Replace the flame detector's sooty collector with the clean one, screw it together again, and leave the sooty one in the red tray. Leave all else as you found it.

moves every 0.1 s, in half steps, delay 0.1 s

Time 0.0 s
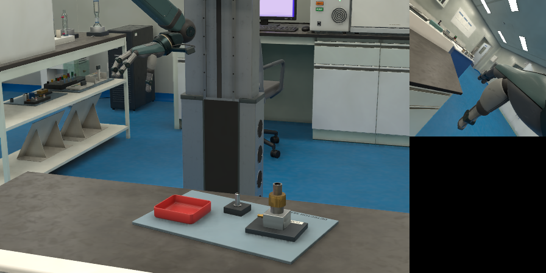C515 R446590740465588469427453449096t515488623i521606624m504606625e434494736

hold
B502500503
B506500512
B512500525
B518501538
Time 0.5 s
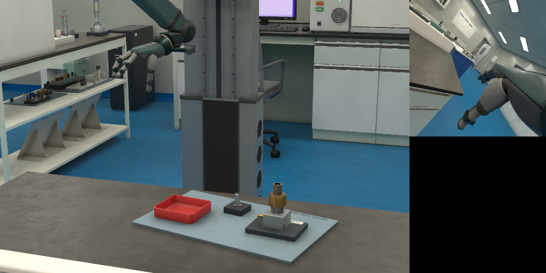C515 R447590738465588468428453448096t515488623i521606624m504606625e434494734

B524501550
R502500498 B528502559
B532502567
B536502573
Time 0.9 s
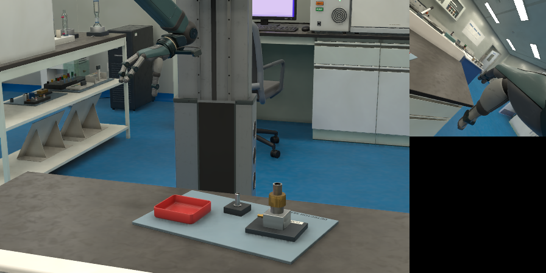C515 R455590720471588463437453438096t515488623i521606624m504606625e441494716

B538503577
B539503581
B539503581
R502500500 B538503578
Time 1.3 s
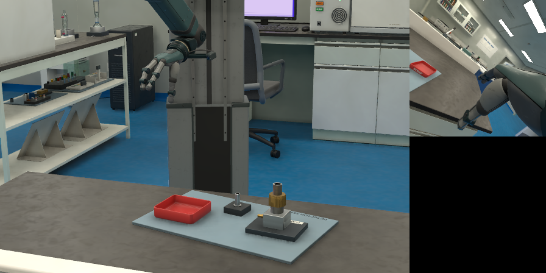C515 R470590695480588458453453425096t515488623i521606624m504606625e458495689

B536503575
B534502568
R500500500500500500500 B530502560
B525502552
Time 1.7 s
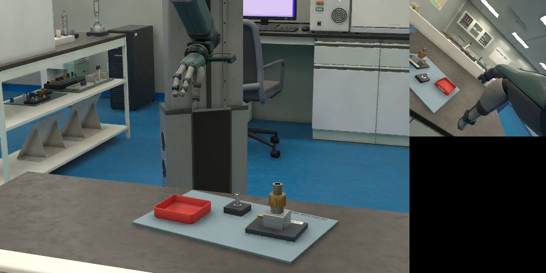C515 R490590676489588455469453417096t515488623i521606624m504606625e480495667

R499498502 B520501542
B514501528
B508501516
R497500501
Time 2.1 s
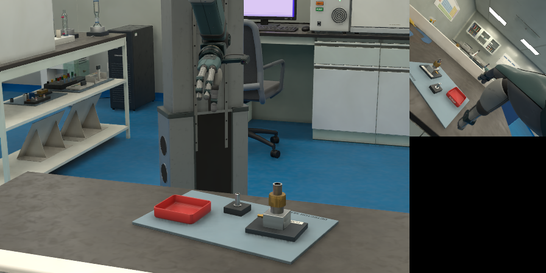C515 R502590667494588454479454414096t515488623i521606624m504606625e494494656

hold
hold
hold
hold
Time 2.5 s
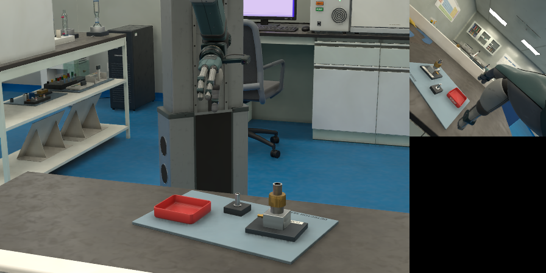C515 R502590667494588454479453414096t515488623i521606624m504606625e495494655

R500502500 B500500500
R500510500e500512500
R500524500e500524500
R500538500e500538500
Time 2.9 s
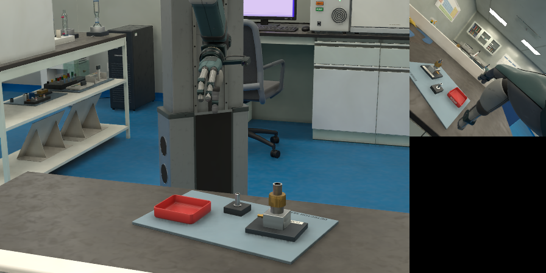C515 R502592667494588454479453414096t515488623i521606624m504606625e495495655

R500548500e499548502
R500556500e499554502
R500550500e499548502
R500540500e500540500
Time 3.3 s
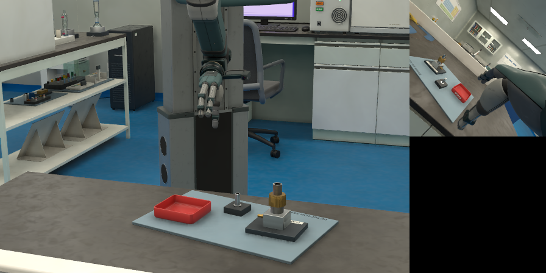C515 R502602667494588454479453414096t515488623i521606624m504606625e495505656

R500538500e498538499
R500540500e498542499
R498546499e498546499
R498548499e500546500
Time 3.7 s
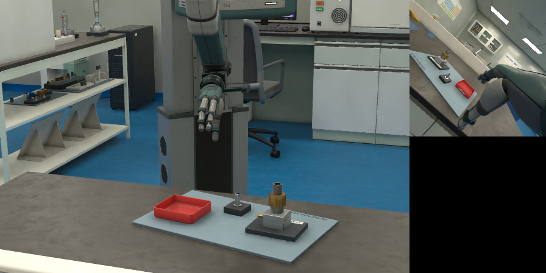C515 R502611667494588454479453414096t515488623i521606624m504606625e495514656

R500544500e500544500
R500542500e500542500
R500540500e500540500
R500536500e500538500
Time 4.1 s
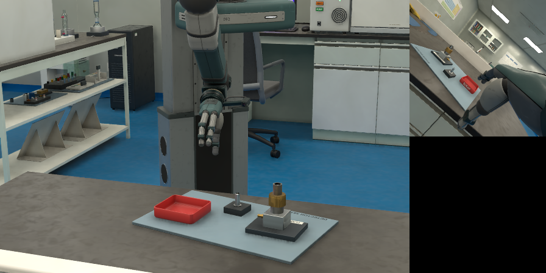C515 R502620667494588454479453414096t515488623i521606624m504606625e495523656

R499532502e498536499
R500526500e498528499
R500514500
hold
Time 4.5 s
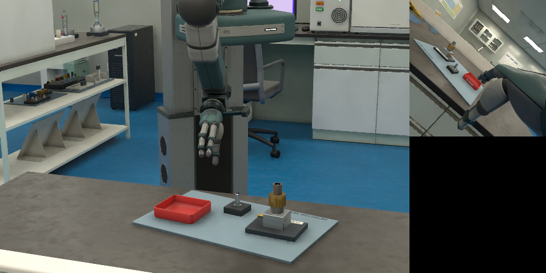C515 R502626667494588454479453414096t515488623i521606624m504606625e495530655

hold
hold
hold
R506490482503496499500t500509501i500491501m500491500
R515476462507492500500t500512501i500488501m500488500
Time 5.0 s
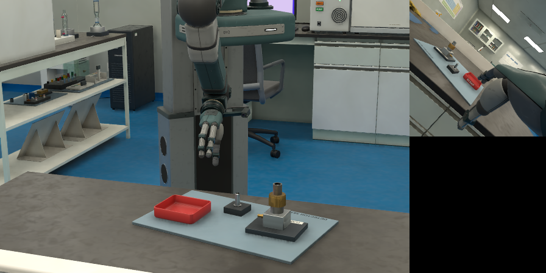C515 R502627667494588454479453414096t515488623i521606624m504606625e495530655

R524462438510486499500t500512501i500486501m500488500
R530454423513484501500t500512500i500489500m500488500
R535452414514484499500t500512500i500489500m500488500
R536454413514484499500t500504500i500501500m500497500
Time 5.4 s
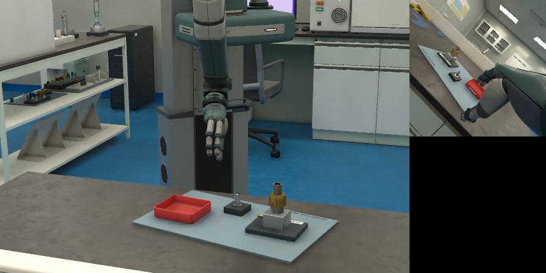C515 R506620656498591459486459410075t515501624i521591626m504593625e502511653

R536458413515486502500t500511500i500494500m500497500
R536462413515486502500t500504500i500496500m500496500
R536466413516488500500t501513499i500490499m500494499
R538470414516490500500t500499500i500498500m500496500
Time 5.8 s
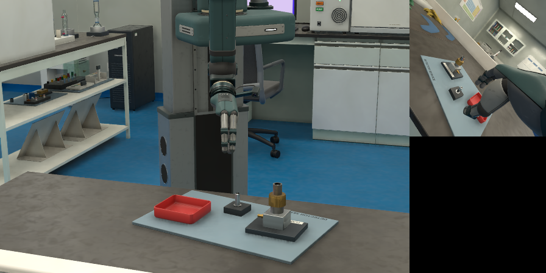C515 R514611638501595469496469405058t515512625i521584626m504586625e510485659

R538474414513490501500t500511499i500492500m500496500
R538478414513490501500t499495500i500502500m500500501
R536482413515492502500
R536486413515492502500m500501500
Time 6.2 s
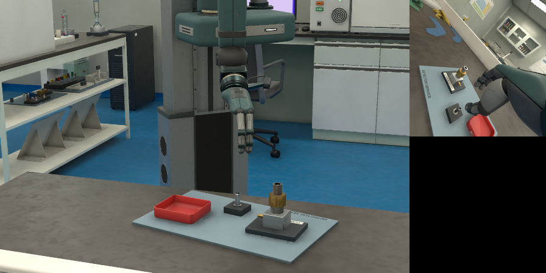C515 R521606621502598479503479402045t515519624i521577626m504581625e515473665

R538490414515492502500
R537494415514492504500
R537498415514492504500
R535500419512494503500
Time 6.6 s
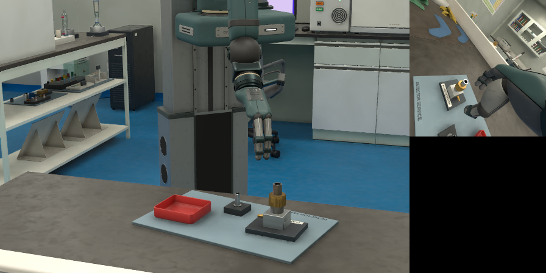C515 R529604603501600490509490401055t515512624i521582625m504582625e519472666

R523502448509496501500
hold
R500500500
hold
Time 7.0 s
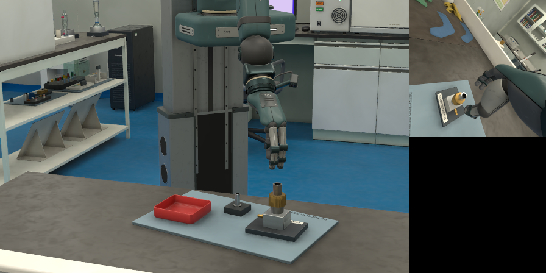C515 R534604592500600497513497401055t515512624i521582625m504582625e521475664

R499502497502506497500
R498508492520530481500
R495514485540560467500
R492520482550580462500
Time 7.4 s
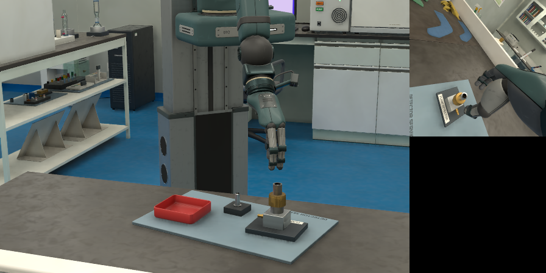C515 R534605591506600502504502400055t515512624i521582625m504582625e520476663

R491524483549586466500
R494528487548588472500
R494530490549588480500
R495532493549590487500
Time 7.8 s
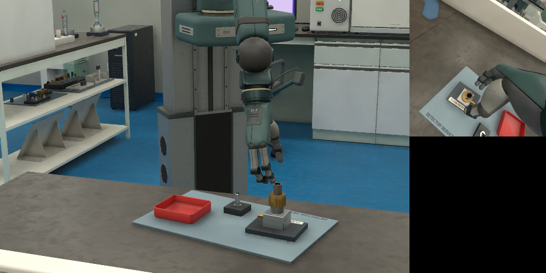C515 R534609589538590523454540421055t515512624i521582625m504582625e519484659

R497532494545584494500
R498520496528554500500
R500508500
hold
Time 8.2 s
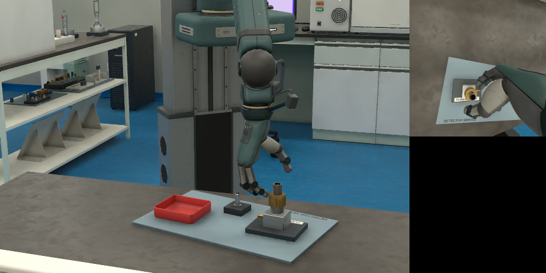C515 R534615587556580522426560470055t515512624i521582625m504582625e519498655

R501500503500500500500
hold
hold
R500504507500544500500
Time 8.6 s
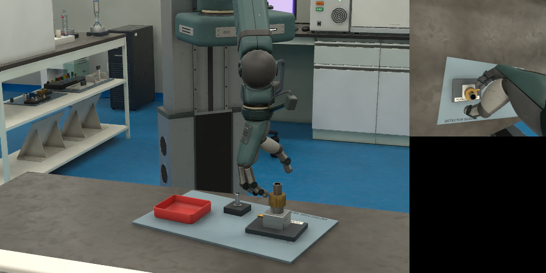C515 R534615588556580521425560471055t515512624i521582625m504582625e519498655

R500508516500588500500
R501516519500610500500
R504520516500610500500
R505526515500612500500
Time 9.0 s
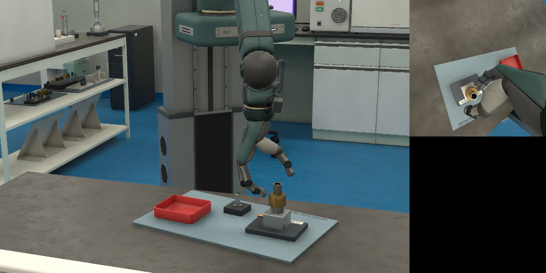C515 R534616589560580492421560510055t515512624i521582625m504582625e520495656

R506524513500612500500
R509518512500610500500
R510512510500604500500
R508506507500568500500
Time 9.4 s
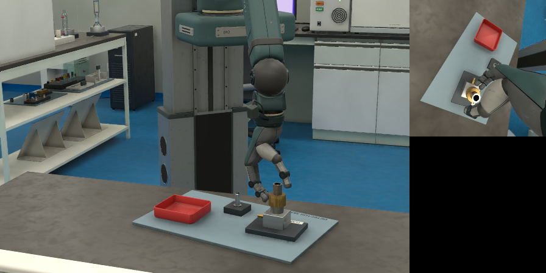C515 R535621590536580452452561563055t515512624i521582625m504582625e524495656

hold
R498500499502504501500
hold
R500500500500500500500
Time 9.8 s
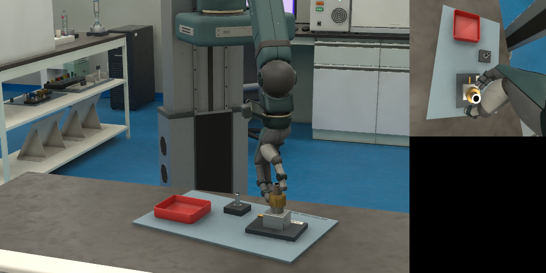C515 R535622590520580443473560575055t515512624i521582625m504582625e526496657

hold
R500500500
Rt500506500i500495500m500495500
R500500500
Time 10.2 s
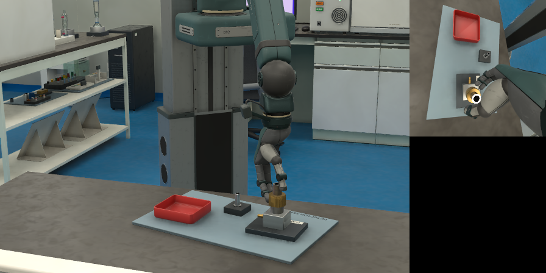C515 R535622590520580443473560575055t515512624i521582625m504582625e526496657

R499498502500498500500t500506500i500495500m500495500
Rt500504500i500495500m500495500
R500498500500498500500t500504500i500495500m500495500
R500500500500496500500i500495500m500495500
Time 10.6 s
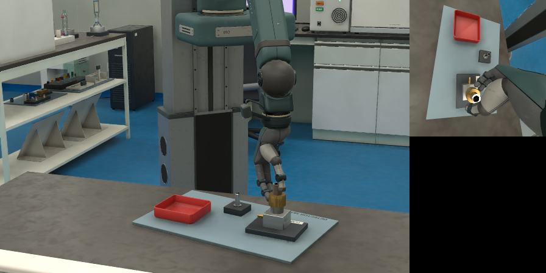C515 R535622591521580443472560575043t515518624i521576625m504576625e526495657

Rt500504500i500498500m500495500
R499500497500494500500t500504500i500501500m500500499
R499498497500490500500m500501500
R498500496500480500500t501504499i500496499m500497499
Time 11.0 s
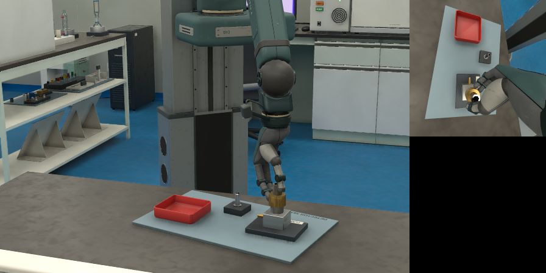C515 R535622591522580444470560574037t515521624i521573625m504573626e526495657

R497500498500466500500t501505499i500493499m500495499
R492500493500434500500t500505499i500492499
R490500490500404500500t499507499i500493499m500495499
R490500485498384499500t499508499i500493499
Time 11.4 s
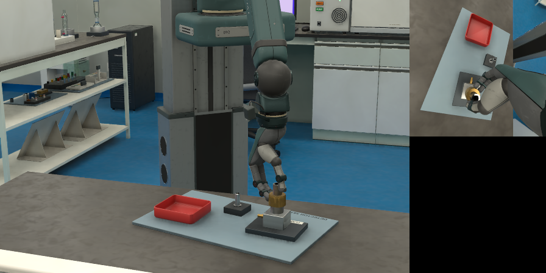C515 R535622591537580453451560564035t516523624i521573625m504573625e524496656

R494500483498376499500t500509498i500493499m501495499
R498498483498374499500t500511498i500492499m501494499
R503500483498374499500t500512497i499491498m501493498
R506500482498374499500t500513497
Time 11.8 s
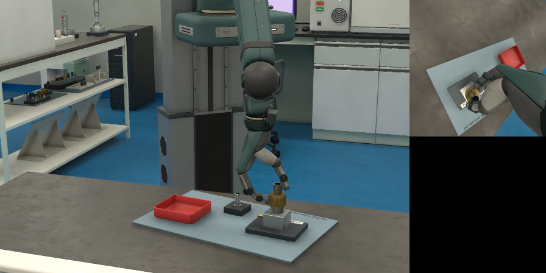C515 R534622589560580497420560505034t515523624i522572625m504573625e520499655

R509500484498374499500
R514500487498374499500
R515498490498374499500
R516498496500374500500
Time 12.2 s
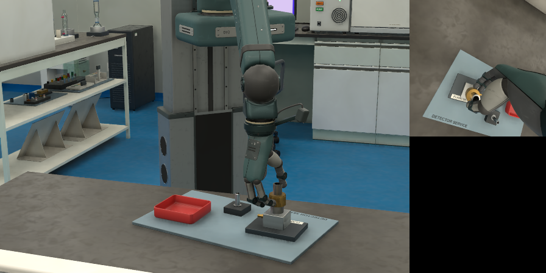C515 R535622588540580545446560441033t515523624i521571625m504572625e520508654

R517498498500374500500
R517500503500374500500
R515498506500374500500
R516498509502376501500
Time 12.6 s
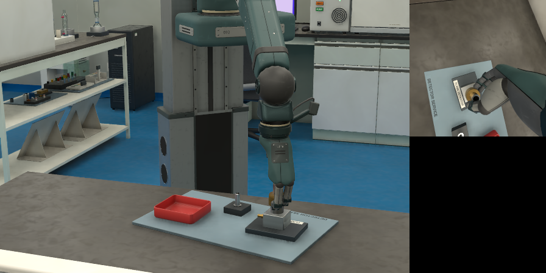C515 R536622588490580559513559421033t515523624i521571625m504572625e523515654

R512498511502374501500
R508498514502374501500
R507498516502374501500
R502498517502374501500
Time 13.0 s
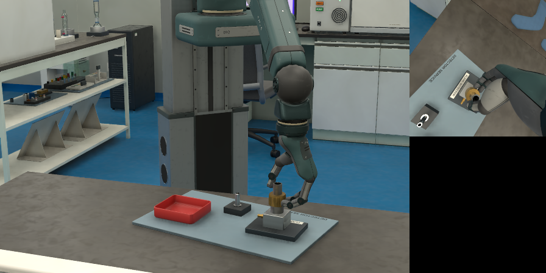C515 R537622589448580528570560460033t516523624i521571625m504572625e528513654

R497498517503376502500
R495498516503376502500
R491498516502374501500t499514497i500490498m501493498
R488498514502374501500
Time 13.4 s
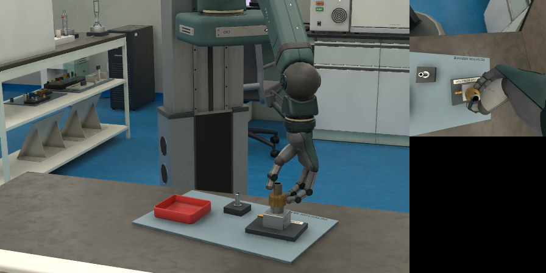C515 R537621590444580477574560530033t516523624i521571625m504572625e531505656

R485498510502374501500
R484498504502376501500
R483498502500384500500
R489500498500424500500
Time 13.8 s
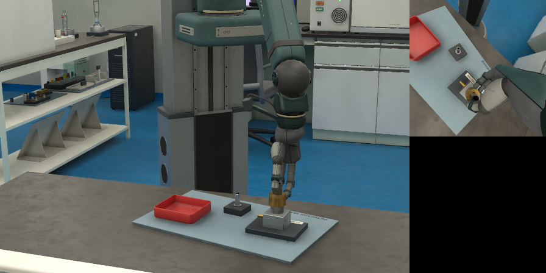C515 R536621591483580443523560577033t515523624i522571625m504573625e529497657

R497500498498468499500
hold
hold
R501498498498504499500t500510498i499493499m500494499
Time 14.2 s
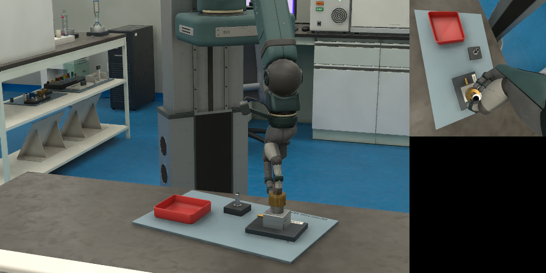C515 R536621591503580441495560580033t515523624i522571625m504572625e527496657

R501498498498508499500t500503500i500498500m500498500
R503500499498518499500t500499500i500501500m500501500
R505500499498536499500t500497500i500503500m500503500
R510500499497572501500t500495500i500504500m500505500
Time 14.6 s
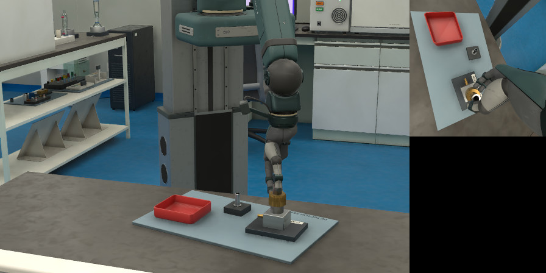C515 R535621591499580441500559580035t515523624i522572626m504573625e528496657

R514500496498604499500t500493500i500505500m500506500
R516500493500622500500t500495500i499505500m500503500
R514502492500626500500i499503500
R509502489500626500500
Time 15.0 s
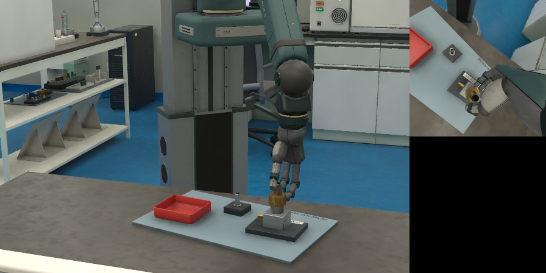C515 R537621590463580453549560563046t515517624i522577626m504579625e530500656

R505500487500626500500
R505500484500626500500
R500500484500626500500
R497500485500626500500
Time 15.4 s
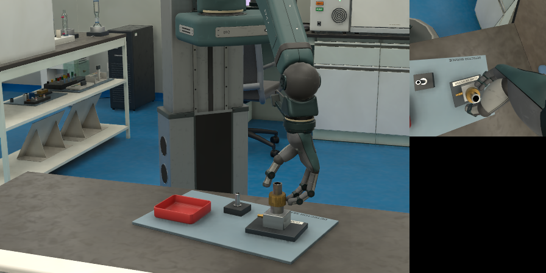C515 R537621590440580500580560501047t515516624i521579626m504579625e530509655

R493500484498626499500
R489500487498624499500
R487500490500624500500
R486500492500626500500
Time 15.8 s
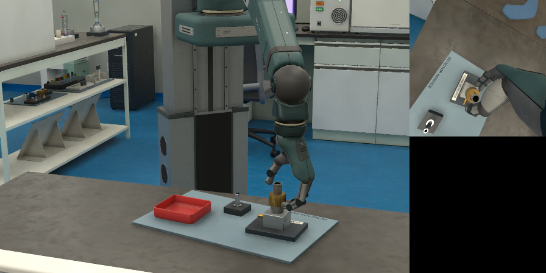C515 R537621588462580547550560438047t515516624i521579626m504579625e526516654

R484500495500626500500
R485500498500626500500
R485500503500626500500
R484500507500624500500
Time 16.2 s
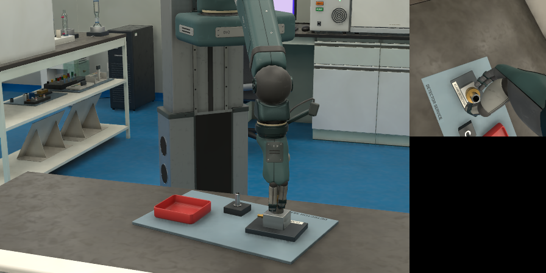C515 R536621588513580559483560422047t515516624i521579626m504579625e522513653

R488500509500624500500
R490500513500626500500
R492500514500626500500
R495498516500626500500
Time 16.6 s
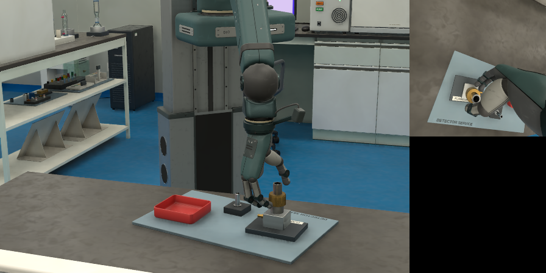C515 R535621588554580527428560465047t515516624i521579626m504579625e519504654

R500500516500626500500
R504500516500626500500
R507500516500624500500
R509500512500624500500
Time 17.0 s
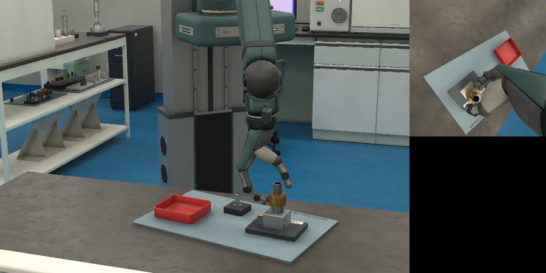C515 R534621590554580474428560534047t515516624i521579626m504579625e521497656

R510500510502618501500
R508500507502576501500
R503500502500530500500
R498500499500506500500
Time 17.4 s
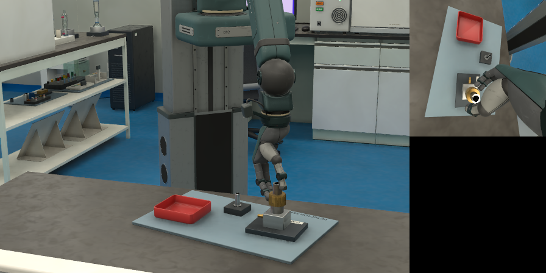C515 R535621591522580444471560575047t515516624i521579626m504579625e526495657

hold
R500500500
Rt500505500i500495500m500495500
R500500500500498500500
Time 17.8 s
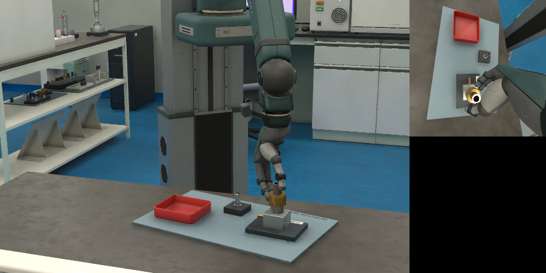C515 R535621591520580443473560575047t515516624i521579626m504578625e526495657

Rt500505500i500495500m500495500
R498502499500498500500t500504500i500495500m500495500
R500502500500496500500t500503500i500499500m500495500
R498500499500494500500t500503500m500501500
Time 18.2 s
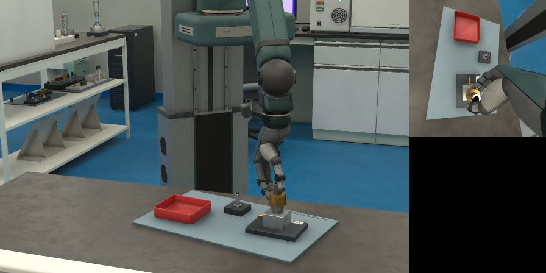C515 R535621591521580444472560575037t515521624i521573626m504573625e526495657

R499500497500492500500i500497499m500499499
R498500496500484500500t501506499i500494499m500498499
R497500498500468500500t501507499i500493499m500496499
R492500493498432499500
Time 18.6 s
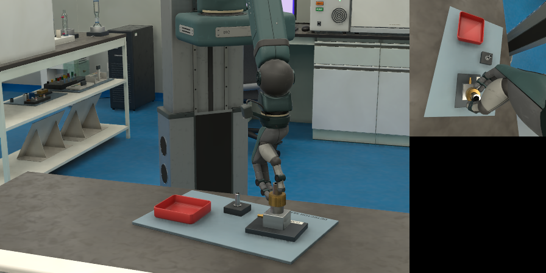C515 R535621591526580446465560572035t515523624i521572625m504573625e525495656

R490500490498398499500t500508498i500494499m500496499
R490500485498380499500
R494500483500376500500
R498498483498374499500m501496499
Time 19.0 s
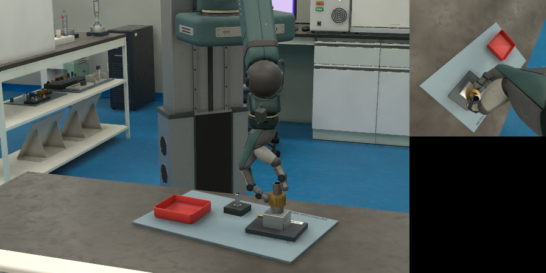C515 R534621590555580477426560532034t515523624i521571625m503572625e522497656

R501498482498374499500
R505498484498374499500
R508500486498374499500
R511500488498374499500
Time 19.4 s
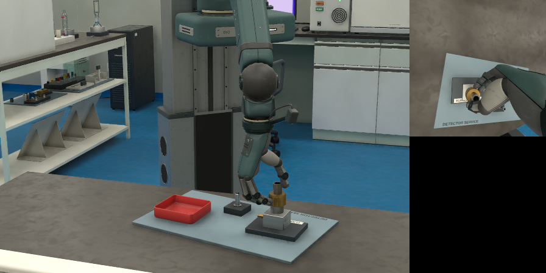C515 R535621588553580529430560462034t515523624i521572625m504573625e519503654

R514498492498374499500
R515498495500374500500
R515498497500374500500
R515498502500374500500
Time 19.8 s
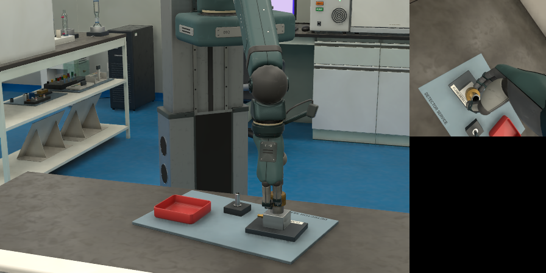C515 R536621588510580559486560421034t516523624i521572625m504572625e521512653

R516498505500374500500
R514498508502374501500
R512498511502374501500t498508499
R508498514502376501500
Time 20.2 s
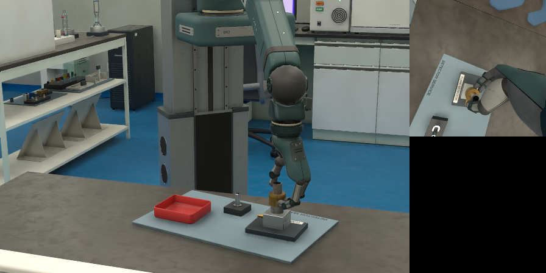C515 R537621588460580545553560440034t516523624i521572625m504572625e526516654

R504498516502374501500
R502498517502374501500
R497500517502374501500
R493500517502376501500
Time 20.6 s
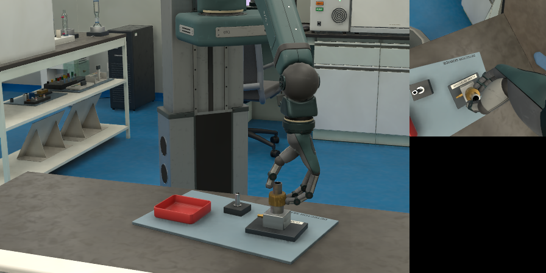C515 R537621590440580496580560504034t516523624i521572625m504573625e530509655

R489498515502376501500
R486498513502374501500
R483500509502374501500
R484500504502374501500
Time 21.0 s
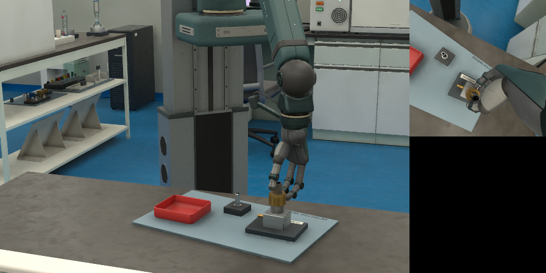C515 R536621591465580451547560565034t515523624i521572625m504573625e530500656

R483500502500382500500
R488500500500424500500
R496500500500470500500
Rt499506499
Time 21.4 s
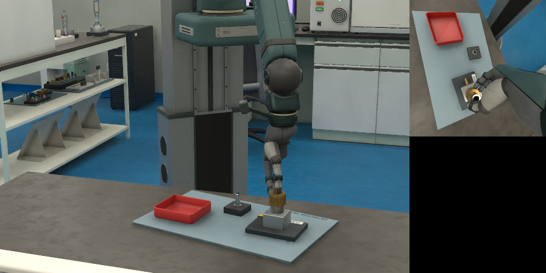C515 R535621591503580440496560580034t514523624i521572625m504573625e528496657

Rt499507498
Rt499504499i500496499m500497500
R501498498498502499500t500502500i500499500m500499500
R501498498498506499500t500499500i500501500m500501500
R503500499498518499500t500497500i500504500m500504500
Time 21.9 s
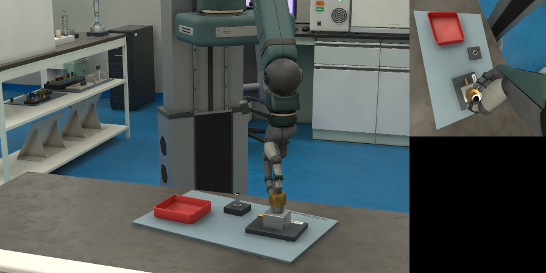C515 R535621591502580440497560580035t514522624i521572625m504573625e527496657

R505500499500536500500t500495500i500505500m500505500
R510500499500572500500t501493500i500506500m500505500
R514500496500604500500t501495500m500502500
R515500495500622500500i500501500
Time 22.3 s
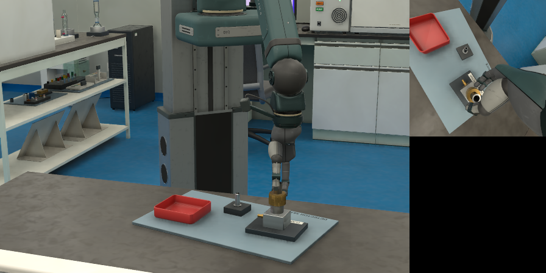C515 R536621591480580443526560576046t515517624i522578625m504578625e529497657

R512502491500626500500
R510500487500626500500
R506500485500626500500
R504500486500626500500
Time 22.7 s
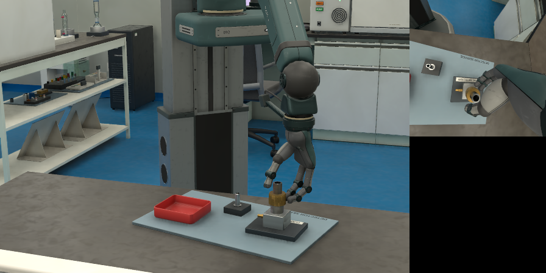C515 R537621590443580480575560527048t515515624i522578625m504578625e531504656

R500500484498626499500
R497500485498624499500
R495500485500624500500
R489500487500626500500
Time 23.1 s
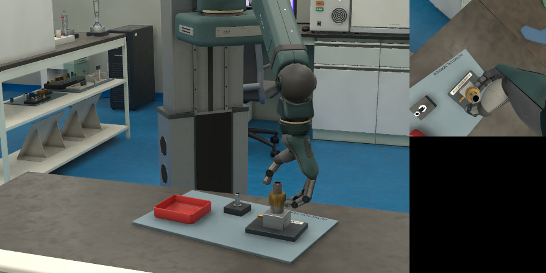C515 R537621589449580532568560458048t515515624i522578625m504578625e528513654

R485502489500626500500
R486500492498626499500
R484500495500626500500
R485498498500624500500
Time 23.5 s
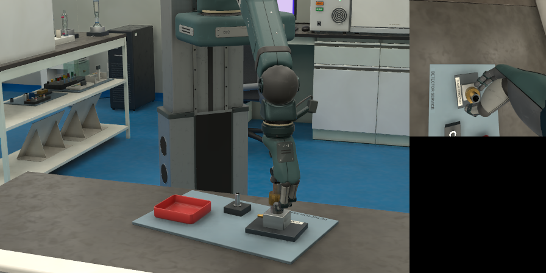C515 R536621588493580560509560421048t515515624i522578625m504578625e524515654

R485500503500624500500
R487500506500626500500
R487500511500626500500
R489500512500626500500
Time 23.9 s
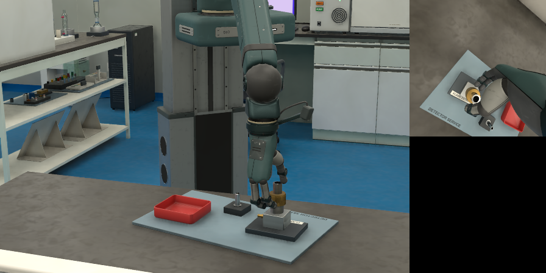C515 R535621588542580543444560443048t515515624i522578625m504578625e520508653

R492500514500624500500
R495500516500624500500
R500500516500626500500
R504500516500626500500
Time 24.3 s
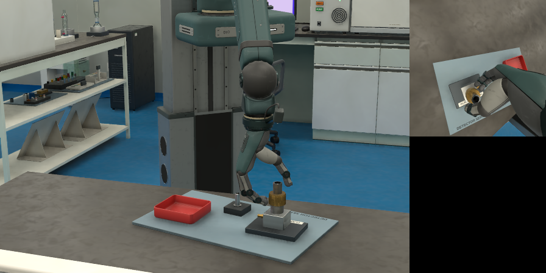C515 R534621589560580494421560508048t515515624i522578625m504578625e520499655

R507500516500626500500
R509500512502626501500
R510500510502618501500
R508500507500576500500
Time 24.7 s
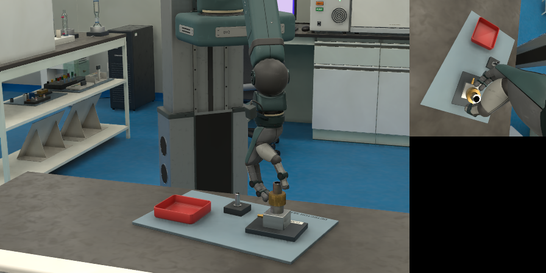C515 R535621590533580450457560567048t515515624i522578625m504578625e524495656

R503500502500530500500
hold
hold
R500500500500498500500t500505500i500495500m500495500
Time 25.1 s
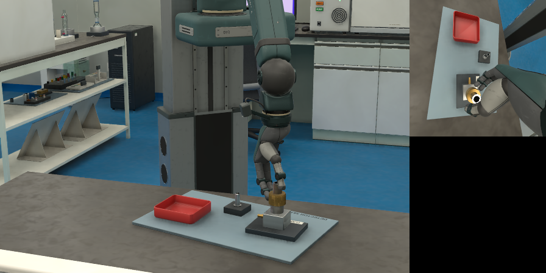C515 R535621590520580443473560575048t515515624i522578625m504578625e526495657

hold
R500500500500498500500t500505500i500495500m500495500
R500500500500496500500t500504500i500495500m500495500
R500500500500494500500t500504500i500499500m500495500
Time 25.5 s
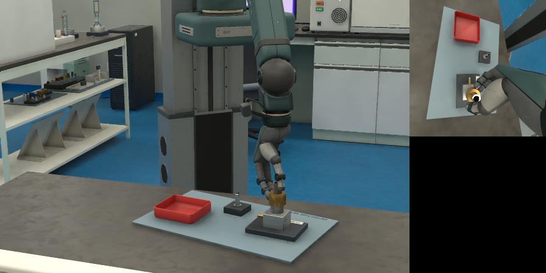C515 R535621591521580444472560575038t515520624i522574625m504573625e526495657

R499500497500492500500m500501500
R498500496500484500500t500502499i499497499m500499499
R496500495500468500500t500505499i499494499m500497499
R492500493500432500500t500509499i499492499m500495499
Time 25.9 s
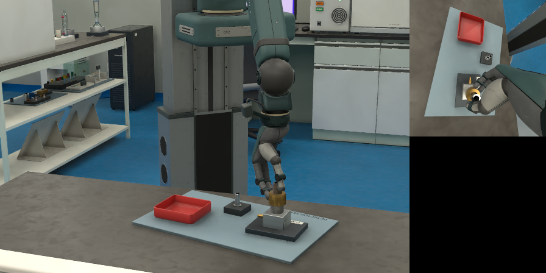C515 R535621591526580446465560572036t516522624i521573625m504573625e525495657

R490500490498398499500t500509499
R492500486498380499500i500493499m501495499
R494500483498374499500
R498500483498374499500
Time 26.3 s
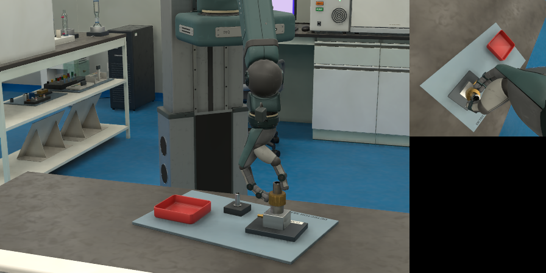C515 R534621590555580477426560532034t516523624i521572626m504573625e522496656

R501500482498374499500t500508498
R505500484498374499500
R508500486498374499500
R511498488498374499500
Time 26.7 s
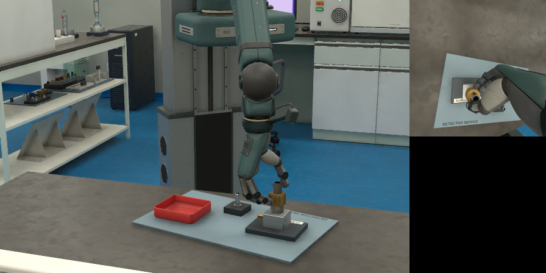C515 R535621588553580529430560462034t516522624i521571625m504572625e519503654

R515498490500374500500
R515498495500374500500
R517498498500374500500
R517498503500374500500
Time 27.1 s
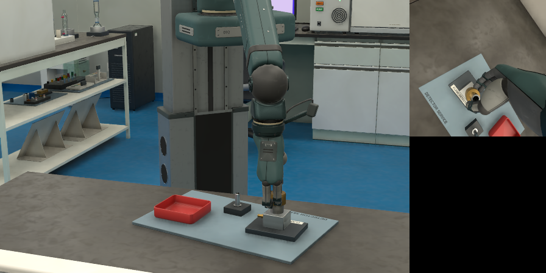C515 R536621588510580559486560421034t516522624i521571625m504572625e521512653

R515498506500374500500
R513498510500374500500
R512498511502374501500
R508498514502376501500
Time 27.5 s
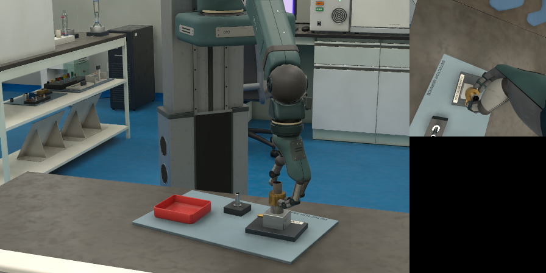C515 R537621588460580544553560440034t516523624i521572625m504572626e526515654

R504498516502376501500
R502498517502374501500
R497498517502374501500
R493498517502374501500t498508499
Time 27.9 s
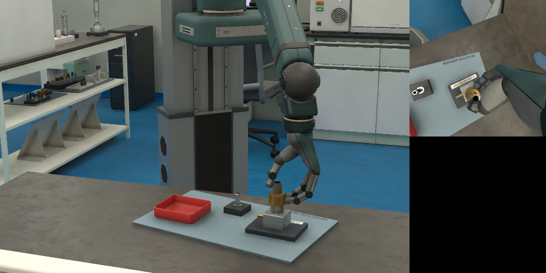C515 R537621589440580496580560504034t516523624i521572626m504572626e530509655

R489498515502374501500
R486498513502374501500
R483500509502376501500
R484500504502376501500
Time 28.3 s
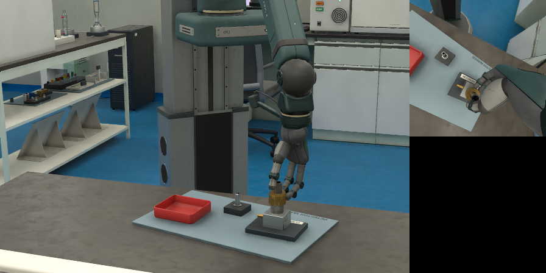C515 R537621591465580451546560565034t515523624i521572626m504573626e530500657

R483500502500382500500
R489500498500424500500
R495500497500470500500
hold
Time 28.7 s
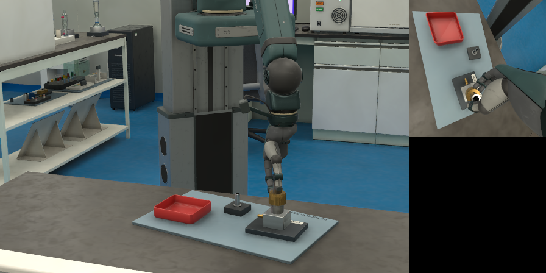C515 R535621591503580440496560580034t515523624i521572626m504573625e528495657

hold
Rt500506499i500495499m500496499
R501500498498508499500t500502500i500498500m500499500
R503500499498520499500t500499500i500501500m500501500
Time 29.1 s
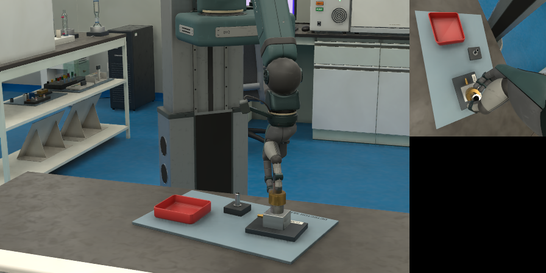C515 R535621591503580441496559580034t515523624i521572626m504573625e527496657

R505500499498538499500t500497500i500503500m500503500
R509500496500572500500t500495500i500505500m500505500
R514500496500604500500t501493500i500506500m500507500
R516500493500622500500t501495500m500503500
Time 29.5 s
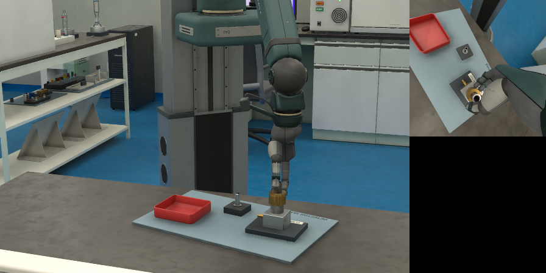C515 R536620590480580443526560576042t514519624i521576626m504577626e529497657

R514500492500626500500
R510500487500626500500i500500499
R506500485500626500500i500499500
R504502486500626500500
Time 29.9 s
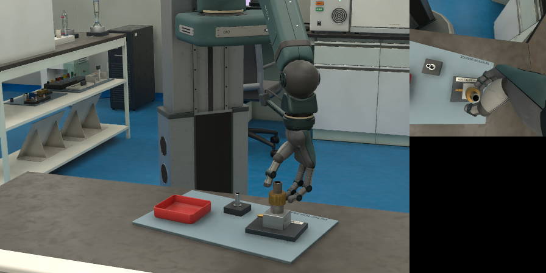C515 R537620590443580480575560527048t515515624i521579625m504579626e531504656

R500500484498626499500
R497500485497626501500
R493500484500624500500
R489502487500624500500
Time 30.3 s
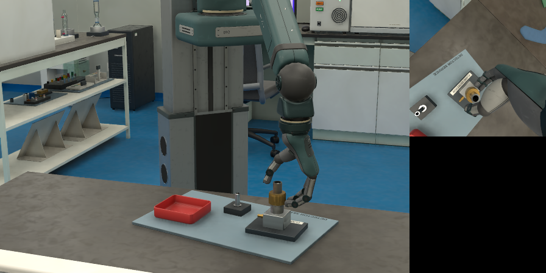C515 R537620589449580532568560458048t515515624i521578626m504579626e528513654

R487500490500626500500
R486498492498626499500
R484500495500626500500
R485500498500624500500
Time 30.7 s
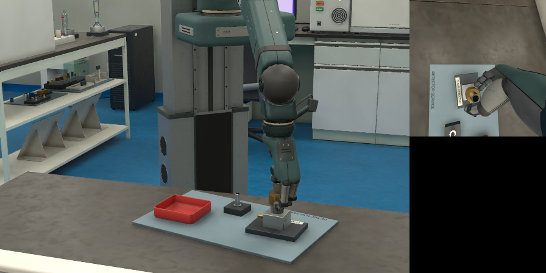C515 R536621588493580560510560421048t515515624i521578626m504579626e524515654

R485500503500626500500
R485500505500626500500
R487500511500626500500
R489500512500624500500
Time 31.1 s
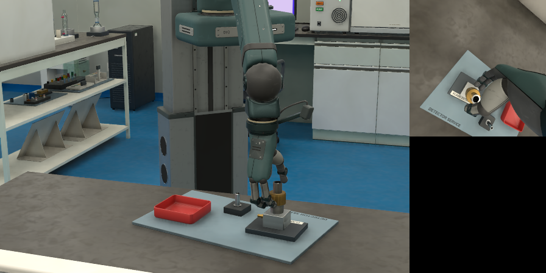C515 R535621588542580543444560443048t515515624i521578626m504579626e520508654

R492498514500626500500
R495500516500626500500
R500500516500624500500
R504500516500624500500
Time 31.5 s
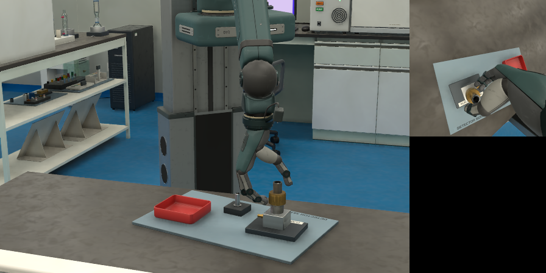C515 R534621589560580494421560508048t515515624i521578626m504579626e520499655

R507500516502626501500
R511500513502626501500
R510500510500618500500
R508500507500576500500
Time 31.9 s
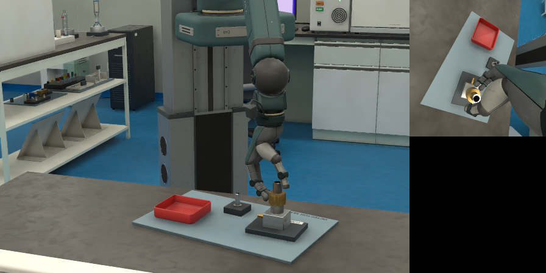C515 R535621590533580450456560567048t515515624i521578626m504579626e524495656

R502500501500530500500
hold
hold
Rt500505500i500494500m500494500
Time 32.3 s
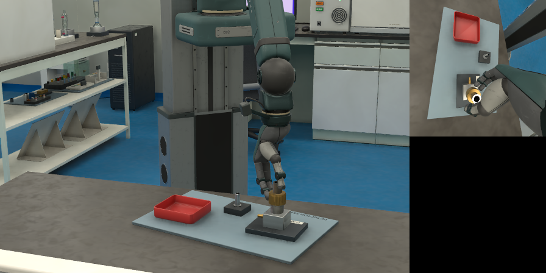C515 R535621590520580443473560575048t515515624i521578626m504579626e526495657

R502500501500498500500
Ri500494500
R500500500500496500500t500504500i500499500m500494500
R499500497500494500500t500504500m500494500
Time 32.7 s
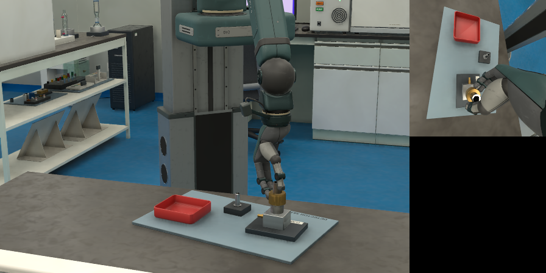C515 R535621591521580444472560575039t516520624i522573626m504574626e526495657

R499500497500492500500t500504500m500499500
R499500497500484500500t499500500i500498500m500498499
R496500495500470500500t500504499i499495499m501496498
R492500493500434500500t500508498i499492498m501495498
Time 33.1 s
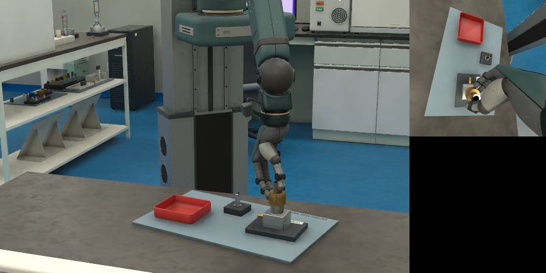C515 R535621591526580446465560572037t516521625i521573626m504573626e525495657

R490498490498398499500
R490498485498378499500i500494499
R494500483498374499500m500494499
R498498483498374499500
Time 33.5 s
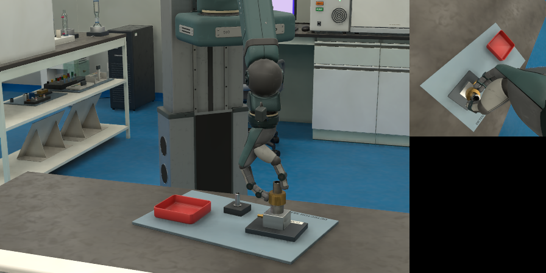C515 R534621590555580477426560532034t516523624i521572625m504573625e522496656

R501498482498374499500m500495499
R505500484498374499500
R508500486498374499500
R511498488498374499500
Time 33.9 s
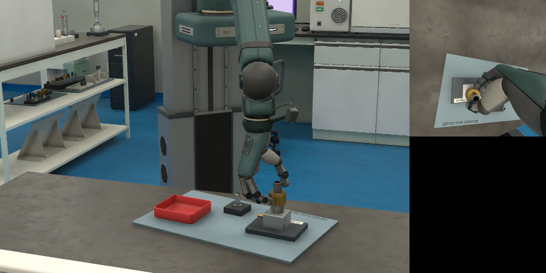C515 R535621588553580529430560462034t516522624i521571625m503573626e519503654

R515498490500374500500
R515498495500374500500
R515498497500374500500
R515498502500374500500
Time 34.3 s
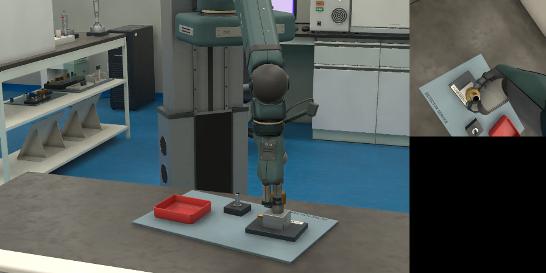C515 R536621588510580559486560421034t516522624i521571625m503572626e521512653

R515498506500374500500
R514498508500374500500
R512498511502374501500
R508498514502376501500t498507499m501496499
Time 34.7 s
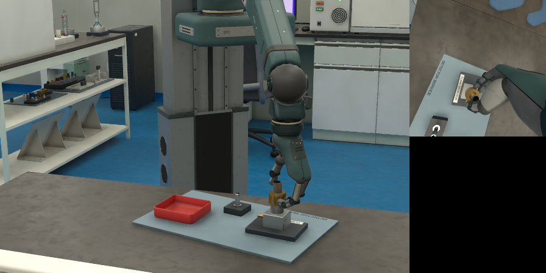C515 R537621588460580544553560440034t517522624i521571625m503572626e526515654

R504498516502374501500
R502498517502374501500
R497498517502374501500
R493498517502374501500
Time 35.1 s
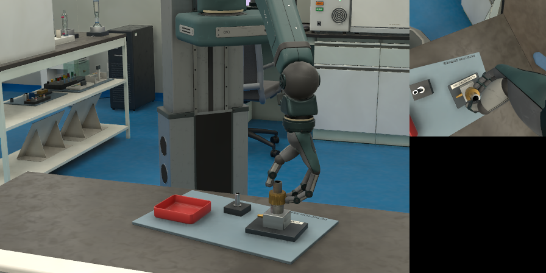C515 R537620589440580496580560504034t517522624i521572625m504572626e530509655

R489498515502374501500
R487500511502376501500
R483500509502376501500
R481498505502374501500
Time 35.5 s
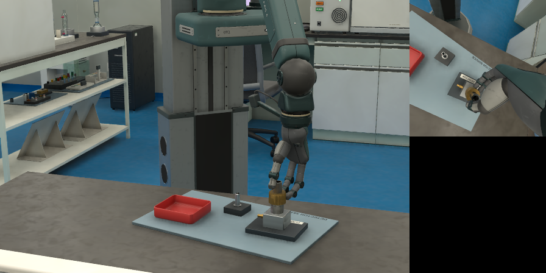C515 R537620591465580451547560565034t516523624i521572625m504573625e531500657

R483498502500382500500
R489500498500424500500
R497500498500470500500
hold
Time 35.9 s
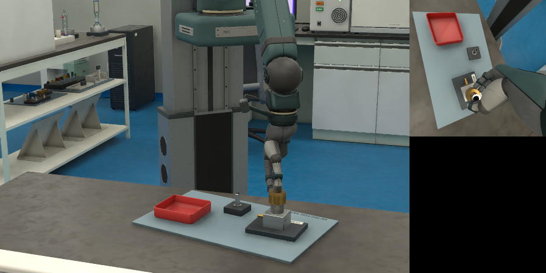C515 R535620591503580440496560580034t515523624i521572625m504573626e528495657

hold
R499500497498502499500t499505499i500496499m500496499
R501500498498506499500t500502500i500499500m500499500
R503500499498520499500t500499500i500501500m500501500
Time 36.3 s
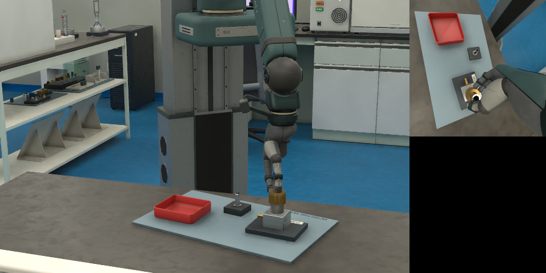C515 R535620591503580441496560580034t515523624i522572625m504573626e527495657

R505500499500538500500t500497500i500503500m500503500
R508500498500572500500t500495500i500505500m500505500
R514500496499604502500t500493500i500506500m500506500
R516500493499620502500t500495500i499505500m500503500
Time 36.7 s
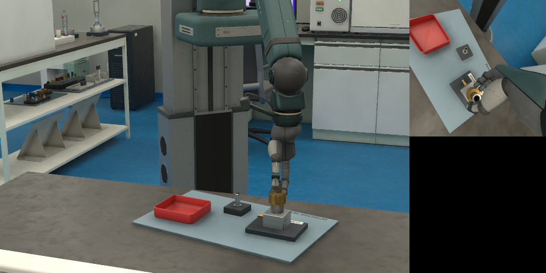C515 R536620591480580444526560576042t515519624i522576626m504577626e529497657

R515500490500624500500i499502500
R510500487497626501500
R505500487498626499500i500499500
R504502486500626500500
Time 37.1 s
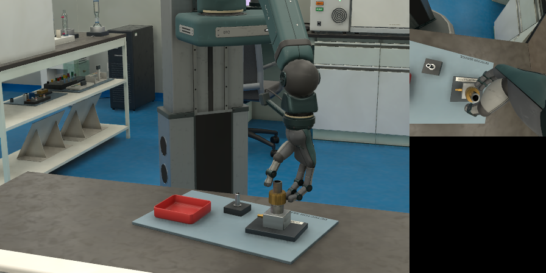C515 R537620590443580480575560527048t515516624i521579626m504579626e531504656

R500500484500626500500
R496500484500626500500
R493500484500626500500
R491500488500626500500
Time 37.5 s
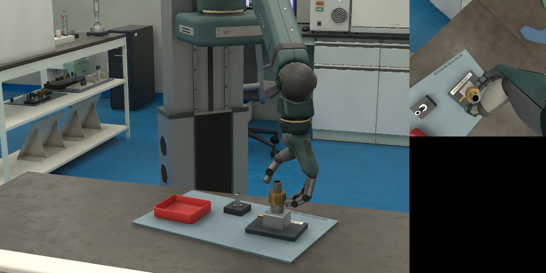C515 R537620589449580532568561458048t515515624i521578626m504579626e528513654

R488500489500626500500
R486500492497624501500
R484500495497624501500
R484500500500626500500
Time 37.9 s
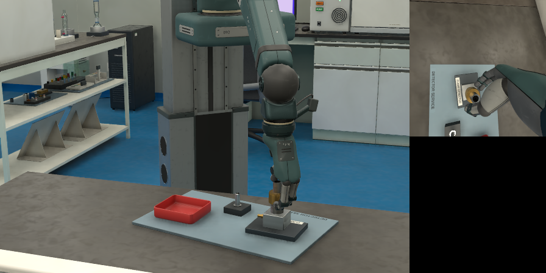C515 R536620588493580560510560421048t515515624i521578626m504579626e524515654

R485500503500626500500
R485500505500626500500
R488500509500624500500
R488500514500626500500
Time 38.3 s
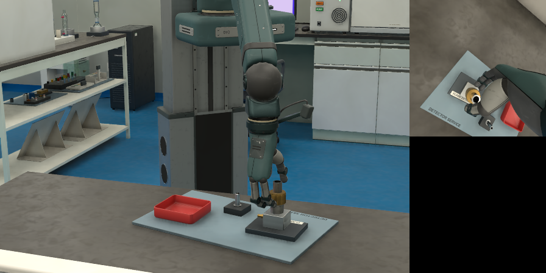C515 R535620588542580543444560443048t515515624i521578626m504579626e520508654

R492500514500626500500
R495498516500626500500
R500500516500624500500
R504500516500626500500
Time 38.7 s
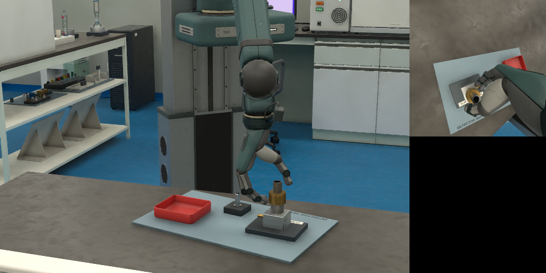C515 R534620589560580494421560508048t515515624i521578626m504579626e520499655

R507500516502626501500
R511500513502626501500
R510500510502618501500
R508500507500576500500
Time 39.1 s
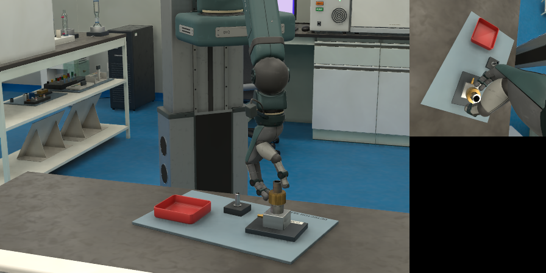C515 R535620590533580450457560567048t515515624i521578626m504579626e524495656

hold
hold
R498500499500500500500
hold
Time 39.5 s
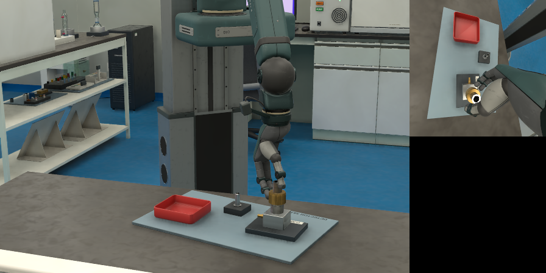C515 R535620590520580443473560575048t515515624i521578626m504579626e526494657

Rt500505500i500495500m500494500
hold
R501500498500498500500i500495500m500494500
R501500498500496500500t500504500i500494500m500494500
Rt500504500i500494500m500499500
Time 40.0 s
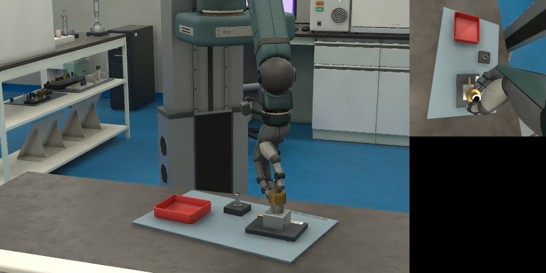C515 R535620590521580444472560575039t515520624i521574626m504574626e526494657

R501500498500496500500i500499500
R501500498500492500500t499500500i500498499m500498499
R499500497500482500500t500503499i500495499m500496499
R496500495500466500500t500507498i500491498m501494498
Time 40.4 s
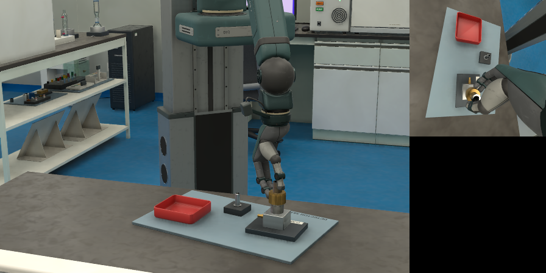C515 R535620591524580445469560574036t515522625i521573626m504573626e525495657

R493500492498430499500i500492499m501495499
R491498488498396499500
R491498483498378499500t500506499
R494500483498374499500
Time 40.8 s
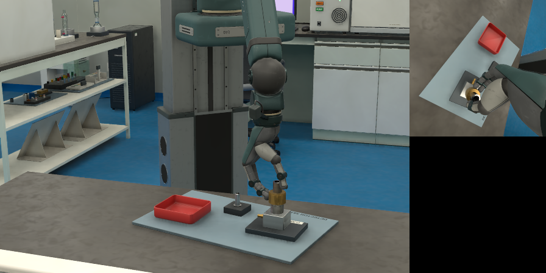C515 R534620590549580466435560546034t516523624i522571626m504573626e523495656

R498498483498374499500
R501498482498374499500
R506500482498374499500
R509498484498374499500
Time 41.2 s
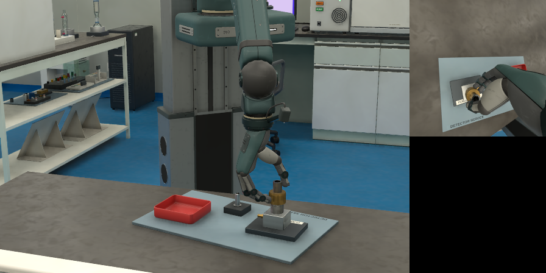C515 R534620588558580518423560478034t516522624i522571626m504573626e519500655

R511498488498376499500
R515498490498376499500
R516498496500374500500
R517498498500374500500
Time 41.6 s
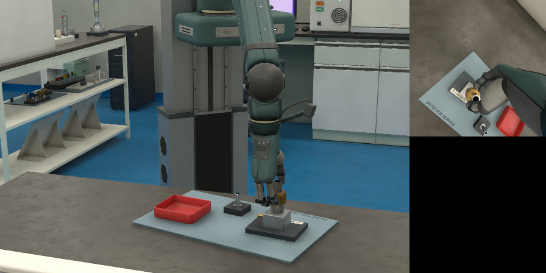C515 R535620587523580555470560426033t516523624i522570626m504572626e520509653

R517500503500374500500t500506499i499493498m500495498
R515500506500382500500
R508500507500424500500m500496499
hold
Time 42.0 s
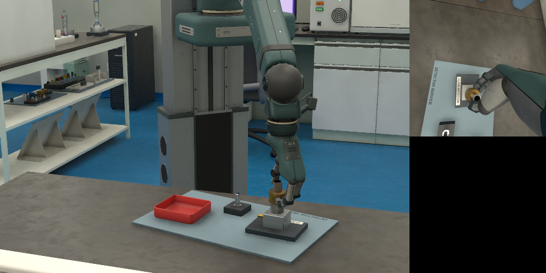C515 R537620588473580554535560428031t515524624i521570625m504571625e525515654

hold
Rt501505499
Rt501504499i500495499m500497499
Rt500501500i500498500m500499500
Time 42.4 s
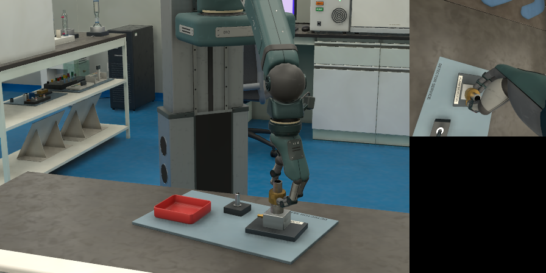C515 R537620588470580552539560430030t515525623i521570625m504571625e525515654

Rt500499500i500501500m500501500
R496500502502504501500t500496500i500503500m500504500
Rt500495500i500505500m500505500
R499500502500504500500t500493501i500506500m500507500
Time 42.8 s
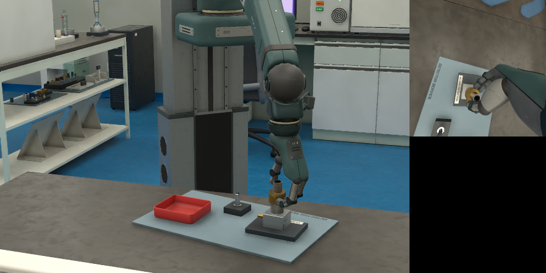C515 R537620588471580553538560430035t516522624i521573625m504573625e525515654

R500498500496506500500i500505500m500504500
R498496499483512497500
R497494501471518495500t500499500i499500500
R496490507459522490500i500499500
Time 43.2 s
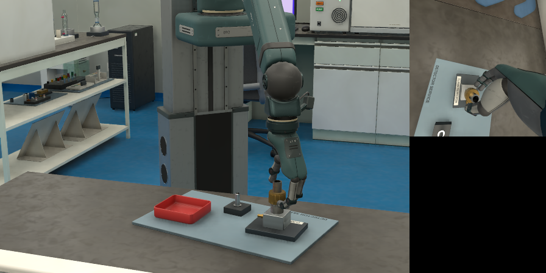C515 R537620588475584548535554423046t515516624i521578625m504578625e525511654

R495490509450524487500i500499500
R496490511447524483500
R497494512450524483500
R498496511454522483500
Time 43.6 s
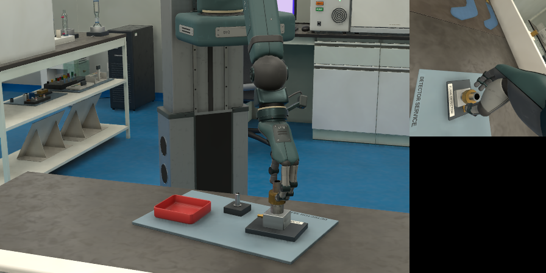C515 R536619588490598519523521405046t515517624i521577625m504578625e523492657

R497498510459518483500
R497498505474510490500
R499500502
hold
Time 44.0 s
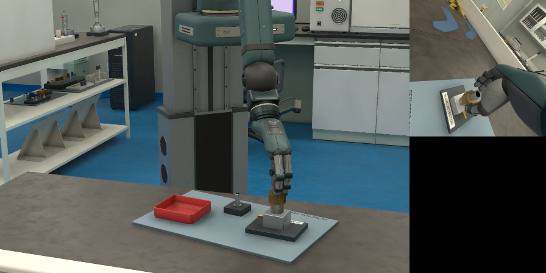C515 R536618589501600496514496401046t515517624i521577625m504578625e523488658

hold
Rt500505500i500495500m500495500
hold
Ri500495500m500495500
Rt500504500i500495500m500495500
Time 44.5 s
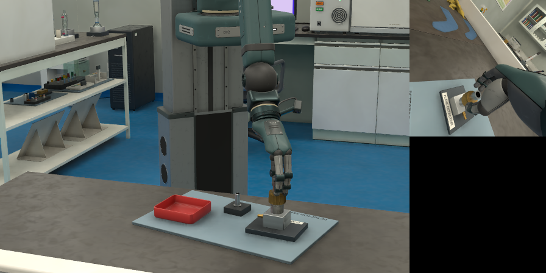C515 R536618589501600497514497401039t515520624i521574625m504574625e523488658

Rt500504500i500495500m500495500
Ri500495500m500495500
Rt500504500i500495500m500495500
Rt500504500i500495500m500495500
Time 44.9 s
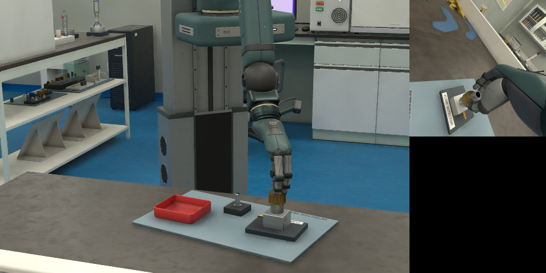C515 R536618589500600497514497401029t516524624i521568625m504569625e523488658

Rt499504500i500495500m500495500
Rt499504500i500495500m500494500
Rt500504500i500495500m500494500
Rt500504500i500494500m500494500
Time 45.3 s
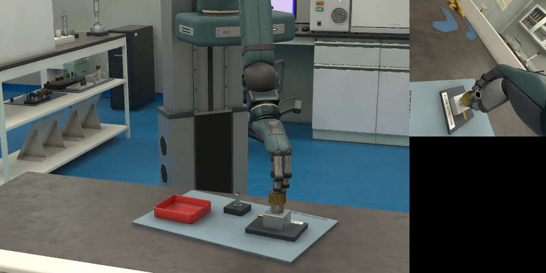C515 R536618589500600497514497401019t515528624i521562626m504563626e523488658

Rt500505500i500494500m500494500
Rt500499500i500496500m500499500
Rt500505499i500497499m500498499
Rt501509497i499496498m500498498
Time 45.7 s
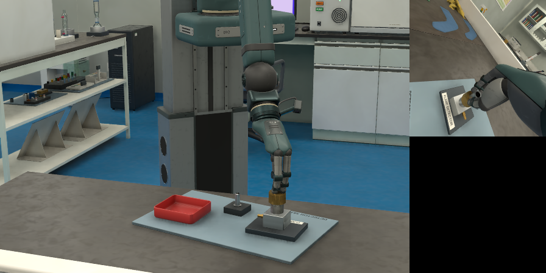C515 R536618589500600497514497401013t515529625i521558626m504558626e523488658

Rt501513496i499495497m500497498
Rt501509497i499497498
Rt500507498i500496498
R500494500
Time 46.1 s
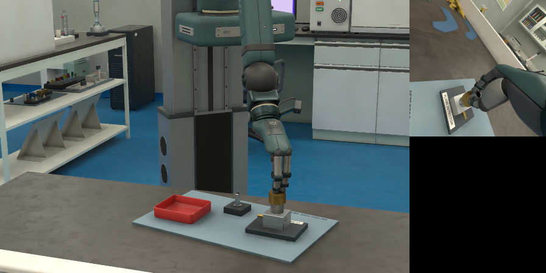C515 R536618589500600497514497401012t515531624i521558625m504559625e523488658

R500490500
R500490500
hold
hold
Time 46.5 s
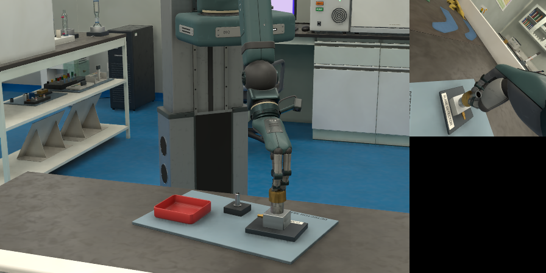C515 R536617589500600497514497401012t515531624i521558625m504559625e523487659

hold
R500486500t500508498i499495499
R500474500t500509497i499494498m501496498
R500462500t500510497
R499460502
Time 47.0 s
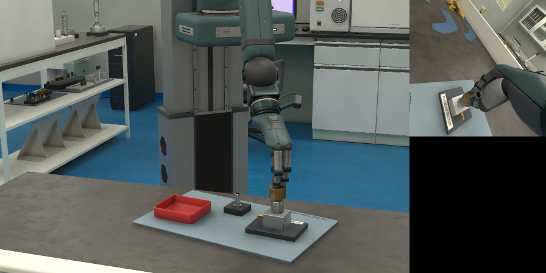C515 R536614589500600497514497401012t515531624i521558625m504558625e523485660

R492464498
R484476495502502501500
R472486489500506500500
R461496487500508500500
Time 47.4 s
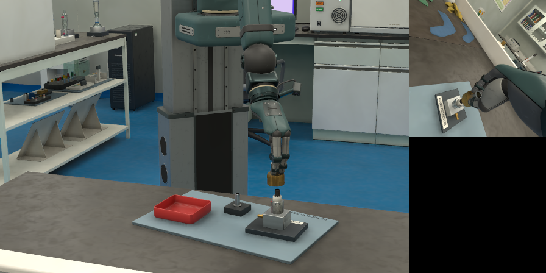C515 R535608589500600497513497401012t515531624i521557625m504559625e522480662

R452506484500510500500
R445516482500510500500
R442530480500510500500
R442540480500510500500
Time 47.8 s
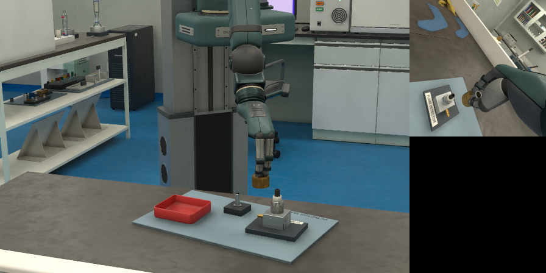C515 R526609586500600497507497400012t515531624i521557625m504559625e517481660

R447554483500510500500
R452566486500508500500
R464582491500506500500
R475590495
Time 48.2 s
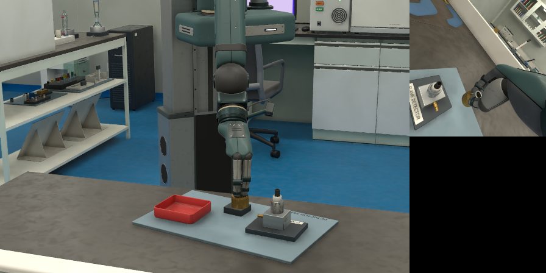C515 R515620582500600497500497400012t515531624i521557625m504559625e512492656

R488568497497502501500
R496536500
R498512499
R500506500500500500500
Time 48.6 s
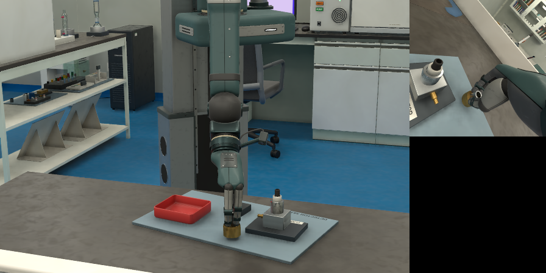C515 R512634581500600497498497400012t515531624i521557625m504559625e510504654

hold
hold
R499500502
hold
hold
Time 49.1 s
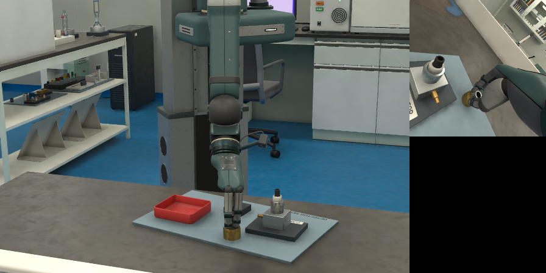C515 R512635581500600497498497400012t515531624i521557625m504559625e510505653

R500498500
Rt500505499i500498499m500498499
Rt501500500i500499500m500499500
Rt500498500i500502500m500502500
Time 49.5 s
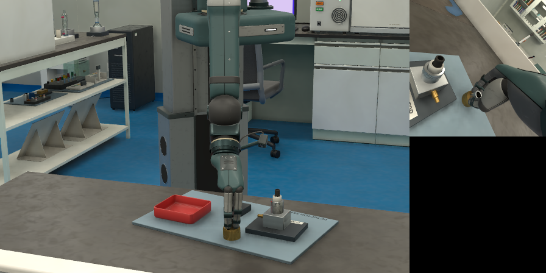C515 R512635581500600497498497400012t515531624i521558625m504559625e510505653

Rt500496500i500504500m500504500
R500494500t500490500i500513500m500512500
R500484500t500489500i500515500m500513500
R500476500t500495500i500511500m500510500
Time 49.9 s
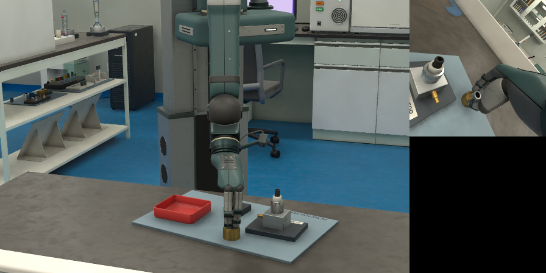C515 R512634581500600497498497400026t515524624i521565625m504566625e510505653

R500470500i500504500m500504500
R507456504
R521436508500496500500
R543430513500492500500
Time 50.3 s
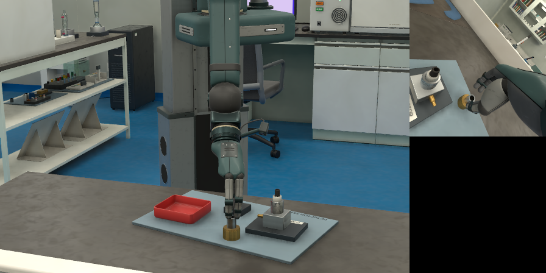C515 R513626581500600496499496400036t515521624i521573625m504573625e510499654

R564440521500488500500
R578458524500486500500
R584476527502484501500
R574494524503486499500
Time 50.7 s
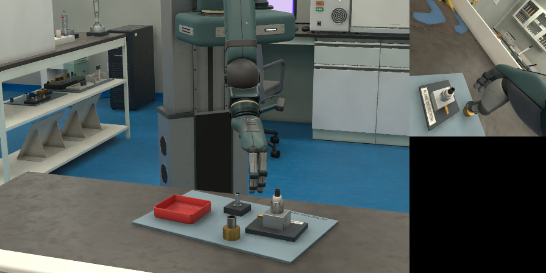C515 R526615586500600496507496400036t515521624i521572625m504573625e516487658

R556510519500490500500
R535516511500494500500
R518510506
hold
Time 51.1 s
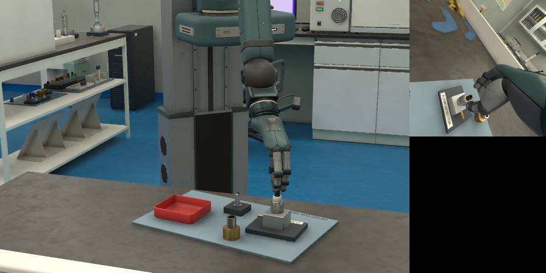C515 R536616589500600497514497401036t515521624i521572625m504573625e522486659

R502500501
R500500500500500500500
R500510500t500505500i500496500m500495500
R500530500
R502538501t500505500i500496500m500495500
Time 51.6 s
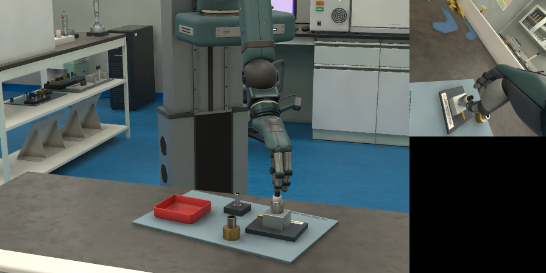C515 R536617589500600497514497401035t515522624i521572625m504572626e523487659

R500534500t500504500i500496500m500494500
R500520500t500504500i500496500m500495500
Ri500496500m500494500
Rt500503500i500496500m500494500
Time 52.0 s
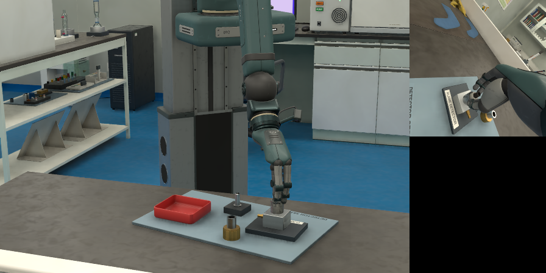C515 R536624589500600497514497401023t515528624i521566625m504565626e523493657

Rt500504500i500496500m500494500
Ri500495500m500494500
Rt500504500i500495500m500499499
Rt500499500i500495500m500500499
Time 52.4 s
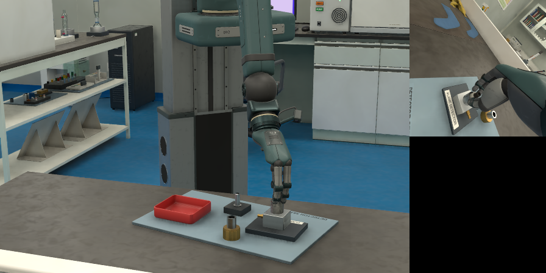C515 R536624589500600497514497401015t516530624i521562625m504560627e523493657

Ri500495500
Rt500503499i500499500m500497499
Rt500508498i500498499m500495499
Rt500511497i500498498
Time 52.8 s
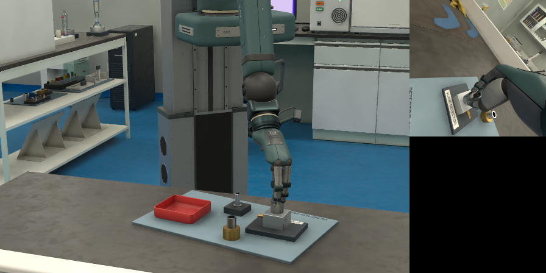C515 R536624589500600497514497401014t515529625i521558626m504560626e523493657

Rt500509498i500497498m500495498
Ri500496498
R500502500t501506499
R500494500
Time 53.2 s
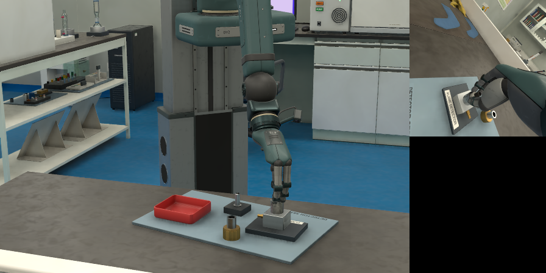C515 R536624589500600497514497401011t515533624i521558625m503560626e523493657

R500480500
R500464500
R500452500t500507498i499497499
R494454510500502500500
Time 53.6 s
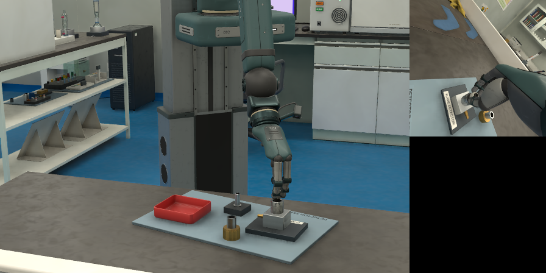C515 R536620589500600497514497401011t516532624i521558625m503559625e523490658

R483464525
R468480548500506500500
R449494572500508500500
R440510588500510500500
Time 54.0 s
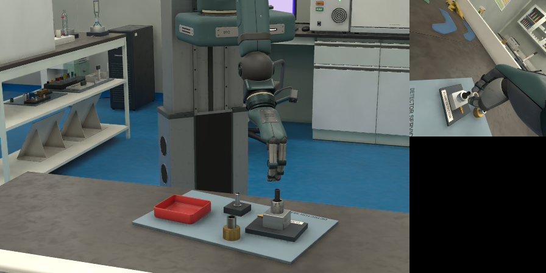C515 R533613594500600496512496401011t516532624i521558625m503559625e521481661

R437524593502512501500t500508498i500496499
R443538583502512501500t500509497i500495499m501496498
R457552563502510501500t500508498i500496499
R473546540t499507498
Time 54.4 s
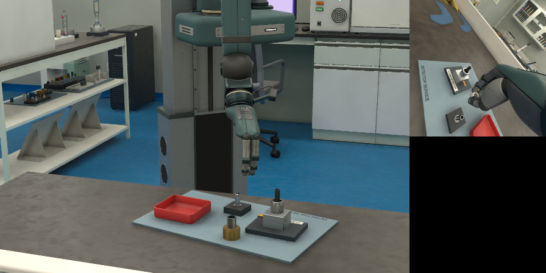C515 R521617612500600496504496400011t516532624i521558625m504559625e515479661

R486526517
Ri500497499m500496499
Rt500507498
hold
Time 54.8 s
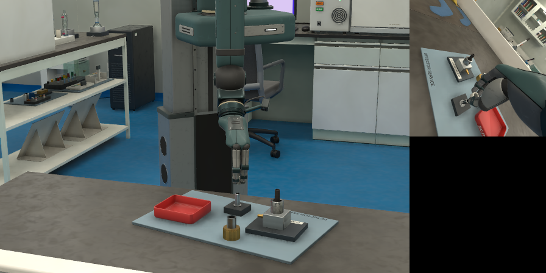C515 R518623618500600497502497400011t515532624i521558625m504559625e513484659

hold
R499514502500502500500
R496528502498502499500
R497530501
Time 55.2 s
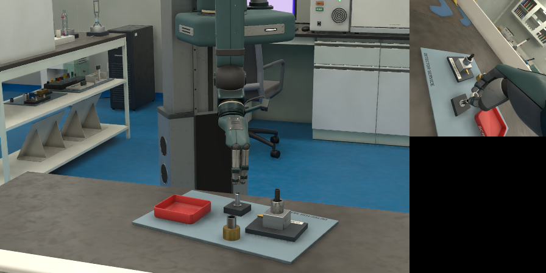C515 R517624618500600497502497400011t515532624i521558625m504559626e513485659

R498520499
R500514500
R500510500
R500508500
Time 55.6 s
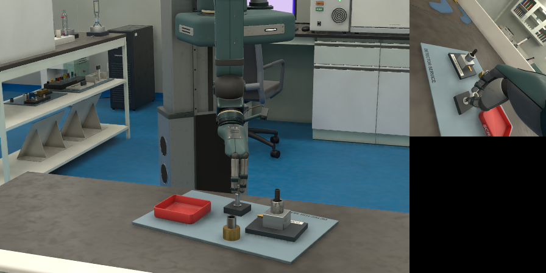C515 R517629618500600496501496400011t515532624i521558625m504559626e513489657

R500508500
hold
hold
hold
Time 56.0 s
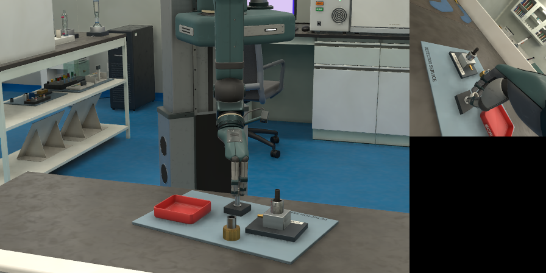C515 R517630618500600496501496400011t515532624i521558625m504559626e513491657

R500508500
R500518500
R500522500
R500522500
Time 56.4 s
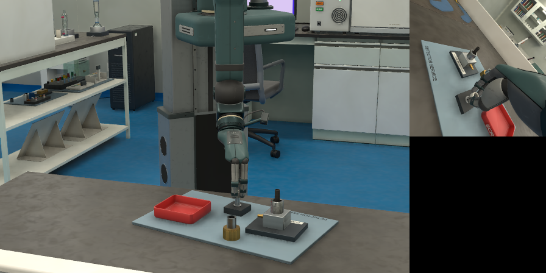C515 R517632618500600496501496400011t515532624i521558625m504559626e513493656

R500516500
R500512500
hold
R500502500
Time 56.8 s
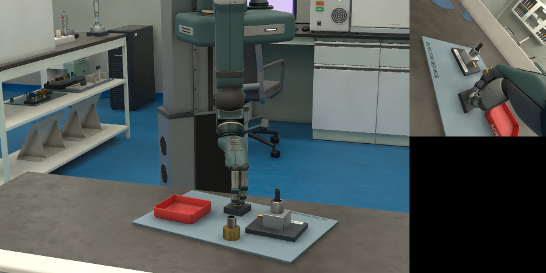C515 R517635618500600496501496400011t515532624i521558625m504559626e513496655

hold
hold
Rt501503500i500498500m500498499
Rt499500500i500499500m500499500
R500498500t500498500i500502500m500502500
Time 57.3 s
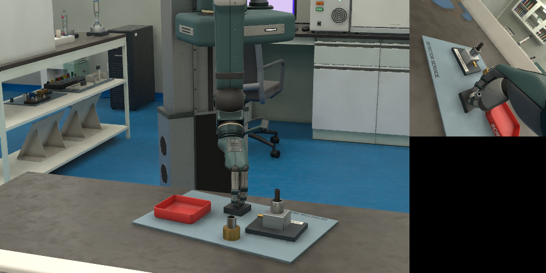C515 R517636618500600496501496400012t516532624i521558625m504559626e513496655

R500496500t500496500i500505500m500505500
R500488500t500493500i500509500m500511500
R500478500t500494500i500508500m500509499
R499470502t500498500m500505500
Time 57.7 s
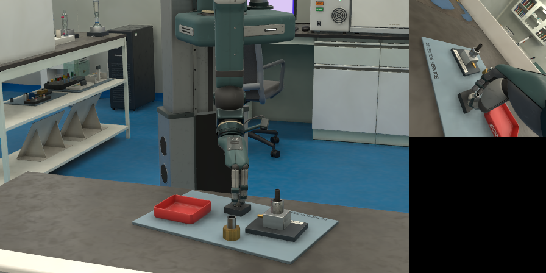C515 R517634617500600496501496400023t515527625i521564625m504566626e513495655

R501462498
R509450489500498500500m500499500
R517438475500496500500
R529440457500494500500
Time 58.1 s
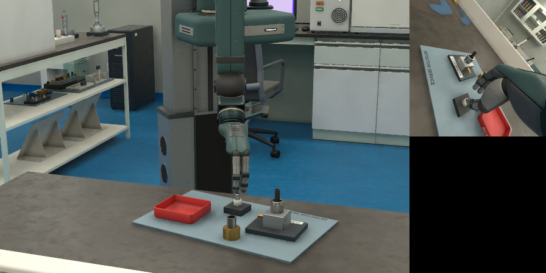C515 R518625616500600496502496400027t515526625i521567625m504568626e513488658

R541450441500492500500
R549462427500490500500
R553472420500490500500
R553486424500492500500
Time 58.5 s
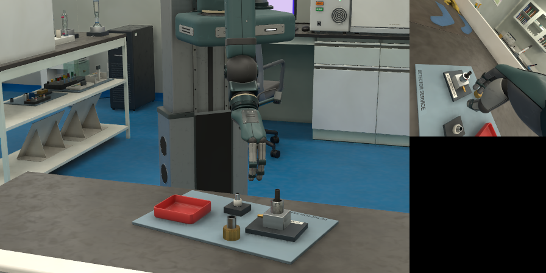C515 R527615603500600496508496400027t515526625i521568625m504568625e517480661

R548496433500492500500
R537508448500494500500
R525514464500496500500
R513512482
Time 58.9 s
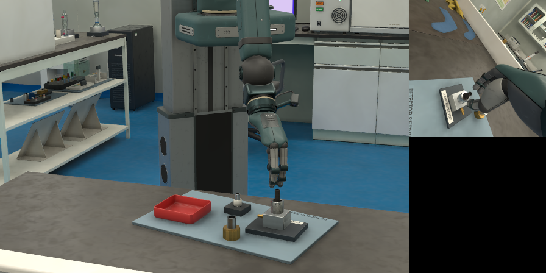C515 R535615590500600497513497401027t515526625i521568625m504568625e522484660

hold
hold
hold
R499514502t500506500i500496500m500495500
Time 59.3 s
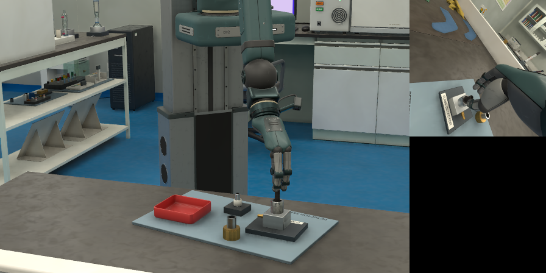C515 R536616589501600497514497401027t515526625i521568625m504568625e523487659

R498528503
R498530503i500496500m500495500
R499518502t500505500i500496500m500494500
R499508502t500505500i500496500m500494500
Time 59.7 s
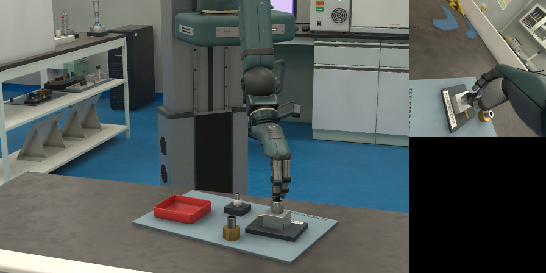C515 R536621589501600497514497401017t515531625i521564625m504563626e523490658

Rt500505500i500496500m500494500
Rt500505500i500495500m500494500
R500500500t500505500i500495500m500494500
Rt500505500i500495500m500494500
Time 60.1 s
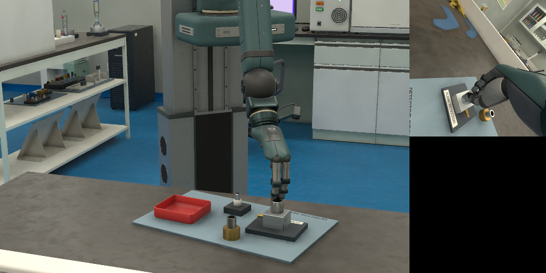C515 R536622590500600497514497401005t516537625i521559625m504556626e523491657

Rt500502499i500499499m500499499
Rt500506497i499497498m501499498
hold
Rt500507498i499495499m500498499
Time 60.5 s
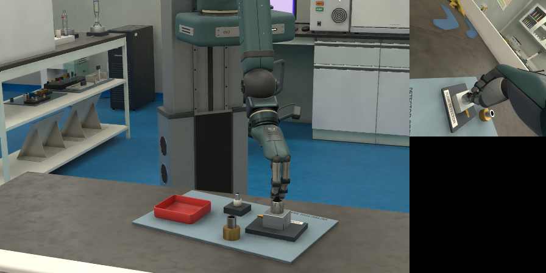C515 R536622590501600497514497401003t515538624i521558625m504554625e523491657

R500500500
hold
hold
R500490500
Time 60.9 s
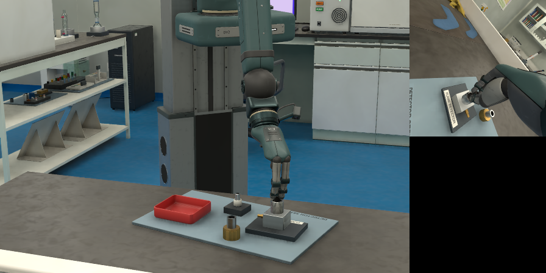C515 R536622590501600497514496401002t515538624i521557626m504553625e523491657

R500480500
R500470500
R497468501
R490472506500502500500
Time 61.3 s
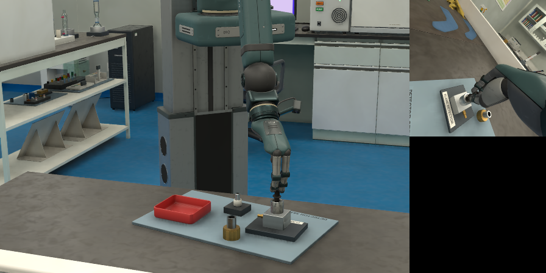C515 R536617590501600496514496401002t515538624i521557626m504553625e523488658

R477480512500504500500
R457486523500508500500
R439490534500512500500
R422496543500514500500
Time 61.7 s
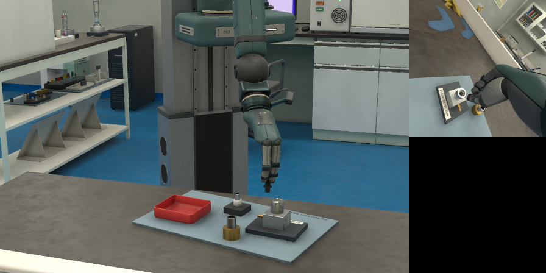C515 R530613593500600496510496401002t515538624i521557626m504553625e520483660

R410502548500518500500
R401510552500520500500
R397516554500522500500
R400520553502522501500
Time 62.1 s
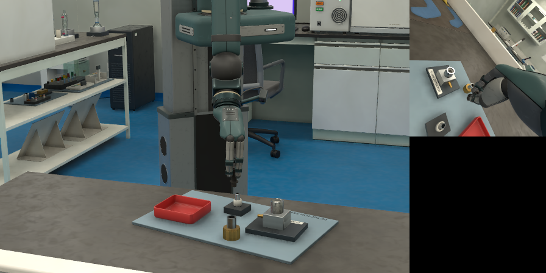C515 R511614603500600496497496400002t515538624i521557626m504553625e511479661

R404524551502522501500
R413530547502520501500m501499500
R424536539500518500500
R445540528499512502500
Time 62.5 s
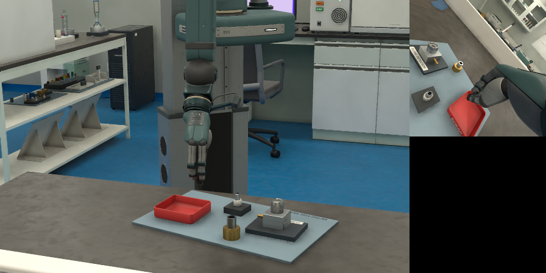C515 R493620613500600497482497402002t515538624i521557626m504554625e499481661

R461542519499508502500
R481528510
hold
R497500501
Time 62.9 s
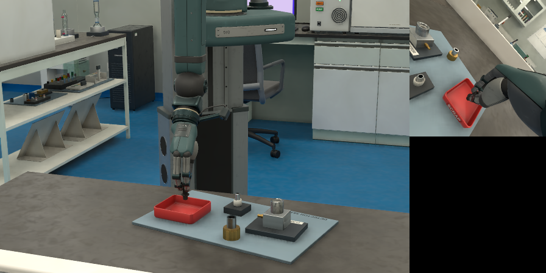C515 R487627616499600496477496403002t515538624i521557626m504554626e493488660

hold
hold
R500500500
R500510500
R500526500503500499500
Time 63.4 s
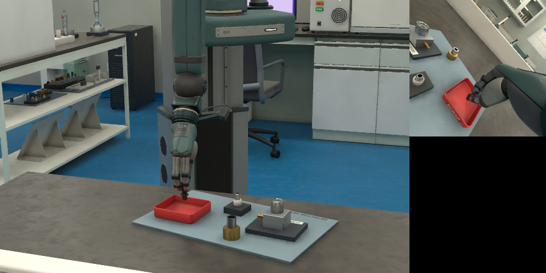C515 R486627617499600496477496403002t515538624i521557626m504554626e493488660

R500534500
R500530500500500500500
R500520500
R500512500
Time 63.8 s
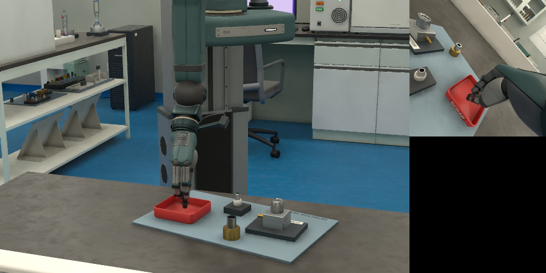C515 R486632617499600497477497403002t515538624i521557626m504554626e492493658

R500506500
hold
hold
hold
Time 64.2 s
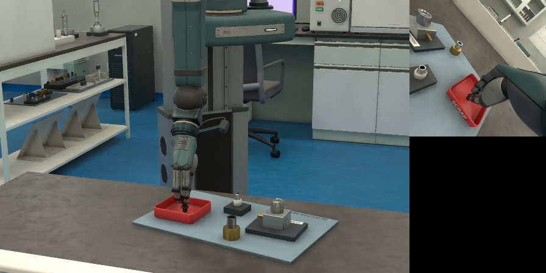C515 R486634617499600497477496403002t515538624i521557626m504554626e492495658

Rt501503499i500497499m500499500
R500500500500498500500t500501500i500499500m500499500
Rt500498500i500502500m500502500
R500498500t500496500i500505500m500505500
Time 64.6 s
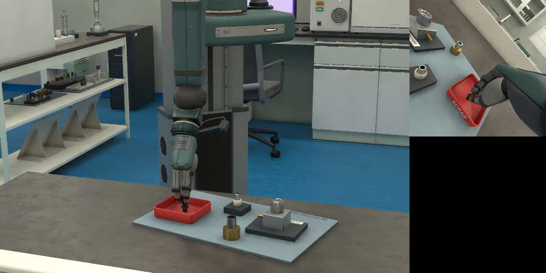C515 R486634617499600497477496403003t515538625i521558626m504554626e492495658

R500498500500500500500t500490499i500511499m500513499
R500498500t500488499i500513499m500517499
R500492500t500491500i500507500m500510500
R500482500t500496500i500501500
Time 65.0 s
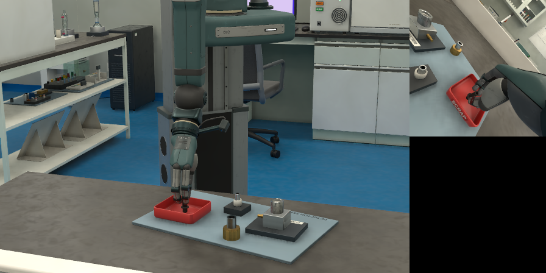C515 R486634617499600497477496403021t515530624i521567625m504565625e492495658

R500474500501502498500m500499500
R504470500i500498500
R518470501500496500500m500499500
R538472501500490500500
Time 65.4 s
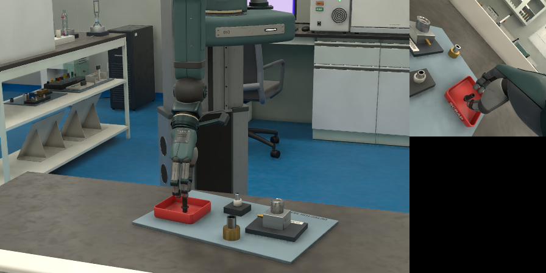C515 R487629617500600497476497403027t515526624i521568625m504568625e493490659

R566478501500484500500
R589486502500480500500
R600496502500476500500
R600506502500478500500
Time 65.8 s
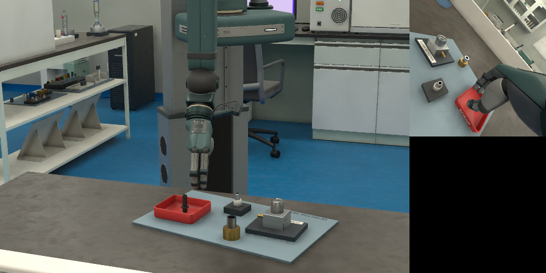C515 R499624617499600497487497401027t515526624i521568625m504568625e501486659

R582518501500482500500
R560524500500486500500
R534518501
hold
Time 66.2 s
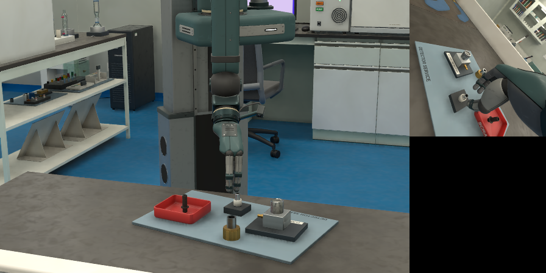C515 R515627617500600497500497400027t515526624i521568625m504568625e511488658

hold
hold
R502512501t500504500i500495500m500495500
R502524504
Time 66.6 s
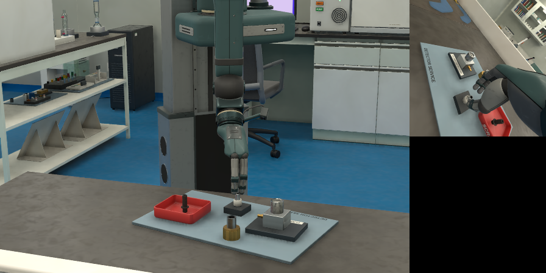C515 R517628618500600497501497400027t515526624i521568625m504568625e512489657

R501524503t500504500i500495500m500495500
R499516502498500499500t500504500i500495500m500495500
R499508502i500495500m500495500
Rt500503500i500495500m500495500
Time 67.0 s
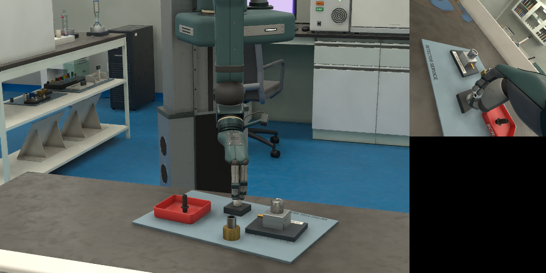C515 R517632618500600496501496400017t515530624i521562625m504562625e513493656

Rt500503500i500495500m500494500
R500500500t500504500i500495500m500495500
Rt500504500i500495500m500494500
Rt500504501i500494500m500495500
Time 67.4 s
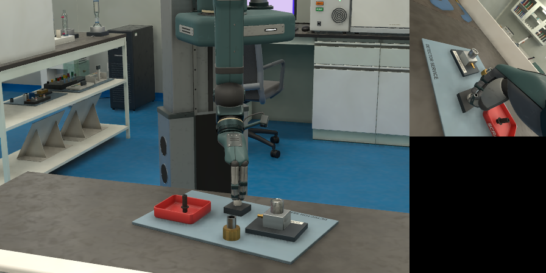C515 R517633618500600496501496400007t516534624i521556626m504556626e513494656

Rt500501499i500498499m500499499
Rt500505498i500497498m500499498
hold
Rt500506498i500497499m500497499
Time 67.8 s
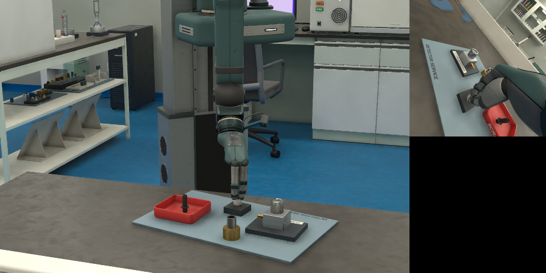C515 R517633618500600496501496400004t516535624i521553625m504554625e513494656

hold
Rt500504499
hold
hold
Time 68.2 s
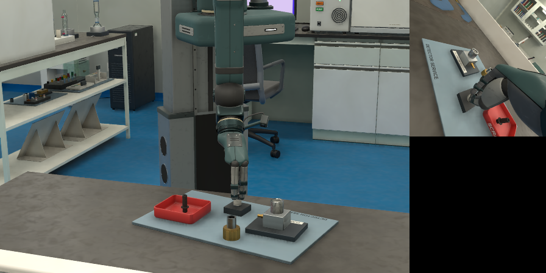C515 R517633618500600496501496400002t516536624i521553625m504554626e513494656

R500492500
R500482500
R500474500
R501466498
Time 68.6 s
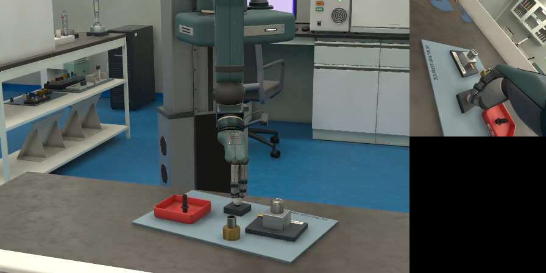C515 R517631618500600496501496400002t516536624i521553625m504553626e513492656

R507440488
R517414475500496500500
R529410457500494500500
R541424441502492501500
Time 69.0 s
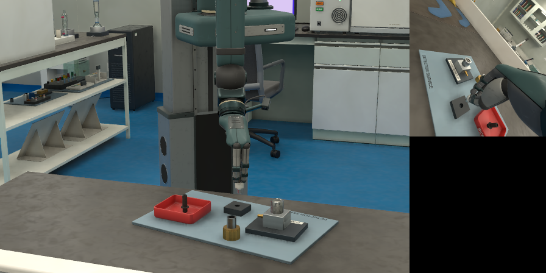C515 R518619615500600496502496400002t516536624i521553625m504553626e513481660

R549446427502490501500
R553460420500490500500
R552476422500490500500
R549490431500492500500
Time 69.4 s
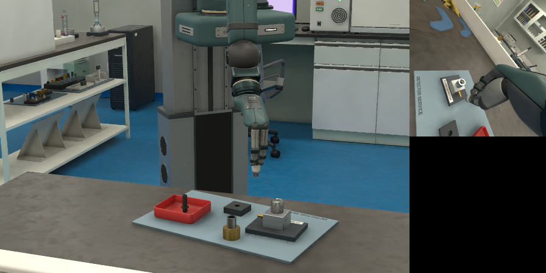C515 R528607602500600497509497400002t516536624i521553625m504553626e518474664

R537506448498494499500t500505499m500497499
R525514464
R513510482t500506499i499497499
R506504494
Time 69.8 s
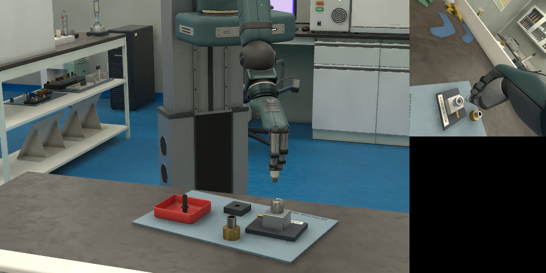C515 R536607590501600496513496401002t516536624i521553625m504553626e522479662

hold
hold
R500530500
R500556500502498501500
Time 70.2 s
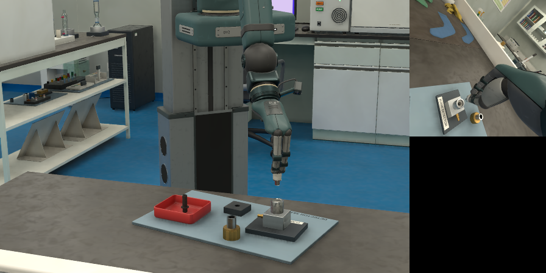C515 R536608589501600496513496401002t516536624i521553625m504553626e522480662

R500554500
R501530498
R499514502
R499508502
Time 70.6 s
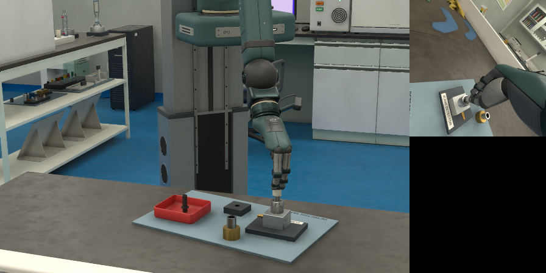C515 R536617589500600497514497401002t516536624i521553625m504553626e523487659

R500508500
R501506498
R500504500
hold
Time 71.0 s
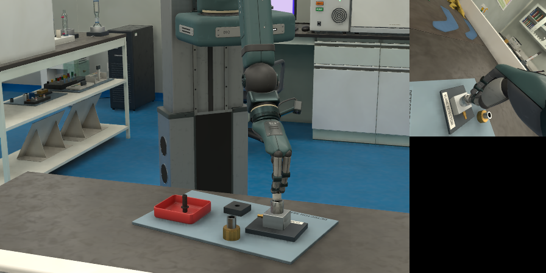C515 R536619589500600497514497401002t516536624i521553625m504553626e523489658

hold
hold
R500502500
R500506500
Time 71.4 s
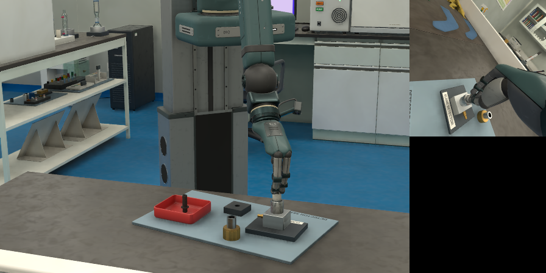C515 R536619589500600497514497401002t516536624i521553625m504553626e523489658

R500508500
R500508500
hold
hold
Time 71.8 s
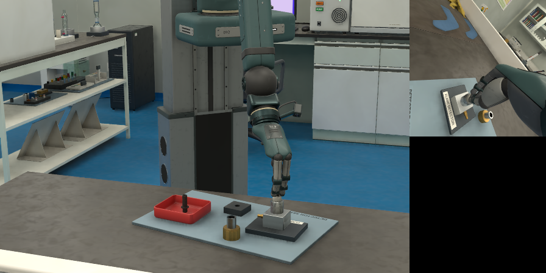C515 R536620589500600497514497401002t516536624i521553625m504553626e523490658

Rt499505498i500497499
Rt499504499
Rt499503499i500498500
Rt500501500i500499500m500499500
R500500500499498502500t500499500i500501500m500501500
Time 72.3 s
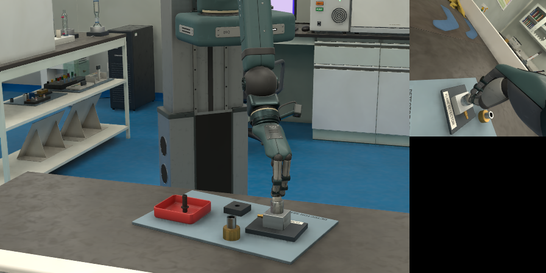C515 R536620589500600497514497401002t515536624i521553626m504553626e523490658

Rt500497500i500503500m500504500
R502498501t500495500i500506500m500506500
R500492500t500483499i500520499m500518499
R500486500501502498500t500487500
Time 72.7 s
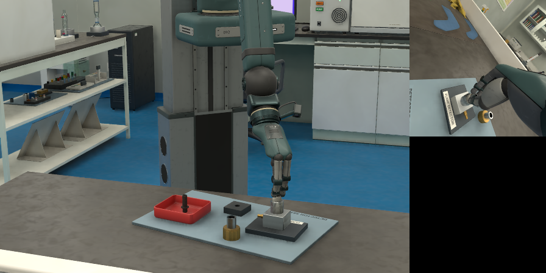C515 R536620589500600496515497401008t515533625i521555626m504557626e523490658

R500480500t500491500i500513500
R498478499t500498500
R485476494500502500500
R467478490500506500500
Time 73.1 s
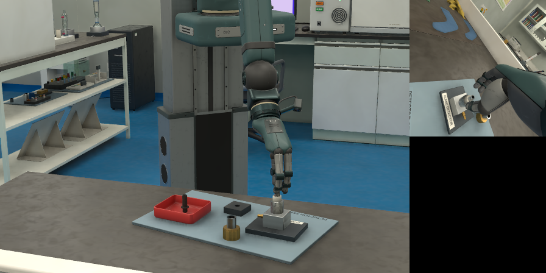C515 R536617589500600497514497401037t515520624i521573625m504572625e523487659

R445490482500510500500
R428506477500514500500
R418526474500516500500
R419540472500516500500
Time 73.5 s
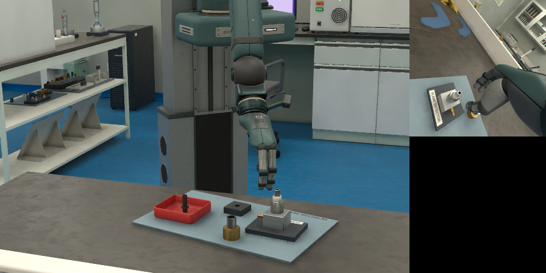C515 R526615586500600497507497400037t515521624i521573626m504572625e517486658

R434560478500512500500
R452570484499508502500
R473550494
R489518498
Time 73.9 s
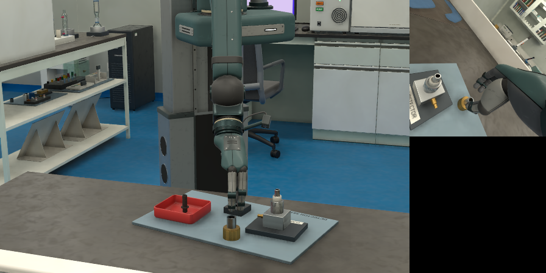C515 R513626581500600497499497400037t515521624i521573626m504572625e510498655

R497500501
hold
R500504500t500506500i500494500m501495500
R498516499500502500500
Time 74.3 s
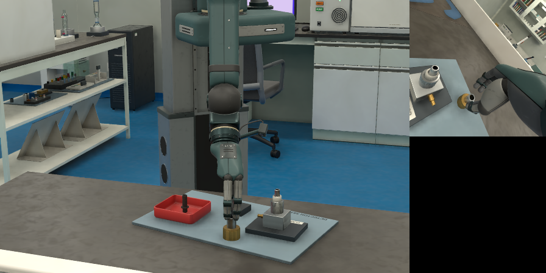C515 R512628581500600497498497400037t515521624i521573626m504572625e510500654

R497530501i500494500
R499530502t500504500i500494500m500495500
R500522500t500504500i500494500m500496500
R500510500t500504500i500494499m500496500
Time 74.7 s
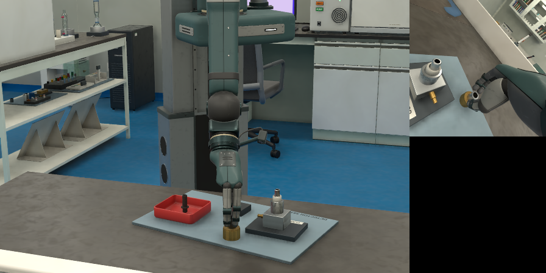C515 R511633581500600497498497400025t516527624i521566626m504567625e509504654

R500504500t500504500i500493499m500495500
Rt500499500i500494500
Ri500501500m500495500
R500500500500500500500m500495500
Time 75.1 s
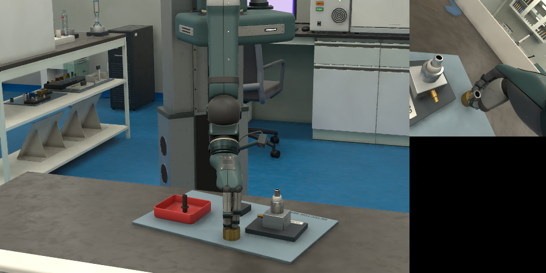C515 R512635581500600497498497400016t516529625i521559626m504561625e509505653

Rm500495500
Rm500495500
Rt500504499i500498499m500500499
Rt500507499i500496499m500500499
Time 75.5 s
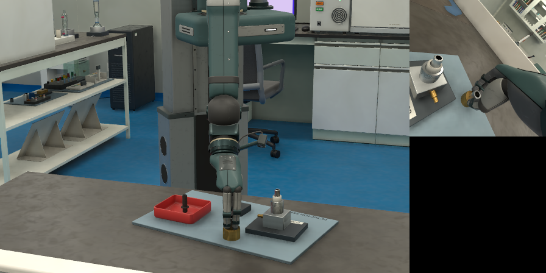C515 R512634581500600497498497400016t516528624i521561625m504557626e509505653

Rt500506499
Rm500499499
R500500500t500505499i500497499m500498499
R500498500t500506498i499496499m500497499
R500486500
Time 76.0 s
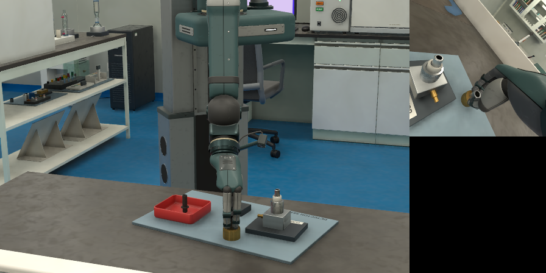C515 R512635581500600497498497400014t516530624i521559625m504558625e509505653

R502466501
R506434501t500506499
R515408506500498500500t500507499i500495499
R527404509500494500500t500508499m500497499
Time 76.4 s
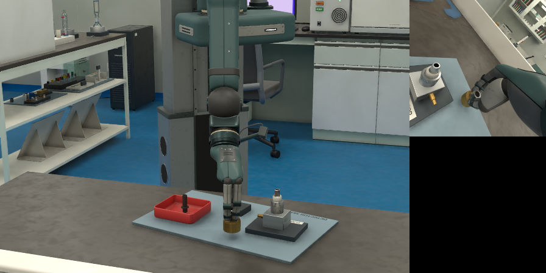C515 R512628581500600497498497400013t516530624i521559625m504557625e510499654

R540416511500492500500t500509498i500494498
R551434516500490500500
R556450519500490500500t500511497i500492497m500495498
R558464520501490498500i500493498
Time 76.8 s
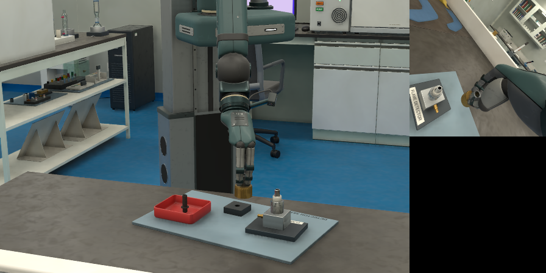C515 R519611584500600496503496400012t515530624i521558625m504557625e514483659

R559474518503490499500
R555486518502490501500
R548496514500490500500
R535508511500494500500
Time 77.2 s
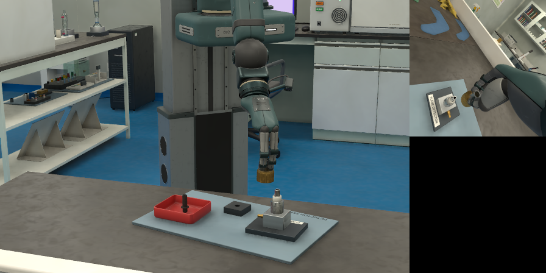C515 R531605587500600497510497401011t515531624i522558625m504557625e519478662

R526514508500496500500
R513510505
hold
R502498501500500500500
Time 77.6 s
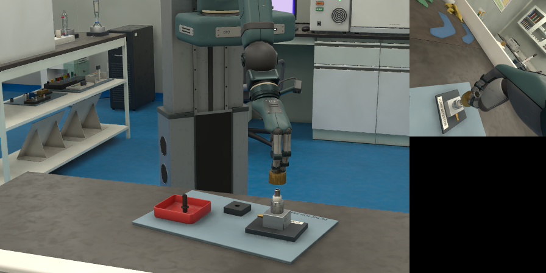C515 R536607589501600497514496401011t515531624i522558625m504557625e522479662

hold
R501502498
R499514497i499492497m501497499
R499528497
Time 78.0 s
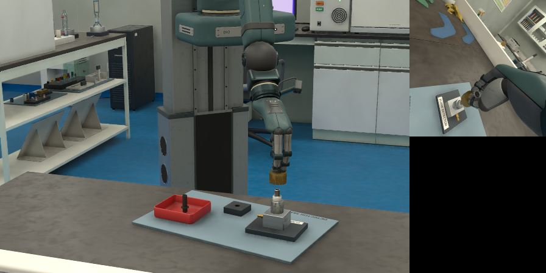C515 R536607589501600497514496401011t515531624i522558625m504557625e522479662

R498536499
R500536500
R500530500
R500522500
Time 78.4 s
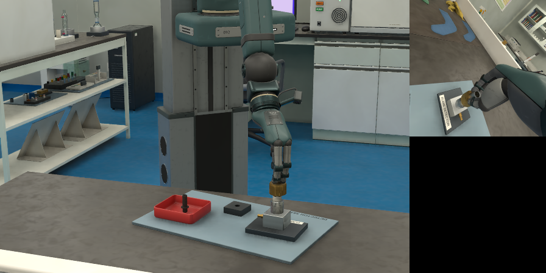C515 R536614589501600497514497401012t515530624i521558625m504557625e522485660

R499518502
R500514500
R500508500
hold
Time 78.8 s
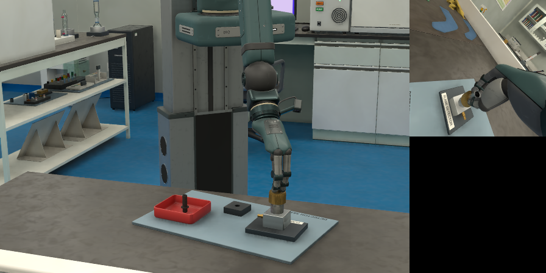C515 R536618589501600497514497401012t515530624i521557625m504557625e523488658

hold
Rt501509498i499495498m500498499
R502502501499498502500t500503500i500498500m500499500
R502502501501496503500t500499500i500501500m500501500
R502502501501494505500t500497500i500503500m500503500
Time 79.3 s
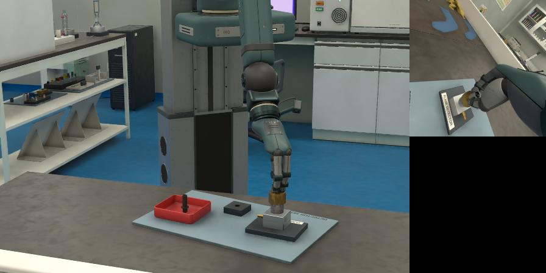C515 R536618589500600496514496401012t515530625i521558625m504557625e523488658

R503502499503486511500t500495500i500505500m500505500
R504502500507472520500t500484499i500519500m500519499
R506502497515446538500t500487499i500519500
R509504496521420551500t500491500i500514500m500516500
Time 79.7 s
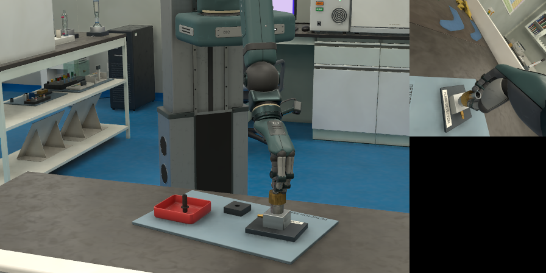C515 R536618589492600498525500403025t515524625i521564625m504563625e523488658

R511506497530404556500
R510508499536398553500
R510508503540394546500
R508508507541392537500m500499500
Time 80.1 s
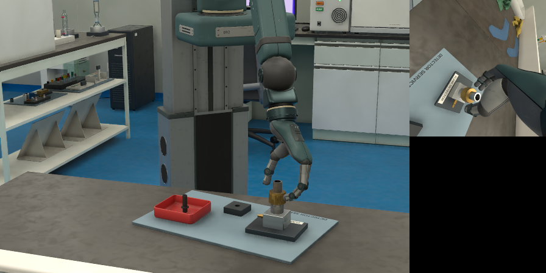C515 R537619588455590500571535439049t515515625i521578625m504579625e527493658

R503506511539388529500m500499500
R498504515534384522500
R494500515524380514500
R489500515514378508500
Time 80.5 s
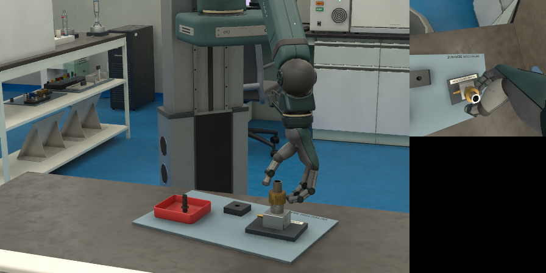C515 R537620590443580480578560516048t515515625i521578625m504578625e530502656

R487500511505378503500
R486500508502380501500
R485500505500382500500
R487500502500392500500
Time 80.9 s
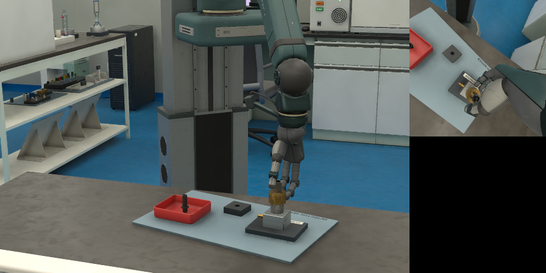C515 R536620591474580446535560572048t515515625i521578625m504578625e530498657

R496500500500432500500
R500500500500474500500
hold
R500500500500500500500
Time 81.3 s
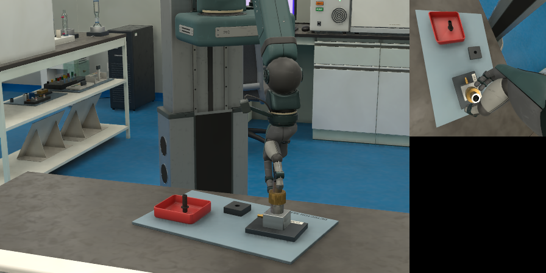C515 R536620591504580440495560580048t515515625i521578625m504578625e528495657

Rt500505499i500495500m500495500
R497500501
Rt500505500m500495500
R498498499t500504500i500495500m500495500
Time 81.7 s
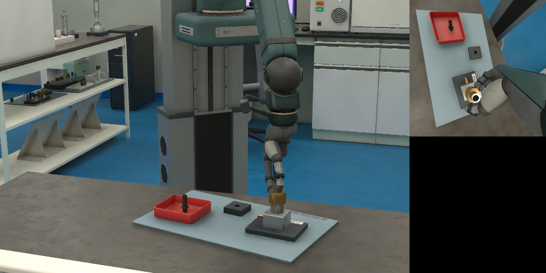C515 R536620591504580440495560580042t515518624i521575625m504575625e528495657

R498498499500502500500t500503500i500501500m500495500
R499500497500504500500t500504500i500501500m499500500
R501500498500508500500t500499500i500499500m500499499
R503500499500520500500t501503500i500496500m500497499
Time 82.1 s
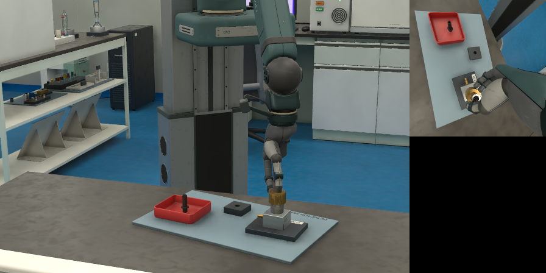C515 R535620591503580440496560580037t515521624i521574625m504573626e527495657

R505500499500536500500t501506499i500493499m501496499
R509500496500570500500
R513500494500604500500t501507499m500495499
R515500490500622500500t501507499i499495499
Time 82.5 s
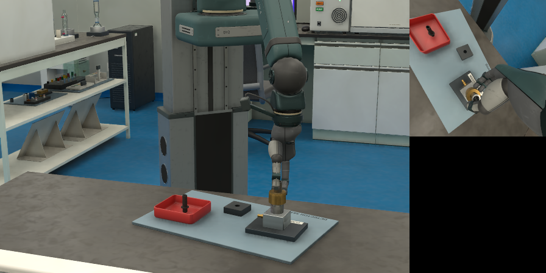C515 R536620591481580444525560576035t515522624i522572625m504573625e529497657

R514500487497626501500t501508499i499494499m500494499
R509500484497626501500t500509498
R506500482497626501500
R502500480498626499500t500507499
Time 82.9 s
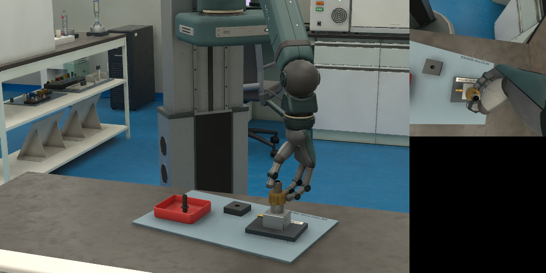C515 R537620590443580480575560528034t516523624i521572625m504573626e531504656

R499500481498626499500t500508499
R495500481500626500500
R491500483500626500500t499509498
R487500486500626500500
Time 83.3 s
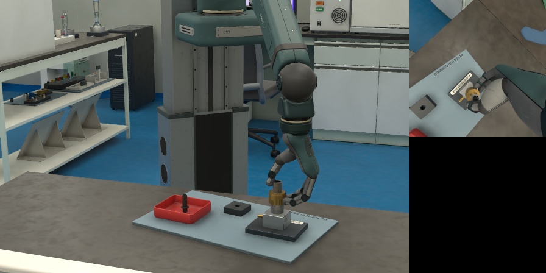C515 R537620589448580531568560459035t516522625i521572625m504573626e529513654

R485500489500626500500
R483500493500626500500
R481500496500626500500
R481500501500626500500
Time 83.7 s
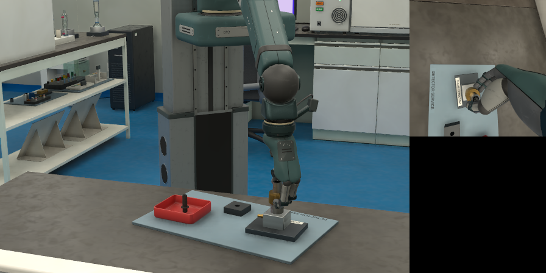C515 R536621588492580560510560421034t515522624i521571625m504572626e524515654

R482500503500626500500
R484500507500626500500
R487500511502626501500
R489500515503624499500
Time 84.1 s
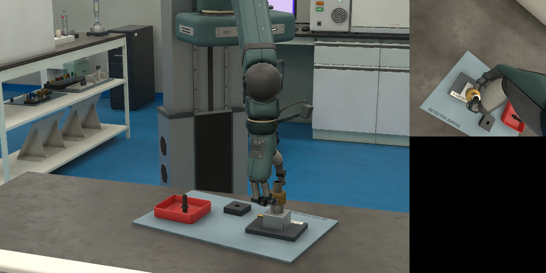C515 R535621588542580542444560442034t515522624i521571625m504572626e520507654

R493500517503624499500
R497500517502626501500
R500500516502626501500
R504500516500626500500
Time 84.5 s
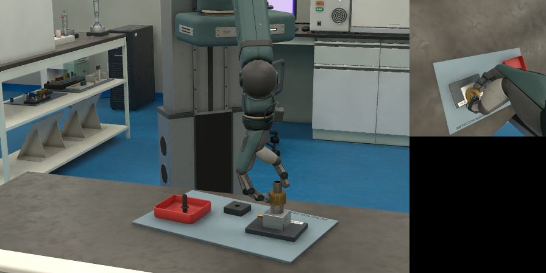C515 R534621589560580494421560508034t515522624i521571625m504572626e520499655

R507500516500626500500t500508498i500496499
R511500513500626500500t500509498i500495499
R513500510500618500500
R511500504500576500500t500506499i500497500m500496499
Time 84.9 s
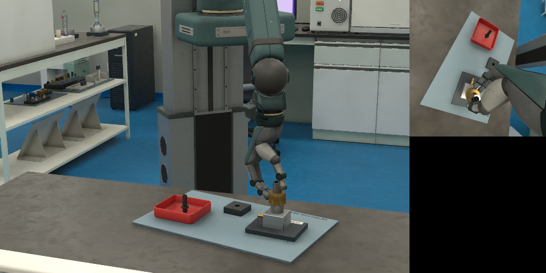C515 R534621590533580450456560567034t515522624i522571625m504572625e523495656

Rm500495499
Rt499508499i499496499
Rt499509499i499495499
Rt500507499i499496499m500496499
Rt500502500i500499500m500499500
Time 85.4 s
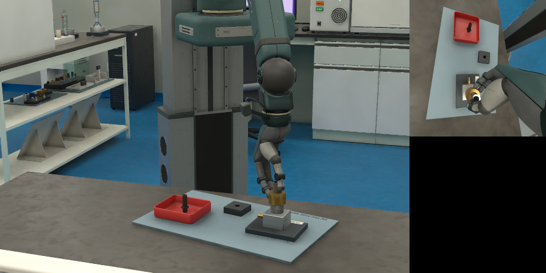C515 R535621591521580444472560575034t515522624i521571625m504573626e526495657

R499500497498494499500t500498500i501501500m500501500
R499500497498480499500t500496500i501503500m500503500
R496500495500462500500t500494500i500505500m500505500
R491500492500428500500t500494500i499507500m500505500
R486500488500396500500t500496500i499506500
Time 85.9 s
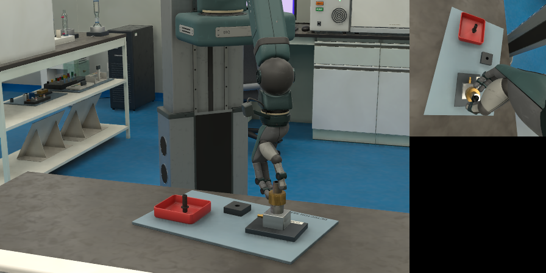C515 R535621590528580447462560571041t515519624i522575625m504575626e525495657

R489500487498378499500i500502500
R495500485500374500500
R497500485500374500500
R502500485500374500500i500499500
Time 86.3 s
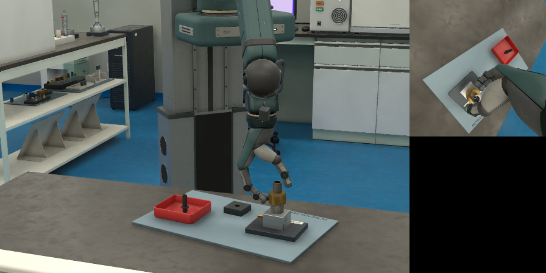C515 R534621589558580484423560522048t515515624i521579625m504578626e521497655

R505500484498374499500
R508500486498376499500
R511500488500376500500
R514500492500374500500
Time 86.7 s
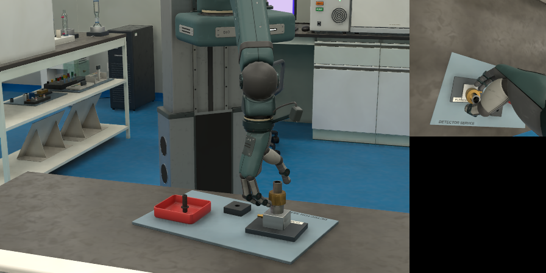C515 R535621588549580535435560454048t515515624i522579625m504578626e519505654

R516500496500374500500
R517500498498374499500
R517500503500374500500
R516500505500374500500
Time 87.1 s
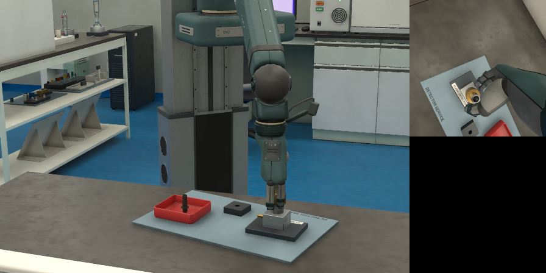C515 R536621588503580560495560420048t515515624i522579625m504578626e522514653

R513500510500374500500
R512500511500374500500
R508500514500374500500
R505500515500376500500
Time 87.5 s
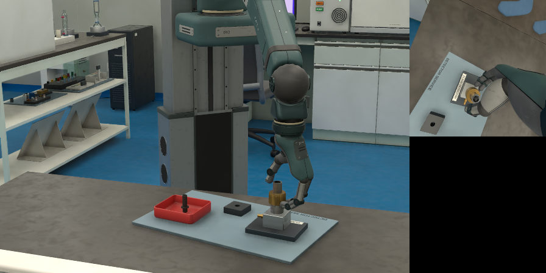C515 R537621588455580540560560447048t515515624i522579625m504578626e527515654

R500500516500376500500
R497498517500374500500
R495498516500374500500
R492500514502374501500
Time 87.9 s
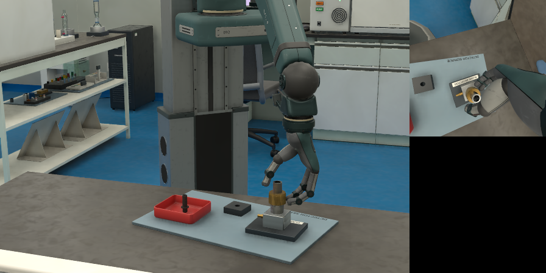C515 R537621590441580490579560513048t515515624i522579625m504578626e530507655

R489500512502376501500
R485500510500376500500
R484500504500374500500
R483500502500382500500
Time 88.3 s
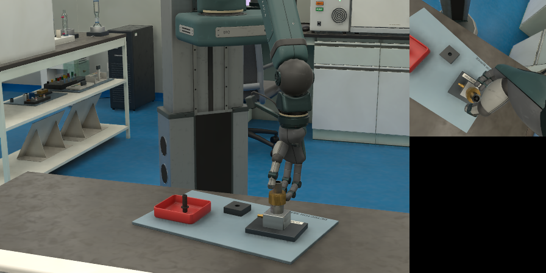C515 R536621591471580447539560570048t515515624i522579625m504578626e530498657

R491500499502424501500
R497500501502470501500
hold
R500500500500500500500
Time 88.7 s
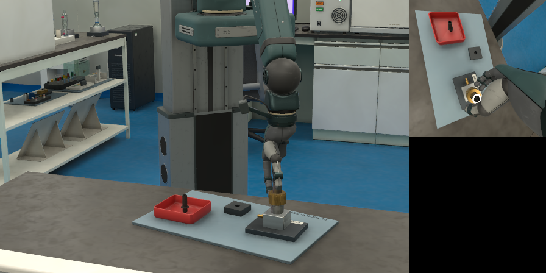C515 R535621591503580440495560580048t515515624i522579625m504578626e527495657

hold
Rt500505500i500495500m501494500
R503500499500502500500
Rt500505500i500495500
R503498499500502500500t500504500i500495500m500499500
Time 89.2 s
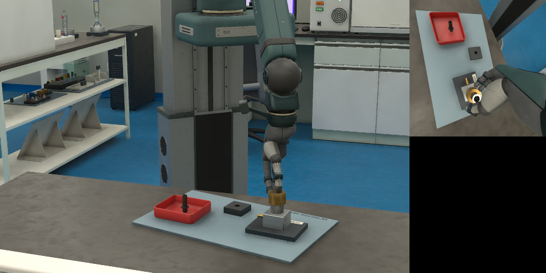C515 R535621591503580440496560580042t515518624i521575626m504575626e527496657

R501498498500504500500t500504500i500494500
R501500498498506499500t500504500i499500500
R503500499498508499500t500504500
R503500499500516500500t500501499i499496499m500498499
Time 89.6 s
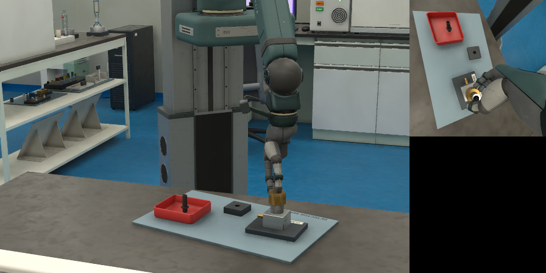C515 R536621591502580440498560580036t515522624i522573626m504574626e528496657

R504500500500532500500t500504499i500492499m500497499
R510500499500568500500t501508498i500490498m500495498
R515500495500604500500t501507499i500493499m500497499
R515500490500622500500i499493499m500497499
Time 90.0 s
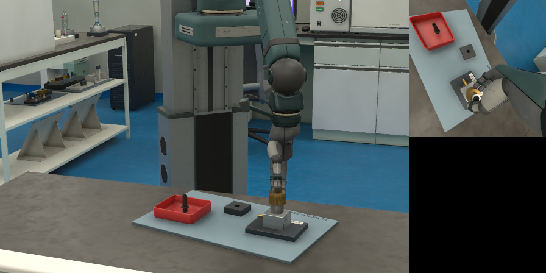C515 R536621591486580442518560578035t515523624i522572626m504574625e529497657

R514500487498626499500t501507499
R511500485497626501500t500508499i499492499m500497500
R507500483498626499500t500509498i499491498
R503500483498624499500
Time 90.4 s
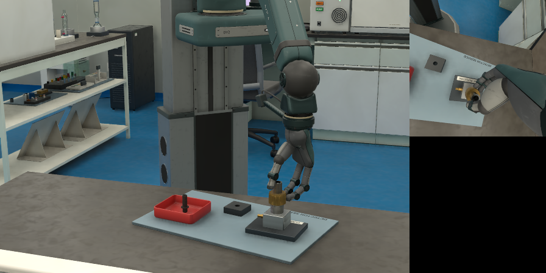C515 R537621590446580474572560535034t516523624i522572626m504573625e531504656

R498500483498626499500t500510498
R494500483500626500500
R491500483500626500500
R489500487500626500500
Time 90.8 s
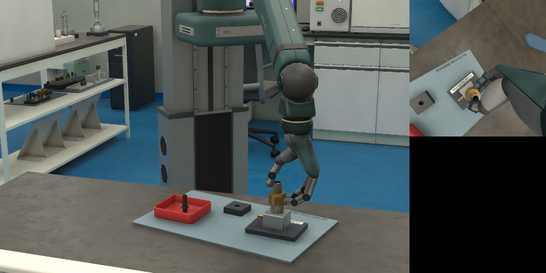C515 R537621589446580526572560466034t515523624i521571626m504572625e528513654

R487500490500624500500
R485500494500624500500t499508499i500493499
R483500497500626500500t499507499i500494499m500499500
R484500500500626500500
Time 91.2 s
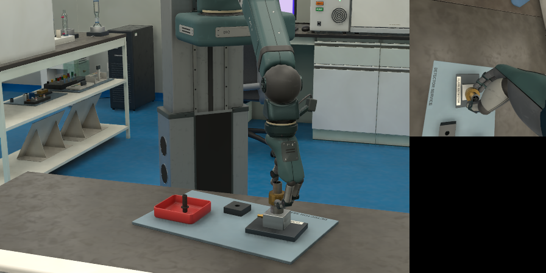C515 R536621588486580558519560422034t515523624i521571626m504572625e524515654

R482500503500626500500i499495499
R484500507502626501500t501507499
R487500511503626499500
R489500515502626501500
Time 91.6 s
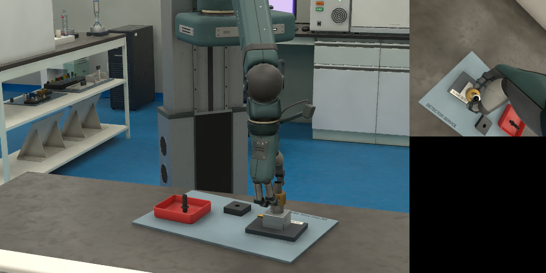C515 R535621588537580547451560437034t514522624i522571626m504573625e520507654

R494500515500626500500
R497500517500626500500
R502500517502624501500
R504500516503624499500t501509498i499493498m501498499
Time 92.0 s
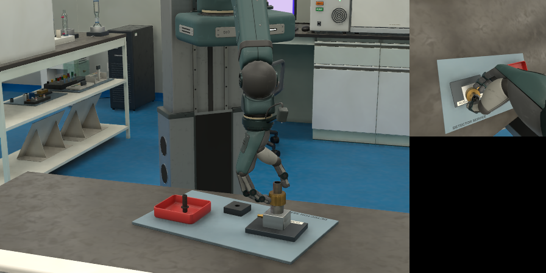C515 R534621589560580500420560499034t514522624i521571626m504573625e520499655

R508500514500626500500t501507499i499494499
R512500511500626500500
R513500510500618500500m500497500
R509500505500576500500t501508499i499492499
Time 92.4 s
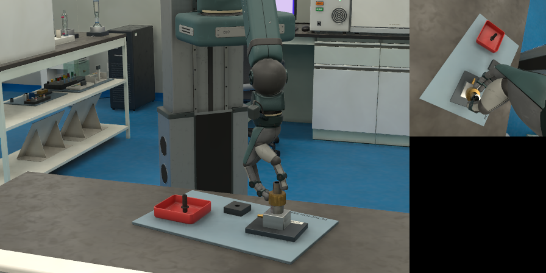C515 R535621590538580453449560562034t514523624i521572626m504573625e524495656

R504500500500530500500t501507499i500493499
Rt501508498i500492498
Rt501507498i500493498
Rt501506499i499495499m500498500
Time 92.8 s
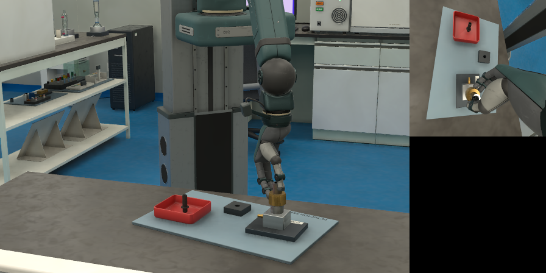C515 R535621591520580444473560575034t515523624i522572626m504573625e526495657

Rt500502500i500498500m500499500
R498500499498494499500t500499500i500501500m500501500
R497500498498482499500t500497500i500503500m500504500
R496500495500464500500t500495500i500505500m500506500
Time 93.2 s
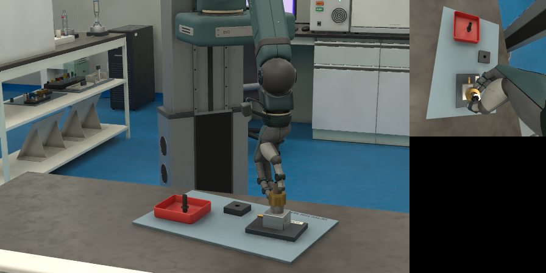C515 R535621591521580444472560575035t515522624i522573626m504573626e526495657

R491500492500428500500t500492500i499507500
R488500489500394500500t500494500
R489502487500378500500t500497500i499503500
R495500485500374500500i500499500
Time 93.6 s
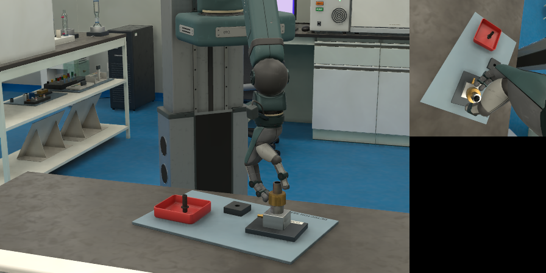C515 R534621590545580460441560553048t515516624i521579626m504579626e523496656

R497500485498374499500
R502500485498374499500
R505500484500374500500
R508500486500374500500
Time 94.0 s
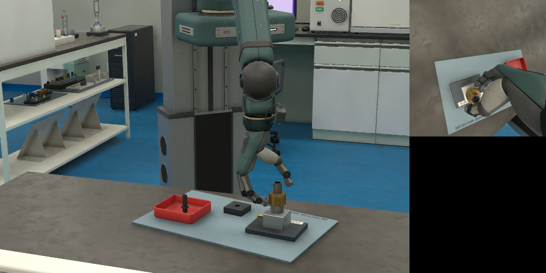C515 R534621588559580510421560487048t515515624i521579626m504579626e519501655

R511500488500376500500
R516500493498376499500
R516500496498374499500
R517500498500374500500
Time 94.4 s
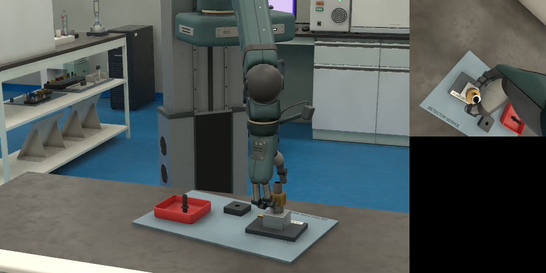C515 R535621588530580553461560431048t515515624i521579626m504579626e520510653

R517500503500374500500
R516500505500374500500
R514498508500374500500
R512500511500376500500
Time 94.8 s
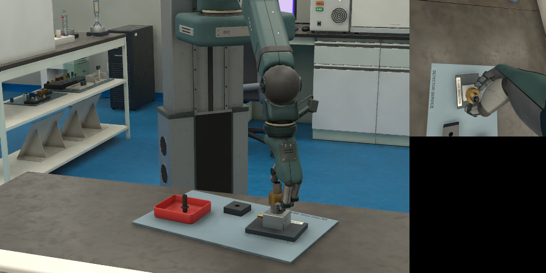C515 R537621588477580556530560426048t515515624i521579626m504579626e525516654

R508500514500376500500
R504500516500374500500
R500498516500374500500
R497498517500374500500
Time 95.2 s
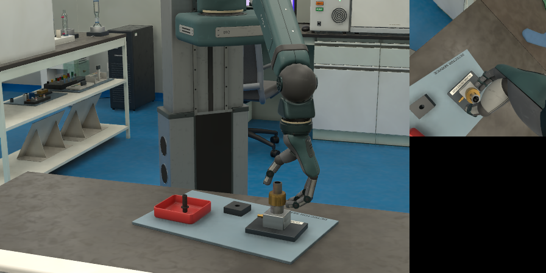C515 R537621589442580517577560477048t515515624i521579626m504579626e529512655

R495500516500374500500
R492500514502374501500
R487500511502376501500
R485500510500376500500
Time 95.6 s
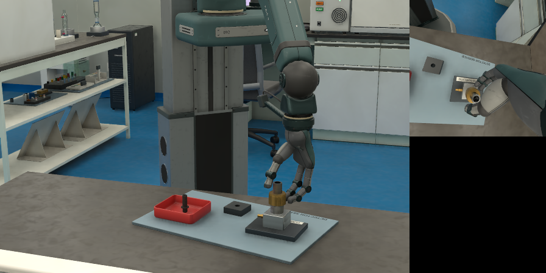C515 R537621590451580465565560546048t515515624i521579626m504579626e531502656

R484500504500374500500
R486498501500382500500
R490500501502424501500
hold
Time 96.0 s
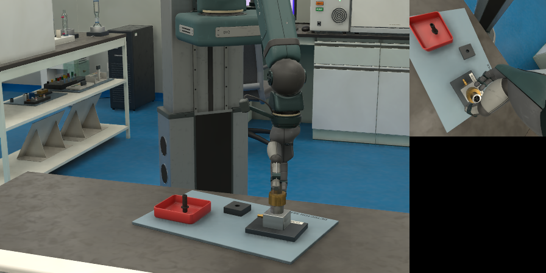C515 R535621590495580440506560579048t515515624i521579626m504579626e528496657

R500500500500496500500
hold
hold
R503500499t500505500i500494500m501495500
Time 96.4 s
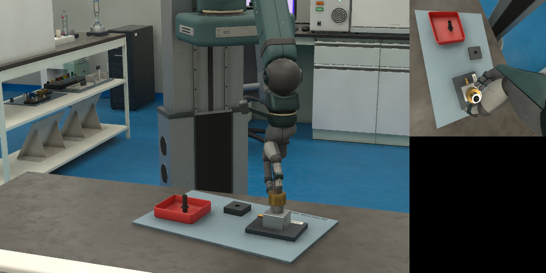C515 R535621591503580440496560580048t515515624i521579626m504579626e527495657

R503502499500502500500
Rt500505500i500494500m500494500
R500500500500504500500t500504500i500499500m500494500
R501498498500504500500t500504500m500494500
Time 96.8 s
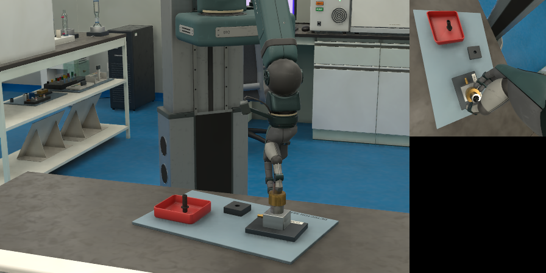C515 R536621591502580440497560580039t515520624i521574626m504574626e528496657

R503498499500508500500t500504500m500499500
R504500498500516500500t500501500i500497500m500498499
R504500498500532500500t500504499i500494499m500497498
R508500498500568500500t501507498i500492498m500495498
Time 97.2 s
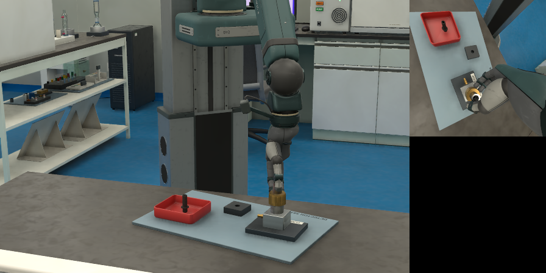C515 R536621591497580440504560580037t515522625i521574626m504573626e528496657

R515500495500604500500t501508498
R517500491498622499500t502509499i499493499m500494499
R514500487497626501500t501509499i499493499
R511500485498626499500t500508499
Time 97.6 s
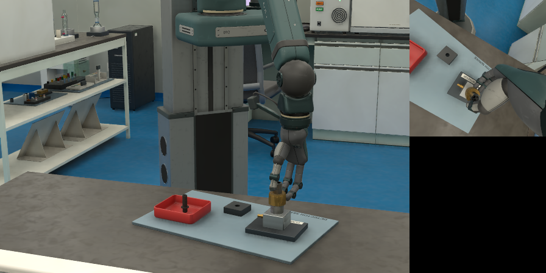C515 R537621590458580457556560557034t516523624i522572625m504572625e530500656

R507500483500626500500t499507499i499494499
R503500483500626500500t499508498i499493499
R498500483498624499500t499510498
R496500484497626501500
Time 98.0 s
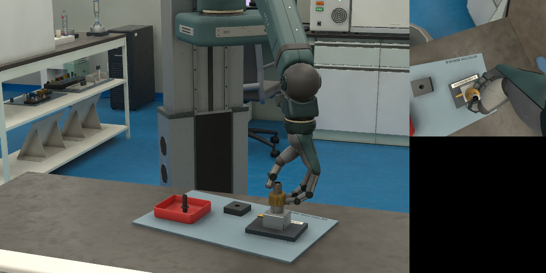C515 R537621589440580507579560492034t516522624i521572626m504572626e530510655

R492500486500626500500t500509498i500494499
R489500487500626500500t500507499m501496499
R487500490500624500500i500495499
R485500494500624500500t500508498
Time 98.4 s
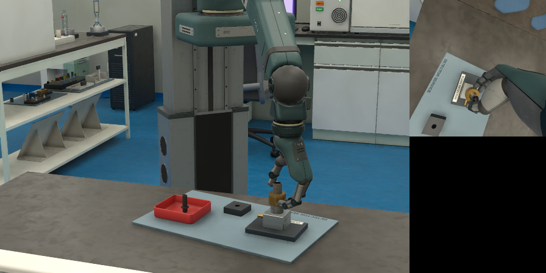C515 R537621588468580551543560433034t515522624i522571626m504572626e526516654

R483500497500626500500t500507498i499496499m500497499
R484500500500626500500
R484500504500626500500t501508499
R486500508502626501500
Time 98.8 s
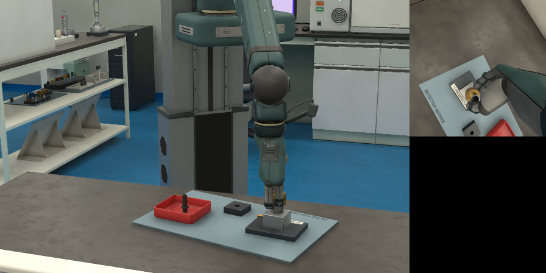C515 R535621587519580556474560424034t514522624i521571625m504572625e521512653

R489500512503626499500t502509499i499495499m501496500
R490500513502626501500t502510498m501495499
R494500515500626500500i499493499
R500500516500624500500
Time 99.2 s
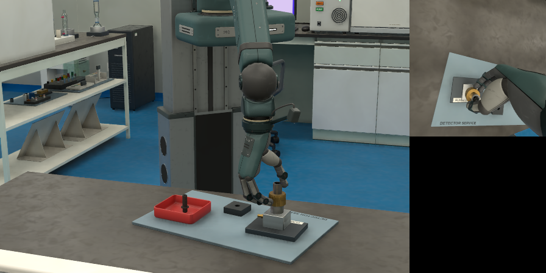C515 R534621588557580520425560473034t515522624i521571625m504572625e519503654

R503500515502626501500
R505500515502626501500
R511500513500626500500
R515500511500624500500
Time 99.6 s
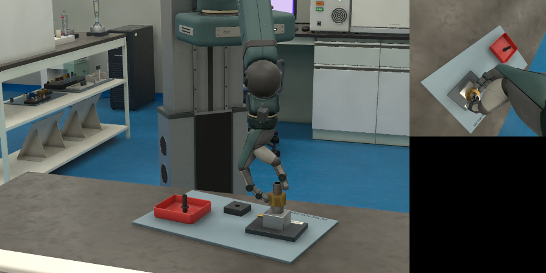C515 R534621590551580468432560542034t515523624i521571626m504572625e521497656

R514500508500616500500
R511500504500576500500
hold
Rt500508498i500494498m500496499
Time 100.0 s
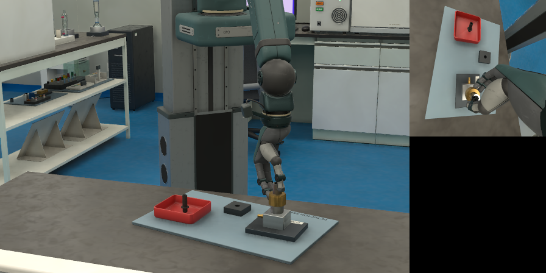C515 R535621591520580444473560575034t515523624i521572626m504572625e526495657

R501500498498500499500t500509498i500493498m500495499
Rt500506499i500495499m500496500
hold
Rt500505499i499496499m500497499
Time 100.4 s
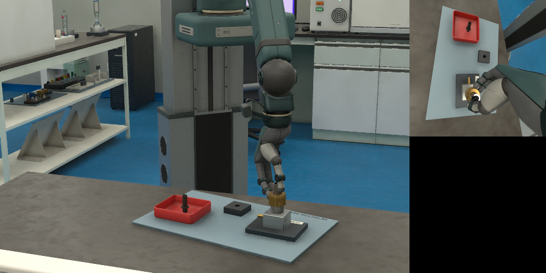C515 R535621591520580444473560576034t515523624i522572625m504572626e526495657

R501500498498498499500t500502500i500498500m500499500
R499500497498494499500t500499500i500501500m500501500
R498500496498482499500t500497500i500503500m500503500
R496500495498464499500t500495500i500505500m500506500
R491502492500428500500t500494500i500505500m500506500
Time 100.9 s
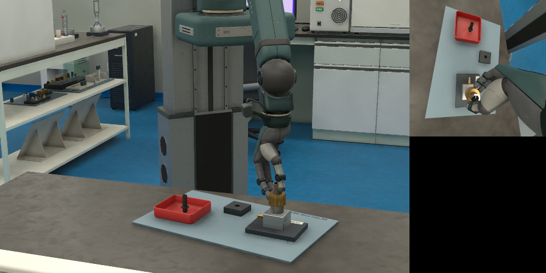C515 R535621591523580445469560574037t515521624i522574626m503573626e526495657

R488502489500394500500i500504500
R489500487500378500500i500502500m501501500
R495498485500376500500
R497500485500374500500i500499500
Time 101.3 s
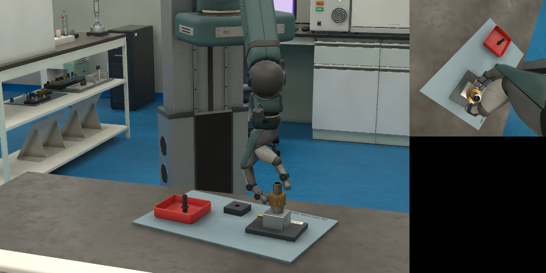C515 R534621589553580471430560539048t515516624i521579625m504579626e522497656

R502502485500374500500
R505500484498374499500
R508500486498374499500
R511500488498374499500
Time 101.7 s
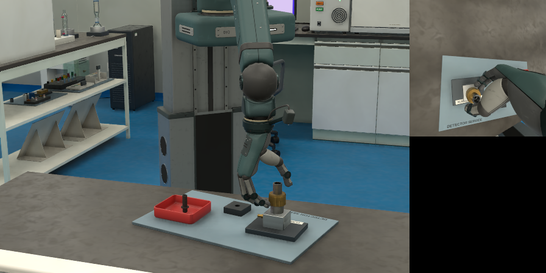C515 R535621588556580523426560470048t515516624i521578625m504579626e519503654

R515500490500374500500
R517500494500374500500
R517500498500376500500
R517498503500376500500
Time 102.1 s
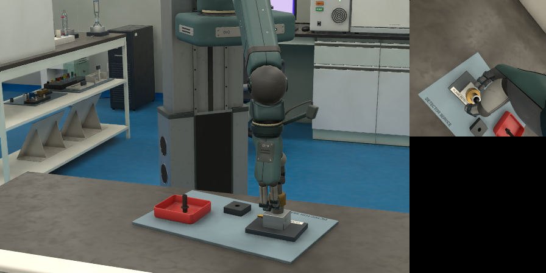C515 R536621587517580558478560424048t515516624i521578625m504579626e521513653

R515500506500374500500
R513500510500374500500
R511500513500374500500
R508500514500374500500
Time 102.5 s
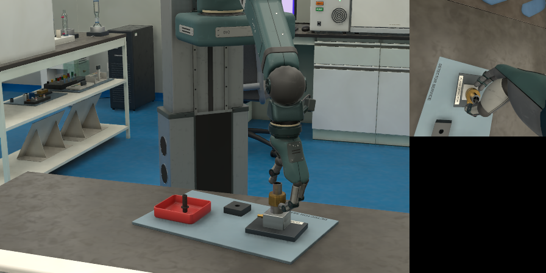C515 R537621588465580549546560435048t515516624i521578625m504579626e526517654

R505500515500374500500
R503500515500376500500
R497498517500376500500
R494498518500374500500
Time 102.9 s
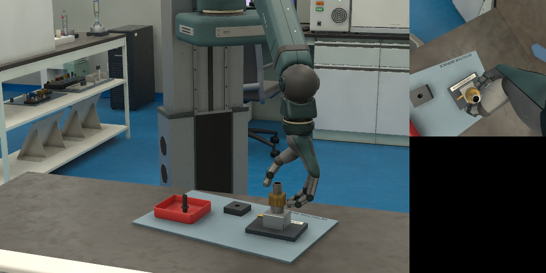C515 R537622589440580504580560495048t515516624i521578625m504579626e530510655

R489500515500374500500
R489500512502374501500
R486500508502376501500
R484500504500374500500
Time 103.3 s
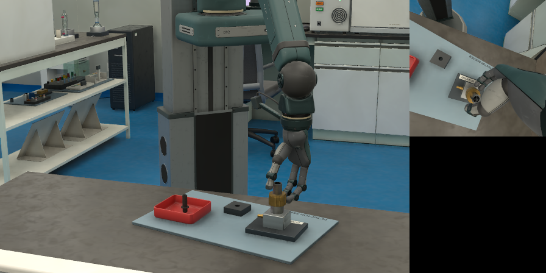C515 R537621591460580455554560559048t515516624i521578625m504579626e530501656

R485500503500382500500
R490500501500424500500
hold
R501500498500496500500
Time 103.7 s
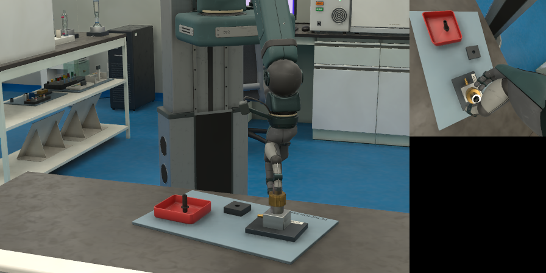C515 R535621591502580440498560580048t515516624i521578625m504579626e528496657

hold
Rt500505501i500495500m500494500
R500498500
R503498499502502501500t500505500i500495500m500494500
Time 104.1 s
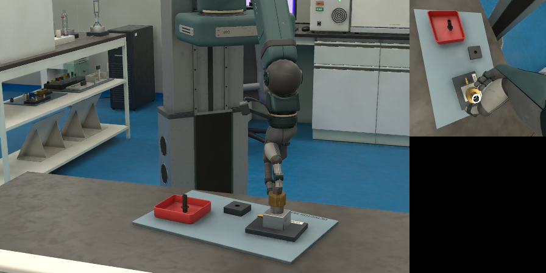C515 R535621591503580440496560580046t515516624i521577626m504578626e527496657

Rt500505500i500494500m500499500
R501500498500504500500t500505500i500499500
R501500498500504500500
R503500499500508500500t500501499i499496499m500497499
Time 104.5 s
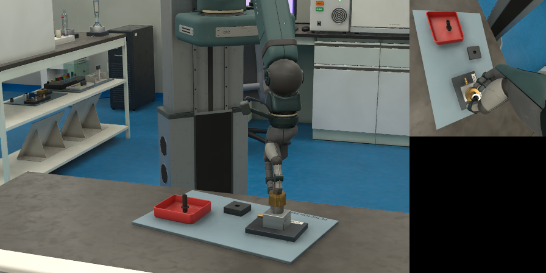C515 R536621591502580440497560580036t515522625i522573626m504574626e528496657

R503500499500516500500t500505499i499493499m500495499
R504500500500532500500t500509497i499490498m500494498
R509500496500568500500
R515500495497602501500t501509498
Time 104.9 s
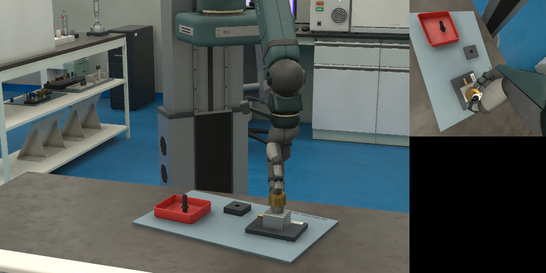C515 R536621591494580441507559580035t515523624i521572626m504573626e528497657

R517500491497622501500
R514500487497626501500
R511500485499626502500
R507500483497626501500
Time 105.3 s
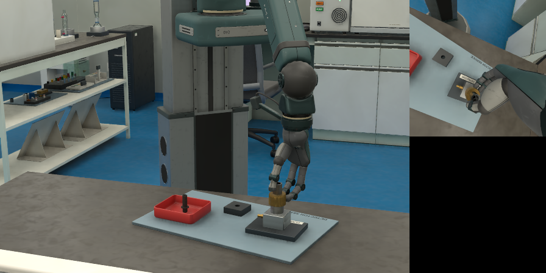C515 R537621590453580463562560551034t516523624i521572625m504572625e531503656

R503500483497626501500
R500498484497626501500
R496500484500626500500
R493500484500624500500
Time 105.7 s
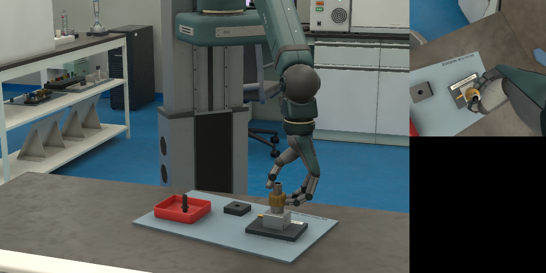C515 R537621589441580513578560483034t516522624i521571625m504572625e529512655

R489500487500624500500
R487500490500626500500
R486500492500626500500
R484498495500626500500
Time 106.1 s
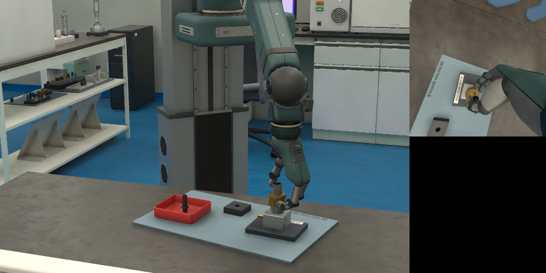C515 R537622588473580554535560428034t516522624i521571625m504572625e525517654

R484498500500626500500
R484498504500626500500
R486500508502624501500
R490500510502626501500
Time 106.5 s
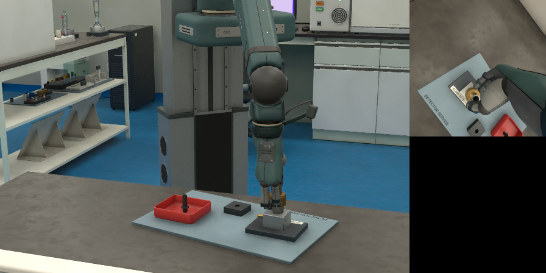C515 R535622588526580554466560427034t515522624i521571625m504572625e521511653

R492500514502626501500
R495500516502626501500
R498500515502624501500
R502500517502624501500
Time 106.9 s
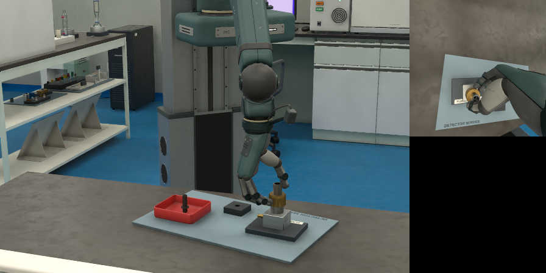C515 R534622588559580514422560482034t514522624i521571625m504572625e519502654

R507500516502626501500
R510500515500626500500
R514500512500626500500
R516500509500618500500
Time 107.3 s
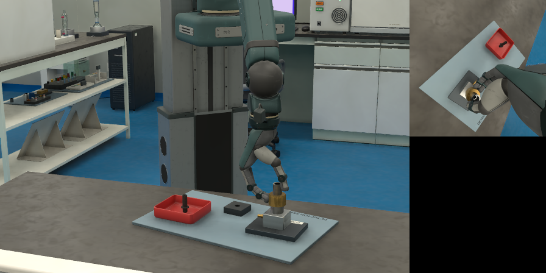C515 R534622590547580463437560549034t515523624i521571625m504572625e522496656

R511500504500576500500
R505500499500530500500
hold
hold
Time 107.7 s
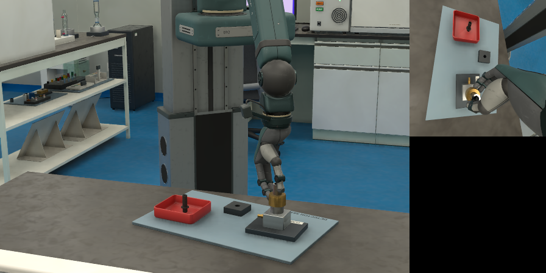C515 R535622591520580444473559576034t515523624i521571625m504572625e526496656

R501500498498496499500t500507499i500495499m500497500
R501500498498492499500t500502500i500498500m500499500
R499500497498480499500t500499500i500501500m500501500
R498500496498464499500t500497500i500503500m500503500
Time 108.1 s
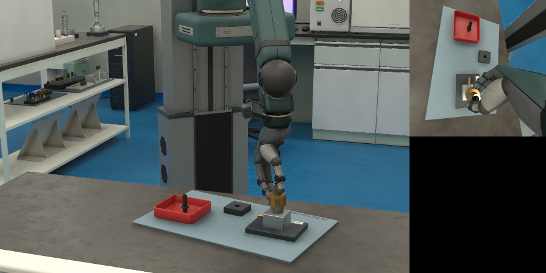C515 R535622591521580444472559575034t515523624i522572625m504572625e526496656

R493500492500430500500t500495500i500505500m500506500
R489500487500400500500t500494500i500505500
R488502484500384500500i499504500
R492500486498380499500
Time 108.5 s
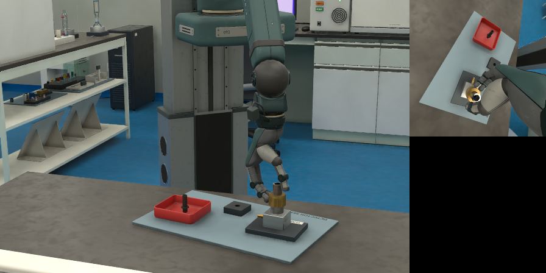C515 R535622590544580460441560555044t515518624i522577625m504577625e523496656

R498500487498378499500i499500500
R503500488500378500500i500499500
R505500484500380500500
R506500485500380500500
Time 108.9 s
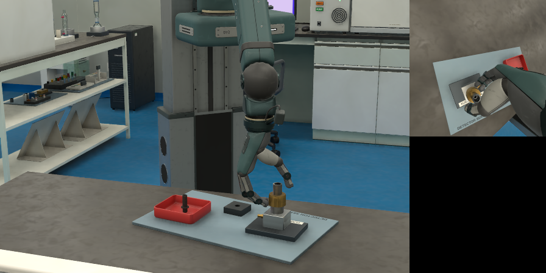C515 R535622589560580507421560491048t515516624i521579625m504579625e520501654

R510500487500380500500
R512500491498380499500
R515500495498380499500
R515500497500378500500
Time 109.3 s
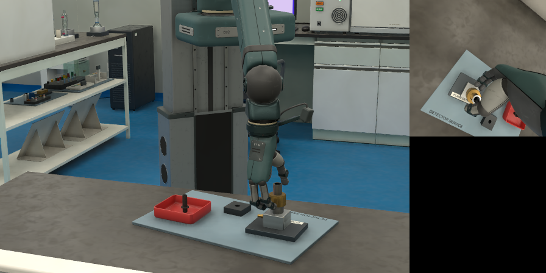C515 R536622587534580550455560434048t515516624i521578625m504579625e520510653

R516500500500378500500
R516500505500380500500
R514500508500380500500
R513500510500380500500
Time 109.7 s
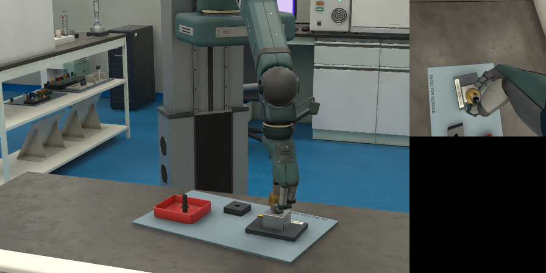C515 R537622588484580558521560423048t515516624i521578625m504579625e524517654

R510500510500380500500
R506498513500380500500
R504498516500380500500
R501498514500388500500
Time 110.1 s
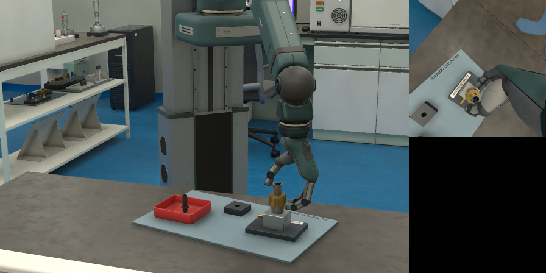C515 R538622589446580526572560466048t515516624i521578625m504579625e529514654

R499500509502426501500
hold
hold
R500500500500500500500
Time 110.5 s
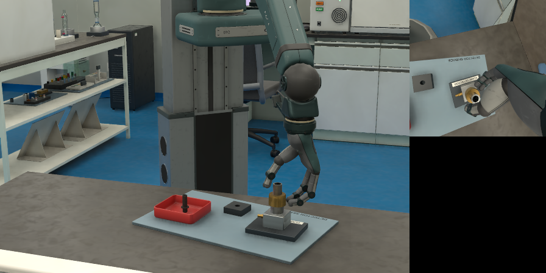C515 R537622589440580494579560508048t515516624i521578625m504579625e530509655

hold
hold
R500498500500502500500t500505500i500495500m500495500
R498498499
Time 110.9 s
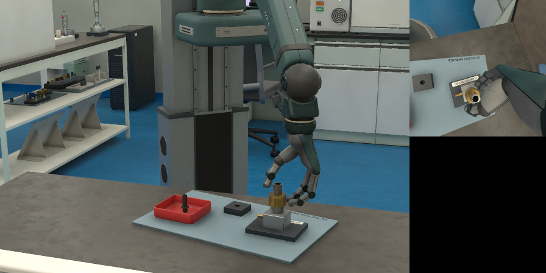C515 R538622589440580494579560508048t515516624i521578625m504579625e530509655

R498498499500504500500i500495500
Rt500504500i500495500m500495500
R500500500500504500500t500504500i500499500m500495500
R500500500500508500500m500495500
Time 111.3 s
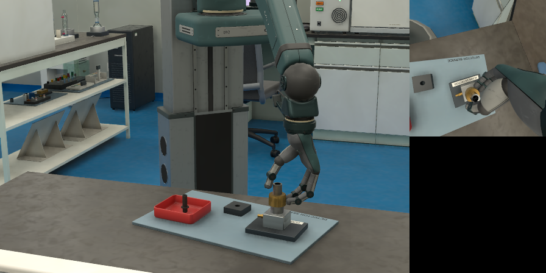C515 R537621589440580495580560507038t515520624i521573626m504573625e530509655

R499500497500516500500t499500500i500498500m501500500
R499500495500530500500t500504499i500495499m500499499
R498500492500568500500t500507499i500493499m500497499
R496500486500604500500t501508499
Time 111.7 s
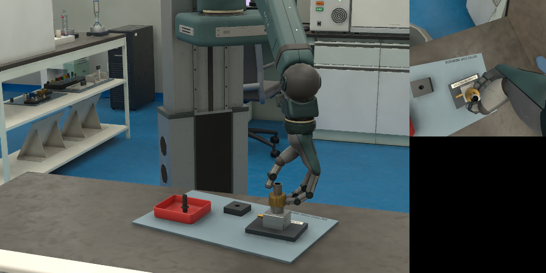C515 R538621589440580503580560497036t515521624i521572626m504572625e530510655

R493502484500622500500t501506499i500495499
R489502487500624500500t502506499
R485500489500626500500t501507499
R485500494500626500500i499495499
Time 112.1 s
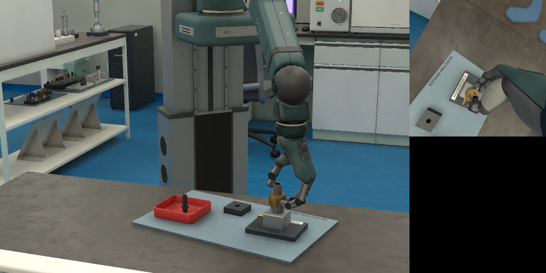C515 R537621588460580545553560441034t515522624i522571625m504572625e526517654

R483500497500626500500
R483500502500626500500
R484500504500626500500
R486500508500624500500
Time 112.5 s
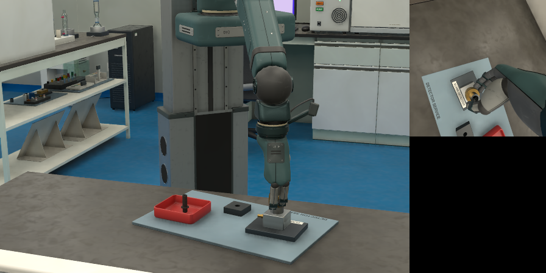C515 R536621588510580559487560421034t515522624i521571625m504572625e522513653

R487500511500624500500
R490500513502626501500
R494500515502626501500
R497500517502626501500
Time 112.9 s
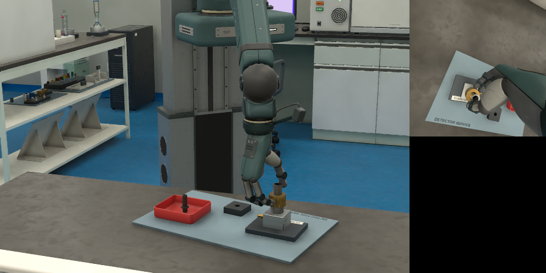C515 R534621588553580529430560461034t514522624i521571625m504572625e519504654

R501500519502626501500
R505500519502626501500t503507499
R510500515500626500500
R511500513500618500500t505507499
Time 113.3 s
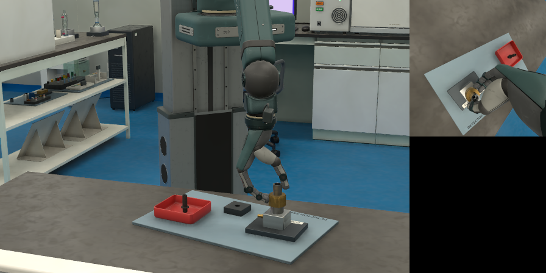C515 R534621590556580477426560530034t512523624i522571625m504572625e521497656

R509500505502578501500
Rt508507499
R501502498500506500500
hold
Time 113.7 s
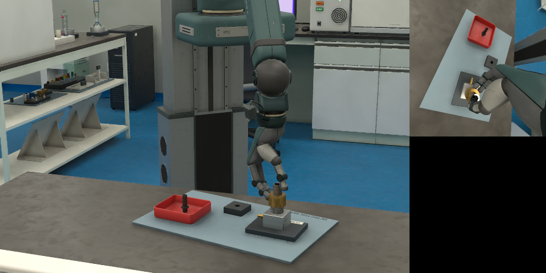C515 R535621591535580452453560565033t513523624i522571625m504572625e524495656

hold
R501500498500510500500
R501500498500518500500
R501500498500514500500
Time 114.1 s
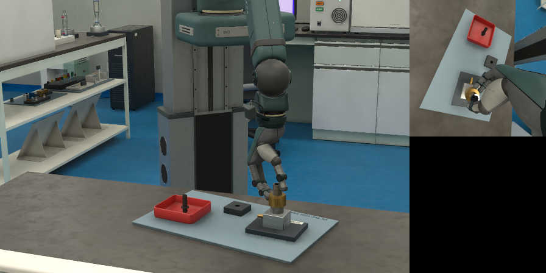C515 R535621591534580451455560566033t514523624i522571625m504571625e524495656

R501502498
hold
hold
R501502498500502500500t506512498i499492499m501496499
R503502499500506500500t507516496i499489498m501494498
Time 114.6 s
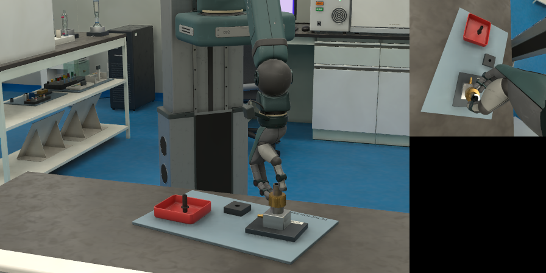C515 R535621591531580449459560569033t514523624i522571625m504572625e525495656

R503502499498510499500t507517496
R503502499498514499500i498489497m500494498
R503502499498516499500
R503502499498518499500
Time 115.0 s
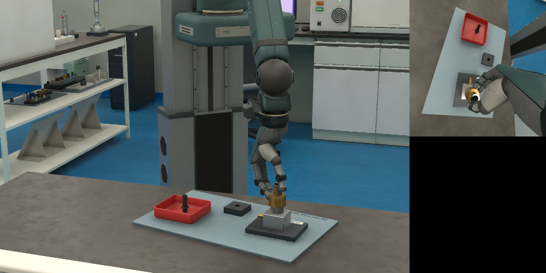C515 R535621591528580447463560571032t514523624i522570625m504572625e525495656

R503502499498518499500
R503502499498518499500
R503502499
R503502499498506499500
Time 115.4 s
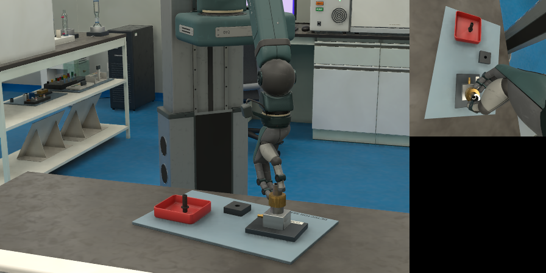C515 R535621591521580445471559575032t514523624i522570625m504572625e526495657

hold
hold
R500500500500500500500
hold
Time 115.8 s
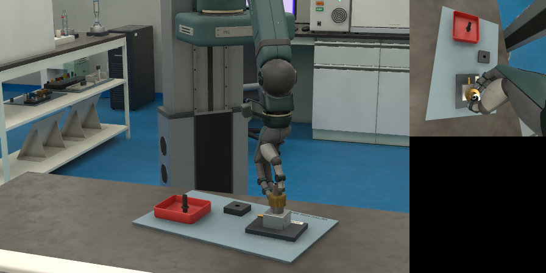C515 R535621591520581444473559576032t514523624i522570625m504572625e526496657

Rt508516496
hold
Rt507514497i499491498m500495499
Rt503506499i499496499m500498499
R503502499t499499500i500501500m500501500
Rt500497500i500503500m500503500
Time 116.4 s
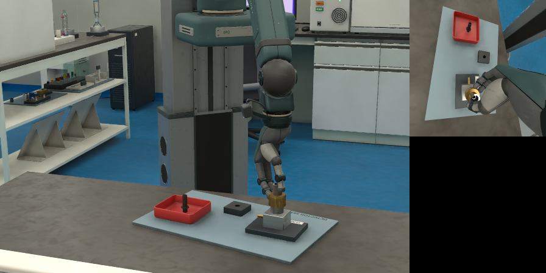C515 R535621591520581445472559576033t514523624i522570625m504571625e526496656

R501498498496502500500t500495500i500505500m500505500
R501488498t501490500i499510500m500509500
R500478500t501491500i499511500
R500462504500500500500t501494500i499507500
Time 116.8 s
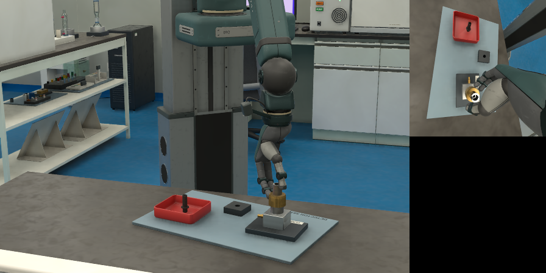C515 R535620591520580443473560575047t514516624i522578625m504578625e526495657

R497450510i500502500
R495442525i500499500
R494440543
R490444561
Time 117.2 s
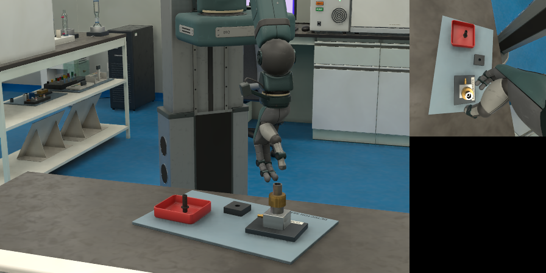C515 R535610594520580443473560575054t515512624i521582625m504581625e525485660

R488454574
R489468567
R491482555
R495492532
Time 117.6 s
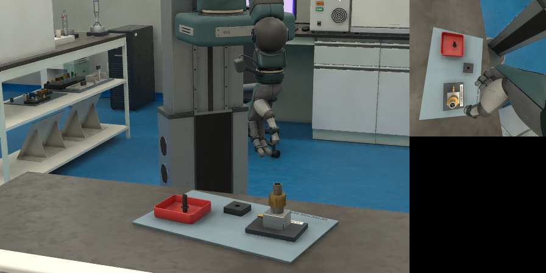C515 R533601608520580443473561575054t515512624i521582625m504581625e524471667

R497498512
R499500502
hold
hold
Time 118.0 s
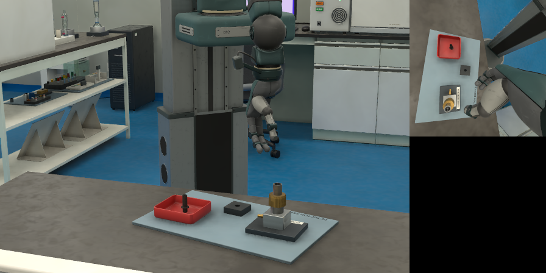C515 R532600611520580443473560575054t515512624i521582625m504581625e524468669

hold
hold
hold
hold
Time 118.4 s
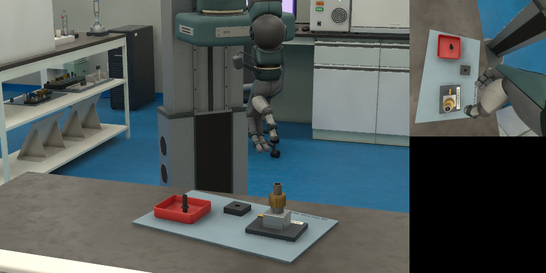C515 R532600611520580443473560575054t515512624i521582625m504581625e524468669

hold
hold
hold
hold
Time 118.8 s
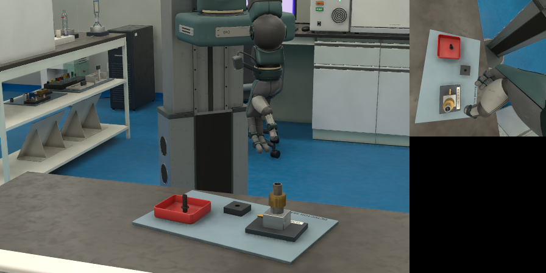C515 R532600611520580443473560575054t515512624i521582625m504581625e524468669

done
